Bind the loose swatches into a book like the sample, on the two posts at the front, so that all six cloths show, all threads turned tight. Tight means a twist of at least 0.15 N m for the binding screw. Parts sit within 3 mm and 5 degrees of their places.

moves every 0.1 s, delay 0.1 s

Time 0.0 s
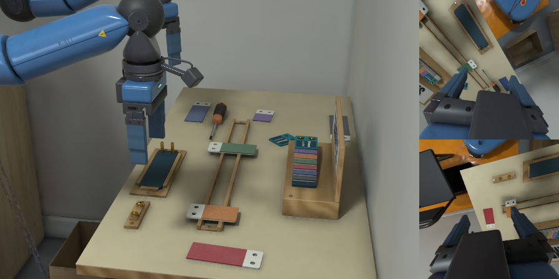C525 R474611481501600501520499598094e395571480 L473601581505600499441504580094e394568586

hold
B502502496
B507507484
B515513468
B522518454
B527522444
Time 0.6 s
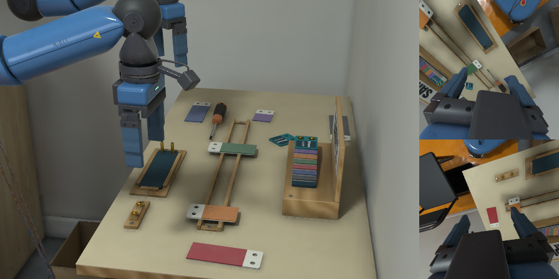C525 R473611477501600501527499596094e395571481 L479601576506600499446504584094e400568587

B530526436
B532527432
B532526432
B530524436
B526522444
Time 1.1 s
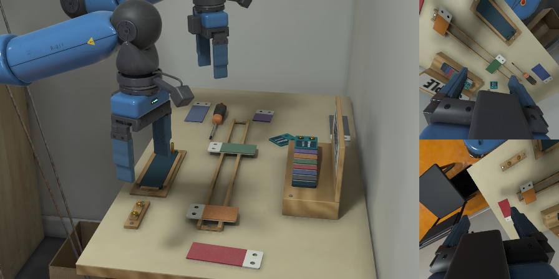C525 R474611464501600500550499587094e398571486 L504602559505600498469504595094e428568588

B521518455
B514512469
B507506485
hold
hold
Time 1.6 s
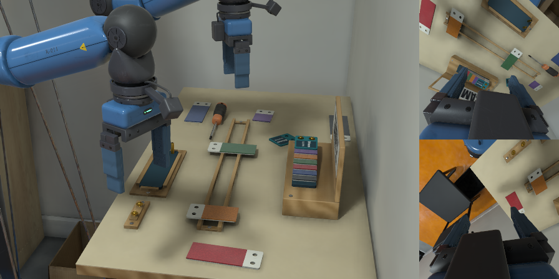C525 R473612457501600500560499580094e400571489 L514602547504600497481503598094e444568585

hold
hold
hold
R502497502501505502500 L508501507500497501460
R502493504502512503500 L515501515500493502460
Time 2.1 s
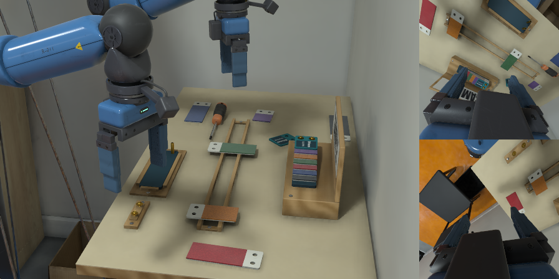C525 R471611457501600500561499579094e400571489 L514602547504600497480504598094e444568585

R503490505504521500500 L523501523499486505460
R503489505505528498500 L531501531497478507500
R504488506507533496500 L536501536495469509460
R505488507510536496500 L539502537494462511460
R505490507514536497500 L537502535493460511470
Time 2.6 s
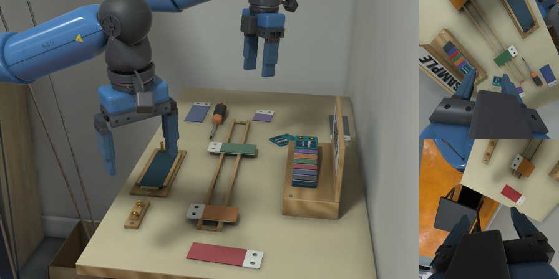C525 R474606460506599510591491541094e402570488 L530603563493599491442503581051e456564587

R505490506515535498500 L534501531491461509500
R504491505516533500500 L532500527490463506500
R503491506516530501500 L530500524490464505500
R502491506516528502500 L528500523490466503500
R502491505515526503500 L528500522491468501500
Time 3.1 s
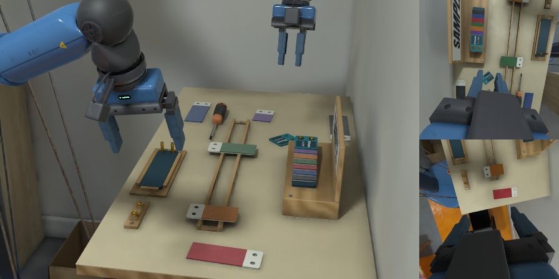C525 R476600463520593530596488476094e401570486 L548604578493594467402500521028e472556597

R503492504513523504500 L528500522491469500500
R504492504512522503500 L528500522491470499500
R505492503510524499500 L528500523492471498500
R505491502507526496500 L529500524492471497500
R505490502506525494500 L530499526492471496500
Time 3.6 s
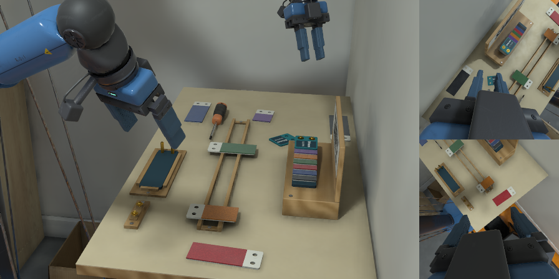C525 R478596465534586538575500433094e398571486 L564604591517587454407500464028e474553606

R505489502505523494500 L531499528493472495500
R505490502504519495500 L534500531494473494500
R504492502503514496500 L536501532495474494500
R503495501501509497500 L533501529497480495500
R502497500500505498500 L526501523498486496500
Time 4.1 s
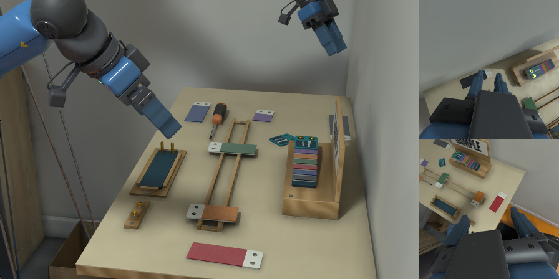C525 R481591466554579529546501411094e389572493 L582604607548578460436499423028e476551612

R501499500 L517500515499492498500
L508500508500497499500
L503499503501499499500
hold
hold
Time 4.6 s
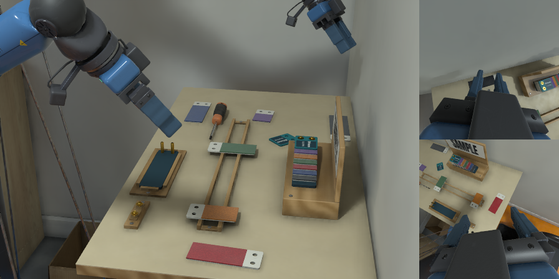C525 R481590466556579527544500410094e388572493 L589604613554576464445500417028e481546615

hold
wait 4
L499500499
hold
hold
hold
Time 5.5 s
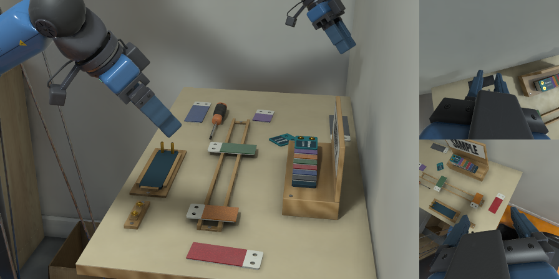C525 R481590466556579527544500410094e388572493 L589604613554576464445500417028e480547614

R500501500 L500501500
R500505500e500505500 L500505500e501505500
R499511500e500512500 L500510500e500511500
R499516500e501517500 L500516500e500518500
R500520500e500520500 L500520500e500520500
R501524500e499521501 L500525500e501519500
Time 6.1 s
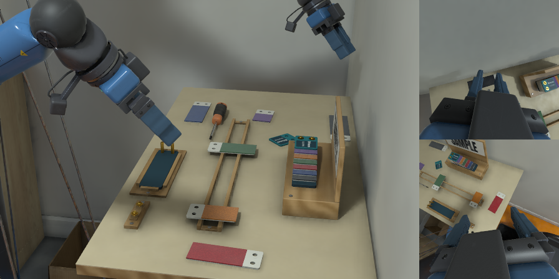C525 R481595466556579527544500410094e388577494 L589609613554576464445500417028e480551614

R500524500e499520501 L500524500e501519500
R500521500e500520500 L500521501e501519500
R500519500e500520500 L500519501e500520500
R499520500e500520500 L500519500e500520500
R499521500e500520500 L500520500e500520500
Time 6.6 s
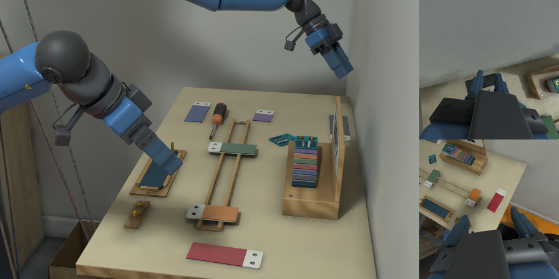C525 R481608466556579527544500410094e387588494 L589622613554576464445500417028e481562614

R500519500e501520500 L500519500e500520500
R500519500e501520500 L500519500e500521500
R500520500e500520500 L499520500e500521500
R500520500e500520500 L499521500e500520500
R500519500e500520500 L500520500e500520500
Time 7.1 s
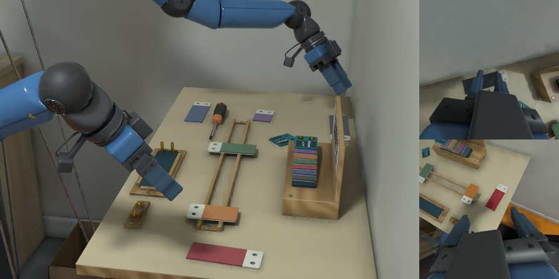C525 R481619466556579527544500410094e387599494 L589633613554576464445500417028e481573614

R500520500e500520500 L500520500e500520500
R500519500e500520500 L500518500e500520500
R499519500e500520500 L500519500e500520500
R499519500e500520500 L500520500e500521500
R500519500e501521499 L500518500e499521500
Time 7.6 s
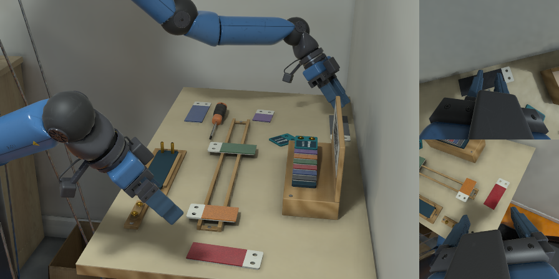C525 R481630466556579527544500410094e387611494 L589644613554576464445500417028e481584614

R500515500e502521499 L500515500e499522500
R500510500e502516499 L499510500e499517500
hold
L500500500
hold
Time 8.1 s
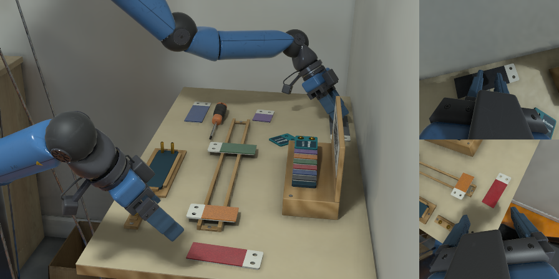C525 R481637466556579527544500410094e388619493 L589651613554576464445500417028e480593614

hold
hold
hold
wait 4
L500504497
L501509494
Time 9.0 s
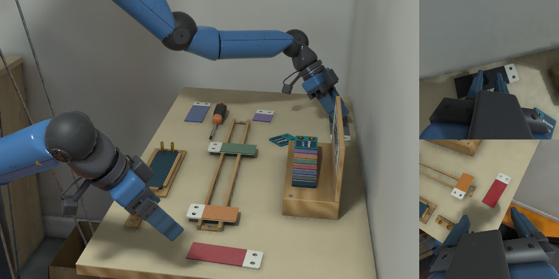C525 R481637466556579527544500410094e388619493 L589651613554576464445500417028e481593614

L503510495
L503508497
L502507499
L500505499
L499503500
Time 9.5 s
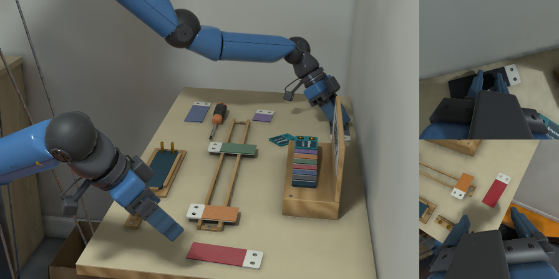C525 R481637466556579527544500410094e388619493 L590655611554576464445500417028e483591614

L499503500500499501500
L495503501500496501500
L490503502500493501500
L485503504500490501500
L482503505500487501500
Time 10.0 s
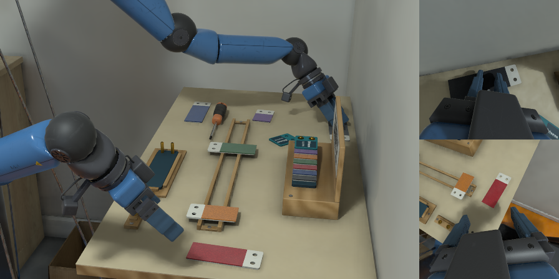C525 R481637466556579527544500410094e388619493 L588655611556576467450500414028e479595613

L479503505500485501500
L477503506500484501500
L477503506500483501500
L478503506500483500500
L479503506500484500500
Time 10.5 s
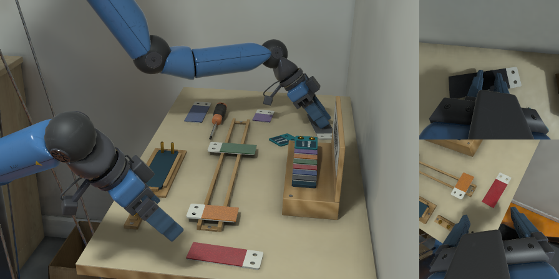C525 R481637466556579527544500410094e388619493 L578655614563576484475500403028e463607608

L480503506500485501500
L483503504500488501500
L487503503500491501500
L493503502500495501500
hold
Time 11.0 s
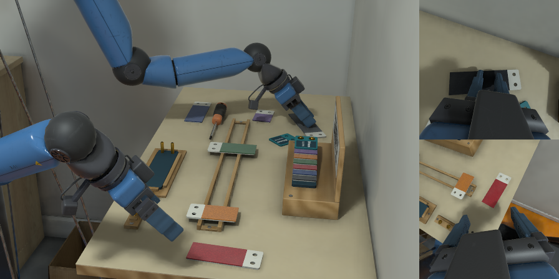C525 R481637466556579527544500410094e388619493 L568655617565576500500500400028e451613604

hold
L499495501
L499487500500502501500
L500482499500510500500
L499482497500518501536
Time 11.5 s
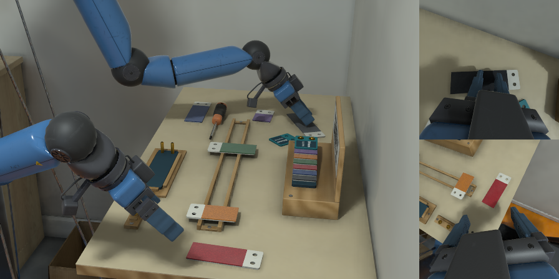C525 R481637466556579527544500410094e388619493 L568653617564577500500500400028e451613604

L500484495500524501500
L500486493500527501500
L501489491500528501500
L501491489500528500500
L501494488500528500500
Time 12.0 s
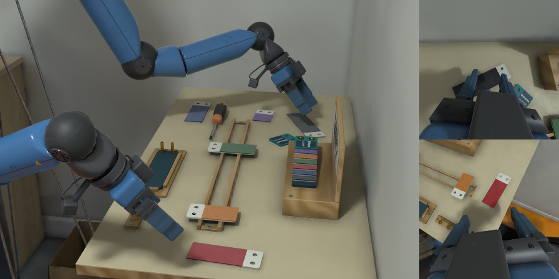C525 R481637466556579527544500410094e388619493 L568645614557577473456500410057e458610609

L501497487500528501500
L501500487501528501500
L501502488501527501500
L501505488500527501500
L501507489500525500500
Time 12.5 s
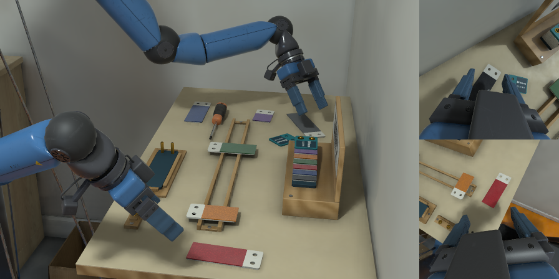C525 R481637466556579527544500410094e388619493 L569644607534578448417500445064e472600614

L500508491501520500500
L500508494501515500500
L500506496501509500500
L500503498500505500500
L500502499
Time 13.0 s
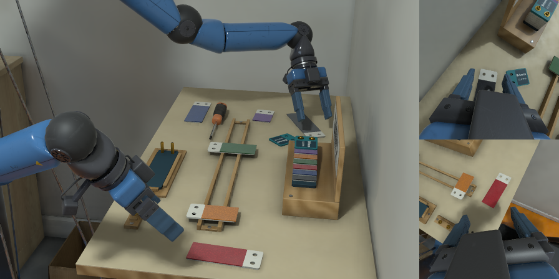C525 R481637466556579527544500410094e388619493 L569648602515579440403500476064e484589617

hold
hold
L500499500
hold
hold
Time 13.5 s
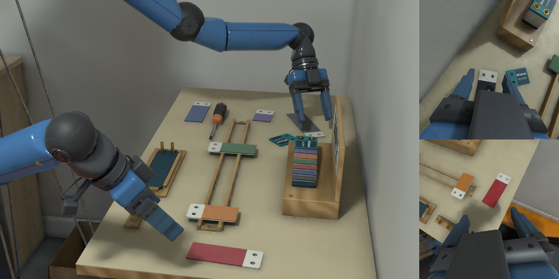C525 R481637466556579527544500410094e388619493 L569648602514579440403500478064e485588617

hold
L500506495
L501511491
L501513491
L501513494
L501511496501501500500
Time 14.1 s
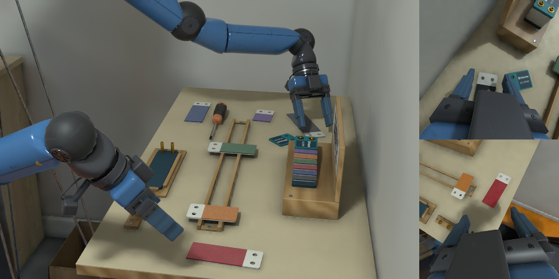C525 R481637466556579527544500410094e388619493 L569653599514579440402500478064e486587616

L500508497
L500505499
L500503500500500500460
L500501500500499500460
L500501500500499500460
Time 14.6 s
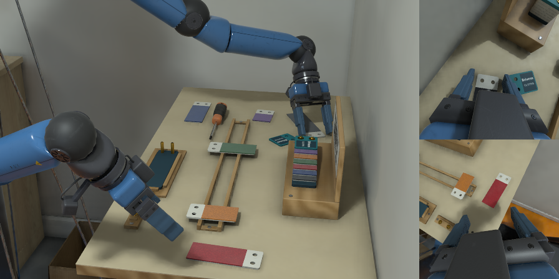C525 R481637466556579527544500410094e388619493 L569657598513579440402500479064e489584615

L500501500500500500460
L500501500500500500490
L500501500500500500490
L500501500500500500490
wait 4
R500498501 L500500500
R500494501e500495500 L500495500e501494500
R500488500e500487500 L500488500e501486500
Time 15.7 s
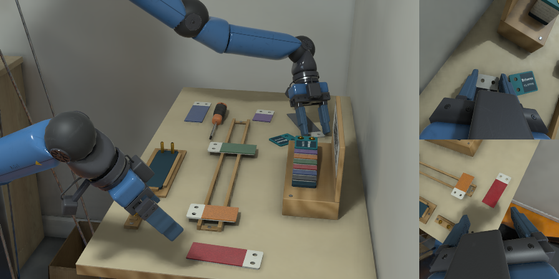C525 R481637466556579527544500410094e388619493 L569657598513579440402500478049e488585615

R500482500e500481500 L500481500e501480500
R499477500e501479499 L499476500e499481499
R499474500e502479499 L499473500e497483499
R500475500e502479499 L500475500e498482499
R500478500e501480499 L500479500e500480500
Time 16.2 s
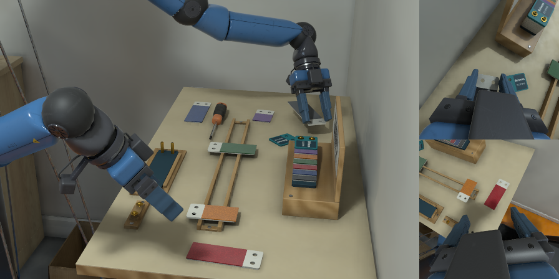C525 R481626466556579527544500410094e388610493 L570646598514579440402500478049e487576615

R500480500e501480500 L500480500e500480500
R500481500e500480500 L500481500e500479500
R499481500e500480500 L499481500e501479500
R499479500e500480500 L499478500e500480500
R500479500e500480500 L500479500e500480500
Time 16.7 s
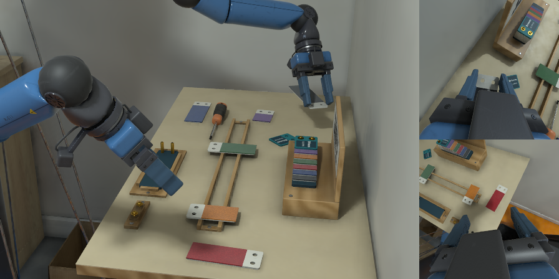C525 R481615466556579527544500410094e388598493 L570635598513579440402500478049e487565615

R500481500e500480500 L500481500e501479500
R500481500e500480500 L500480500e500480500
R500480500e500480500 L500479500e500480500
R500480500e500480500 L499480500e500480500
R499483500e499480501 L499483500e502477500
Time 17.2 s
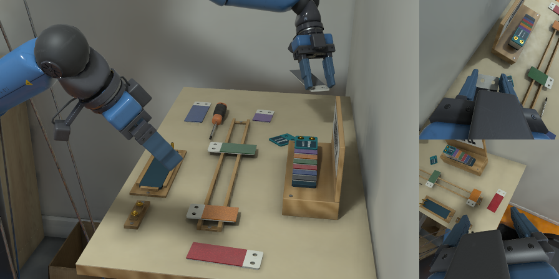C525 R481604466556579527544500410094e388587493 L570623598513579440402500478049e487554615

R499489500e498483501 L500489500e504478501
Le503489500
hold
hold
hold
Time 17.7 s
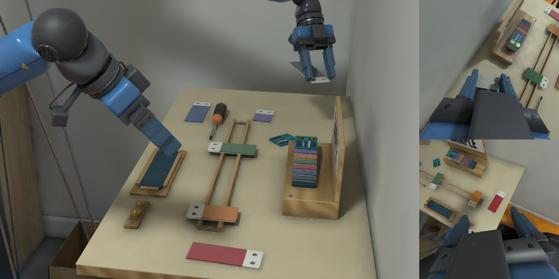C525 R481599466556579527544500410094e388581494 L569619598513579440402500478049e488546615

hold
L492501496500497500500
L484504492500492500500
L478507489500487500500
L476507488500483500500
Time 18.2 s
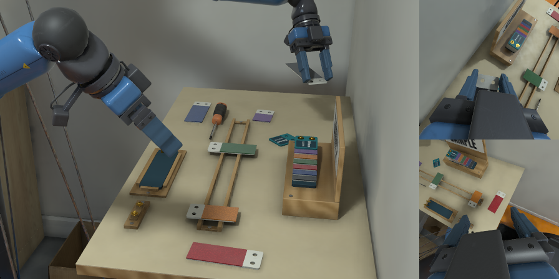C525 R481599466556579527544500410094e388581493 L567620596517579441404500473049e481555613

L473508488500478500500
L472509487499473500500
L472509487499470500500
L473509489500468500500
L475507491500468499500
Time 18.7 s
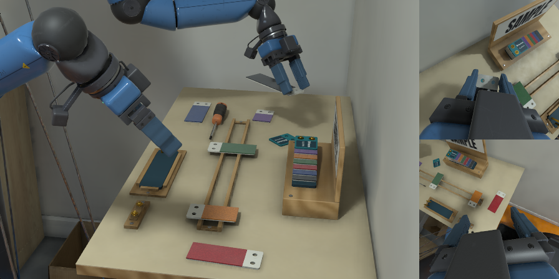C525 R481599466556579527544500410094e388581493 L552624590540579454425500434049e450575604

L476507492500469499500
L477507493500469500500
L478507493500469500500
L478507493499469500500
L477507494499469500500
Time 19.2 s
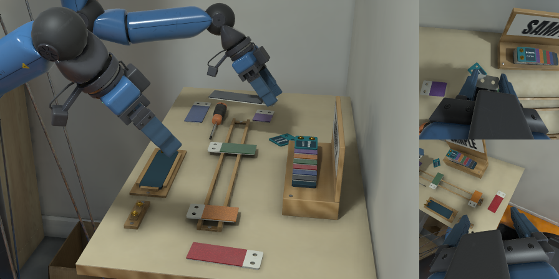C525 R481599466556579527544500410094e388581493 L539628585559579486476501403049e425581598

L476507494500469500500
L476507494500468500500
L475507495500468500500
L474507494500468500500
L473507493500468500500
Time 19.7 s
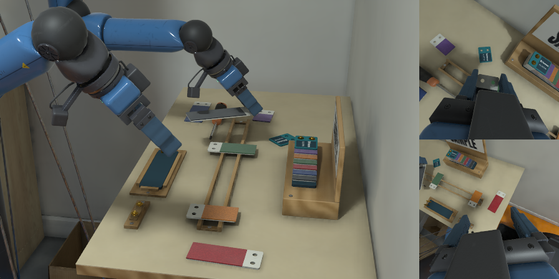C525 R481599466556579527544500410094e388581494 L526632582558579521534500406049e418581599

L472508493500468500500
L470508492500469501500
L468508490499469501500
L465509488499469501500
L463510487500469501500
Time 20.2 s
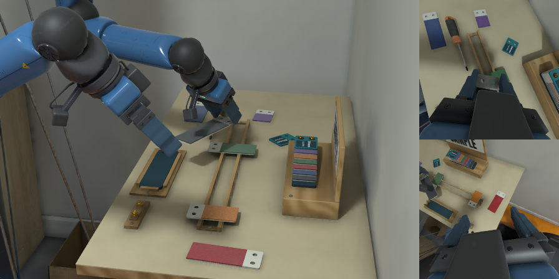C525 R481599466556579527544500410094e388581494 L510636577537578550581500441049e424581595

L464511486500474501500
L468511487499480501500
L476509491499486501500
L486507495499492501500
L494505498
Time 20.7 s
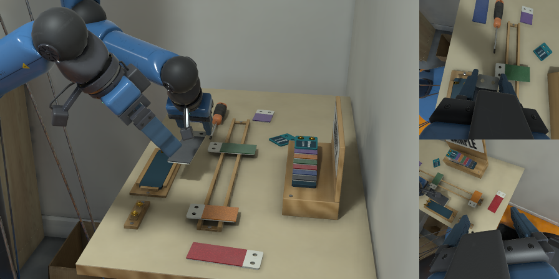C525 R481599466556579527544500410094e388581493 L492642571513578561598500480049e428580589

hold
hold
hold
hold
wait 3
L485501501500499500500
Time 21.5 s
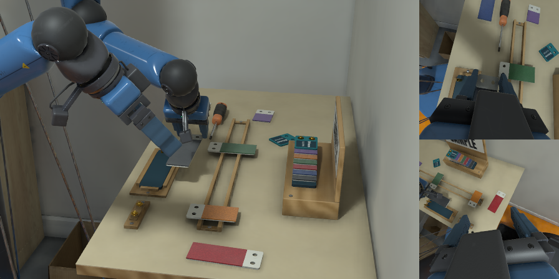C525 R481599466556579527544500410094e388581493 L491643570510579561599500483049e428580589

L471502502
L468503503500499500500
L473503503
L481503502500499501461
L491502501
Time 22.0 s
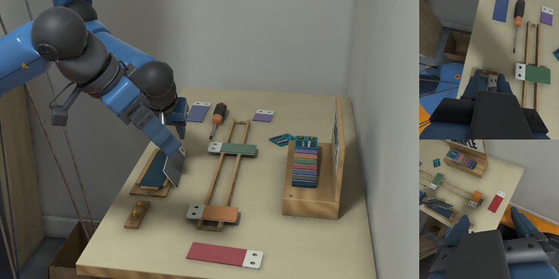C525 R481599466556579527544500410094e388581493 L477644571510579561599500484039e422581595

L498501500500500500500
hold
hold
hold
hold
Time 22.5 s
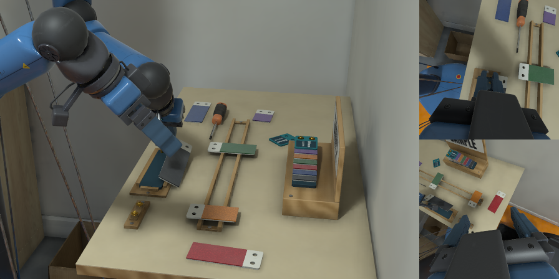C525 R481599466556579527544500410094e388581493 L476645571509579561599500484006e421581596

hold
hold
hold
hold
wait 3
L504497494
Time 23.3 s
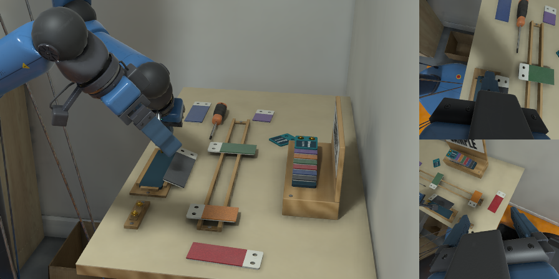C525 R481599466556579527544500410094e388581493 L476645571509579561599500484000e421581596

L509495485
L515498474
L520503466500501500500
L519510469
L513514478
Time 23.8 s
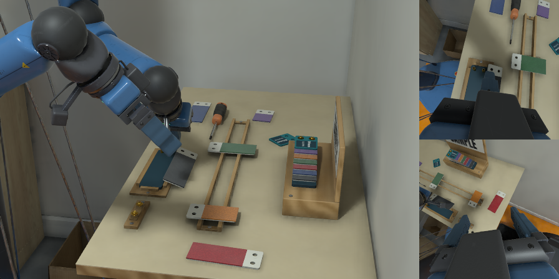C525 R481599466556579527544500410094e388581494 L482644561510579561599500484000e428580586

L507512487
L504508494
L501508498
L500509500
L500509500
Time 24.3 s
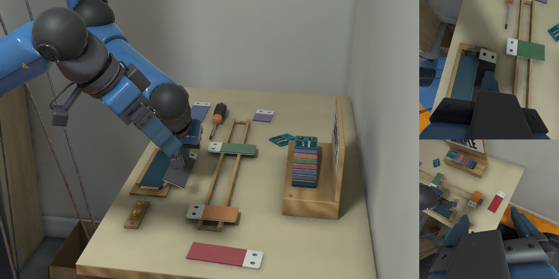C525 R481599466556579527544500410094e388581493 L487650554510579561599500484000e435577578

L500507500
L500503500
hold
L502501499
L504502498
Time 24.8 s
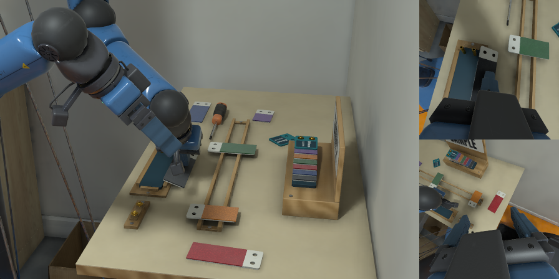C525 R481599466556579527544500410094e388581493 L487653554510579561599500484000e435577577

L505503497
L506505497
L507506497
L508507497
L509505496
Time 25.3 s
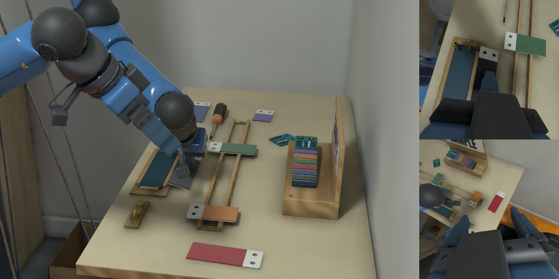C525 R481599466556579527544500410094e388581494 L490655552510579561599500484000e439575574

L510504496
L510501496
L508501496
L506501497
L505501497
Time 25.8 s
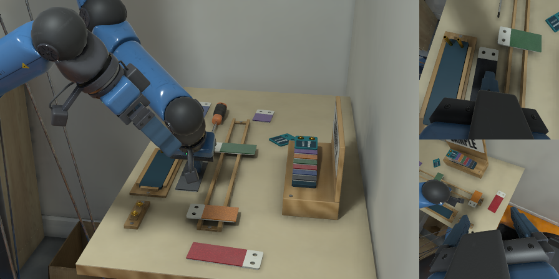C525 R481599466556579527544500410094e388581494 L494656550510579561599500484000e443572569

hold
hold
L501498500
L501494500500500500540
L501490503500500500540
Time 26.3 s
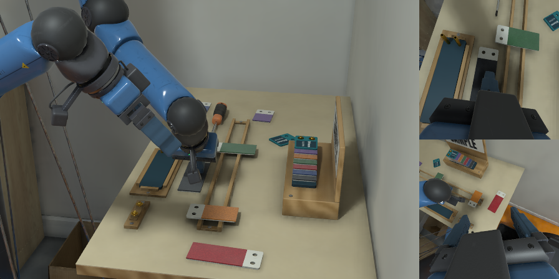C525 R481599466556579527544500410094e388581493 L495655549510579561599500484000e444572568

L500488506500500499540
L499489511500500499540
L499490516500500500540
L500492519500500500540
L500495520
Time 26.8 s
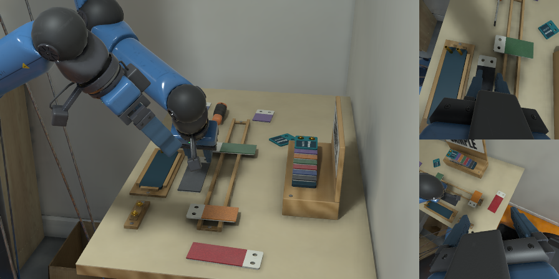C525 R481599466556579527544500410094e388581493 L495650554510579561599500484038e440575575

L500498517
L500500513
L500500508
L499500504
hold
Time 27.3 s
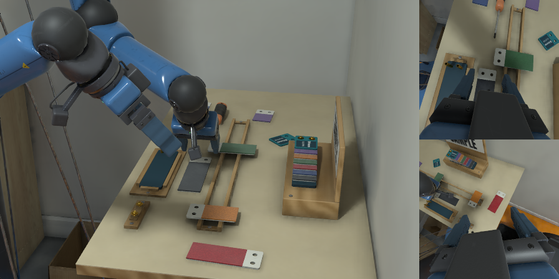C525 R481599466556579527544500410094e388581493 L495649562510579561599500484063e436577581

hold
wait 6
L500500501
hold
L500499501
hold
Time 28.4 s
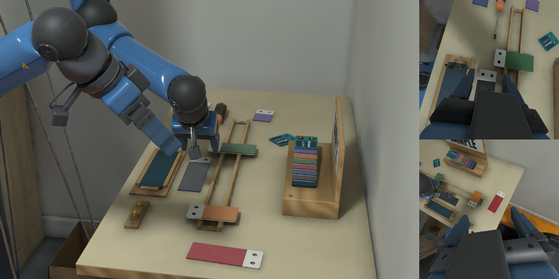C525 R481599466556579527544500410094e388581493 L495649563510579561599500484063e436578581

hold
hold
L501506505500500501495
L501512510500499501500
L501514510
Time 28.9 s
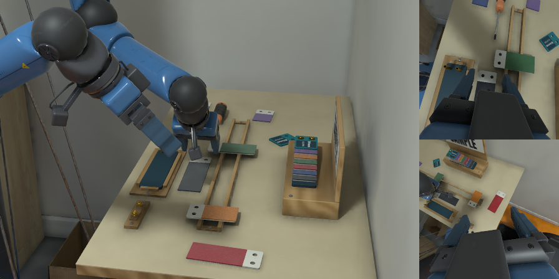C525 R481599466556579527544500410094e388581493 L496650564510579561599500484063e436578581

L501513508500499500500
L500511505
L500508503
L500505501
L500503500500499500460
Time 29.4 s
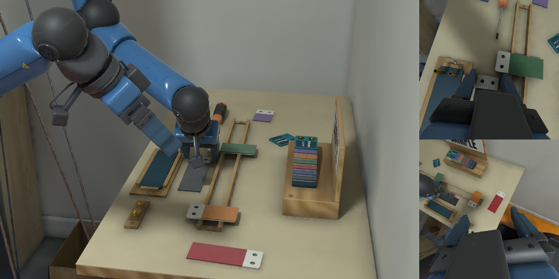C525 R481599466556579527544500410094e388581493 L496656568509579561599501485058e437577581

L500501500499500500460
L499501501500500500490
L499501501500500500490
L499501500500500500490
hold
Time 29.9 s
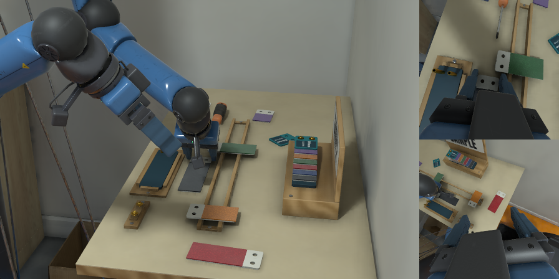C525 R481599466556579527544500410094e388581493 L496656567509579561599500486049e437577581

hold
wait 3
L499494501
L499485501
L499473501500501500500
L496466502
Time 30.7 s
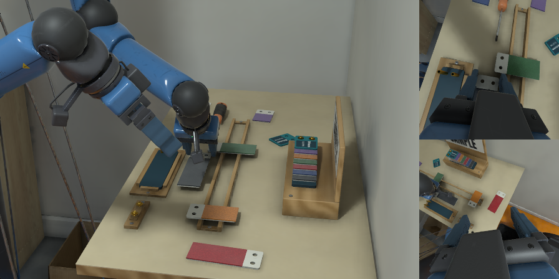C525 R481599466556579527544500410094e388581493 L496652567509579561599500485049e436578582

L490473504500501500500
L486485506
L489496506501501500500
L494502503
hold
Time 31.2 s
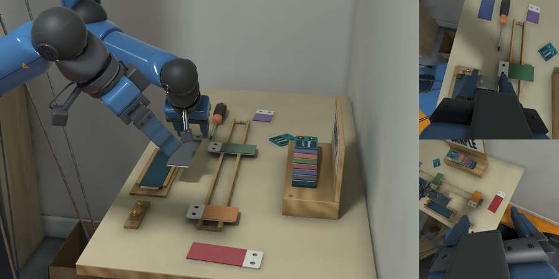C525 R481599466556579527544500410094e388581493 L491643570510579560599500483049e429580589

L499501500
hold
hold
hold
hold
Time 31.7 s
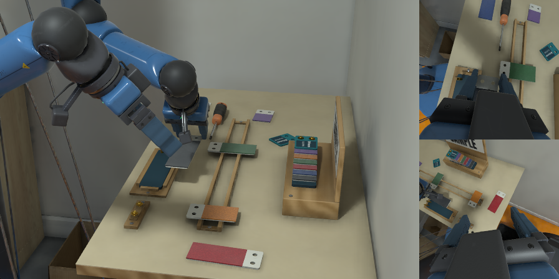C525 R481599466556579527544500410094e388581493 L491643570510579561599500483049e428580589

hold
L486500502
L472501503
L469503504
L473503504
L481503503
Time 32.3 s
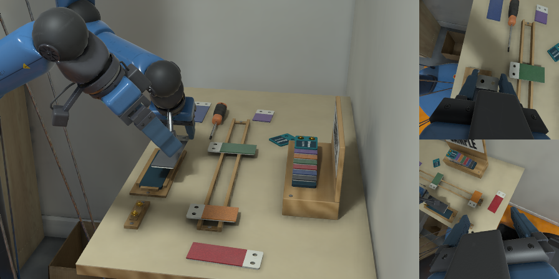C525 R481599466556579527544500410094e388581493 L481644571511579561599500483049e423581594

L490503501
L496503501
L499504500
L500504500
L500503500
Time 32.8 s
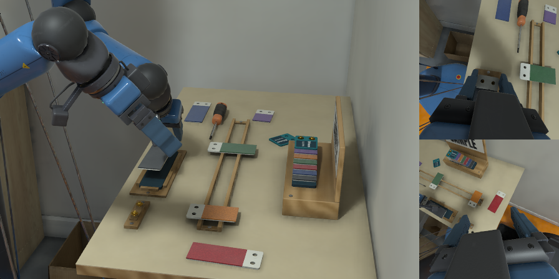C525 R481599466556579527544500410094e388581493 L476646572510579561599500483049e420581596

L500502500
L500502500
hold
hold
hold
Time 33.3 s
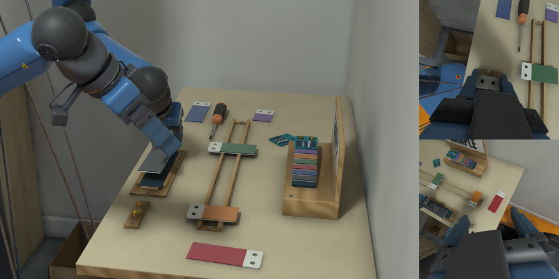C525 R481599466556579527544500410094e388581493 L476647572510579561599500483049e421581596

L499505500500499500500
L499511500
L500513500
L500512500
L500508500
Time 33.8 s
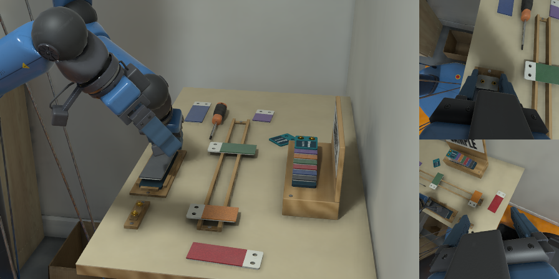C525 R481599466556579527544500410094e388581493 L476652572510579561599500484049e421581595

L500504500500500500515
hold
hold
hold
hold
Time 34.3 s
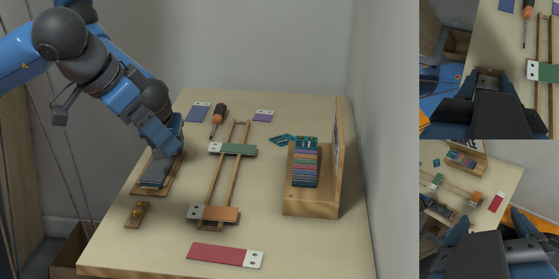C525 R481599466556579527544500410094e388581493 L476653572510579561599500484060e422581594

hold
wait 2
L500491500
L501482503
L504478517
L507479534
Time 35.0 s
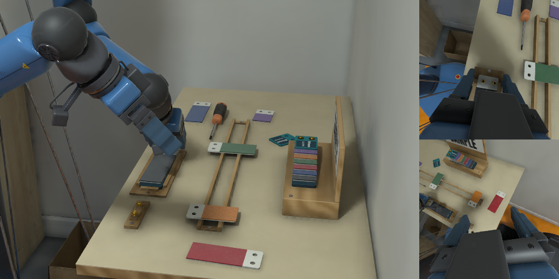C525 R481599466556579527544500410094e388581493 L476649572510579561599500484064e421581596

L511486549
L513494558
L514498562
L515499563501501500500
L514499562
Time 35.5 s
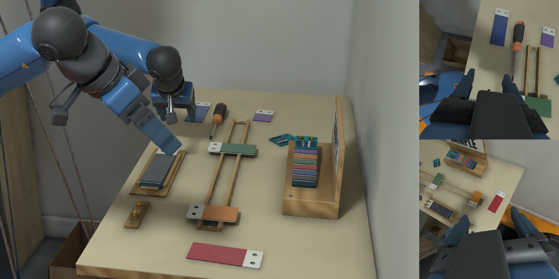C525 R481599466556579527544500410094e388581493 L482643598509579560599500485064e410580604

L514500561
L514500562501501499500
L514500562
L514502559
L513505555501501500500
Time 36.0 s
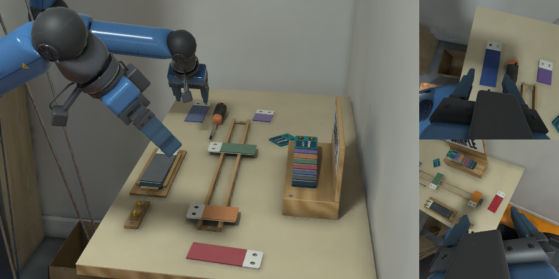C525 R481599466556579527544500410094e388581493 L490643632510579560599500483064e406580599

L511508544
L507511531
L504509517
L502506508
hold
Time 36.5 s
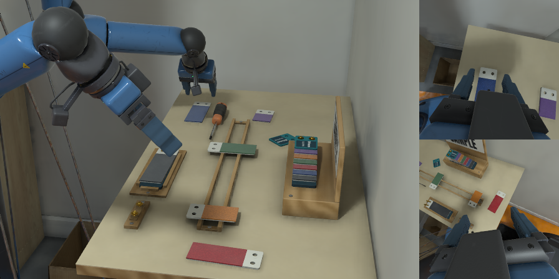C525 R481599466556579527544500410094e388581493 L495648653510579560598501483064e414581598

L500501501
hold
hold
hold
L501505505
L502511509
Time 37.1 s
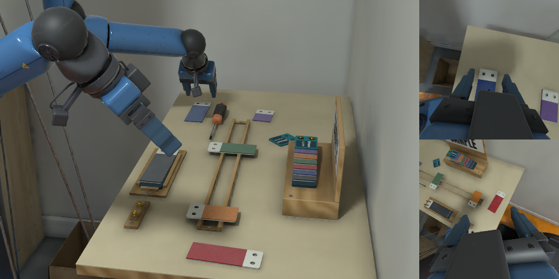C525 R481599466556579527544500410094e388581493 L495649654510579561598500483064e415581598

L502513510
L501513508
L501511505
L501508503
L500505501
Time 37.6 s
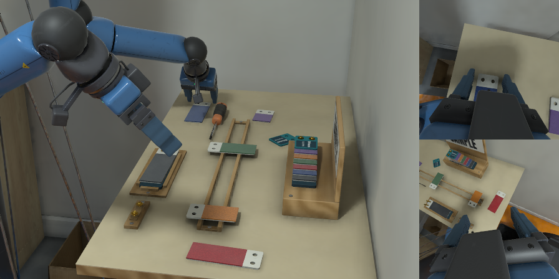C525 R481599466556579527544500410094e388581493 L496655658510579561598501483064e419581599

L500503500500500500460
L500501500500500500460
L500501500499500500460
hold
L499501500500500500460
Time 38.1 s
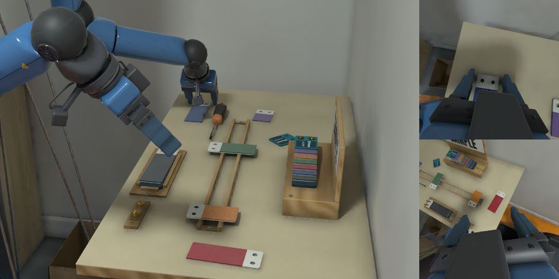C525 R481599466556579527544500410094e388581494 L496656659511579560598500483057e420581599

L499501500500500500490
L499501500500500500490
L499501500500500500490
hold
hold
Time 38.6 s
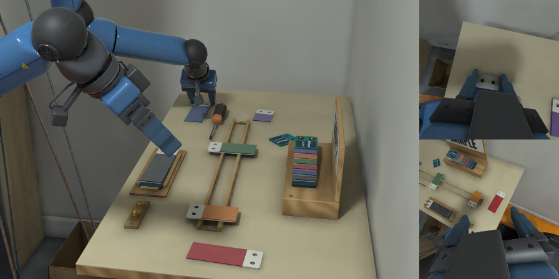C525 R481599466556579527544500410094e388581493 L496656659511579561598500483049e419581599

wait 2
L499493500
L499483498
L500473490
L499469479
L497476463
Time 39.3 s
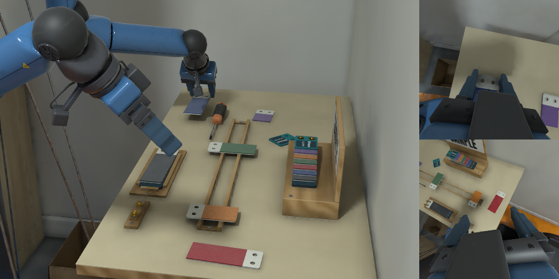C525 R481599466556579527544500410094e388581493 L496648655511579560598500483049e416581598

L497486449
L497494443
L497498441
L497500441
L497500442
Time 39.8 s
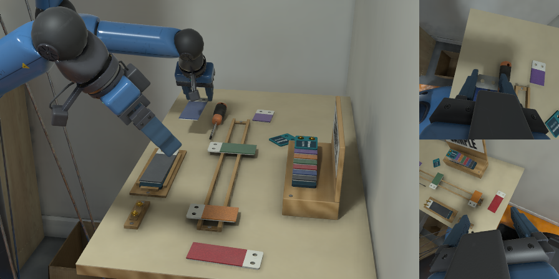C525 R481599466556579527544500410094e388581493 L494642626511579561598500483049e409580599

L497499442
L496499441
L496499441499499501500
L497499441
L497500443
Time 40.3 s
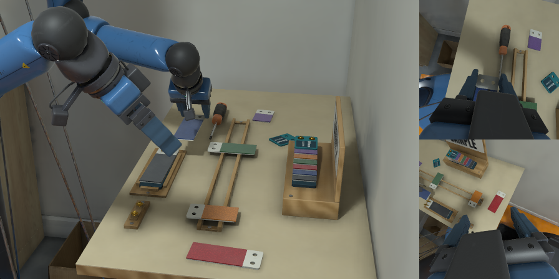C525 R481599466556579527544500410094e388581494 L492641595511579561599500483049e417581600

L497501446
L498501456
L498502468
L498504481
L500504491
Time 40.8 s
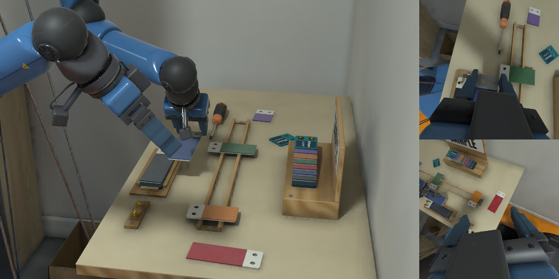C525 R481599466556579527544500410094e388581493 L491642571510579561599500483049e427580590

L500502497
L500500499
hold
hold
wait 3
L486501501
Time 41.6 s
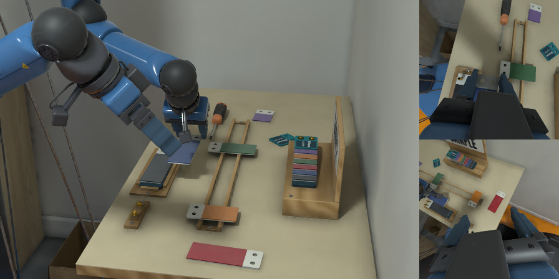C525 R481599466556579527544500410094e388581493 L490643570510579560599500483049e428580589

L473502503
L470503504
L474503503500499500500
L482503502
L490503501
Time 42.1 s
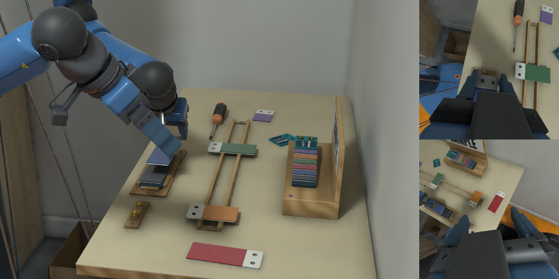C525 R481599466556579527544500410094e388581493 L478644571510579560599500484049e422581595

L496503501
L499503501
L500503500
L500503500
L499503500
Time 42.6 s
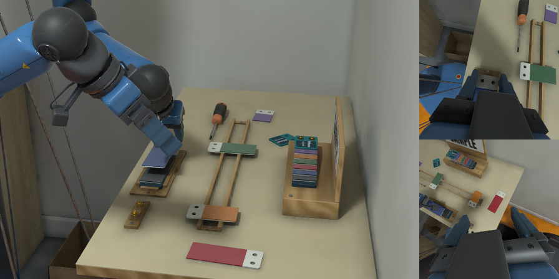C525 R481599466556579527544500410094e388581493 L476646571510579560599500484049e421581596

L499502500
L500501500
hold
L500500500
hold
L500501500
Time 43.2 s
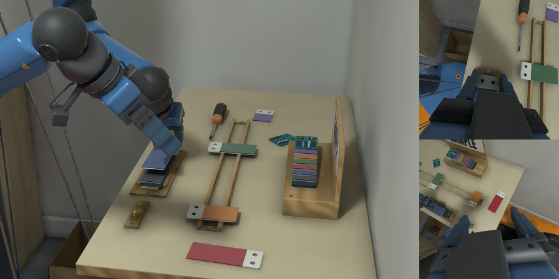C525 R481599466556579527544500410094e388581493 L476647571510579560599500484049e421581596

L500504500
L500508500500499500500
L500510500
L500510500
L500507500
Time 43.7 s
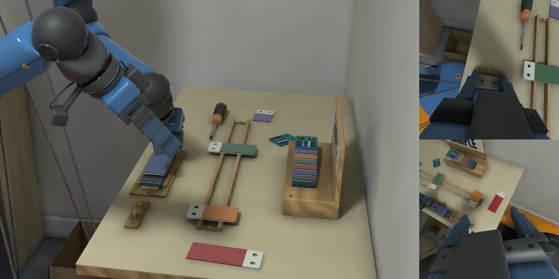C525 R481599466556579527544500410094e388581493 L476651571509579561599500485049e422581595

L500503500500500500515
hold
L500500500
hold
hold
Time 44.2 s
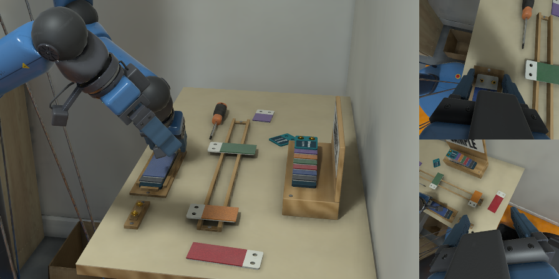C525 R481599466556579527544500410094e388581493 L476652571509579561599500485064e422581594

hold
R505507500500501500470 L500491500500501500500
R511515501500503500500 L501481501500503500500
R519525502500507499500 L508475506500511500500
R525534501500512499500 L515474512500520500500
R531541501501518498500 L519477515500526500500
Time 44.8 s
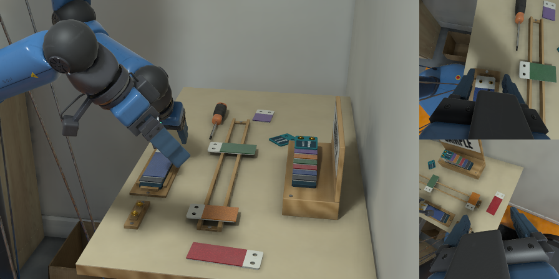C525 R486605466557578524539500408086e388581494 L478645572514579560597500477064e420581597

R534545501500522497500 L521481516500529500500
R535548500500524497500 L521484515500531499500
R535548499500525497500 L519486513501531499500
R534546499500523498500 L518486512501531499500
R532543500499519498500 L518487511500531499500
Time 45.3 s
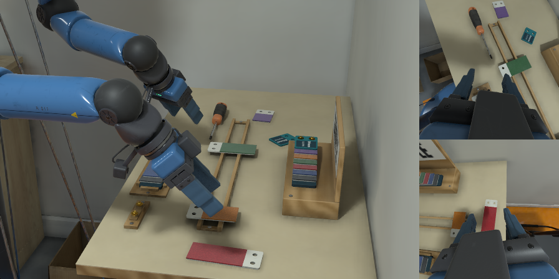C525 R505630466565576500500500400064e392580494 L488635580543579544571500430064e407579610

R526534501499513498500 L518487511500531500500
R519524502500508498500 L518487512500531500500
R511514501500505499500 L517487512500529499500
R505507500 L516486512500527499500
R503503500 L515486512500522499500
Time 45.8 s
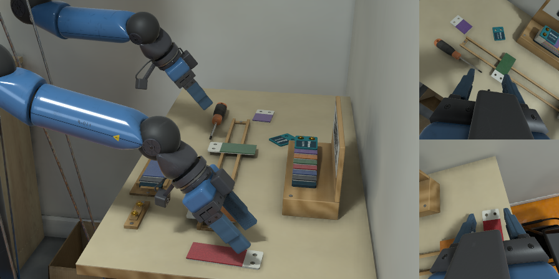C525 R517647467565574485477500403064e405578492 L498628587559579513521500402064e390576611

L515487512500517499500
L512491509501511499500
L508494506501506499500
L503497503500503500500
hold
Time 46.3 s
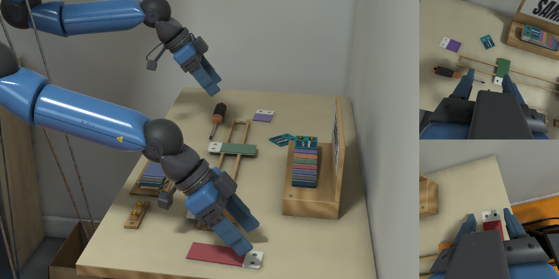C525 R518648467565574485477500403064e406578492 L505622592562579496493500400064e389576601

hold
hold
L500500500
R501502499
R505507498500501500500
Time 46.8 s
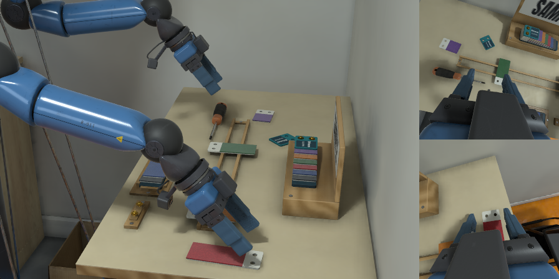C525 R518648467565574485477500403064e406578492 L505622592561579495492500400064e389576601

R508511498
R508513498500501500500
R506513498
R504510499
R502507499
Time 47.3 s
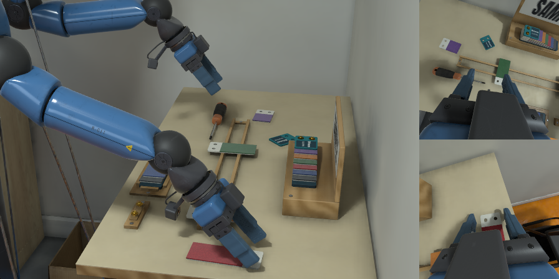C525 R521654466565574484476500403064e413576490 L505622592561579495493500400064e389576601

R500505500
R500502500500500500460
R499500500500500500460
R499500500500500500460
R500500500
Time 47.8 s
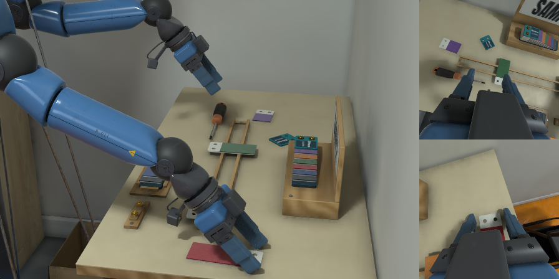C525 R522656465565574484476500403064e415575490 L505622592561579495493500400064e389576601

R500500500500500500460
R500500500500500500490
R500500500500500500490
R500500500500500500490
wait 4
R500491500
R500481502500498500500
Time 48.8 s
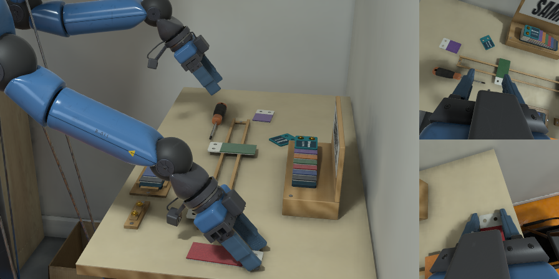C525 R522656465565574484476500403049e415575490 L505622592561579495493500400064e389576601

R497473512500494500500
R493470525500489500500
R489477543500483500500
R485487557500477500500
R483494563500473500500
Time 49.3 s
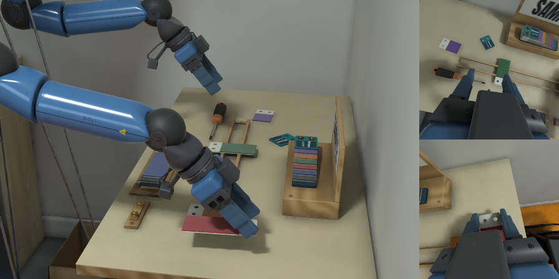C525 R519644476567574494492500400049e404578493 L505622592561579495493500400064e389576601

R483498563501470500500
R484499560501469500500
R484499558501469500500 L500500500
R483500557501469500500
R482499556501469500500
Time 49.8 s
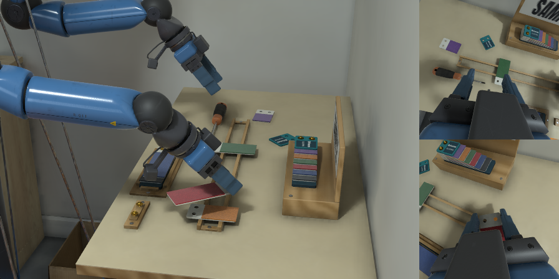C525 R510642509560575529544500410049e397580496 L505622592561579495493500400064e389576601

R481499556500469500500
R481499557500469500500
R480499559501470501500
R479499561501471501500
R479499559500474500500
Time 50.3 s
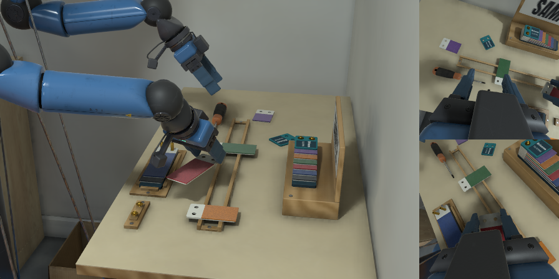C525 R500641541534574557586500449049e402579499 L505622592561579495493500400064e389576601

R481500555500479500500
R485501545500485500500
R489502533500491500500
R493504519501495500500
R497504509
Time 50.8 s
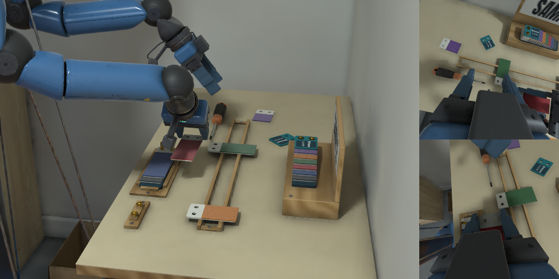C525 R491642567513575565598500481049e410577505 L505622592561579495493500400064e389576601

R499502504500499501500
hold
hold
hold
hold
hold
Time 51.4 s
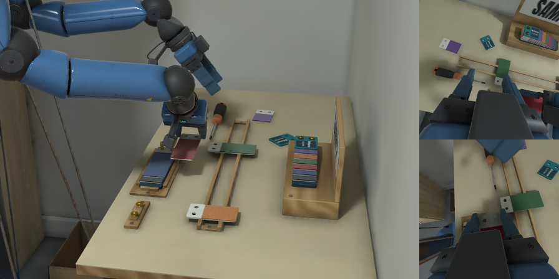C525 R490643570511574566599500484049e411576506 L505622592561579495493500400064e389576601

hold
R486501501500500499500
R472502502
R469503501
R474502501
R482502501
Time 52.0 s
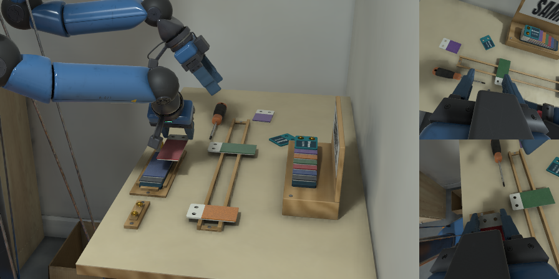C525 R481644570511575566599499483049e402579504 L505622592561579495493500400064e389576601

R491503501
R496504501
R499504501
R500503500
R500502500
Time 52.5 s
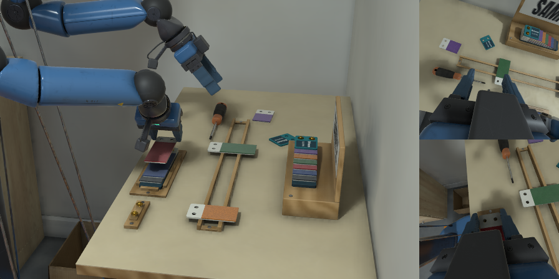C525 R475646571511574566599500484049e398580503 L505622592561579495493500400064e389576601

R500502500
R500502500
R500502500
hold
hold
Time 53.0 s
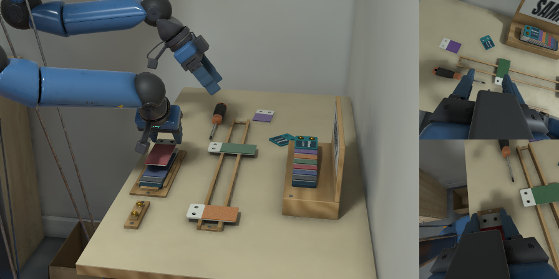C525 R475647571511574566599500483049e398579503 L505622592561579495493500400064e389576601

hold
R500503500
R500507500500499500500
R500508500
R500508500
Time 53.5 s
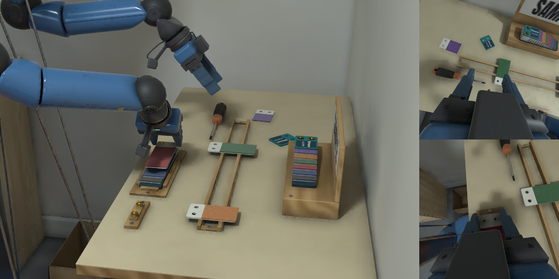C525 R475649571511574566599500484049e399579503 L505622592561579495493500400064e389576601

R500506500
R499503500500500500515
hold
hold
hold
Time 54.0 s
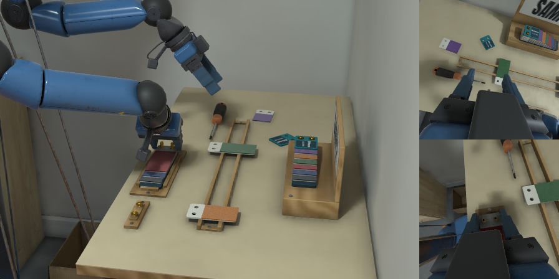C525 R475651571511574566599500484056e400579504 L505622592561579495493500400064e389576601

R500500500
hold
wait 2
R500491499 L499506496
R501482497 L498513491500501501500
R503475486500503500500 L496521486500503502500
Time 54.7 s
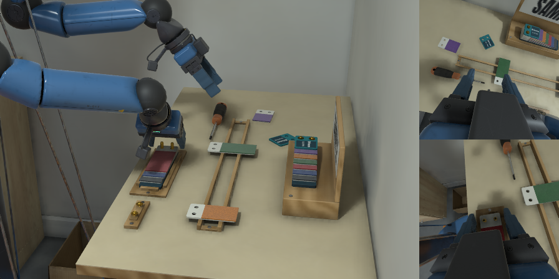C525 R476648570511574566599500484064e399579503 L505624591561579495492500400064e389576601

R506470472500505500500 L496528481501504502500
R509470459500508500500 L495533477501505502500
R511471451500510500500 L494534477500505502500
R511473446499512501500 L495529480500504502500
R512474445499514501500 L496521485500503502500
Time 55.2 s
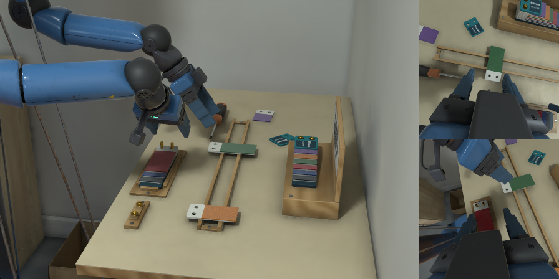C525 R480633550520575564596500471064e391581499 L503641580558581491485500401064e392577605

R512474446499516500500 L497513491
R513474446498517500500 L499507495
R512474445498517501500
R512474444499517501500
R513474444499518501500 L499500500
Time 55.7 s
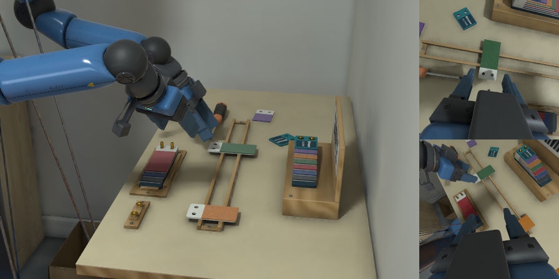C525 R486618520537576553583500444064e385581497 L502646576556582490483500402064e395578606

R513474444499518501500
R513474444499517501500
R512474444498517501500
R512473444498515501500
R512473444499514501500
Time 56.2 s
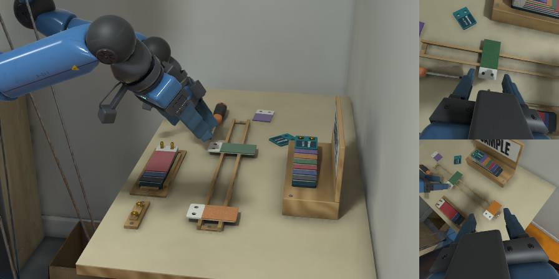C525 R492604490550578538560500420064e390581495 L502646576556582490483500402064e395578606

R511474446499512501500
R510477449499510501500
R508481459500507500500
R506486471500504500500
R504491482
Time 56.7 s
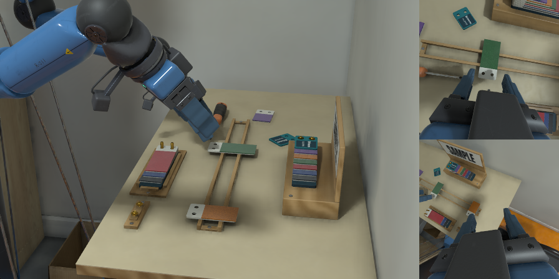C525 R497591464555578528545500411064e402578486 L502646576556582490483500402064e395578606

R502494490499502500500
hold
R500499500500500500500
hold
hold
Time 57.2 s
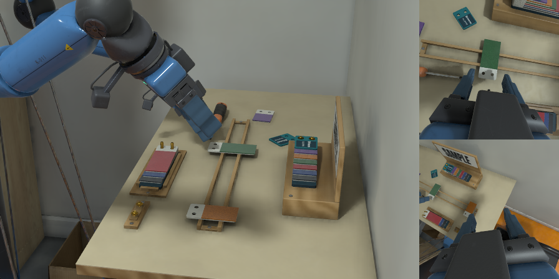C525 R498589460556579527543500410064e404577483 L502646576556582490483500402064e395578606

L505505499
L510510499500499500500
R500500500 L510512499
L508512499
L505511500500499500500
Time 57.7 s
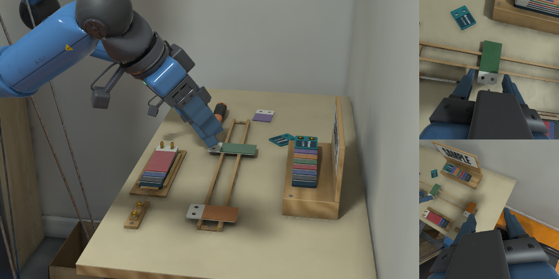C525 R498590460555579527544500410064e404577483 L505650576556582491483500401064e399579605

L503508500
L500505500
L500502500500500500460
L500501500500500500460
L500500500500500500460
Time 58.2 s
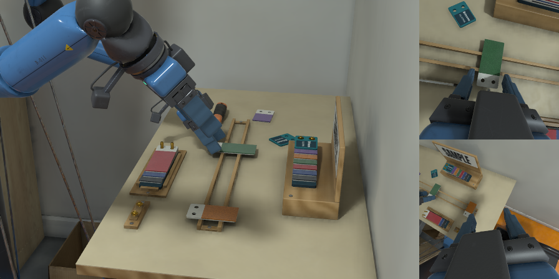C525 R498589460556579527544500410064e404577483 L506654576556582491484500401064e401579604

L500500500500500500460
L500500500500500500460
L500499500500500500490
L500499500500500500490
L500500500500500500490
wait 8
L497492499500501500500
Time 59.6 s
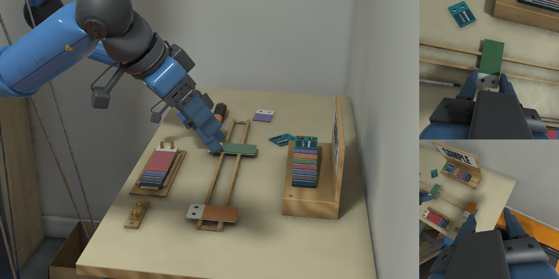C525 R498590460555579527544500410064e404577483 L506654576556582491484500401049e401579604

L494485498500504500500
L491483496500511500500
L489484495500519500500
L487486494500524500500
L485489493500526499500
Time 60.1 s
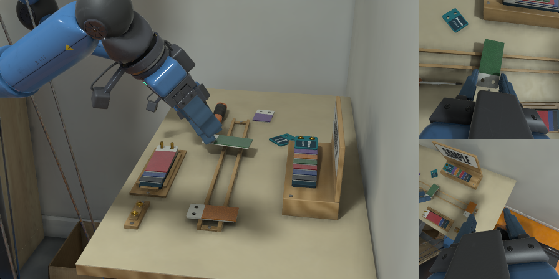C525 R498590460555579527544500410064e404577483 L503647574554582482468500405049e396578605

L484492493500528499500
L484494493500528500500
L485495493500528500500
L484497494500528500500
L483498495500528500500
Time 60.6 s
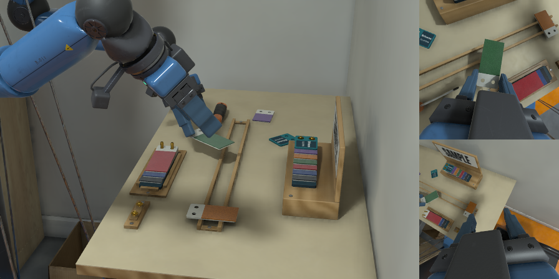C525 R498589460556579527544500410064e404577483 L494642570538582457425500433049e393577600

L483498495500528500500
L482498495500528501500
L481499495500528501500
L480499495500527500500
L480499496500525500500
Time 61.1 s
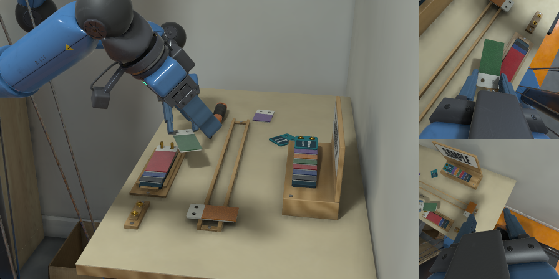C525 R498589460555579527544500410064e404577483 L484642568511582444402500481049e399579598

L482500497500520500500
L485502497500514500500
L490503498500509500500
L494503499500505500500
hold
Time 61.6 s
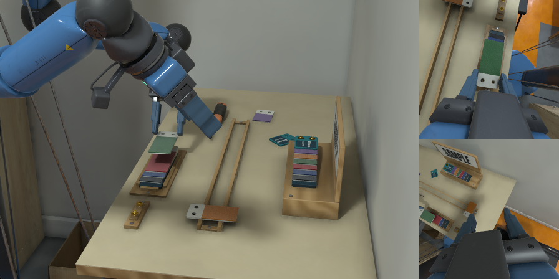C525 R498590460555579527544500410064e404577483 L475642566492582443401500515049e401579599

L499500500
hold
hold
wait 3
L500505500
L500509500
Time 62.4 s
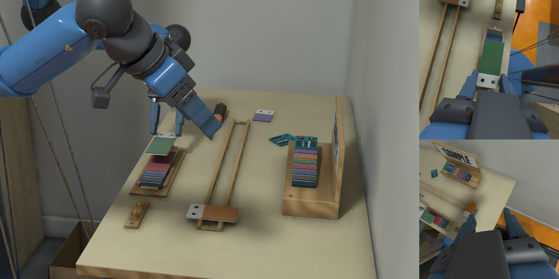C525 R498589460555579527544500410064e404577483 L475643566491582443401500516049e401579599

L500508500
L500505500
L500503500
L500502500
L500503501
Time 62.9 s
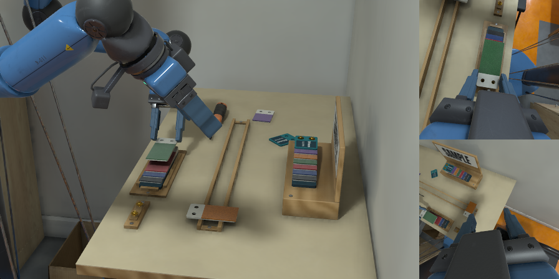C525 R498590460555579527544500410064e404577483 L475646566491582443401500516049e402579599

L500503501
hold
hold
hold
L499505500
L500510500
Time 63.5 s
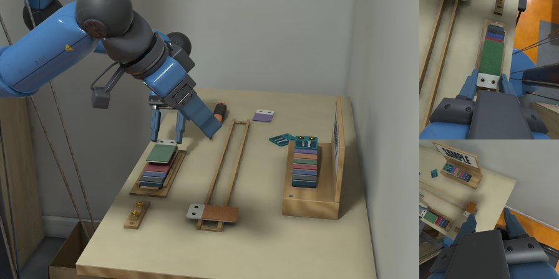C525 R498590460555579527544500410064e404577483 L475647566491582443401500516049e403580599

L501508500500499500500
L500504500501499500515
hold
hold
hold
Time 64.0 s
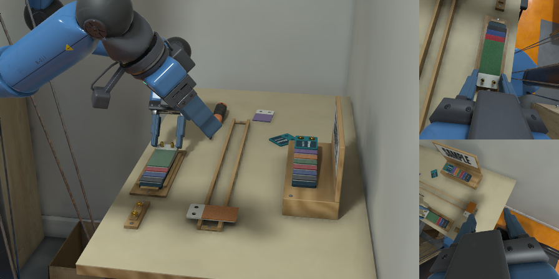C525 R498589460555579527544500410064e404577483 L475650566492582444401500515049e403580599

hold
hold
hold
hold
L501491499
L501483495499498500500
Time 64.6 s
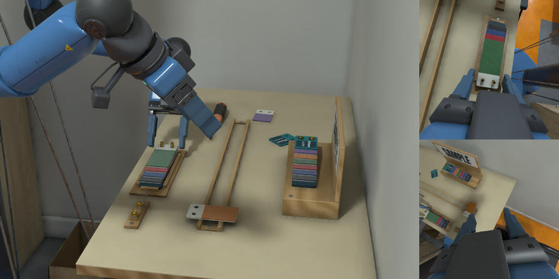C525 R498590460555579527544500410064e404577483 L475650566491582444401500515064e403580599

L504484480499492500500
L508488464499484500500
L510492457499477500500
L511496458498473500500
L511499461498471500500
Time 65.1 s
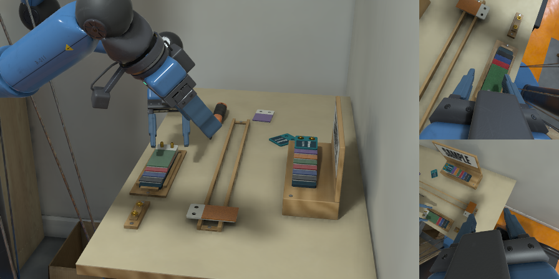C525 R498590460555579527544500410064e404577483 L479644550507582443401500488064e399579603

L511499465498470499500
L509499469498472499500
L508499472498475499500
L508499474498476499500
L507499474498476499500
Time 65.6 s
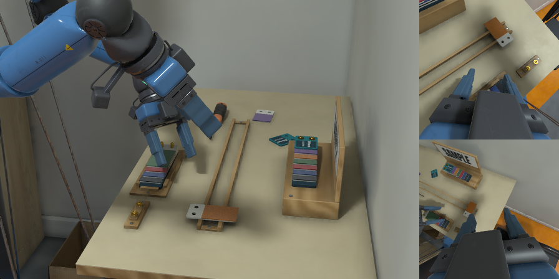C525 R498589460555579527544500410064e404577483 L484643532536580452420500440064e403579611

L507500474499476499500
L508499472499475499500
L508499470499474499500
L508500467499474498500
L508501464499474498500
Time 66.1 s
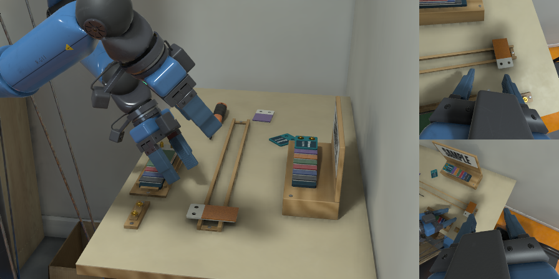C525 R498589460555579527543500410064e404577483 L488643517556578473456501410064e416581603

L507502466499479499500
L506503472499485500500
L503504482500492500500
L501503491500497500500
L500502498
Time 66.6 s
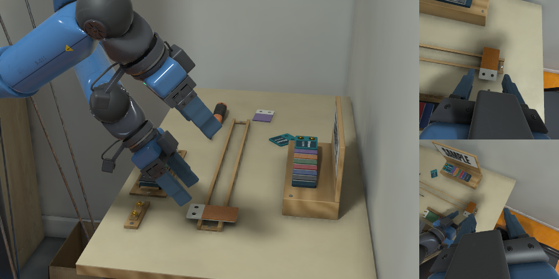C525 R498590460555579527543500410064e404577483 L491645502564577490484501401064e426579580

hold
hold
hold
L500500500500499500500
hold
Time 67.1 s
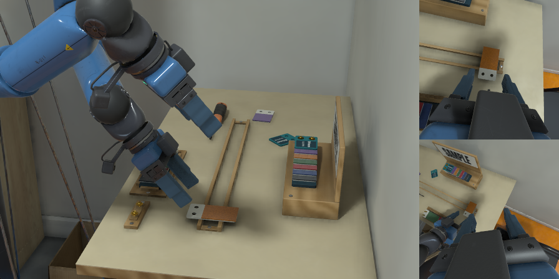C525 R498590460555579527544500410064e404577483 L491645502563577490485500401064e426579579

L500500500
hold
L500500500
L505504500
L509510499
L510512499
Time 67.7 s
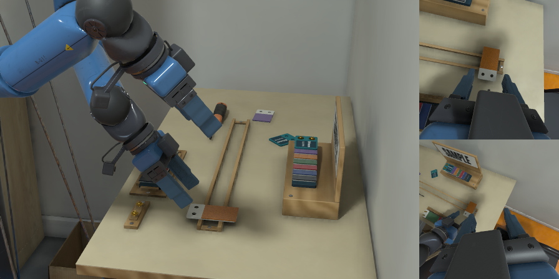C525 R498589460556579527544500410064e404577483 L492646502564577491485500401064e426578578

L509512499
L505511500
L503508500
L501505500
L500502500500500500460
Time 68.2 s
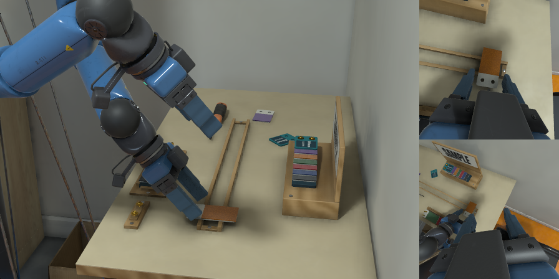C525 R498590460555579527544500410064e404577483 L496653501564577491485500401064e429577575

L500501500500500500460
L500500500500500500460
L500500500500500500460
L500500500500500500490
L500500500500500500490
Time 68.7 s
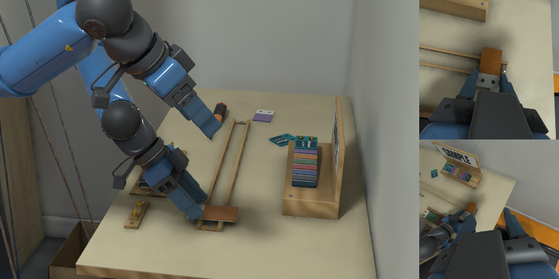C525 R498590460555579527544500410064e404577483 L496653501564577491485500401049e429577574

L500500500500500500490
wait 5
L499492504
L498484508500503500500
L495479518500509500500
L492478529500516500500
L490484537500523500500
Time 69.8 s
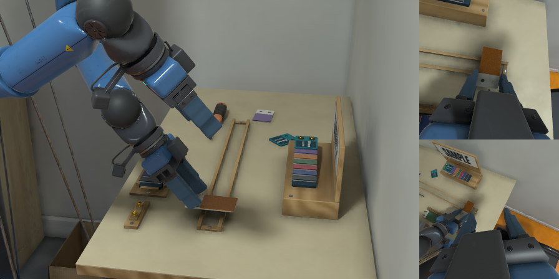C525 R498590460555579527544500410064e404577483 L495648505562577487479500402049e426579583

L489491539500528500500
L489495534499528499500
L490497529499525499500
L491499526500524499500
L491499524500523500500
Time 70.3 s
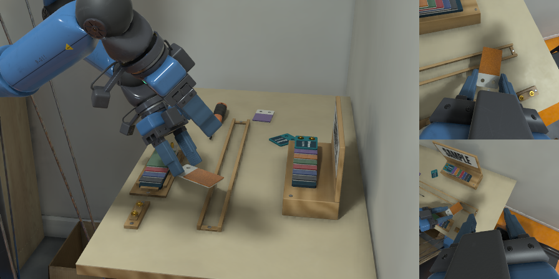C525 R498589460556579527544500410064e404577483 L489642524549577459436499423048e411580608

L491499524500523500500
L490499526501523499500
L490499527500524499500
L489499529500526500500
L488499533500528500500
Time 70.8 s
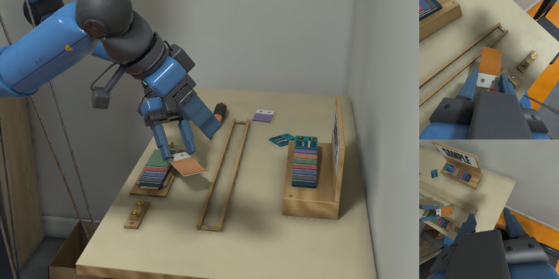C525 R498589460556579527544500410064e404577483 L484642538527577442409500458048e399578609

L486499537500529500500
L485500541500528500500
L487501539501523500500
L490503534501517500500
L493504524501511500500
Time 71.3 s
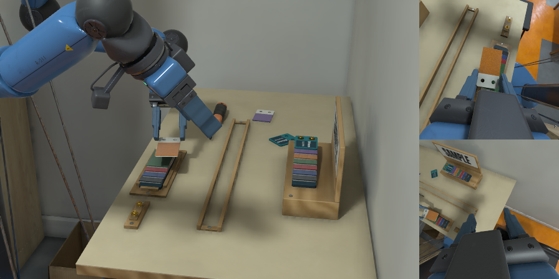C525 R498590460555579527544500410064e404577483 L477641559497576435400500506048e401579599

L496505514
L498504506502502501500
hold
hold
hold
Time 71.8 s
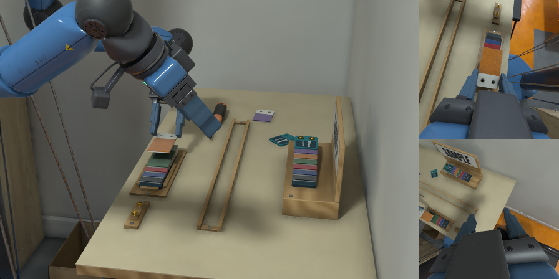C525 R498590460555579527544500410064e404577483 L475643566489577437401500516048e403580598

hold
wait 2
L500503500
L500506500
L500506500
L500504501
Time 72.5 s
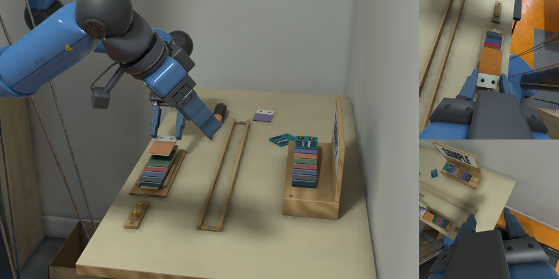C525 R498590460555579527544500410064e404577483 L475645566489577437401500516048e404580598

L500503501
L500503500
L500503500
L500502500
L500501500
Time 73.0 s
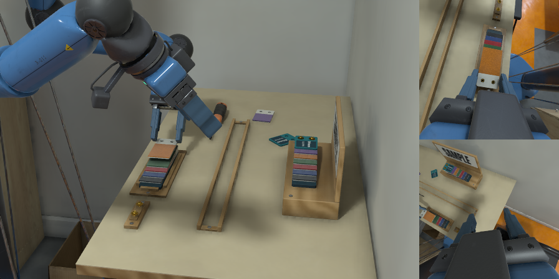C525 R498589460555579527544500410064e404577483 L475647566489577437401500516048e404580598

hold
hold
L500504500
L500507500
L499505500500499500500
L500502500500499499515
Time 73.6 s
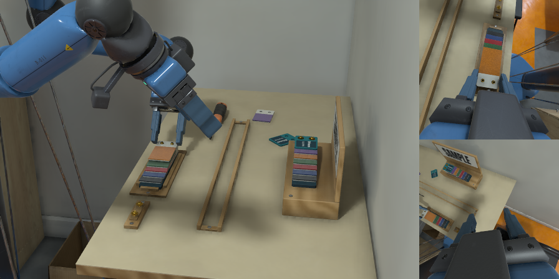C525 R498589460555579527544500410064e404577483 L475649566489577437401500516048e405580598

L500501500
hold
hold
hold
hold
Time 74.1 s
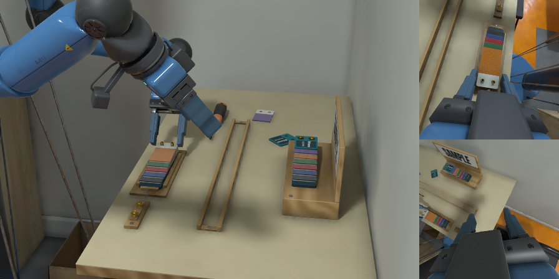C525 R498589460556579527544500410064e404577483 L475649566491577437401500515061e404580598

hold
hold
L501491502
L506484506
L518485518
L531490530
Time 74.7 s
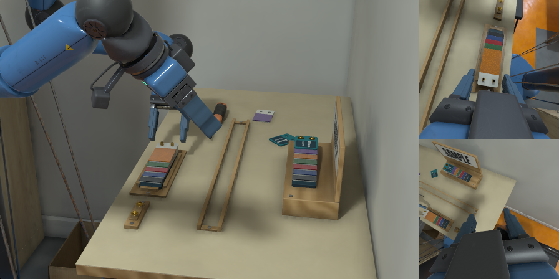C525 R498589460556579527544500410064e404577483 L476646567491577437401501515063e405580597

L540495539
L544498543500498501500
L541499538500487501500
L534500530500475500500
L527500524501470500500
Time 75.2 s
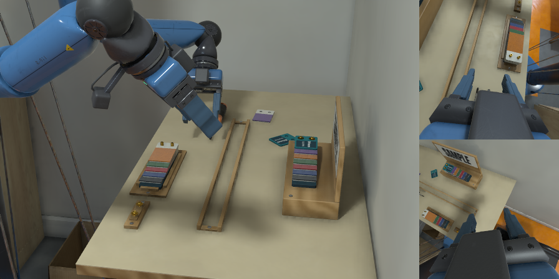C525 R498590460555579527544500410064e404577483 L497643587495576436400500507063e425581601

L523499520501468500500
L521500517500468500500
L520500516500468499500
L519500516501468499500
L518500517500468500500
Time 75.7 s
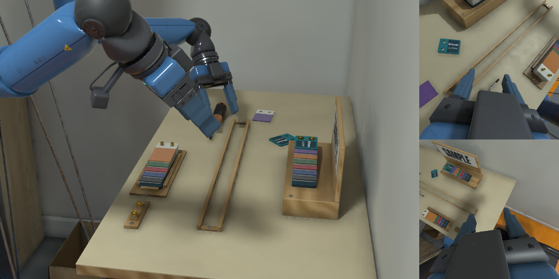C525 R498589460556579527544500410064e404577483 L510643598532576444413500450063e420581599

L516500516500468500500
L515500516500468500500
L514499517500468500500
L513500517501468500500
L514500517501468499500
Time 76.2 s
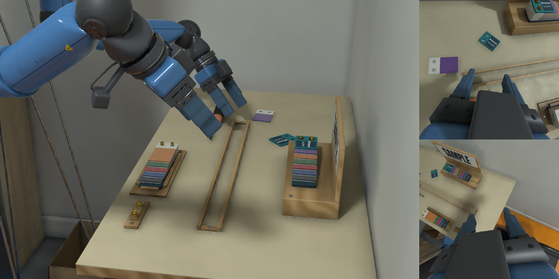C525 R498589460556579527544500410064e404577483 L519643608558577472457499410063e412581596

L513500517500468499500
L512500517500468500500
L512500517500468500500
L511500517500468500500
L511499518500468500500
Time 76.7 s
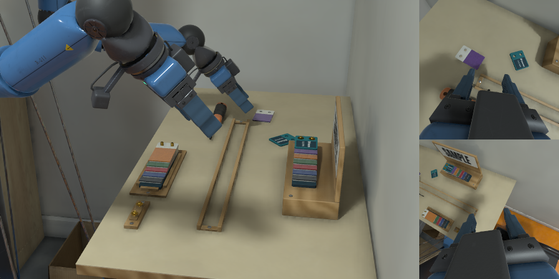C525 R498589460555579527544500410064e404577483 L526643617563577511517500401063e412581598

L511500519500468500500
L511500519500468500500
L511501519500468500500
L512502519500468500500
L512504519500469500500
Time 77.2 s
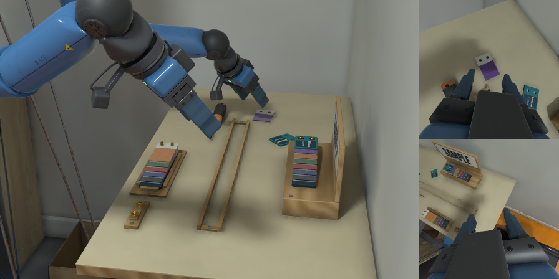C525 R498589460556579527544500410064e404577483 L532643627546577545570500428063e428580599

L512505519500471500500
L511507517500477500500
L509508513500483500500
L505507508500489500500
L503505504499494500500
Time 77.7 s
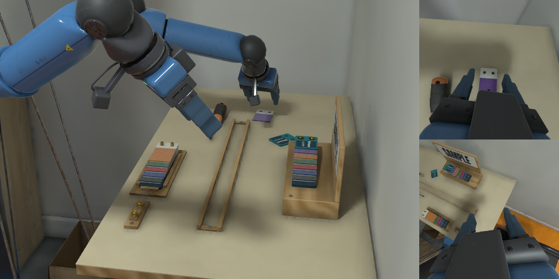C525 R498590460555579527544500410064e404577483 L539647637520576562595500469063e452575599

hold
L500500500500500500500
L499500500
hold
hold
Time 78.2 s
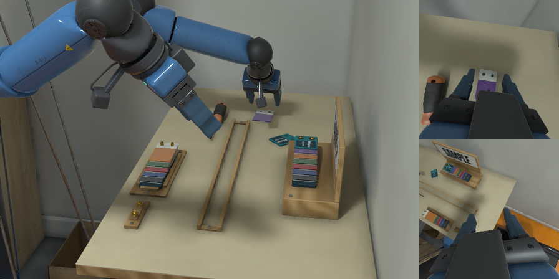C525 R498590460556579527544500410064e404577483 L540648638517577562597500474063e456573600

L501506505
L502511510
L503513510500499500500
L502513508
L502510505
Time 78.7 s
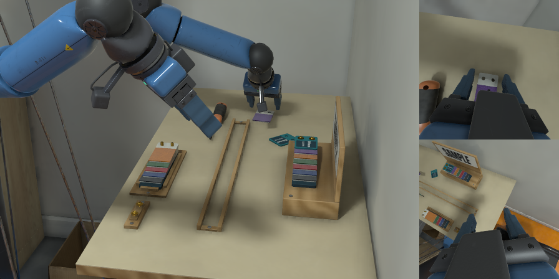C525 R498589460556579527544500410064e404577483 L541653642516577562597500475063e460571601

L500508503
L500505501
L500503500500500500460
L500501500500500500460
L500501500499500500460
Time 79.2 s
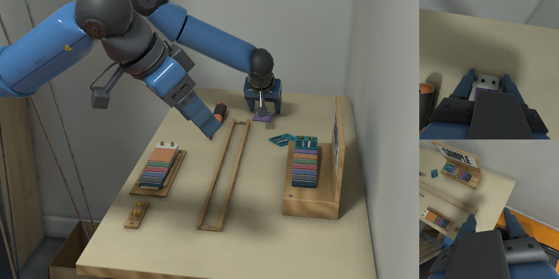C525 R498589460556579527544500410064e404577483 L541656643516576563597500475063e464568602

hold
L500501500500500500460
L500501500500500500490
L500501500500500500490
L500501500500500500490
hold
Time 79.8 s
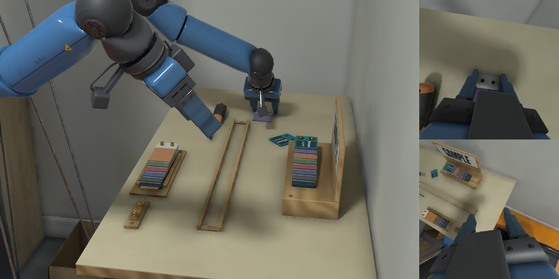C525 R498589460556579527544500410064e404577483 L541656643516577562597500475049e464569602

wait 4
L500493500
L499484499
L495474493
L488469483
L478475469501499500500
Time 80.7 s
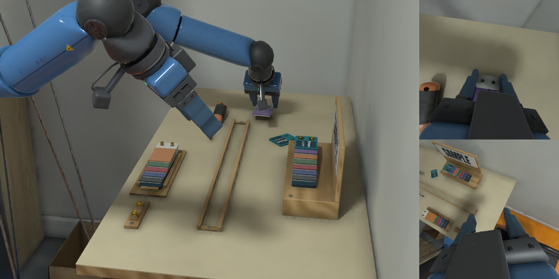C525 R498590460555579527544500410064e404577483 L540650641516577562597500475049e458572601

L470485458
L467493453500498500500
L467498452500497501500
L467500452
L466500452500498500500
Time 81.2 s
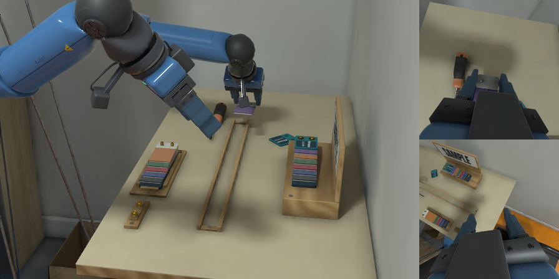C525 R498589460556579527544500410064e404577483 L525642619515577563597500478049e439578595

L466499452500497500500
L466499452
L466499451500498501500
L467499451500498500500
L468500453500498500500
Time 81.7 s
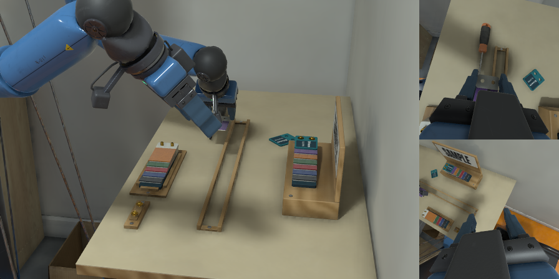C525 R498589460555579527544500410064e404577483 L506641593512576563598500481049e430580593

L470501457499498501500
L475502465
L482503474
L489504485500499500500
L495504492
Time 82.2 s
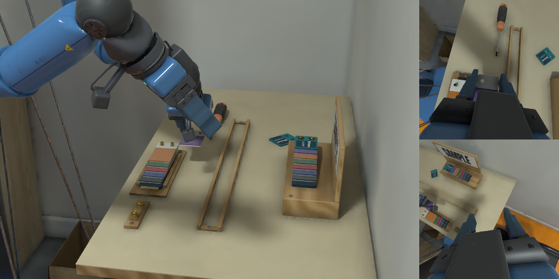C525 R498590460555579527544500410064e404577483 L492642572511577563599500483049e429580589

L498503497
hold
hold
hold
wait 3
L486500501
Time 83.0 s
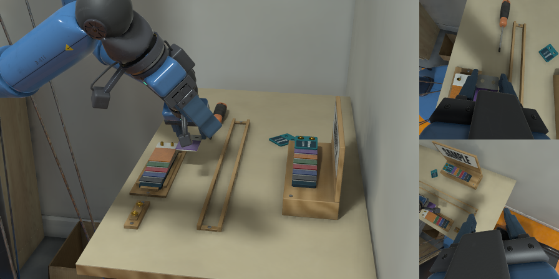C525 R498589460555579527544500410064e404577483 L491643570511577563599500484049e429580588

L472501503
L469502504
L473503503
L481503502
L490503501
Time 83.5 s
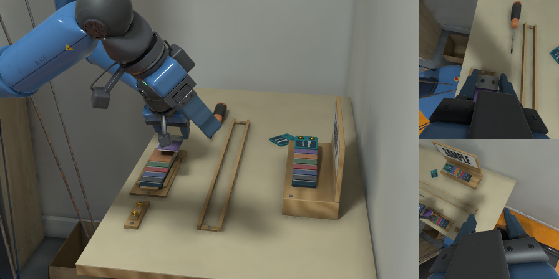C525 R498589460556579527544500410064e404577483 L479644571511577563599500483049e422581594

L496504500
L499504500
L500503500
L500502500
L499502500
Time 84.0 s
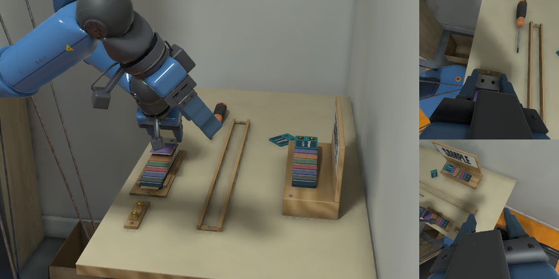C525 R498590460555579527544500410064e404577483 L476646571511577563599500483049e421581595

L500503500
hold
hold
hold
L499501500
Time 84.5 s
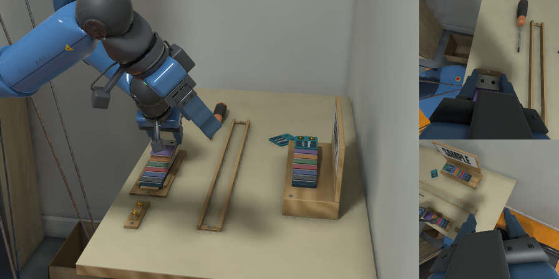C525 R498590460555579527544500410064e404577483 L476647571511577563599500484049e422581595

L499503500500499500500
L500503500
L500502500500500500515
hold
hold
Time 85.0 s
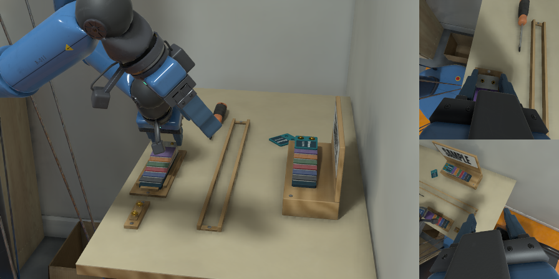C525 R498589460555579527544500410064e404577483 L476648571510577564599500484049e422581594

hold
hold
hold
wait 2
L503491501
L508484503500501500500
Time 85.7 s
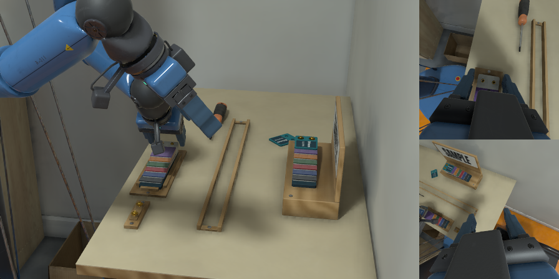C525 R498590460555579527544500410064e404577483 L476648571510577563599500484064e422581594

L524485508500504500500
L541490514500509500500
L555496518500515500500
L562499520500520500500
L565500520500524499500
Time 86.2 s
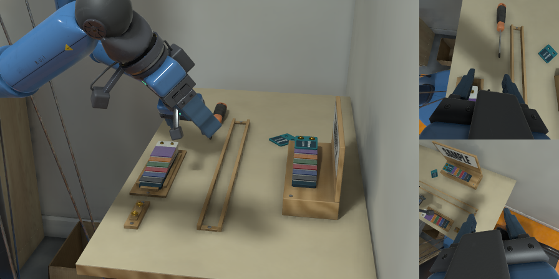C525 R498589460556579527544500410064e404577483 L492642577518577561596500471064e424581594

L566500519500526499500
L565500520500526499500
L564501519500525499500
L561503518500523499500
L558505516500519499500
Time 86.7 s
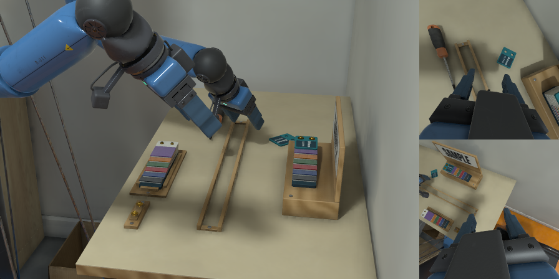C525 R498589460556579527544500410064e404577483 L528643588543577547573500432064e432580593

L545508513500513499500
L531511509500509499500
L517510505
L508506502500502500500
L502503500
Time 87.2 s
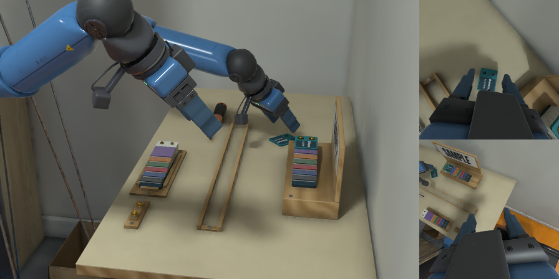C525 R498590460555579527544500410064e404577483 L550648594553577537557500417064e445577592

hold
L500500500
hold
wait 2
L504505503
L508511506
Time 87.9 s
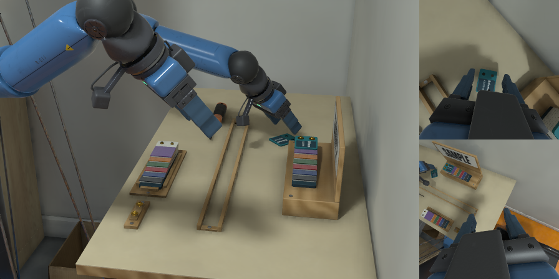C525 R498590460555579527544500410064e404577483 L550648595553577536556501417064e446576592

L509513506500501500500
L508513504
L504511503
L502508502
L501505500
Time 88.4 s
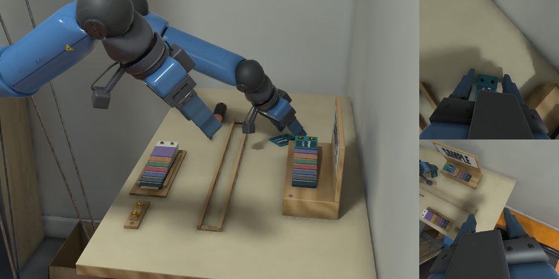C525 R498590460555579527544500410064e404577483 L554655597553577536555501417064e453574591

L500502500499500500460
L499502500500500500460
L500501501500500500460
L500501501500500500460
L500501501500500500490
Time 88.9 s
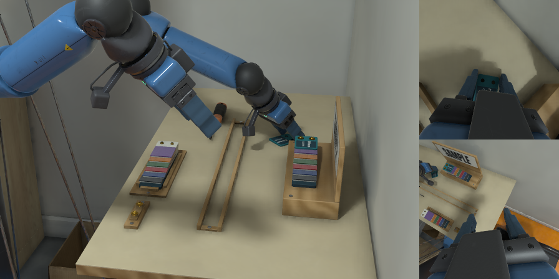C525 R498589460556579527544500410064e404577483 L555656597554577535555500416049e454573591

L500501500500500500490
L500501500500500500490
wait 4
L500492500
L498482499500498500500
L489473496500495500500
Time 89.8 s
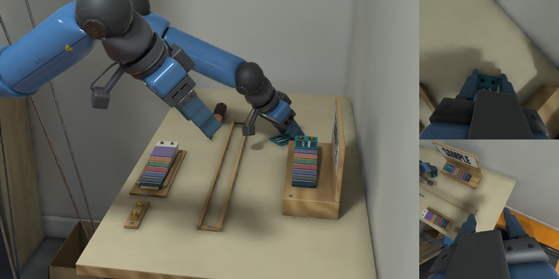C525 R498590460555579527544500410064e404577483 L555655597554577535555500416049e453574591

L477469491500491500500
L461475484500485500500
L447486478500480500500
L441494476501476500500
L441498476501474501500
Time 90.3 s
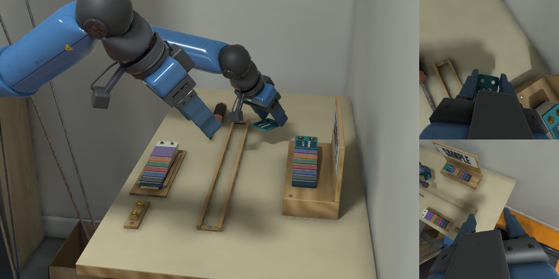C525 R498589460556579527544500410064e404577483 L538643590545577546572499430049e439578591

L441499475500474501500
L441499475500475500500
L442499475500477500500
L445500476500481501500
L456501481500487501500
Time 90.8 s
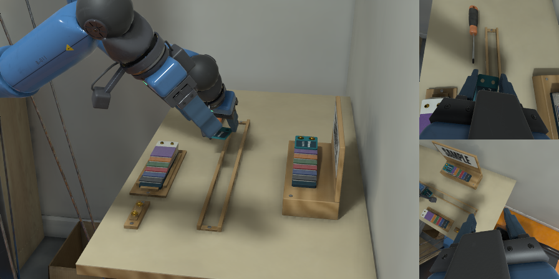C525 R498590460555579527544500410064e404577483 L506642577520577561595499469049e432579588

L468502486500491501500
L481503491
L490504496500498500500
L496503499500499500500
hold
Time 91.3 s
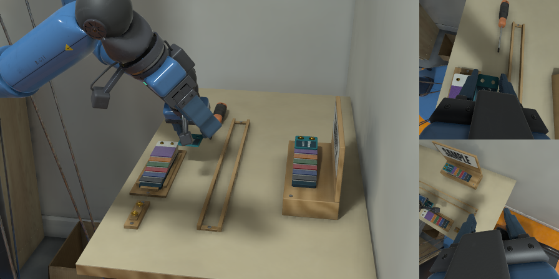C525 R498590460555579527544500410064e404577483 L491643570511577563599500483049e429580588

hold
hold
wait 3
L486501501
L472502502
L469502503
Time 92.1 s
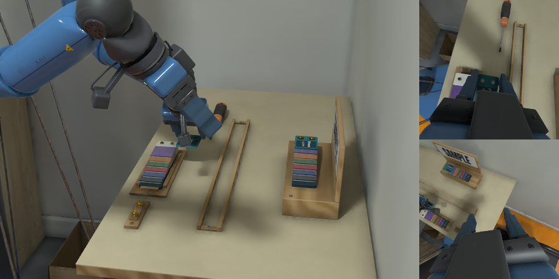C525 R498590460555579527544500410064e404577483 L488643570510577563599500484049e428580589

L473502503
L481503503
L490503502
L496503500
L499504499
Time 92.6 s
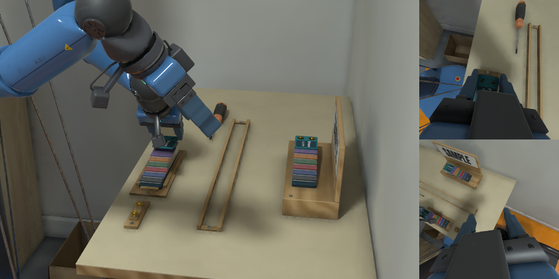C525 R498589460556579527544500410064e404577483 L476645571511577563599500484049e421581595

L500504500
L500503500
L499502500
L500502500
L500502500
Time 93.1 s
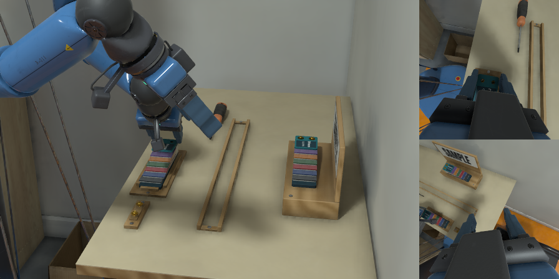C525 R498589460555579527544500410064e404577483 L476647571511577563599500484049e422581595

hold
hold
L500500500500502500500
L500500500500504500515
L500500500500503500500
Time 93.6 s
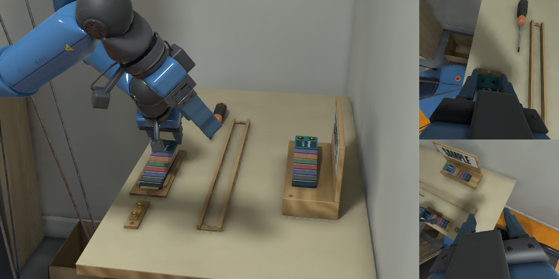C525 R498590460555579527544500410064e404577483 L476647571511577563598500483049e422581595

hold
hold
hold
hold
hold
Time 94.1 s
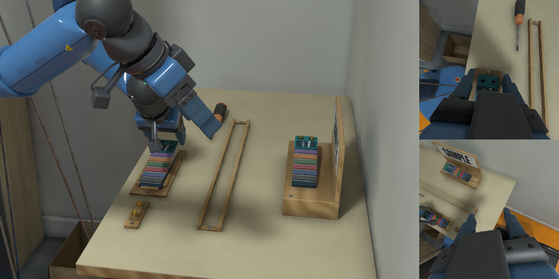C525 R498590460555579527544500410064e404577483 L476647571513577563598500480064e421581595

hold
L500492499
L499485495499501500500
L497485480496506501500
L495489465493510502460
L496493457490514504460
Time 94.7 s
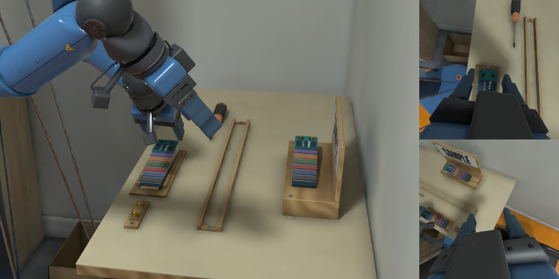C525 R498589460555579527544500410064e404577483 L475642565516579559597500474064e421581596

L496497456488517505460
L495498458487518506500
L495499461486518507460
L495499462486518508473
L494499462487519509500
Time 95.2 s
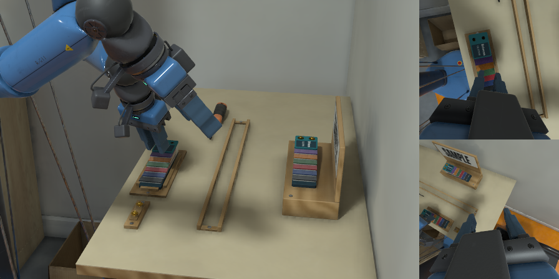C525 R498590460555579527544500410064e404577483 L472640542521592533583500445016e421581593

L493499460488520510500
L492499458488520511500
L491499455489520512500
L491500455491518512500
L492501461494513510500
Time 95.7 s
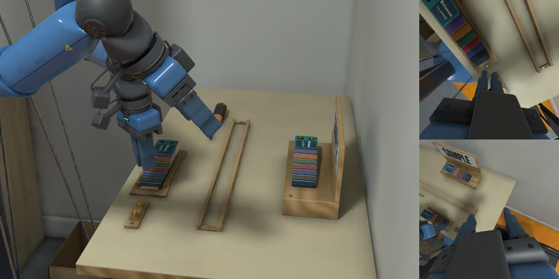C525 R498589460555579527544500410064e404577483 L468640519509599506557500418011e424580588

L494502471496509507500
L496503482497505503500
L498504492
hold
L500500500500500501500
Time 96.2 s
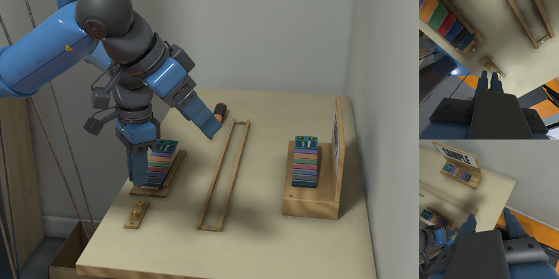C525 R498590460555579527544500410064e404577483 L465642507501600500547500412011e429578579

hold
L500500500500500500500
L500500500
hold
hold
hold
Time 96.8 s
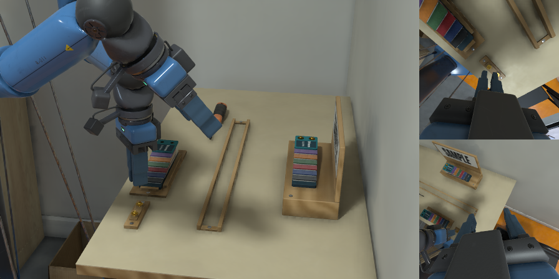C525 R498590460555579527544500410064e404577483 L465642507500600500547500411011e429578578

hold
L500510500
L500519500
L500522500
L500520500
L499516500
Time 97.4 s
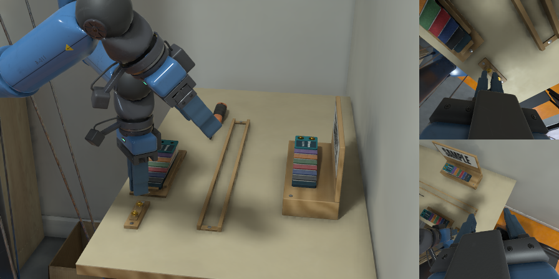C525 R498590460555579527544500410064e404577483 L465648507500600500547500411011e429578578

L499510500
L500506500
L500504500
hold
L500500500500500500489
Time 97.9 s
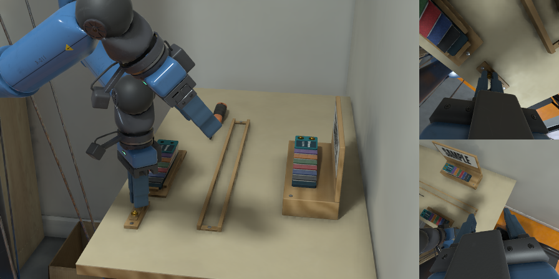C525 R498589460555579527544500410064e404577483 L465654507500600500547500411011e430578577

hold
hold
hold
hold
hold
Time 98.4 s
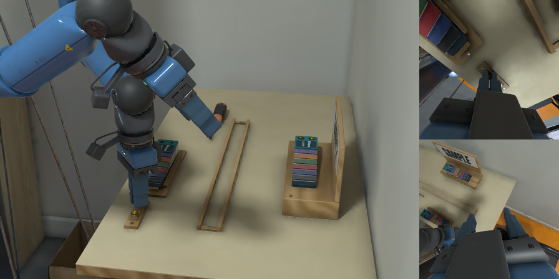C525 R498590460555579527544500410064e404577483 L465654507500600500547500411007e430577577

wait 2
L500491500
L501481504500497500500
L504477518500486500500
L507478535500473500500
L509483546500460500500
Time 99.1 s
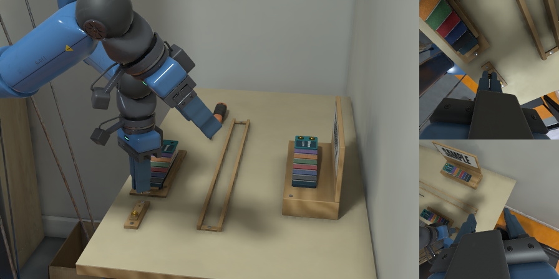C525 R498590460555579527544500410064e404577483 L466646512500600500559500419007e428579581

L510489551500451500500
L510493550501447500500
L510495547501446500500
L510496546501446500500
L510496546501447500500
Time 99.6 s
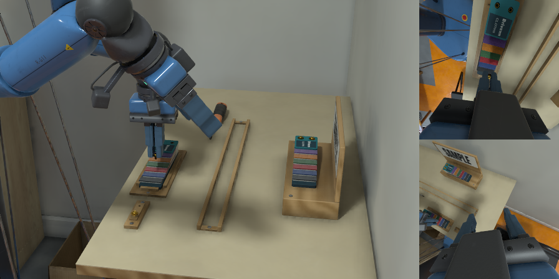C525 R498589460556579527544500410064e404577483 L472641539500600499600500500007e420581597

L510495549501449500500
L510495550501453500500
L509496544501465500500
L507497534501477499500
L504498521501487499500
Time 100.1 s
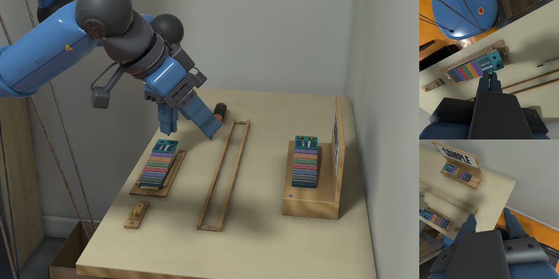C525 R498589460556579527544500410064e404577483 L477638564500600499569501573007e409580604

L503499511501495500500
hold
L500500501500499500500
hold
hold
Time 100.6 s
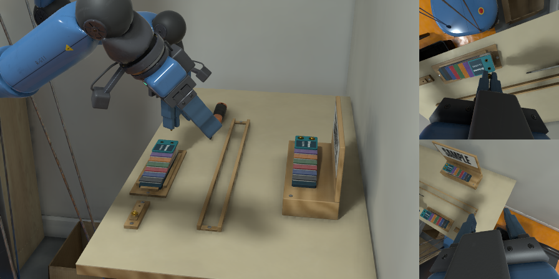C525 R498590460555579527544500410064e404577483 L478638568500600500562500578007e407580605

hold
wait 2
L501507500
L501514501
L500514501
L500512500
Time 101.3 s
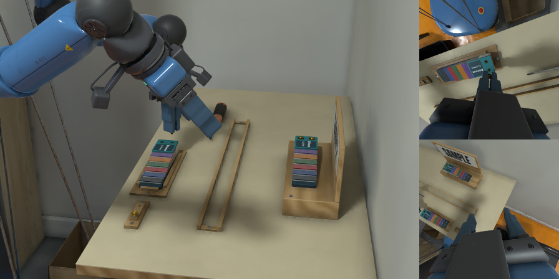C525 R498590460555579527544500410064e404577483 L478641568500600500562500578007e407580604

L500509500
L500505500
L500503500
L500503500
L500502500
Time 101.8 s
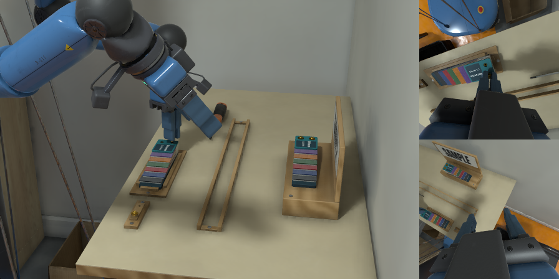C525 R498590460555579527544500410064e404577483 L478646568500600500562500578007e407580604

L500501500
L500501500
hold
hold
L500501500
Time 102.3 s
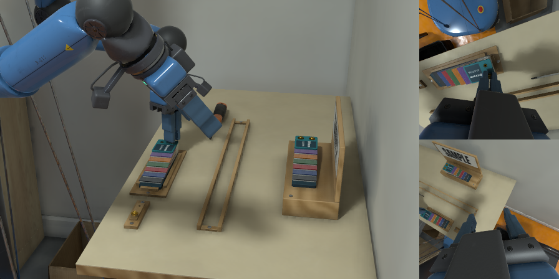C525 R498590460555579527544500410064e404577483 L478647568500600500562500578007e408580604

L500502500
L499502500
L499502500500504500500
L500501500500524500500
L500501500500544500500
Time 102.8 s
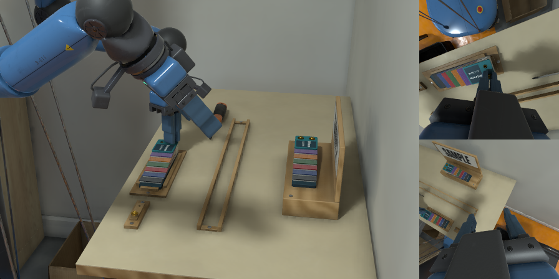C525 R498589460555579527544500410064e404577483 L478647568500600500568500574007e408580604

L500501500500553500500
L500501500500555500500
L500501500500555500500
L500501500500555500500
L500501500500556500500
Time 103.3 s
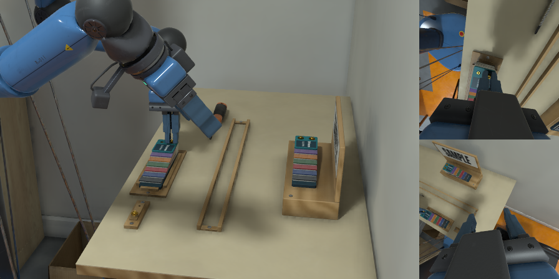C525 R498589460556579527544500410064e404577483 L478647568500600500598500482007e408580604

L500501500500556500500
L500501500500555500500
L500501500500555500500
L500501500500556500500
L500501500500555500500
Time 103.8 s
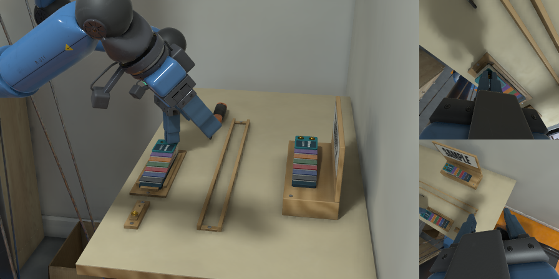C525 R498589460556579527544500410064e404577483 L478648568500600500533500406007e408580604

L500501500500555500500
L500501500500555500500
L500501500500555500500
L500501500500555500500
L500501500500556500500
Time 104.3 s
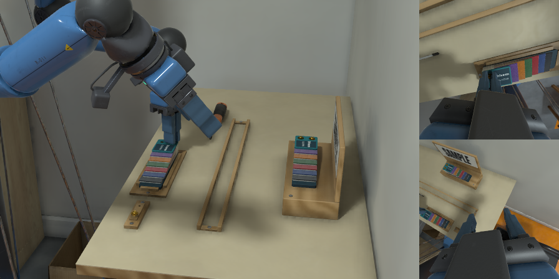C525 R498589460556579527544500410064e404577483 L478648568500600500434500425007e407580604

L500501500500555500500
L500501500500555500500
L500501500500556500500
L500501500500556500500
L500501500500555500500
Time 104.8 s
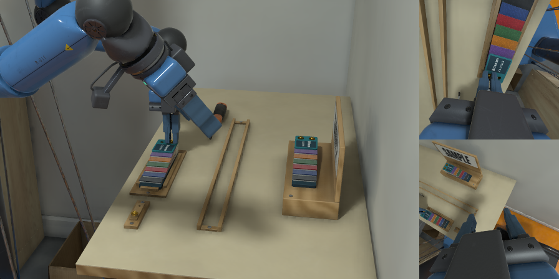C525 R498589460556579527544500410064e404577483 L478648568500600500402500520007e408580604

L500501500500555500500
L500501500500555500500
L500501500500555500500
L500501500500555500500
L500500500500556500500
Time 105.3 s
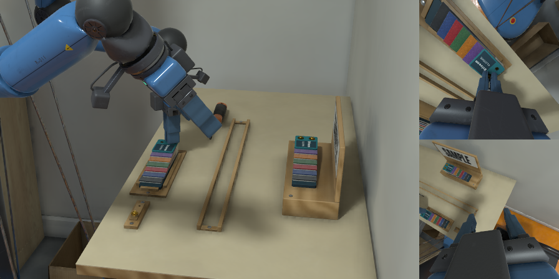C525 R498589460556579527544500410064e404577483 L478648568500600500468500595007e408580604

L500500500500552500500
L500500500500532500500
hold
hold
hold
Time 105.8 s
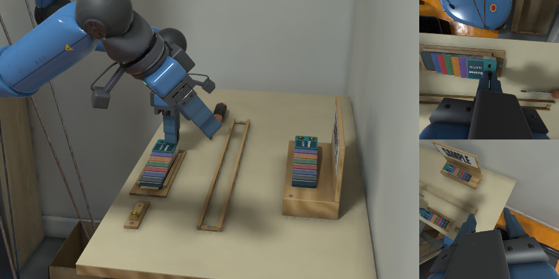C525 R498589460556579527544500410064e404577483 L478648568500600500528500596007e408580604

L500500500500500500510
L500500500500500500504
L500499500
L500497500
L500496500500487500500
L499498500500465500500
L499499500500450500500
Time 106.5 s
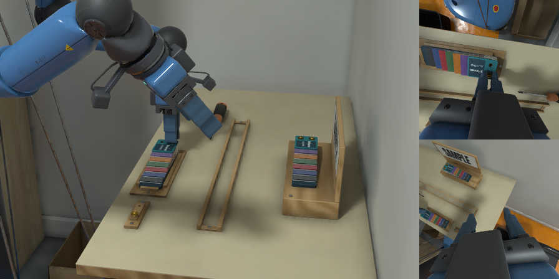C525 R498590460555579527544500410064e404577483 L478647568500600500513500599011e408580604

L500500500500446500500
L500500500500445500500
L500500500500445500500
L500500500500445500500
L500500500500445500500
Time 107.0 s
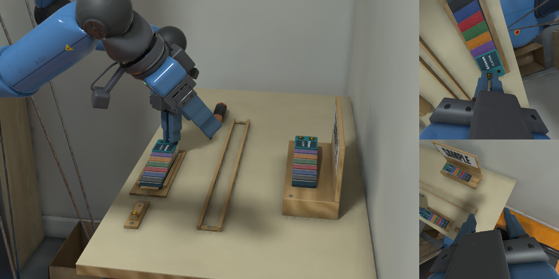C525 R498590460555579527544500410064e404577483 L478647568500600500421500562011e408580604

L500499500500445500500
L500499500500445500500
L500500500500444500500
L500500500500445500500
L500500500500445501500
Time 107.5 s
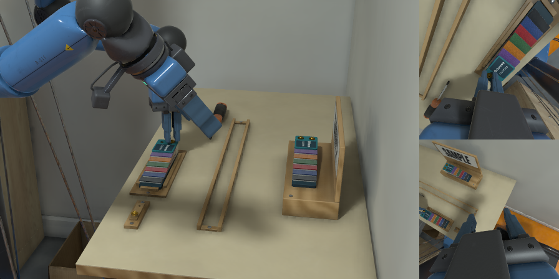C525 R498589460555579527544500410064e404577483 L478647568500600500408500462011e407580604

L500500500500445501500
L500500500500445500500
L500499500500445500500
L499499500500445500500
L500500500500445500500
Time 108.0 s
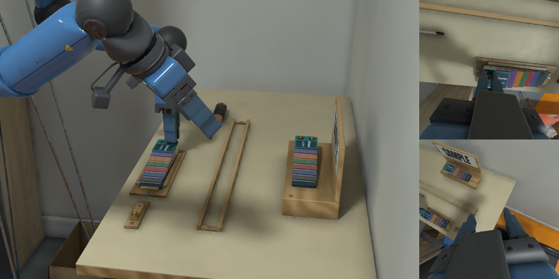C525 R498590460555579527544500410064e404577483 L478646568500600500487500401011e407580604

L500500500500445500500
L500500500500445500500
L500500500500445500500
L500500500500445500500
L500499500500445500500
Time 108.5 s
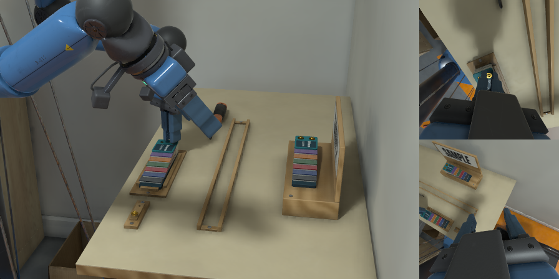C525 R498590460555579527544500410064e404577483 L478647568500600500580500440011e407580604

L500499500500445500500
L500500500500445500500
L500500500500445500500
L500500500500445500500
L500500500500445500500
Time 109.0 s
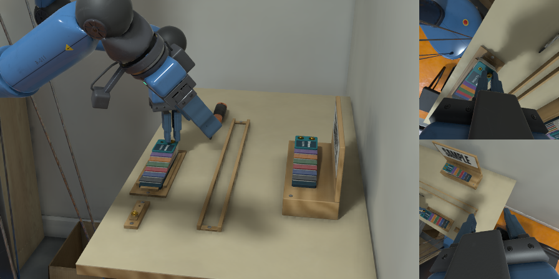C525 R498590460555579527544500410064e404577483 L478647568500600500592500539011e408580604

L499501501500457500500
L499502501500480500500
L500503500500495500500
hold
L500501500500500500489
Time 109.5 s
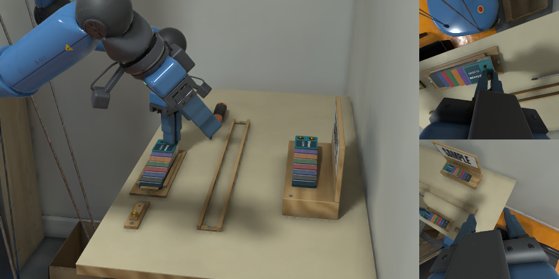C525 R498589460555579527544500410064e404577483 L478648568500600500562500578011e408580604

hold
hold
hold
hold
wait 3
L500501500500524500500
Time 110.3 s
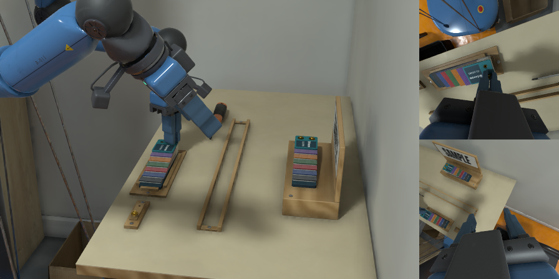C525 R498590460555579527544500410064e404577483 L478648568500600500562500578007e408580604

L500501500500547500500
L500501500500555500500
L500501500500556500500
L500501500500556500500
L500501500500555500500
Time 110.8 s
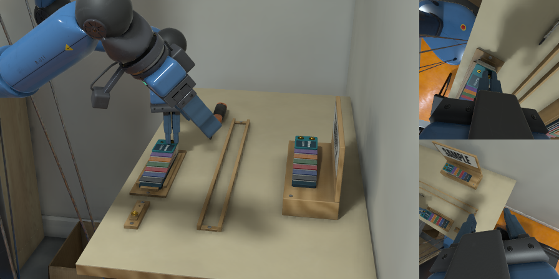C525 R498589460556579527544500410064e404577483 L478648568500600500600500503007e408580604

L500501500500555500500
L500501500500556500500
L500501500500556500500
L500501500500556500500
L500501500500556500500
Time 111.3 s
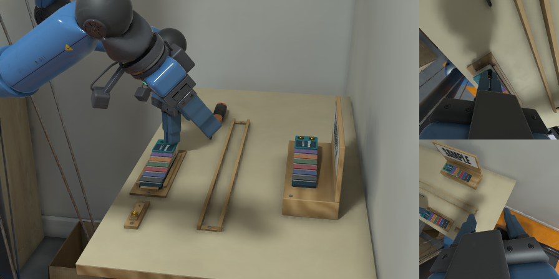C525 R498589460556579527544500410064e404577483 L478648568500600500552500415007e408580604

L500501500500556500500
L500501500500556500500
L500501500500556500500
L500501500500556500500
L500501500500555500500
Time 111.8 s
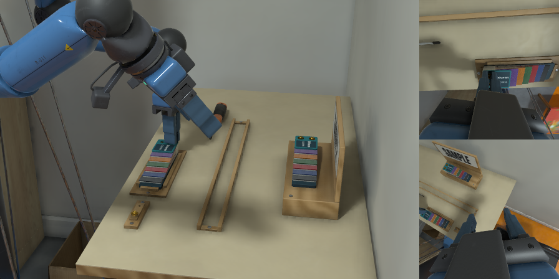C525 R498589460556579527544500410064e404577483 L478648568500600500452500413007e408580604

L500501500500555500500
L500501500500556500500
L500501500500556500500
L500501500500556500500
L500501500500556500500
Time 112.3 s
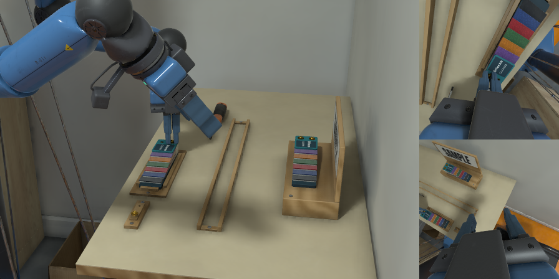C525 R498589460556579527544500410064e404577483 L478648568500600500400500498007e408580604

L500501500500556500500
L500501500500555500500
L500501500500555500500
L500501500500556500500
L500501500500556500500
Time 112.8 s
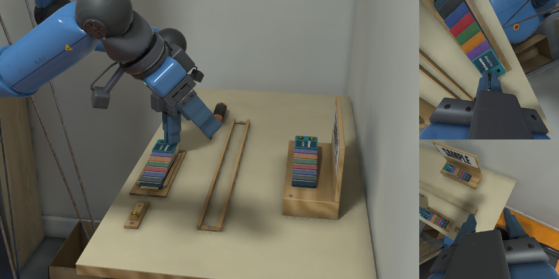C525 R498589460556579527544500410064e404577483 L478648568500600500449500586007e408580604

L500501500500556500500
L500500500500552500500
L500500500500532500500
L500500500500512500500
hold
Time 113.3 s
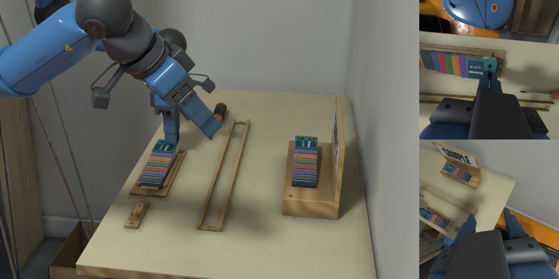C525 R498590460555579527544500410064e404577483 L478648568500600500527500596007e408580604

hold
L500500500500499500510
L500500500500499500504
L500500500500500500500
hold
hold
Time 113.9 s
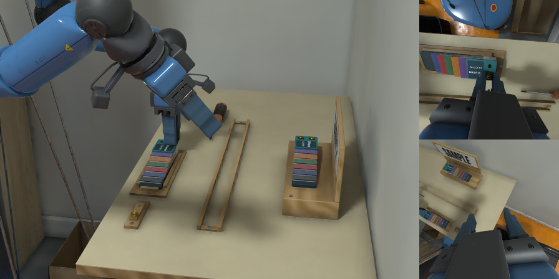C525 R498589460555579527544500410064e404577483 L478648568500600500528500596017e408580604

hold
hold
L500498500
L500496500500496500500
L499497500500477500500
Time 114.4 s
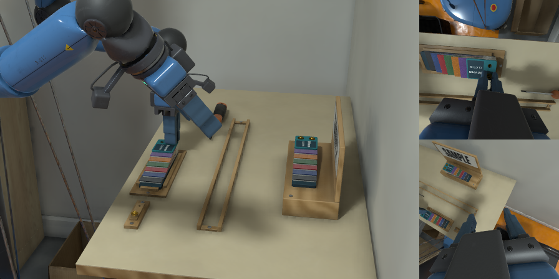C525 R498589460556579527544500410064e404577483 L479648568500600500528500596011e408580604

L499498500500456500500
L500499500500447500500
L500500500500445500500
L500500500500445500500
L500500500500445500500
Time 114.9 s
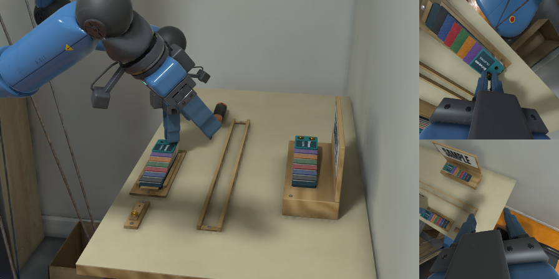C525 R498589460555579527544500410064e404577483 L478647568500600500453500588011e407580604

L500500500500445501500
L500500500500445501500
L500499500500445500500
L500500500500445500500
L499500500500445500500
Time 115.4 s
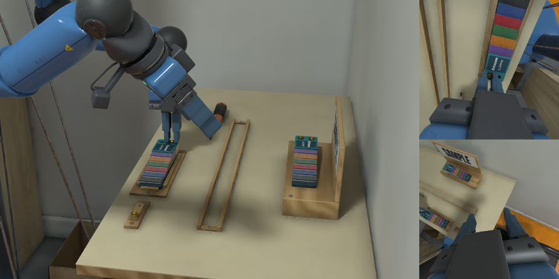C525 R498590460555579527544500410064e404577483 L478647568500600500400500503011e408580604

L500500500500445500500
L500500500500445500500
L500499500500445500500
L500499500500445500500
L500500500500445501500
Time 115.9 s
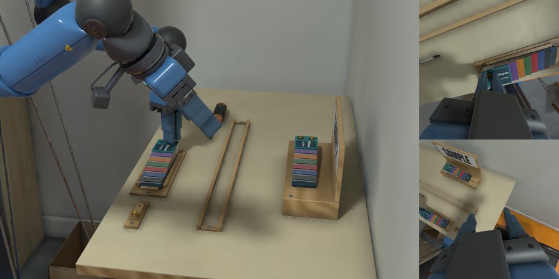C525 R498589460555579527544500410064e404577483 L478647568500600500448500415011e407580604

L500500500500445501500
L500500500500445500500
L500500500500445500500
L499500500500445500500
L500499500500445500500
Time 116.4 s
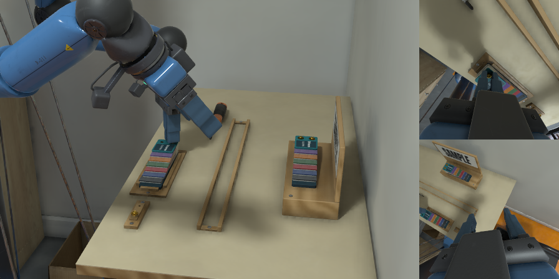C525 R498590460555579527544500410064e404577483 L478647568500600500548500412011e408580604

L500499501500445500500
L500500500500445500500
L500500500500445500500
L500500500500445500500
L500500500500445500500
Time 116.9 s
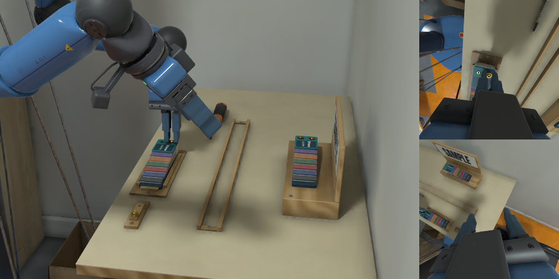C525 R498590460555579527544500410064e404577483 L478647568500600500600500498011e408580604

L499500500500445500500
L500500500500449500500
L500502500500468500500
L500503500500489500500
L500503500500498500500
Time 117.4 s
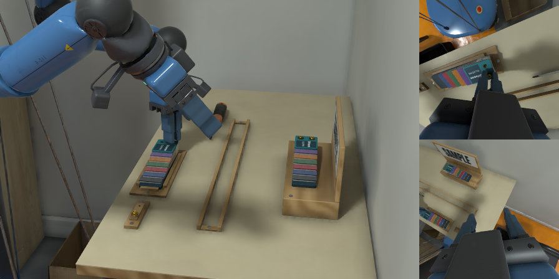C525 R498589460555579527544500410064e404577483 L478647568500600500564500577011e407580604

L500502500500500500489
hold
hold
hold
hold
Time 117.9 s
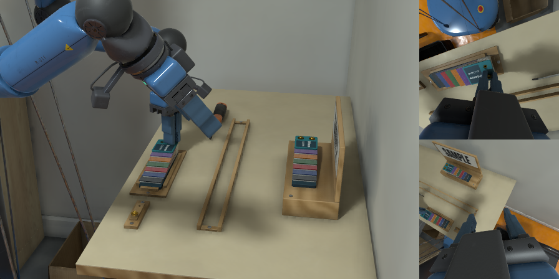C525 R498589460556579527544500410064e404577483 L478648568500600500562500578008e408580604

hold
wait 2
L500501500500523500500
L500501500500547500500
L500501500500555500500
L500501500500556500500
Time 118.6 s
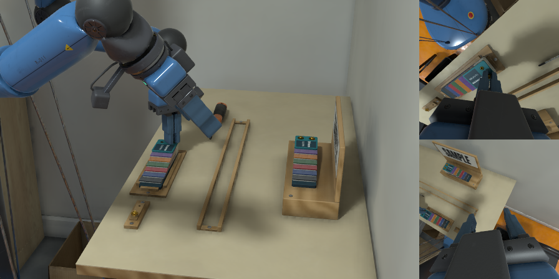C525 R498589460556579527544500410064e404577483 L478648568500600500590500544007e408580604

L500501500500556500500
L500501500500556500500
L500501500500556500500
L500502500500556500500
L500502500500556500500
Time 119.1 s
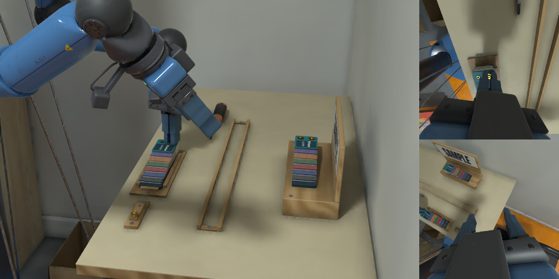C525 R498589460556579527544500410064e404577483 L478648568500600500583500444007e408580604

L500502500500556500500
L500502500500556500500
L500502500500556500500
L500502500499556500500
L500502500499556500500
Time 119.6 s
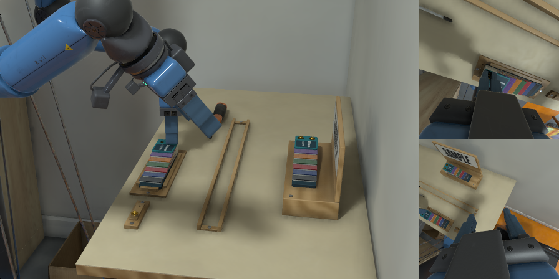C525 R498589460556579527544500410064e404577483 L478648568500600500492500400007e408580604

L500502500500556500500
L500502500500556500500
L500502500500556500500
L500502500500556500500
L500502500500556500500
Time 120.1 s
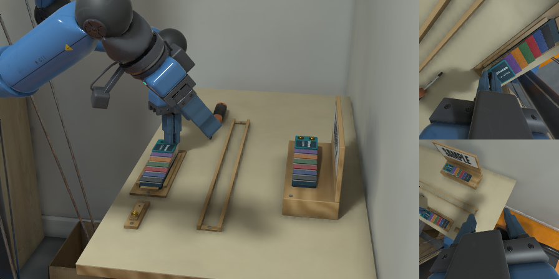C525 R498589460556579527544500410064e404577483 L478648568500600500410500457007e408580604

L500502500500556500500
L500502500500556500500
L500502500500556500500
L500502500500556500500
L500502500500556500500
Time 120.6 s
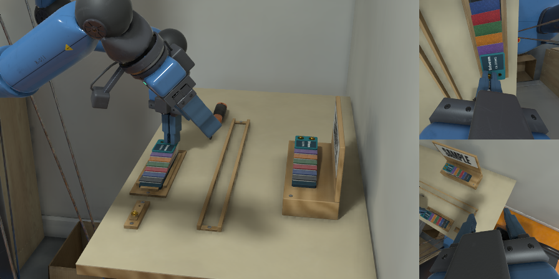C525 R498589460556579527544500410064e404577483 L478648568500600500418500557007e408580604

L500502500500556500500
L500501500500557500500
L500501500499556500500
L500501500499552500500
L500501500500533500500
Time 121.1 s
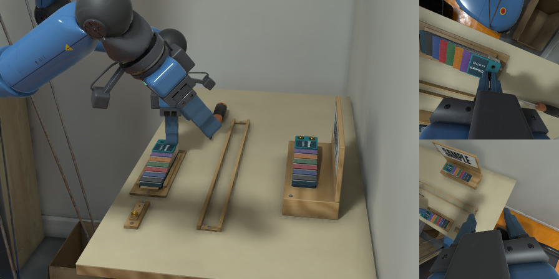C525 R498589460556579527544500410064e404577483 L478648568500600500508500600007e408580604

L500501500500512500500
hold
hold
L500501500500500500510
L500501500500500500504
hold
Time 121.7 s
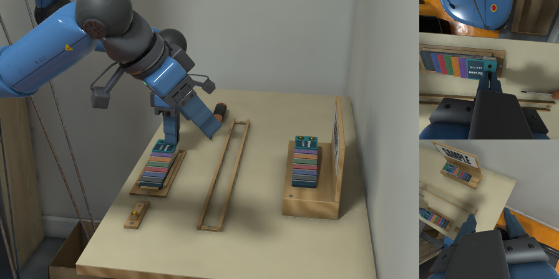C525 R498589460556579527544500410064e404577483 L478648568500600500527500596008e408580604

hold
hold
hold
L500499500
L500496500
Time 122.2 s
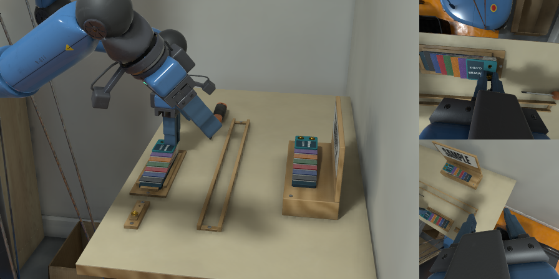C525 R498589460555579527544500410064e404577483 L478648568500600500527500596013e408580604

L500494500500497500500
L499496500500477500500
L499499500500456500500
L500500500500447500500
L500500500500445500500
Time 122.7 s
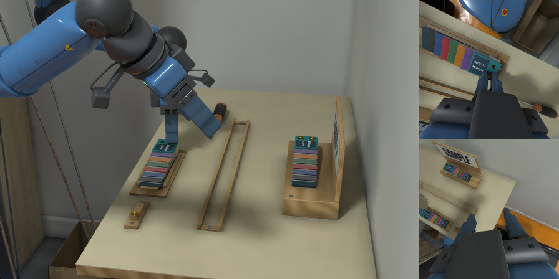C525 R498589460556579527544500410064e404577483 L478647568500600500483500599011e408580604

L500500500500445500500
L500500500500445500500
L500500501500444500500
L499500501500445500500
L500499500500445500500
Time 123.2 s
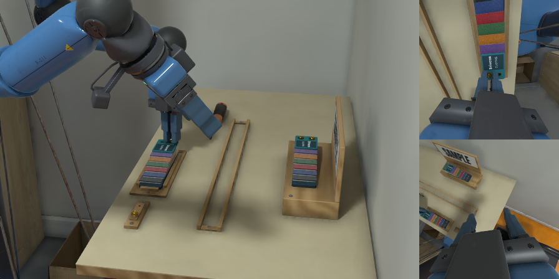C525 R498590460555579527544500410064e404577483 L478647568500600500406500534011e407580604

L500499500500445501500
L500500500500445501500
L500500500500445500500
L500500500500445500500
L500500500500445500500
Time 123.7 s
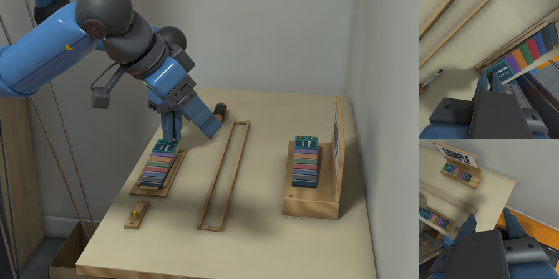C525 R498590460555579527544500410064e404577483 L478647568500600500424500436011e407580604

L500500500500445500500
L500500500500445500500
L500500500500445500500
L500499500500445500500
L500499500500445500500
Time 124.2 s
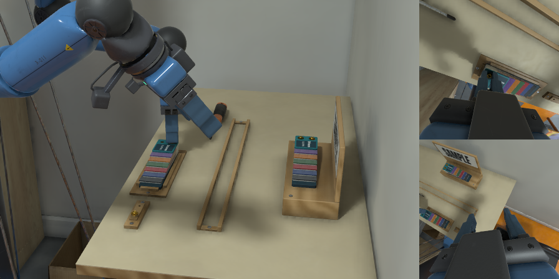C525 R498590460555579527544500410064e404577483 L478647568500600500518500402011e407580604

L499500500500445500500
L499500500500444500500
L500500500500445500500
L500500500500445500500
L500500500500445500500
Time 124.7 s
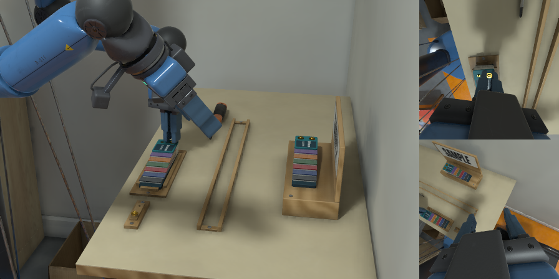C525 R498589460555579527544500410064e404577483 L478647568500600500594500467011e407580604

L500500500500445500500
L500499500500445500500
L500499500500445500500
L500500500500449500500
L500503500500468500500
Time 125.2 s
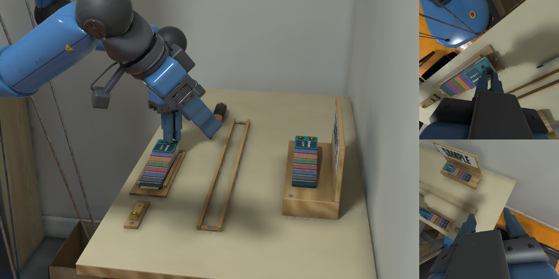C525 R498589460555579527544500410064e404577483 L478647568500600500576500565011e408580604

L500504500
L500504500
L500502500500500499489
hold
hold
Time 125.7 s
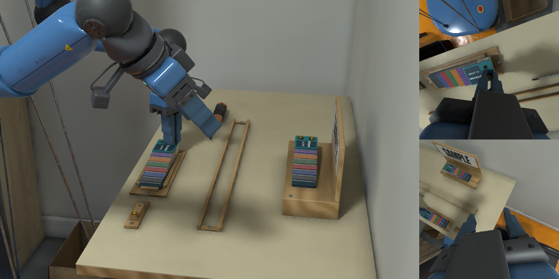C525 R498589460556579527544500410064e404577483 L478648568500600500562500578011e408580604

hold
hold
hold
L500502500500524500500
L500502500500547500500
L500502500500555500500
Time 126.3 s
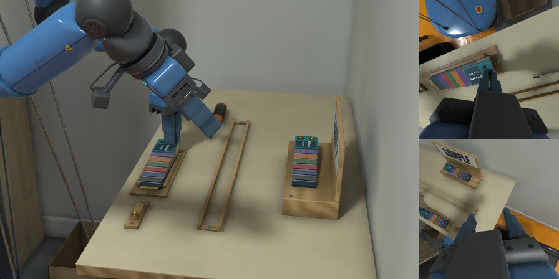C525 R498589460556579527544500410064e404577483 L478648568500600500573500569007e408580604

L499502500500556500500
L499502500500556500500
L499502500500556500500
L499502500500556500500
L499502500500556500500
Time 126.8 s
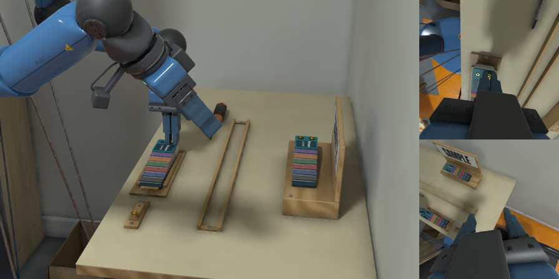C525 R498590460555579527544500410064e404577483 L479648568500600500596500472007e408580604

L499502500500556500500
L499502500500557500500
L499502500500556500500
L499502500500556501500
L499502500500556501500
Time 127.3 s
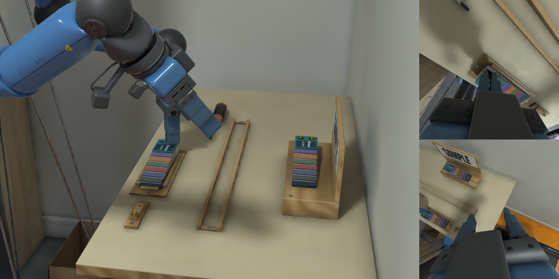C525 R498589460556579527544500410064e404577483 L479648568501600500524500403007e407580604

L499502500500556500500
L499502501500556500500
L499502501500556500500
L499502501500556500500
L499502501500556500500
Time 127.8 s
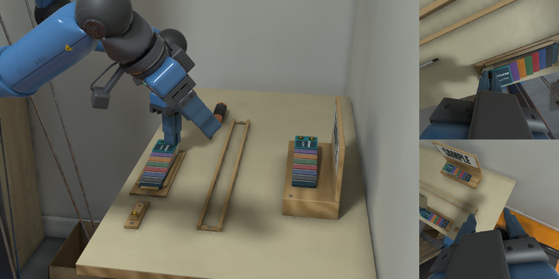C525 R498590460556579527544500410064e404577483 L479648568500600500427500431007e408580604

L499502501500556500500
L499502501500557500500
L499502501500557500500
L499502501500556500500
L500502501500556500500
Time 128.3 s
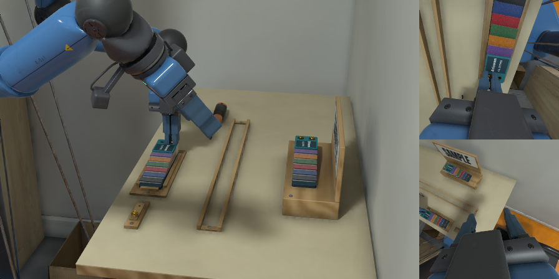C525 R498590460556579527544500410064e404577483 L478648568500600500404500530007e408580604

L500502501500556499500
L500502501500556499500
L500502501500556500500
L500502501500556500500
L500501500500552500500
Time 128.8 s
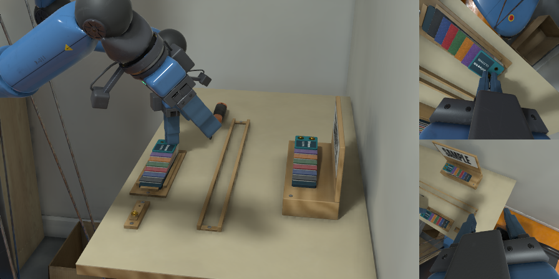C525 R498589460556579527544500410064e404577483 L478648568500600500478500598007e408580604

L500501500500533500500
hold
hold
L500501500500501500500
hold
L500501500500501500510
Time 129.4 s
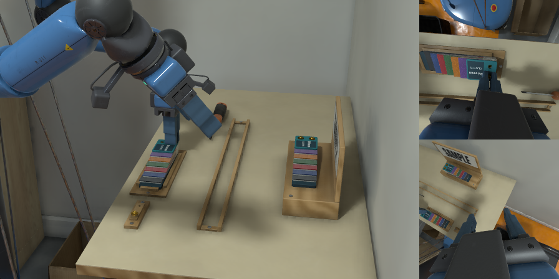C525 R498589460556579527544500410064e404577483 L478648568500600500527500596007e408580604

L500501500500501500504
hold
hold
hold
hold
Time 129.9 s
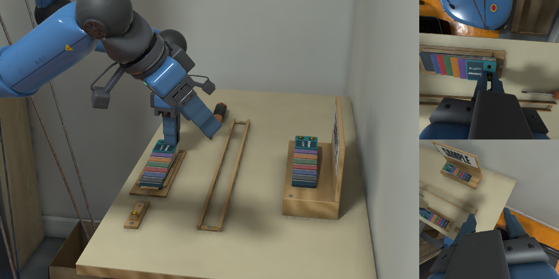C525 R498590460555579527544500410064e404577483 L478648568500600500528500596013e408580604

hold
L500497501
L500494501500496500500
L500496500500476500500
L499499500500456500500
L500500500500447500500
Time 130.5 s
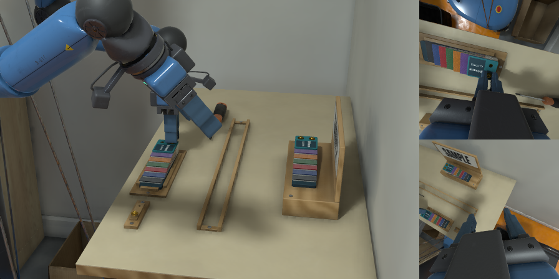C525 R498589460555579527544500410064e404577483 L478647568500600500503500600011e408580604

L500500500500445500500
L500500500500445500500
L500500500500445500500
L500499500500445500500
L500499500500445500500
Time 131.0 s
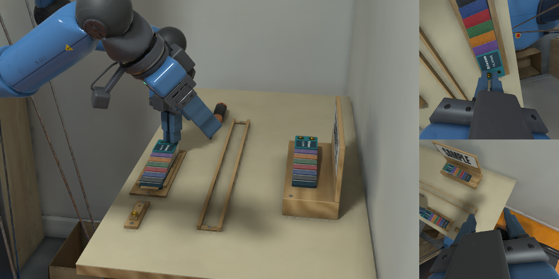C525 R498589460555579527544500410064e404577483 L478647568500600500415500553011e407580604

L499500500500445501500
L499500500500445501500
L500500500500445500500
L500500500500445500500
L500500500500445500500
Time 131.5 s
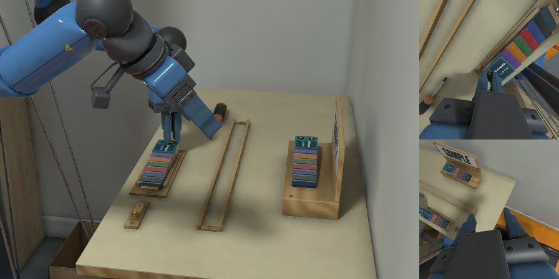C525 R498590460555579527544500410064e404577483 L478647568500600500412500453011e407580604

L500500500500445500500
L500500500500445500500
L500500500500445501500
L500499500500445501500
L500499500500445500500
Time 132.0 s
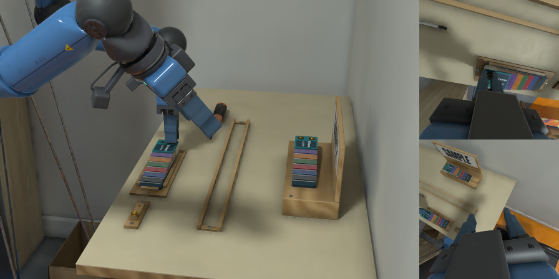C525 R498589460555579527544500410064e404577483 L478647568500600500497500400011e407580604

L500500500500445500500
L500500500500445500500
L500500500500445500500
L500500500500445500500
L500500500500445500500
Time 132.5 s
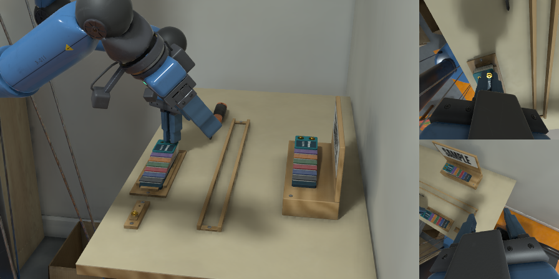C525 R498589460555579527544500410064e404577483 L478647568500600500585500448011e408580604

L500500500500445500500
L500499500500445500500
L499499500500445500500
L499500500500445500500
L500501500500449500500
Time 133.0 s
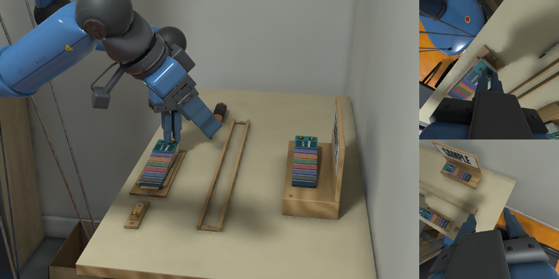C525 R498590460555579527544500410064e404577483 L478647568500600500587500548011e407580604

L500503500500468500500
L500505500500489500500
L500504500
L500502500500500500489
hold
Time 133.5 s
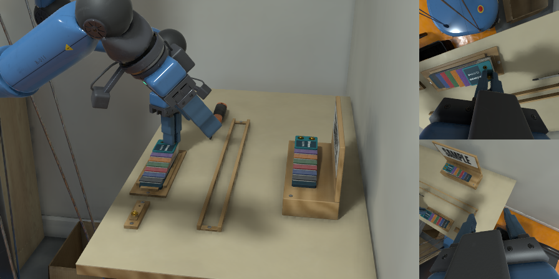C525 R498589460556579527544500410064e404577483 L478648568500600500562500578011e408580604

hold
hold
hold
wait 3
L500502500500521500500
L500502500500541500500
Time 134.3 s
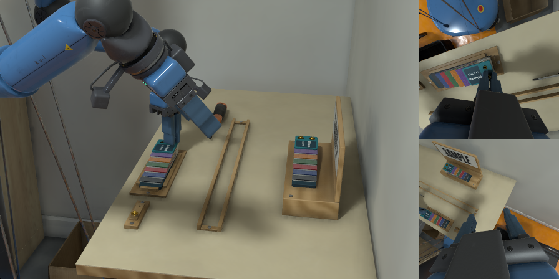C525 R498589460556579527544500410064e404577483 L478648568500600500562500578007e408580604

L500502500500548500500
L500502500500549500500
L500502500500549500500
L499502500500549500500
L499502500500550500500
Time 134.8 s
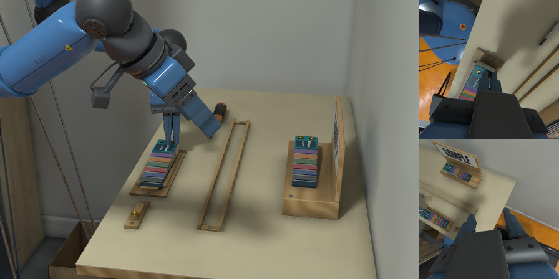C525 R498589460556579527544500410064e404577483 L479648568500600500600500505007e408580604

L499502500500550500500
L499502500500549501500
L499502500500549501500
L499501500500550500500
L499501500500547500500
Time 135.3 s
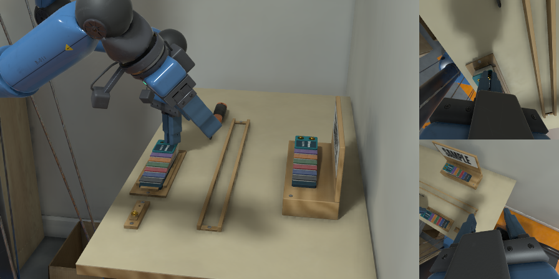C525 R498589460556579527544500410064e404577483 L479648568500600500565500424007e408580604

L499501501500529500500
L499501501500511500500
hold
hold
L499501501500501500511
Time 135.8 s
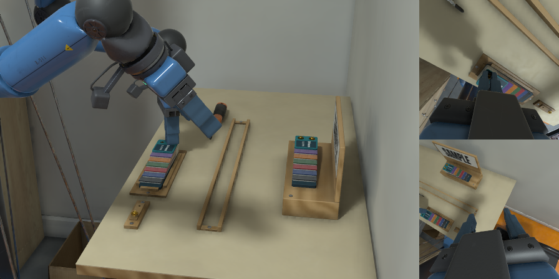C525 R498589460556579527544500410064e404577483 L478648568500600499526499403007e407580604

hold
hold
hold
L500501500
L500503500
L500504500
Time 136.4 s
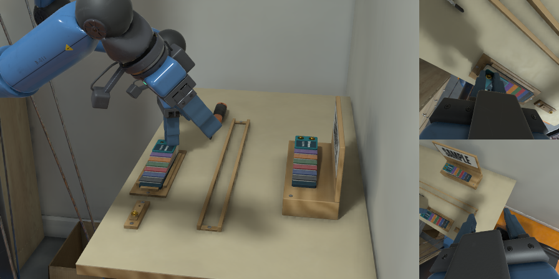C525 R498589460556579527544500410064e404577483 L478648568500600500525499403018e407580604

L500505500
L500505500500500500493
hold
L500505500500500500493
hold
L500505500500500500500
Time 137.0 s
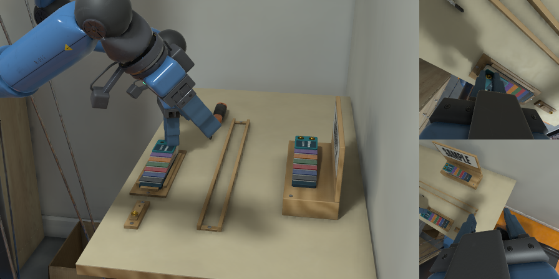C525 R498589460556579527544500410064e404577483 L478649568500600500525500403019e408580604

L500505500500500500495
hold
L500505500500500500495
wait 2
L500504500500507500500
L500504500500513500500
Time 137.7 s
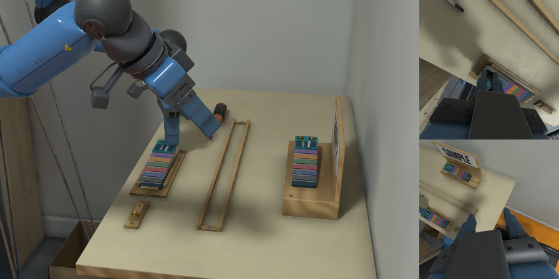C525 R498589460556579527544500410064e404577483 L478649568500600500526500403013e408580604

L500504500500517500500
L500504500500521500500
L500504500500523500500
L500504500500524500500
L500504500500524500500
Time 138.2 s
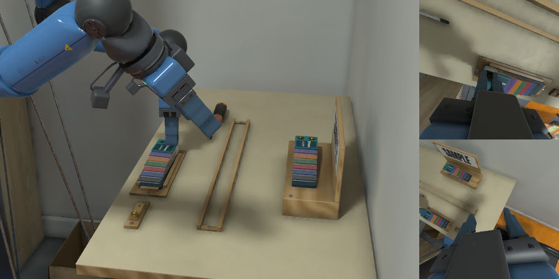C525 R498589460556579527544500410064e404577483 L478649568500600500494500400012e408580604

L499504500500524500500
L499504500500525500500
L499504500500523500500
L499504500500514500500
hold
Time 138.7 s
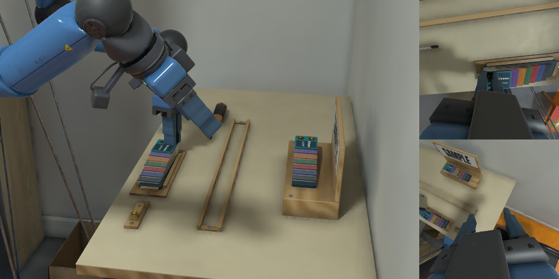C525 R498589460556579527544500410064e404577483 L479649568500600500452500412012e408580604

L499504501500502500500
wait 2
L499503501
L499502501500501500510
L499502501500501500505
hold
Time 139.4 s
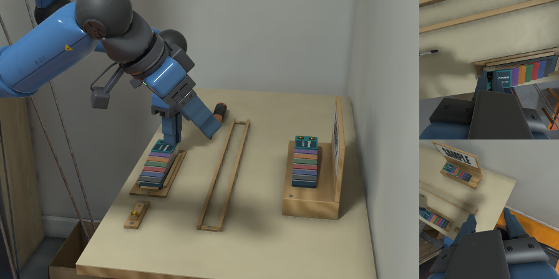C525 R498590460556579527544500410064e404577483 L479649568500600500448500414012e408580604

hold
L499502500
hold
hold
hold
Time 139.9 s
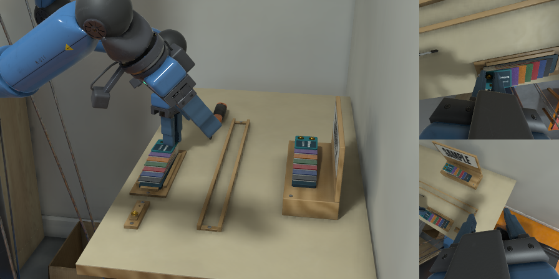C525 R498589460556579527544500410064e404577483 L478649568500600500448500415017e408580604

hold
L499494498
L498486493500499500500
L496485478500495500500
L493488462500491500494
L490492450500485500500
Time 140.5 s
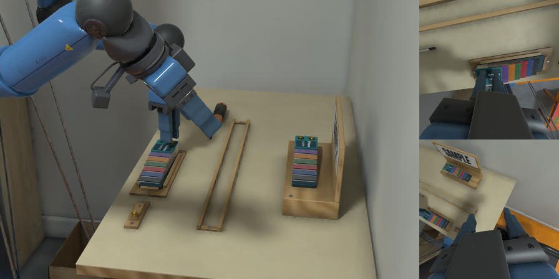C525 R498589460555579527544500410064e404577483 L477644561500600500453500412017e409580604

L488495443500480500500
L487496441499476501500
L487497440499474501500
L488497440499474500500
L488497441499475500500
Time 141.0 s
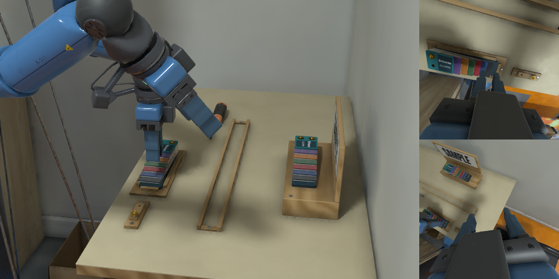C525 R498589460555579527543500410064e404577483 L470641530500600501492501400015e421581595

L488498442499477501500
L489499446499481500500
L491500456499487500500
L493502468499492500500
L496504481500496500500
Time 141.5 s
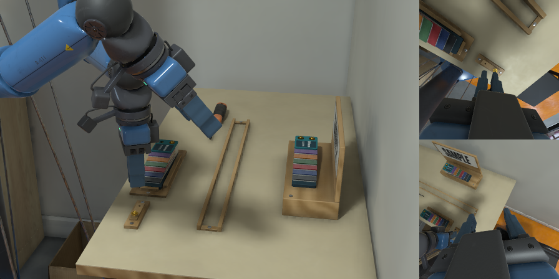C525 R498590460555579527543500410064e404577483 L465641502500600500527500404011e430577576

L498504492500498501500
L499502497
hold
hold
hold
hold
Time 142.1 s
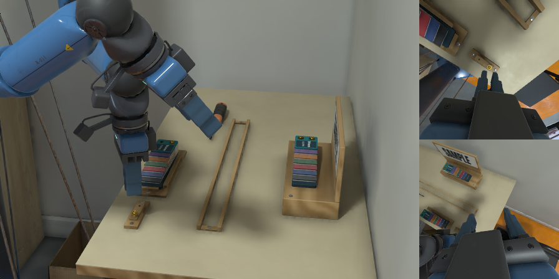C525 R498590460555579527544500410064e404577483 L464642498500600500529500404011e431576571

hold
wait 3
L500509500500500499500
L501518500
L500521500
L500519500
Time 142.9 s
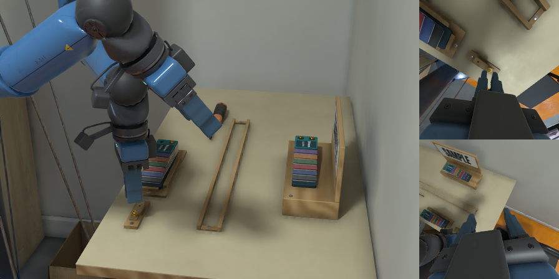C525 R498589460555579527544500410064e404577483 L464647498500600500529500404011e431576570

L500515500
L500511500
L500507501
L500504500
L500501500
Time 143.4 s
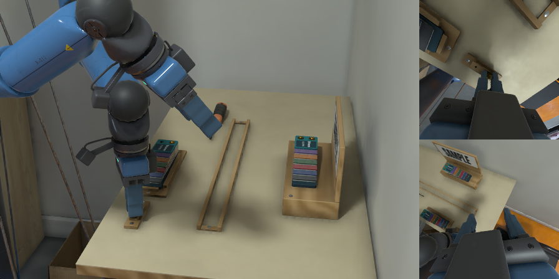C525 R498590460555579527544500410064e404577483 L464654499500600500529500404011e432575569

L500500500500500500488
hold
hold
hold
hold
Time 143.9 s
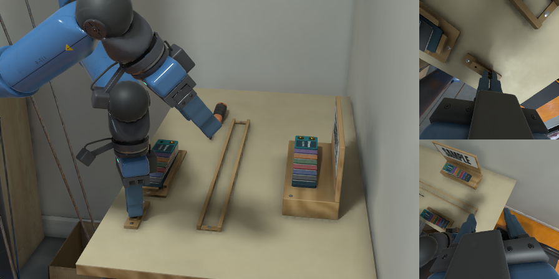C525 R498590460555579527544500410064e404577483 L464654498500600500529500404007e432575569

hold
L500492501
L500483503500497500500
L502478516500489500500
L503478532500479500500
L505483545500466500500
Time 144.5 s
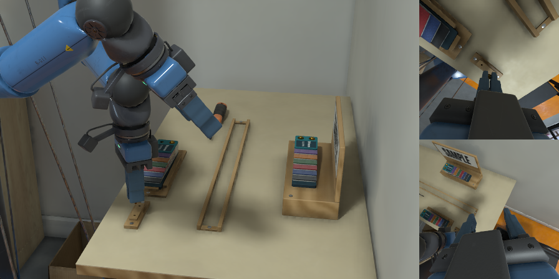C525 R498590460555579527544500410064e404577483 L465647503500600500540500409007e430576573

L506490552500456500500
L506494552500451500500
L505495549501450500500
L505496546501451500500
L505497545501451500500
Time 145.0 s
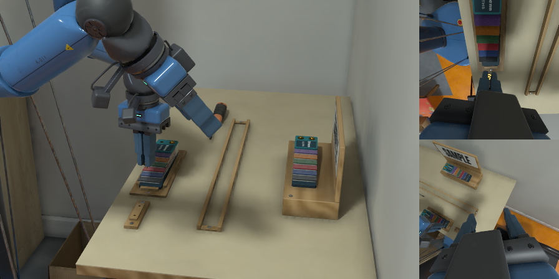C525 R498589460556579527544500410064e404577483 L468642530500600500595500470007e422581594

L505496546501450500500
L505495548501451500500
L506496551500454500500
L506496551500459500500
L505496543501470500500
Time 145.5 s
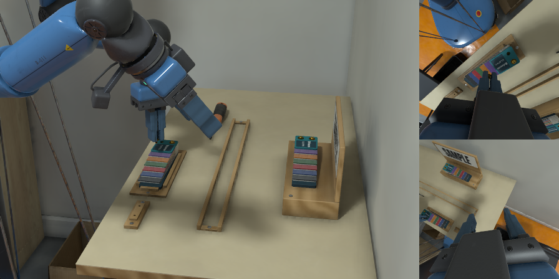C525 R498589460556579527544500410064e404577483 L471639556499600499582501557007e410580606

L503497532502482499500
L502498519501491499500
L502499510501496500500
L501500505
hold
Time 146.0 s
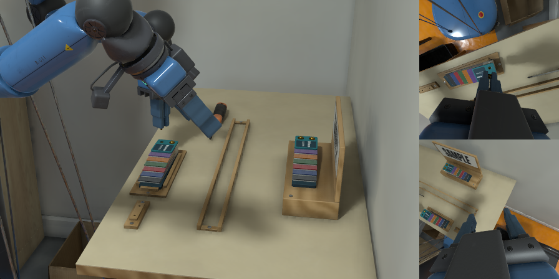C525 R498589460556579527544500410064e404577483 L472638569500600501565500576007e402579608

hold
hold
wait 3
L500507500499500500500
L500513500
L499514501
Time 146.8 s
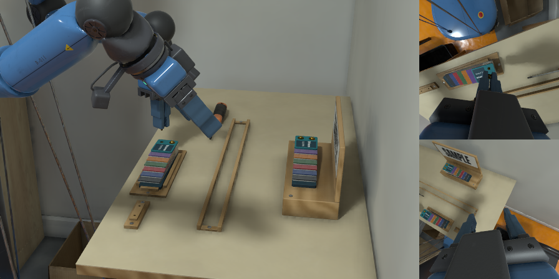C525 R498590460555579527544500410064e404577483 L472639569500600500565500576007e402579608

L499512500
L500509500
L500506500
L500504500
L500502500
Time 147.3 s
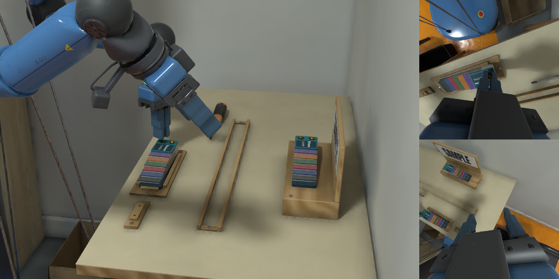C525 R498589460555579527544500410064e404577483 L472645569500600500565500576007e402579608

L500502500
L500502500
hold
hold
hold
L500501500
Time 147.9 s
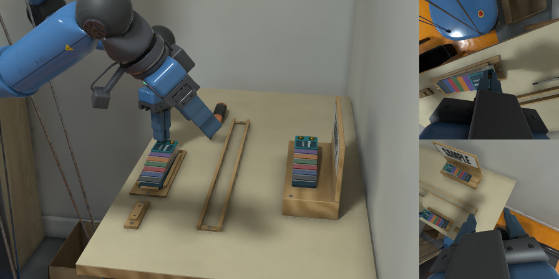C525 R498590460555579527544500410064e404577483 L472647569500600500565500576007e402579607

L500503500
hold
L500501500500503500500
L500501500500523500500
L500501500500544500500
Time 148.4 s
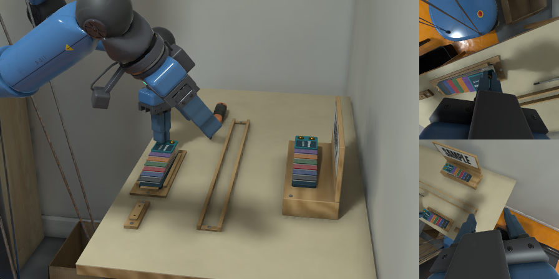C525 R498589460555579527544500410064e404577483 L472647569500600500570500572007e402579607

L500501500500553500500
L500501500500555500500
L500501500500556500500
L500501500500556500500
L500501500500556500500
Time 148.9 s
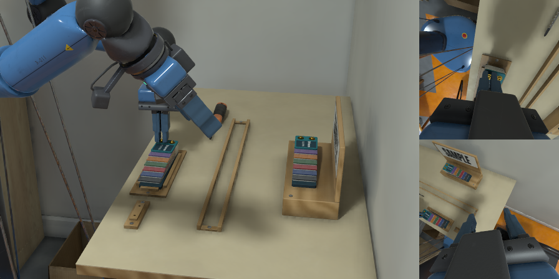C525 R498590460555579527544500410064e404577483 L472648569500600500598500479007e403579607

L500501500500555500500
L500501500500555500500
L500501500500556500500
L500501500500556500500
L500501500500555500500
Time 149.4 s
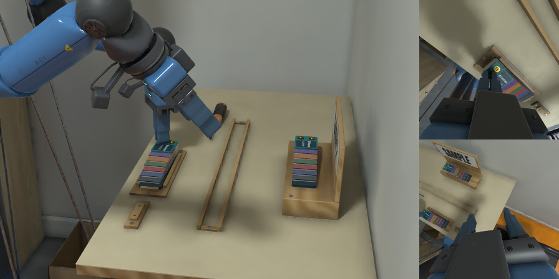C525 R498590460556579527544500410064e404577483 L472648569500600500530500405007e403579607

L500501500500555500500
L500501500500555500500
L500501500500556500500
L500501500500556500500
L500501500500555500500
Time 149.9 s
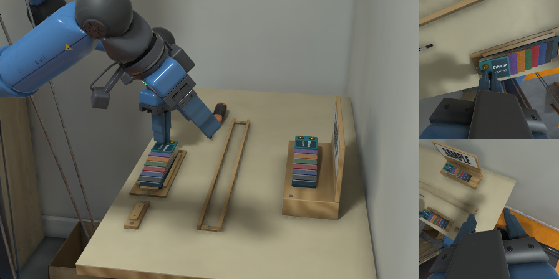C525 R498589460556579527544500410064e404577483 L472648569500600500432500427007e403579607

L499501500500555500500
L499501500500555500500
L499501500500555500500
L499501500500556500500
L499501500500556500500
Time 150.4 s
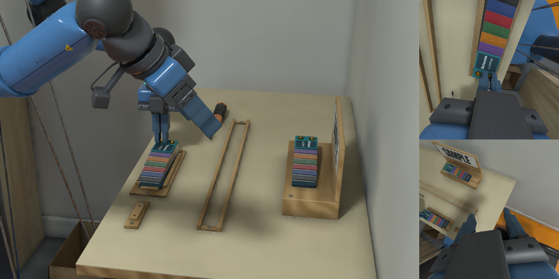C525 R498589460555579527544500410064e404577483 L472648569500600500402500522007e403579607

L499501500500555500500
L500501500500555500500
L500501501500555500500
L500501501500555500500
L500500501500555500500
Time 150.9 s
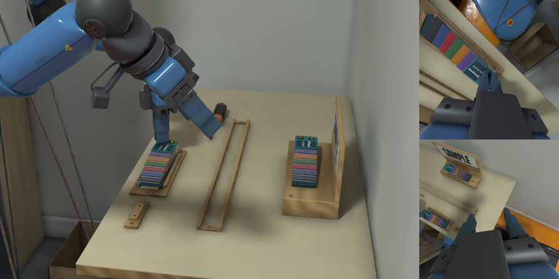C525 R498589460556579527544500410064e404577483 L472648569500600500471500596007e403579607

L500500501500552500500
L500500500500532500500
L500500500500511500500
hold
hold
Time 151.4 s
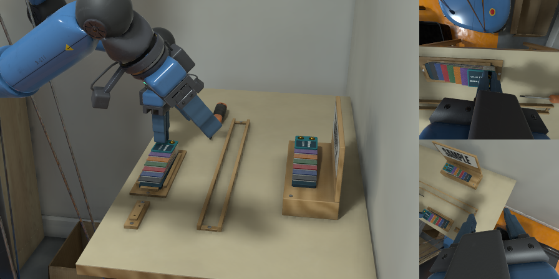C525 R498589460556579527544500410064e404577483 L472648569500600500531500595007e403579607

L500500500500500500510
L500500500500500500504
hold
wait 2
L500498500
L500496500500496500500
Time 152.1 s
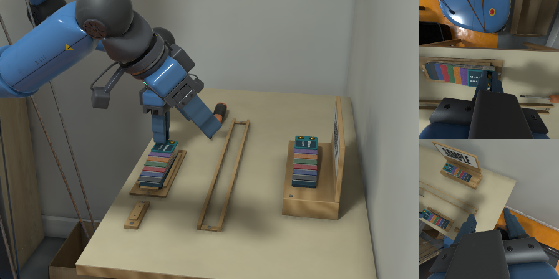C525 R498589460555579527544500410064e404577483 L472648569500600500531500595011e403579607

L500497500500476500500
L500499500500456500500
L500500500500447500500
L500500500500445500500
L500500500500445500500
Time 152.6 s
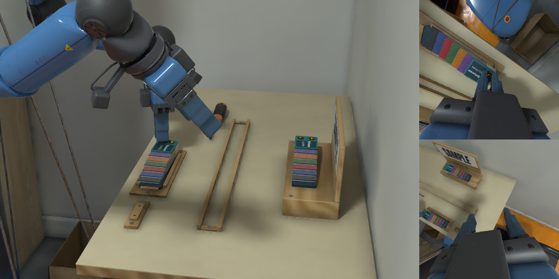C525 R498589460555579527544500410064e404577483 L472647569500600500465500594011e402579607

L500500500500445500500
L500500500500445500500
L500500500500445500500
L500499500500445500500
L500499500500445500500
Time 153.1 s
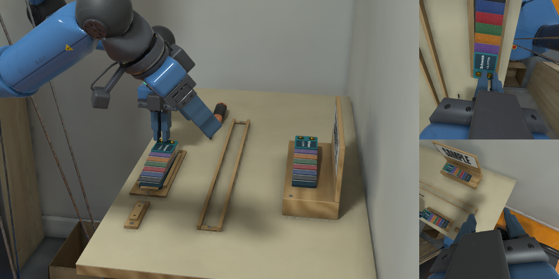C525 R498589460555579527544500410064e404577483 L472647569500600500401500516011e402579607

L499500500500445501500
L499500500500445501500
L500500500500445500500
L500500500500445500500
L500500500500445500500
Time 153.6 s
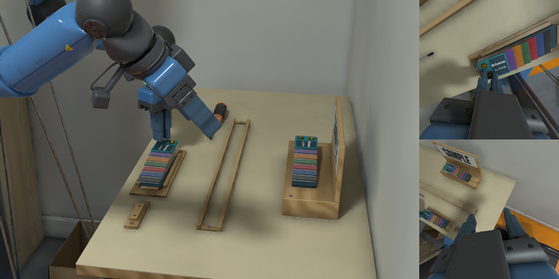C525 R498590460555579527544500410064e404577483 L472647569500600500437500422011e402579607

L500500500500445500500
L500500500500445500500
L500499500500445500500
L500499500500445500500
L500500500500445500500
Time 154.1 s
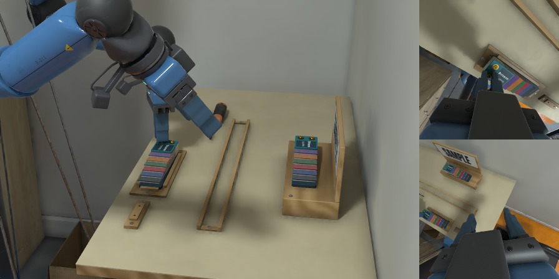C525 R498590460555579527544500410064e404577483 L472647569500600500536500407011e402579608

L500500500500445500500
L500500500500445500500
L500500500500445500500
L500500500500445500500
L500499500500445500500
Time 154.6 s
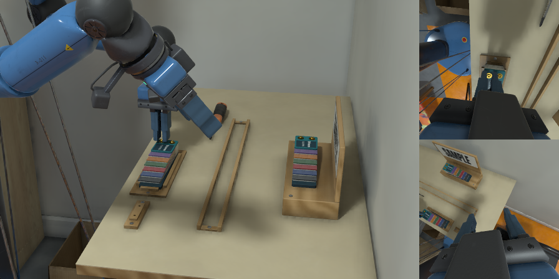C525 R498590460555579527544500410064e404577483 L472647569500600500599500485011e403579607

L500499500500445500500
L500500500500445500500
L500500500500448500500
L500502500500468500500
L500503500500489500500
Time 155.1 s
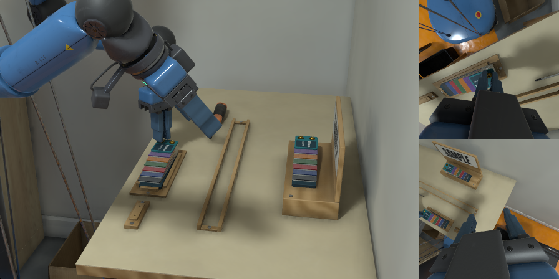C525 R498589460555579527544500410064e404577483 L472647569500600500567500574011e403579607

L500503500
L500502500500500500489
hold
hold
hold
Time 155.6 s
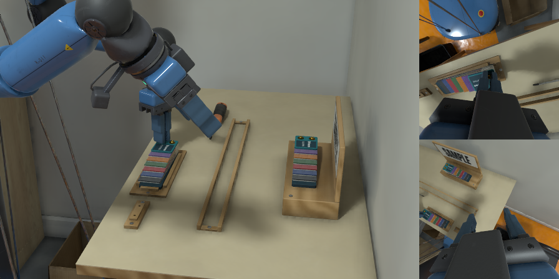C525 R498589460556579527544500410064e404577483 L472648569500600500564500577008e403579607

hold
hold
L499501500500524500500
L499501500500547500500
L500501500500555500500
L500501501500556500500
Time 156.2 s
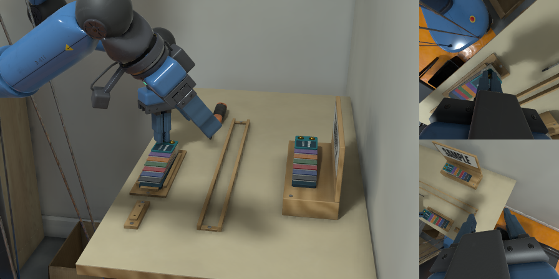C525 R498590460555579527544500410064e404577483 L472648569500600500591500542008e403579607

L500501501500556500500
L500501500500556500500
L500501500500556500500
L500501500499556500500
L500501500500556500500
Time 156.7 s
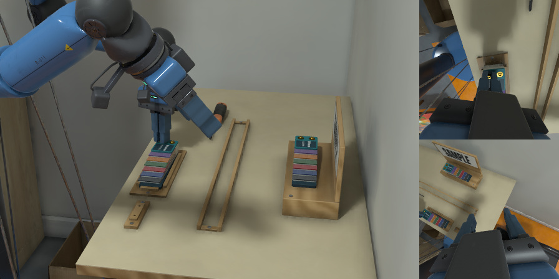C525 R498589460556579527544500410064e404577483 L472648569500600500581500441008e403579607

L500501500500556500500
L500501500500556500500
L500501500500556500500
L500501500500556500500
L500501500500556500500
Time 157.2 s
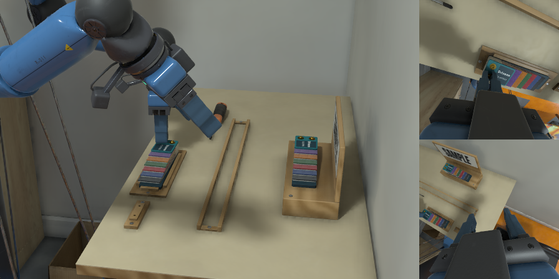C525 R498589460556579527544500410064e404577483 L472648569500600500489500401008e403579607

L500501500500556500500
L500501500500556500500
L500501500500556500500
L500501500500556500500
L500501500500556500500
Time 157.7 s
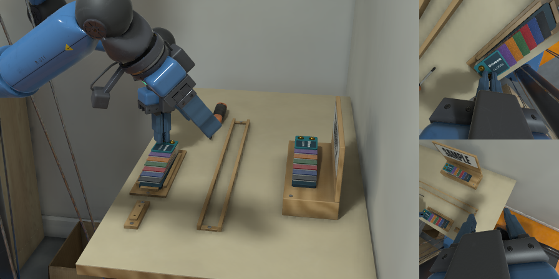C525 R498589460556579527544500410064e404577483 L472648569500600500408500460008e403579607

L500501500500556500500
L500501500500556500500
L500501500500556500500
L500501500500555500500
L499501500500555500500
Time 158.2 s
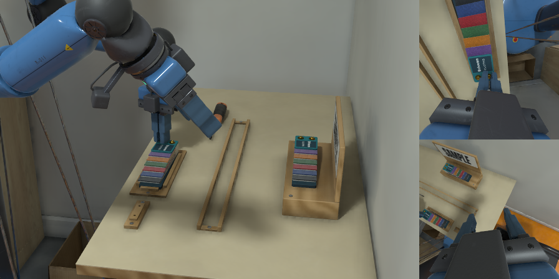C525 R498589460556579527544500410064e404577483 L472648569500600500420500560008e403579607

L499501500500556500500
L500501500500557500500
L500501500500556500500
L500501500500552500500
L500500500500533500500
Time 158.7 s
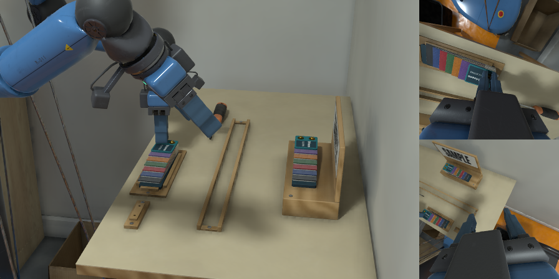C525 R498589460556579527544500410064e404577483 L472648569500600500511500599008e403579607

hold
hold
hold
L500500500500501500510
L500500500500501500504
L500499500
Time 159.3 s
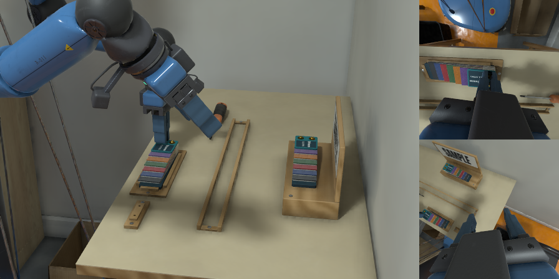C525 R498589460556579527544500410064e404577483 L472648569500600500531500595008e403579607

L499497500
L499496500500487500500
L500498500500465500500
L500499501500450500500
L500500501500445500500
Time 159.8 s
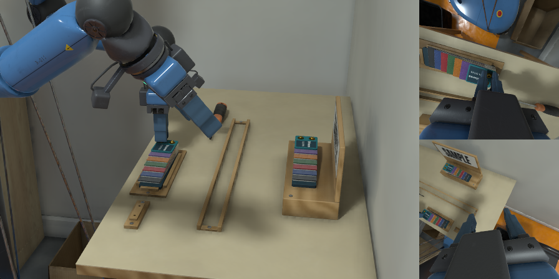C525 R498589460556579527544500410064e404577483 L472647569500600500496500600012e402579608

L500500500500445500500
L500500500500445500500
L500500500500445500500
L500500500500445500500
L500500500500445500500
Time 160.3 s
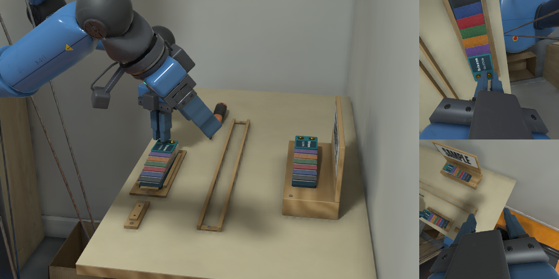C525 R498589460555579527544500410064e404577483 L472647569500600500411500546012e402579608

L500500500500445500500
L500500500500445500500
L500499500500445500500
L500499500500445500500
L500500500500445500500
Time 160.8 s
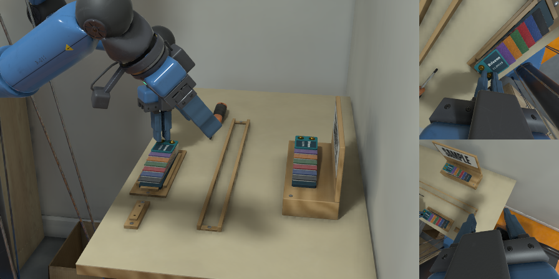C525 R498589460555579527544500410064e404577483 L472647569500600500416500446012e402579607

L500500500500445500500
L500500500499445500500
L500500500499445500500
L499500500500445500500
L499500500500445500500
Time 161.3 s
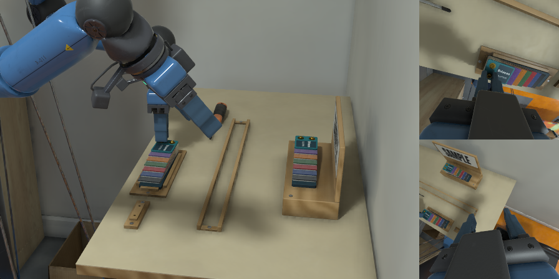C525 R498590460555579527544500410064e404577483 L472647569500600500505500400012e402579607

L500500500500445500500
L500499500500445500500
L500499500500445500500
L500500500500445500500
L500500500500445500500
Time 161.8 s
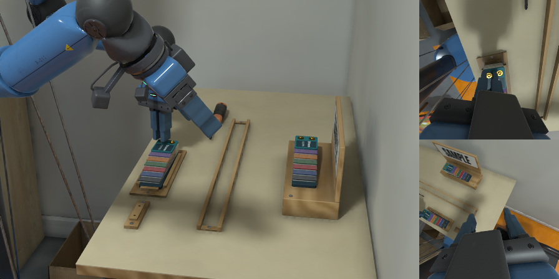C525 R498590460555579527544500410064e404577483 L472647569500600500589500455012e402579608

L500500500500445500500
L500500500500445500500
L500500500500445500500
L500500500500444500500
L500501500500457500500
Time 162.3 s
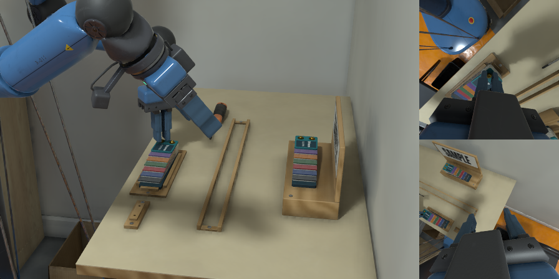C525 R498590460555579527544500410064e404577483 L472647569500600500583500555012e403579607

L500503500500480500500
L500503500
L500502500
L500501500500500500488
hold
hold
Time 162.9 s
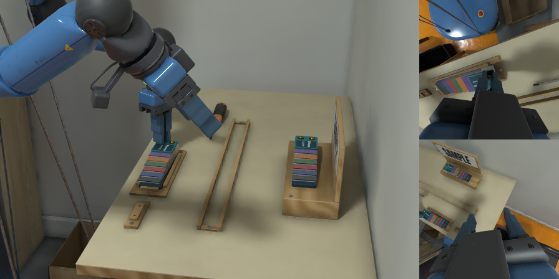C525 R498589460556579527544500410064e404577483 L472648569500600500564500577012e403579607

hold
hold
hold
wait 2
L500502500500524500500
L500502500500547500500
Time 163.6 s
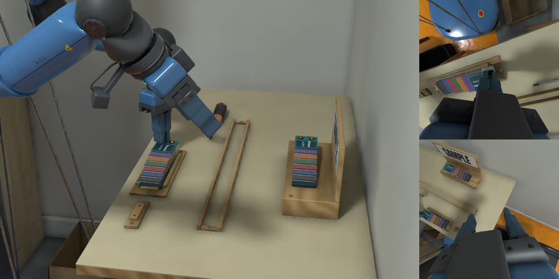C525 R498589460556579527544500410064e404577483 L472648569500600500568500574007e403579607

L500502500499555500500
L500502500499556500500
L500502500500556500500
L499502500500556500500
L499502500500556500500
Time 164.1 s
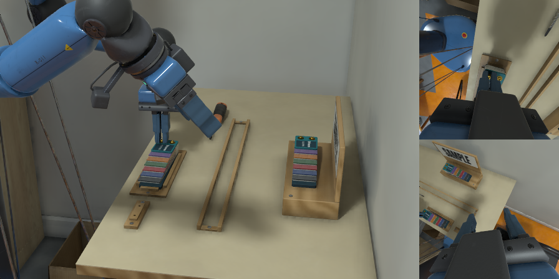C525 R498589460556579527544500410064e404577483 L472648569500600500598500480007e403579607

L499502500500556500500
L499502500500556500500
L499502500500556500500
L499502500500556500500
L499502500500556501500
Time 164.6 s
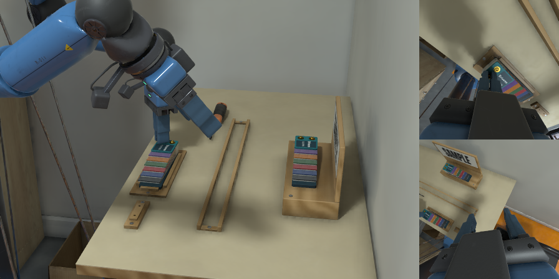C525 R498589460556579527544500410064e404577483 L472648569501600500531500405007e403579607

L499502500500557501500
L499502500500557500500
L499502500500556500500
L499502500500556500500
L499502501500556500500
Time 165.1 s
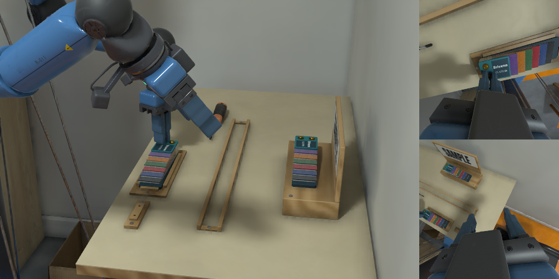C525 R498589460556579527544500410064e404577483 L472648569500600500433500426007e403579607

L499502501500556500500
L499502501500556500500
L499502501501556500500
L499502501501556500500
L500502500500557500500
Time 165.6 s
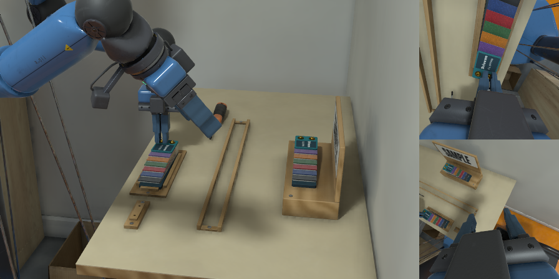C525 R498589460556579527544500410064e404577483 L472648569500600500402500521007e403579607

L500502500500556500500
L500502501500556500500
L500502501500556500500
L500501500500556500500
L500501500500556500500
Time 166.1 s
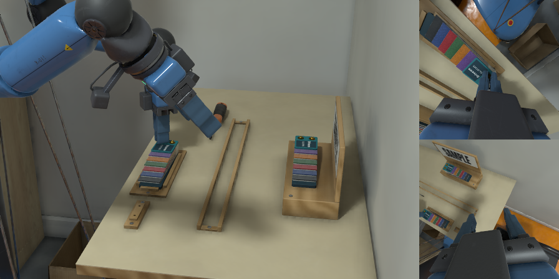C525 R498589460556579527544500410064e404577483 L472648569500600500470500595007e403579607

L500501500500553500500
L500501500500533500500
L500501500500512500500
hold
hold
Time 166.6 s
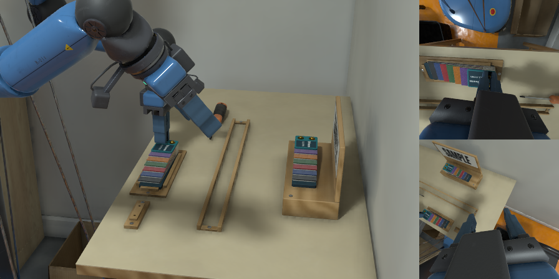C525 R498589460556579527544500410064e404577483 L472648569500600500530500595007e403579607

L500501500500500500510
L500501500500500500504
hold
hold
hold
hold
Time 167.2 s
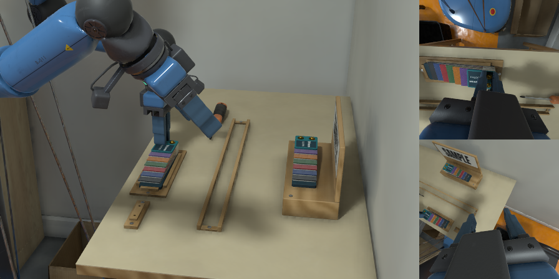C525 R498590460555579527544500410064e404577483 L472648569500600500530500595013e403579607

hold
L499497501
L499494501500497500500
L500496500500477500500
L500499500500456500500
L500500500500447500500
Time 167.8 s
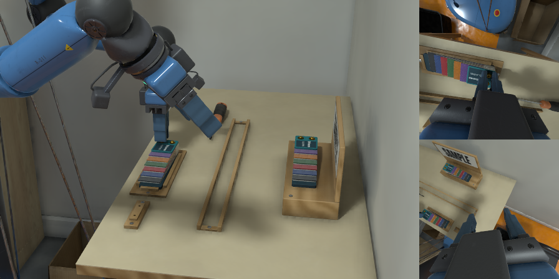C525 R498589460556579527544500410064e404577483 L472647569500600500506500600011e402579607

L500500500500445500500
L500500500500445500500
L500500500500445500500
L500500500500445500500
L500500500500445501500
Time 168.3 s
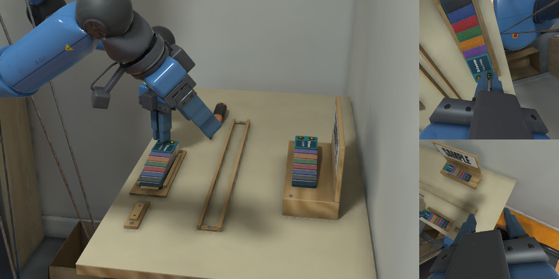C525 R498589460555579527544500410064e404577483 L472647569500600500417500555011e402579607

L500500500500445501500
L500499500500445500500
L500499500500445500500
L499500500500445500500
L499500500500444500500
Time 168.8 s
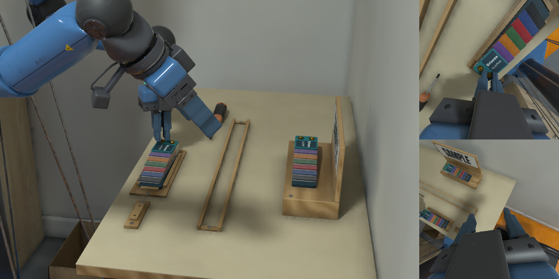C525 R498590460555579527544500410064e404577483 L472647569500600500411500455011e402579607

L500500500500444500500
L500500500500445501500
L500500500500446501500
L500500500500445500500
L500500500500445500500
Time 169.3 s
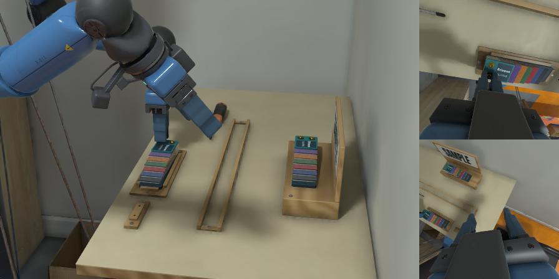C525 R498590460555579527544500410064e404577483 L472647569500600500495500400011e402579607

L500499500500445500500
L500499500500445500500
L500500500500445500500
L500500500500445500500
L500500500500445500500
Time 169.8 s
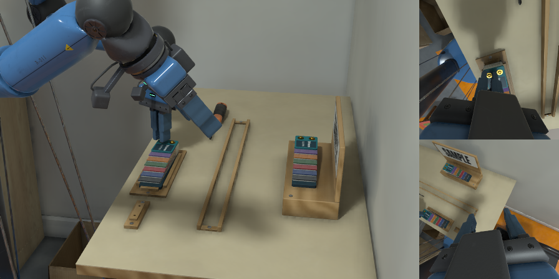C525 R498589460555579527544500410064e404577483 L472647569500600500584500446011e402579607

L500500500500445500500
L500500500500445500500
L500500500500445500500
L500500500500445500500
L500500500500449500500
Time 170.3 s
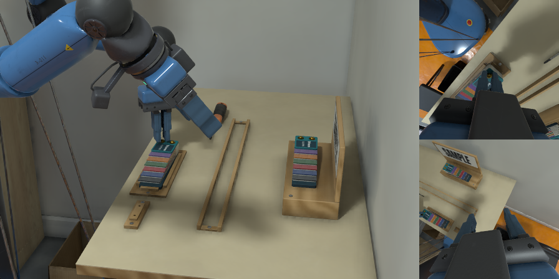C525 R498589460555579527544500410064e404577483 L472647569500600500589500546011e403579607

L500502500500468500500
L500504500500489500500
L500503500
L500502500500500500489
hold
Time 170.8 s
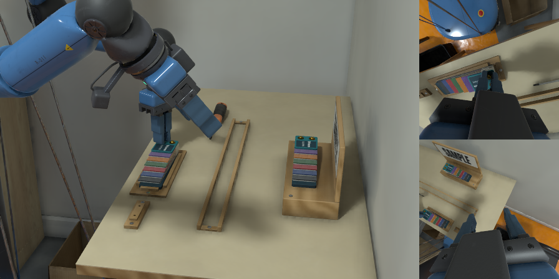C525 R498589460556579527544500410064e404577483 L472648569500600500564500577011e403579607

hold
hold
hold
hold
L499502500500524500500
L499502500500547500500
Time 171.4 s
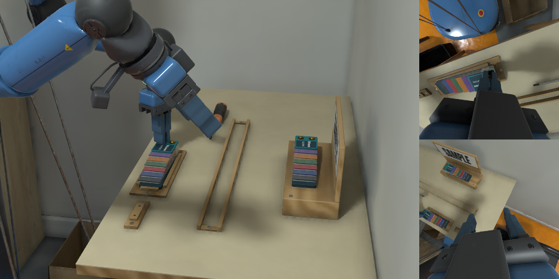C525 R498589460556579527544500410064e404577483 L472648569500600500568500574007e403579607

L500502500500555500500
L499502500500556500500
L499502500500556500500
L499502500500556500500
L499502500500556500500
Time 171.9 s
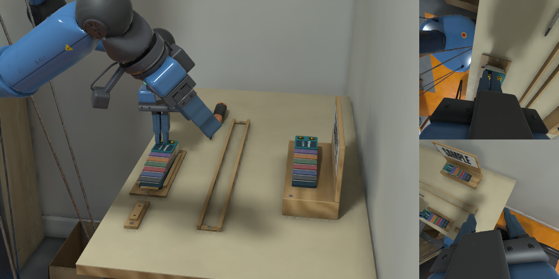C525 R498589460556579527544500410064e404577483 L472648569500600500598500480007e403579607

L499502500500557500500
L499502500500557500500
L499502501500556501500
L499502501500556501500
L499502501500556500500
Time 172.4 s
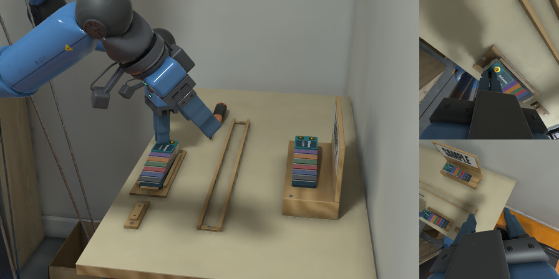C525 R498589460556579527544500410064e404577483 L472648569500600500531500405007e403579607

L499502501500556500500
L499502501500556500500
L499502501500556500500
L499502501500556500500
L499502501500556500500
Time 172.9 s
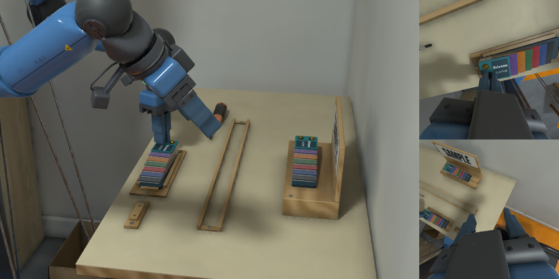C525 R498589460556579527544500410064e404577483 L472648569500600500433500426007e403579607

L499502501500556500500
L499502501501556500500
L499502501501556500500
L500502501500557500500
L499502501500556500500
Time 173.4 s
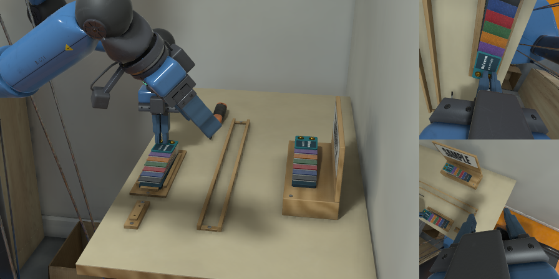C525 R498589460556579527544500410064e404577483 L472648569500600500402500522007e403579607

L499502501500556500500
L499502501500556500500
L500502501500556500500
L500502501500556500500
L500502501500556500500
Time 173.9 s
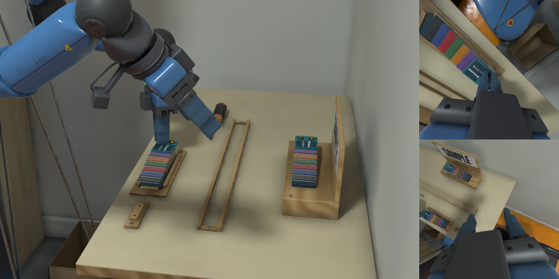C525 R498589460556579527544500410064e404577483 L472648569500600500470500595007e403579607

L500502501500553500500
L500501500500533500500
L500501500500512500500
hold
hold
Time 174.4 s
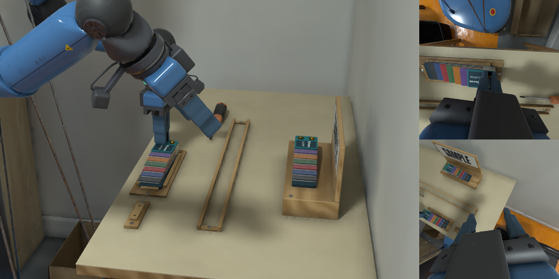C525 R498589460555579527544500410064e404577483 L472648569500600500530500595007e403579607

L500501500500500500510
L500501500500500500504
hold
L500501501500501500500
hold
L499497500
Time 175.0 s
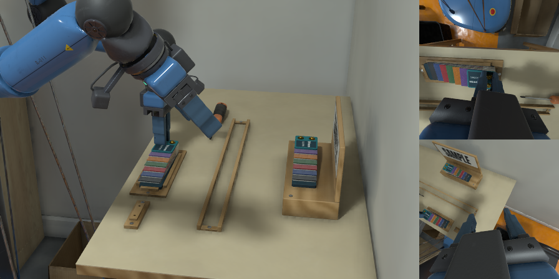C525 R498590460555579527544500410064e404577483 L472649569500600500530500595013e403579607

L499494500500496500500
L500496500500477500500
L500499500500456500500
L500500500500447500500
L500500500500445500500
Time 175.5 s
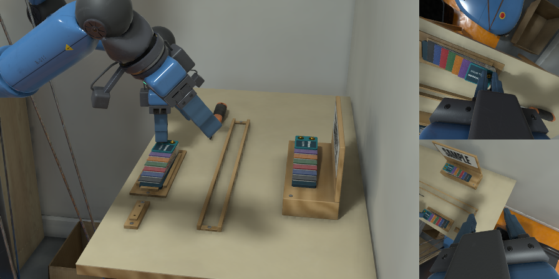C525 R498589460556579527544500410064e404577483 L472647569500600500486500599011e402579607

L500500500500444500500
L500500500500445500500
L500500500500445500500
L500500500500445500500
L500499500500445501500
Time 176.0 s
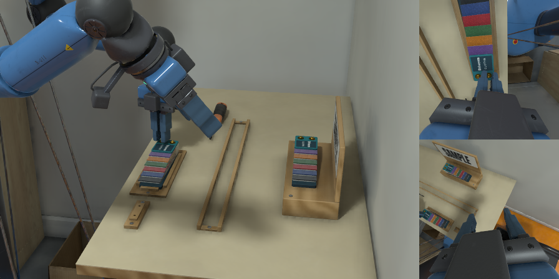C525 R498589460555579527544500410064e404577483 L472647569500600500407501536011e402579607

L500499500500445501500
L500500500500445500500
L500500500500445500500
L500500500500445500500
L500500500500445500500
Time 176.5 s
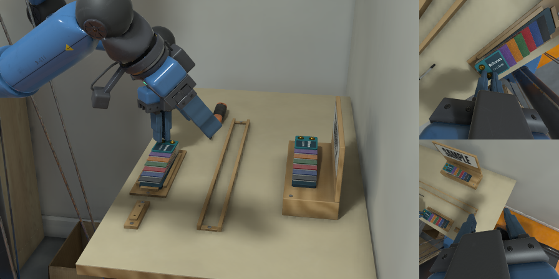C525 R498590460555579527544500410064e404577483 L472647569500600500422500437011e402579607

L499500500500445501500
L499500500500445501500
L500500500500445500500
L500500500500445500500
L500499500500445500500
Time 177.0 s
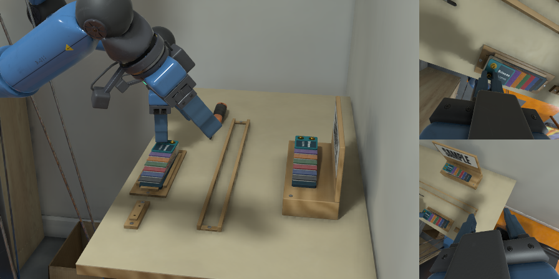C525 R498590460555579527544500410064e404577483 L472647569500600500516500401011e403579607

L500499500500445500500
L500500500500445500500
L500500500500445500500
L500500500500445500500
L500500500500445500500
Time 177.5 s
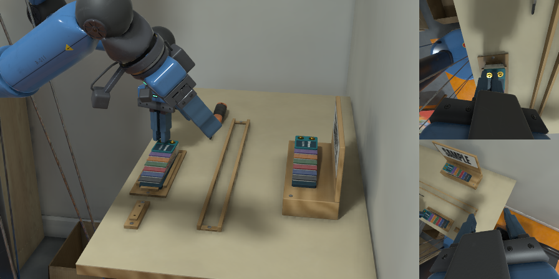C525 R498589460555579527544500410064e404577483 L472647569500600500594500465011e402579607

L500500500500445500500
L500499500500445500500
L500499500500445500500
L500500500500449500500
L500503500500468500500
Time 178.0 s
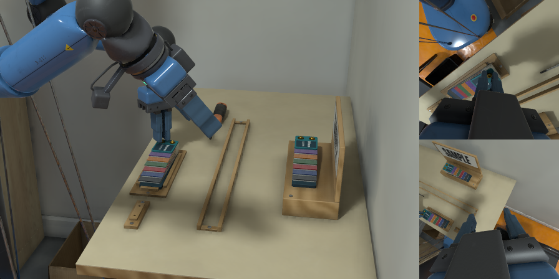C525 R498589460555579527544500410064e404577483 L472647569500600500578500563011e403579607

L500505500500489500500
L500504500
L500502500500500500489
hold
hold
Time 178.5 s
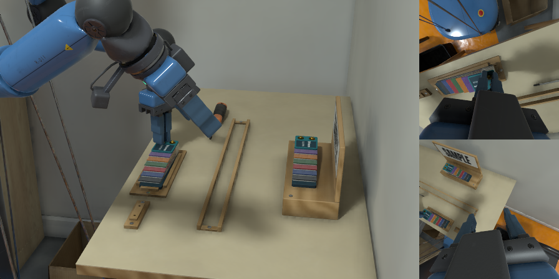C525 R498589460556579527544500410064e404577483 L472648569500600500564500577011e403579607

hold
hold
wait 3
L500502501500520500500
L500502501500541500500
L500502500500548500500
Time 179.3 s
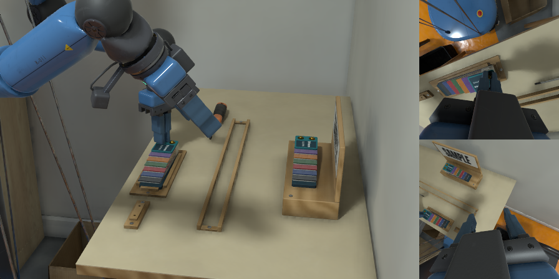C525 R498589460556579527544500410064e404577483 L472648569500600500573500569007e403579607

L499502500500548500500
L499502500500548500500
L499502500500549500500
L499502500500549500500
L499502500500549500500
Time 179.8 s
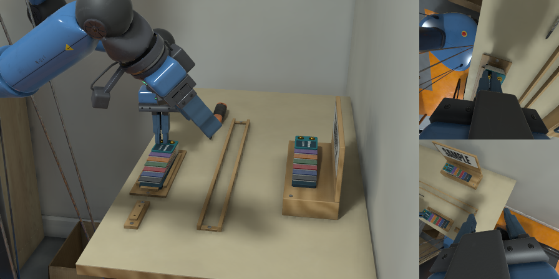C525 R498589460555579527544500410064e404577483 L472648569500600500599500485007e403579607

L499502501500549500500
L499502501500549501500
L499502500501548501500
L499501500500545500500
L499501501500529500500
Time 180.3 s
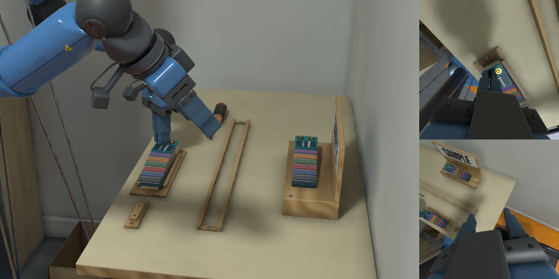C525 R498589460556579527544500410064e404577483 L472648569500600500550500413007e403579607

L500501501500511500500
hold
hold
L500501500500501500511
hold
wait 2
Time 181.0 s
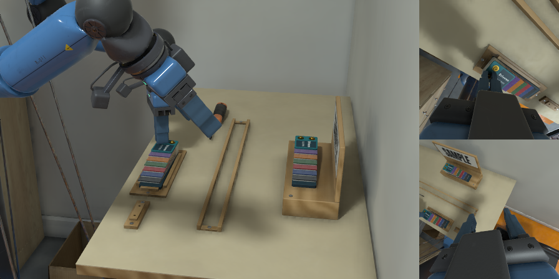C525 R498589460556579527544500410064e404577483 L472648569500600500526500403007e403579607

hold
hold
L500501501
L500503501
L500504500
L500505500
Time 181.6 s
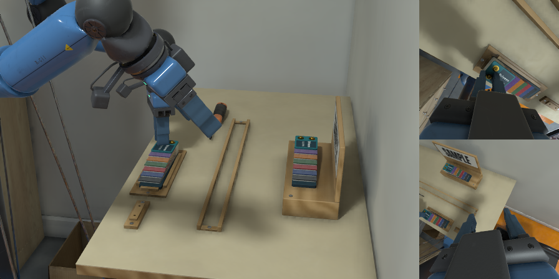C525 R498589460556579527544500410064e404577483 L472649569500600500526500403018e403579607

L500505500500500500493
hold
L499505501500500501493
hold
L499505501501500501495
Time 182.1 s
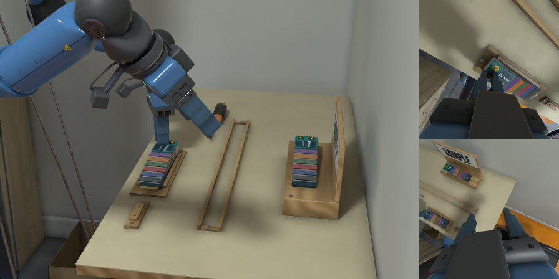C525 R498589460556579527544500410064e404577483 L472649569500600499526499403013e403579607

hold
L499505501500500500495
hold
hold
hold
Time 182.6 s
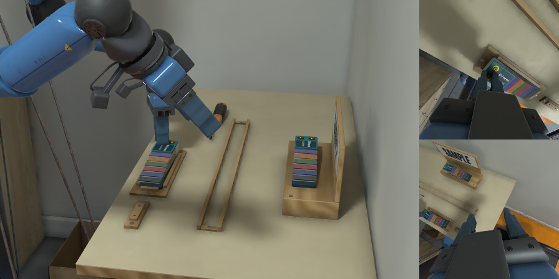C525 R498589460556579527544500410064e404577483 L472649569501600500526499403013e402579607

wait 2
L500505501500507501500
L500504501500514501500
L499504501501518501500
L499505500501520500500
L499505500500522500500
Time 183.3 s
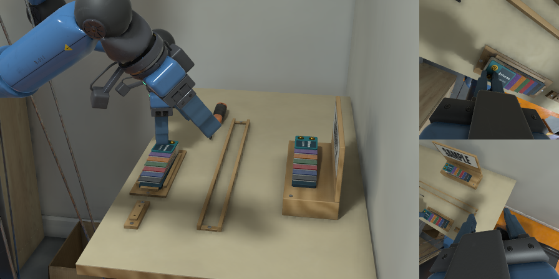C525 R498589460556579527544500410064e404577483 L472649569500600500510500400013e403579607

L499505500500524501500
L500505501500525501500
L500505500500525500500
L500505500500524500500
L499505500500522501500
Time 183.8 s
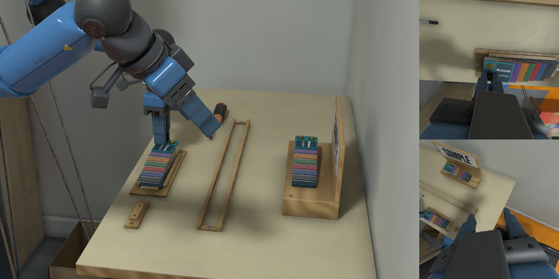C525 R498589460556579527544500410064e404577483 L472649569501600500468500405013e403579607

L500505500500515501500
L500505500
hold
hold
L499503500
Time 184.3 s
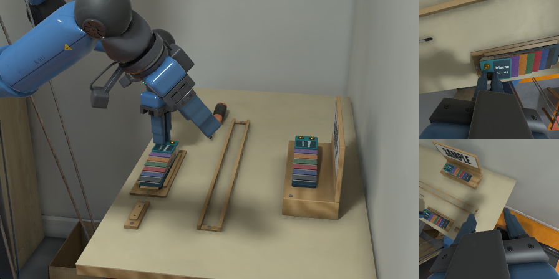C525 R498589460556579527544500410064e404577483 L472649569500600500449500414013e403579607

L499502500500501500510
L500502500500501500505
hold
hold
hold
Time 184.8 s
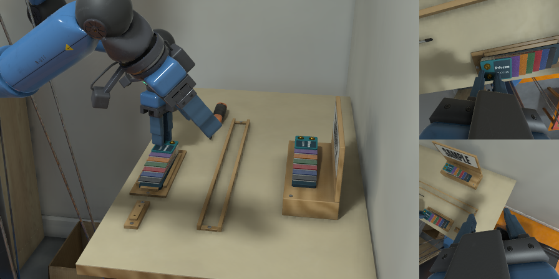C525 R498589460556579527544500410064e404577483 L472649569500600500448500414021e403579607

hold
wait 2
L500494501
L500486503500504500500
L502484507500517500500
L503486511500530500540
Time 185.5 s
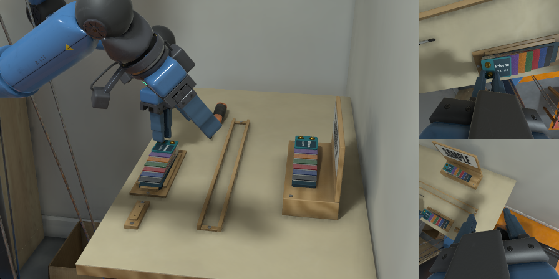C525 R498590460555579527544500410064e404577483 L472646570500600500446500416018e402579608

L504488513499539499540
L504491512497542498540
L505493510493540497540
L504494508489536496540
L503494507486531497540
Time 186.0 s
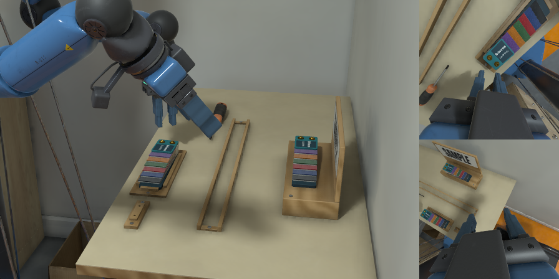C525 R498589460556579527544500410064e404577483 L475640576501600493405499469030e398578606

L502495507485526499540
L503494506483520500536
L503494506482514501500
L503493507483508502500
L503493508483503502500
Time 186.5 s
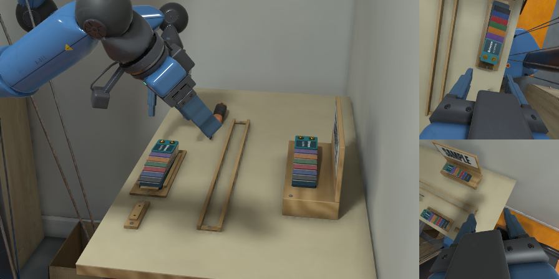C525 R498589460556579527544500410064e404577483 L476636580495593463401500514079e399579598

L503493508486500502500
L502494508490500502500
L501496506494500501500
L501498503497500501500
L501499501
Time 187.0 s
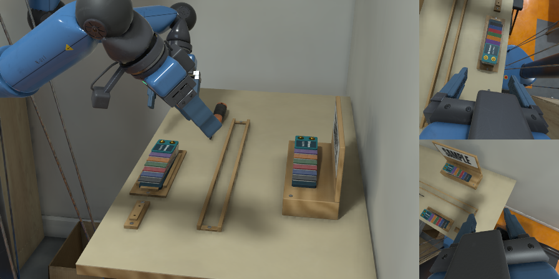C525 R498589460555579527544500410064e404577483 L478633584491582443401500516094e406580595

hold
hold
hold
hold
L498501494500500500496
L497503486
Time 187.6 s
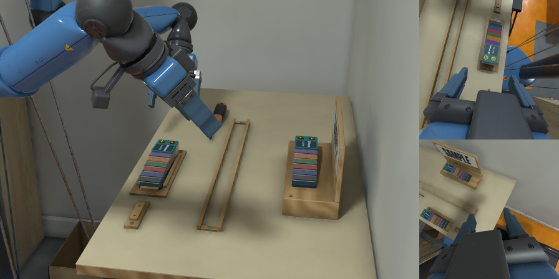C525 R498589460555579527544500410064e404577483 L478633584490581442401500516094e407580595

L496505475
L494507466
L493508460501499499500
L493509456501499499496
L492509456501500500500
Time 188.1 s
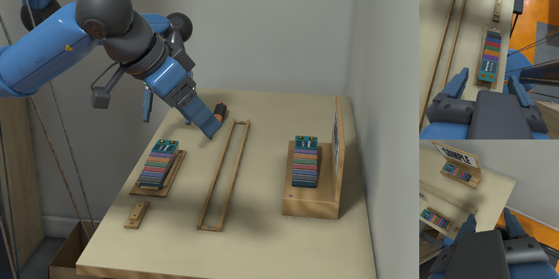C525 R498590460555579527544500410064e404577483 L475637567491582444401500516086e401579598

L493509459501500500496
L495509467
L496509476499499499496
L498507486
L499506494500500500496
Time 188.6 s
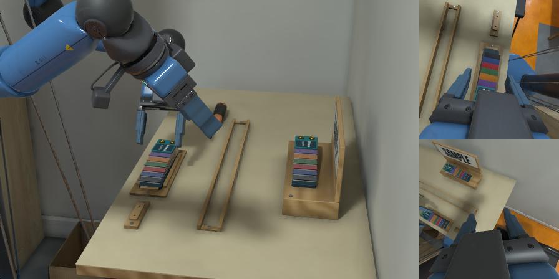C525 R498590460555579527544500410064e404577483 L472642549491583445401500516078e401579604

L500512498
L500520500
L500521500
L500517500
L500512500
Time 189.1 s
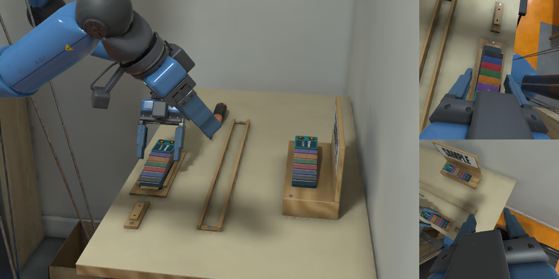C525 R498590460555579527544500410064e404577483 L472651548491583445401500516074e403580603

L500507500500500500497
L500503500500500500497
hold
hold
L500499500500500500496
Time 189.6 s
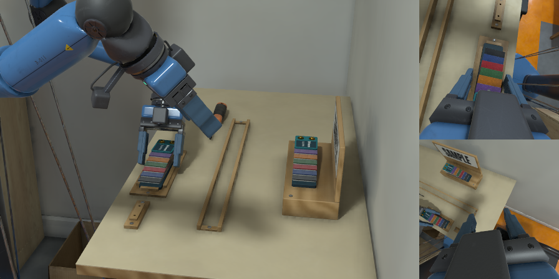C525 R498589460556579527544500410064e404577483 L472653548491583445401500516071e405580603

hold
L499500501500500500496
hold
L500500500500500500496
hold
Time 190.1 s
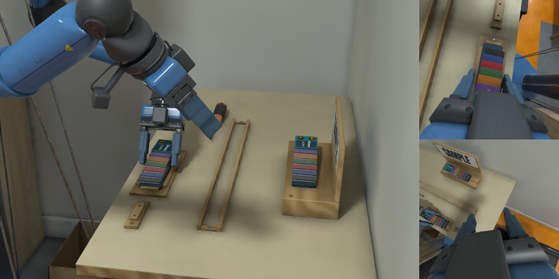C525 R498590460555579527544500410064e404577483 L472653548491583445401500516058e404580603

L500500500500500500496
hold
L500499500500500500496
hold
L500500500500500500496
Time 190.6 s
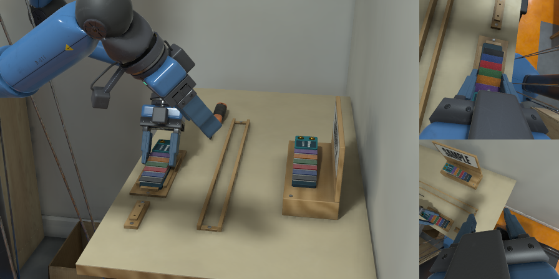C525 R498589460556579527544500410064e404577483 L472653548491583445401500516051e404580603

hold
L500500500500500500496
hold
hold
L501500500500499500518
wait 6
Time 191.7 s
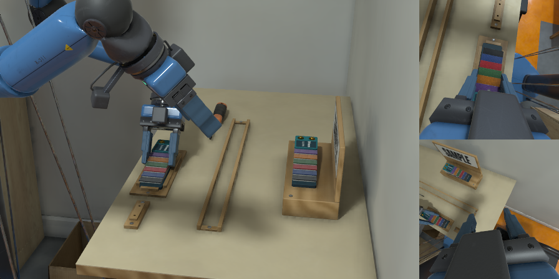C525 R498589460556579527544500410064e404577483 L471653548491583445401500516050e404580603

hold
hold
hold
hold
L499495500
L499486500
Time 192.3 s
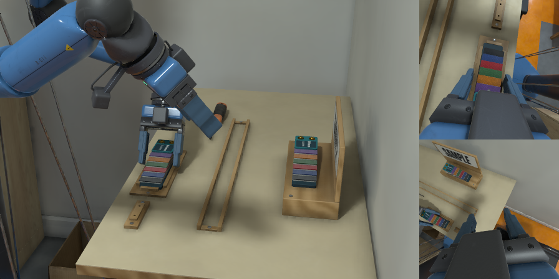C525 R498590460555579527544500410064e404577483 L472653548491583445401500516068e404580603

L500486500
hold
hold
L500498500
L500492501
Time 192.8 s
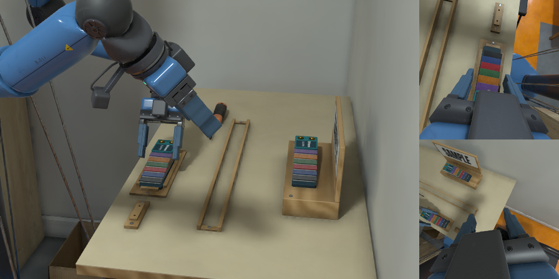C525 R498589460556579527544500410064e404577483 L472649548491583445401500516068e403580604

L500486504
L502482516
L505480530499500500526
L507482541498500500500
L507484547
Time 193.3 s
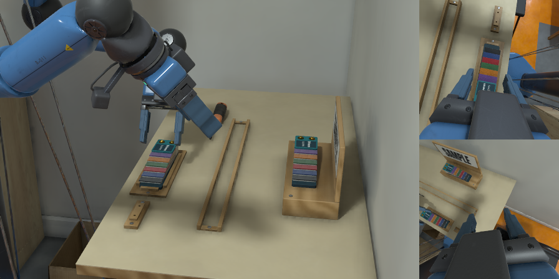C525 R498590460556579527544500410064e404577483 L473641555491583444401500515068e400579602

L508486548499501500500
L508488546499501500500
L506490538
L504493527500500501500
L503495517
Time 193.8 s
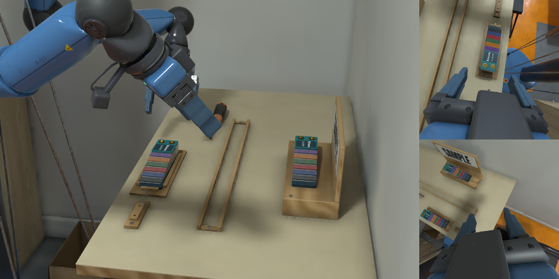C525 R498590460555579527544500410064e404577483 L477634579491581442401501516094e404580595

L502497510
hold
hold
hold
hold
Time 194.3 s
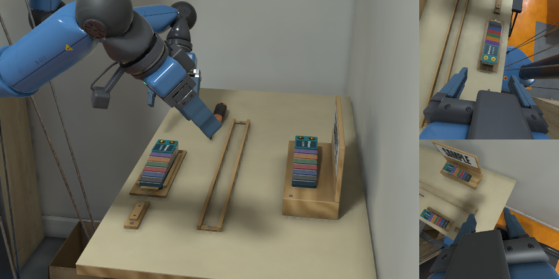C525 R498589460555579527544500410064e404577483 L478632584491581442401500516094e407580595

hold
hold
hold
hold
hold
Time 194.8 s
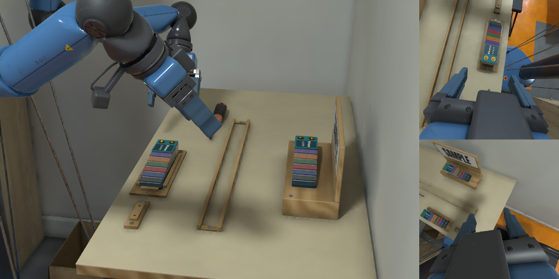C525 R498589460555579527544500410064e404577483 L478632584491581442401500516094e407580595

hold
hold
hold
hold
hold
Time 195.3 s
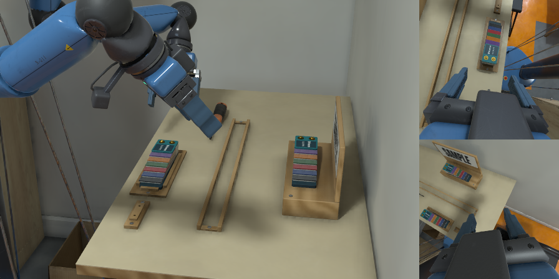C525 R498589460555579527544500410064e404577483 L478632584491581442401500516094e407580595

done
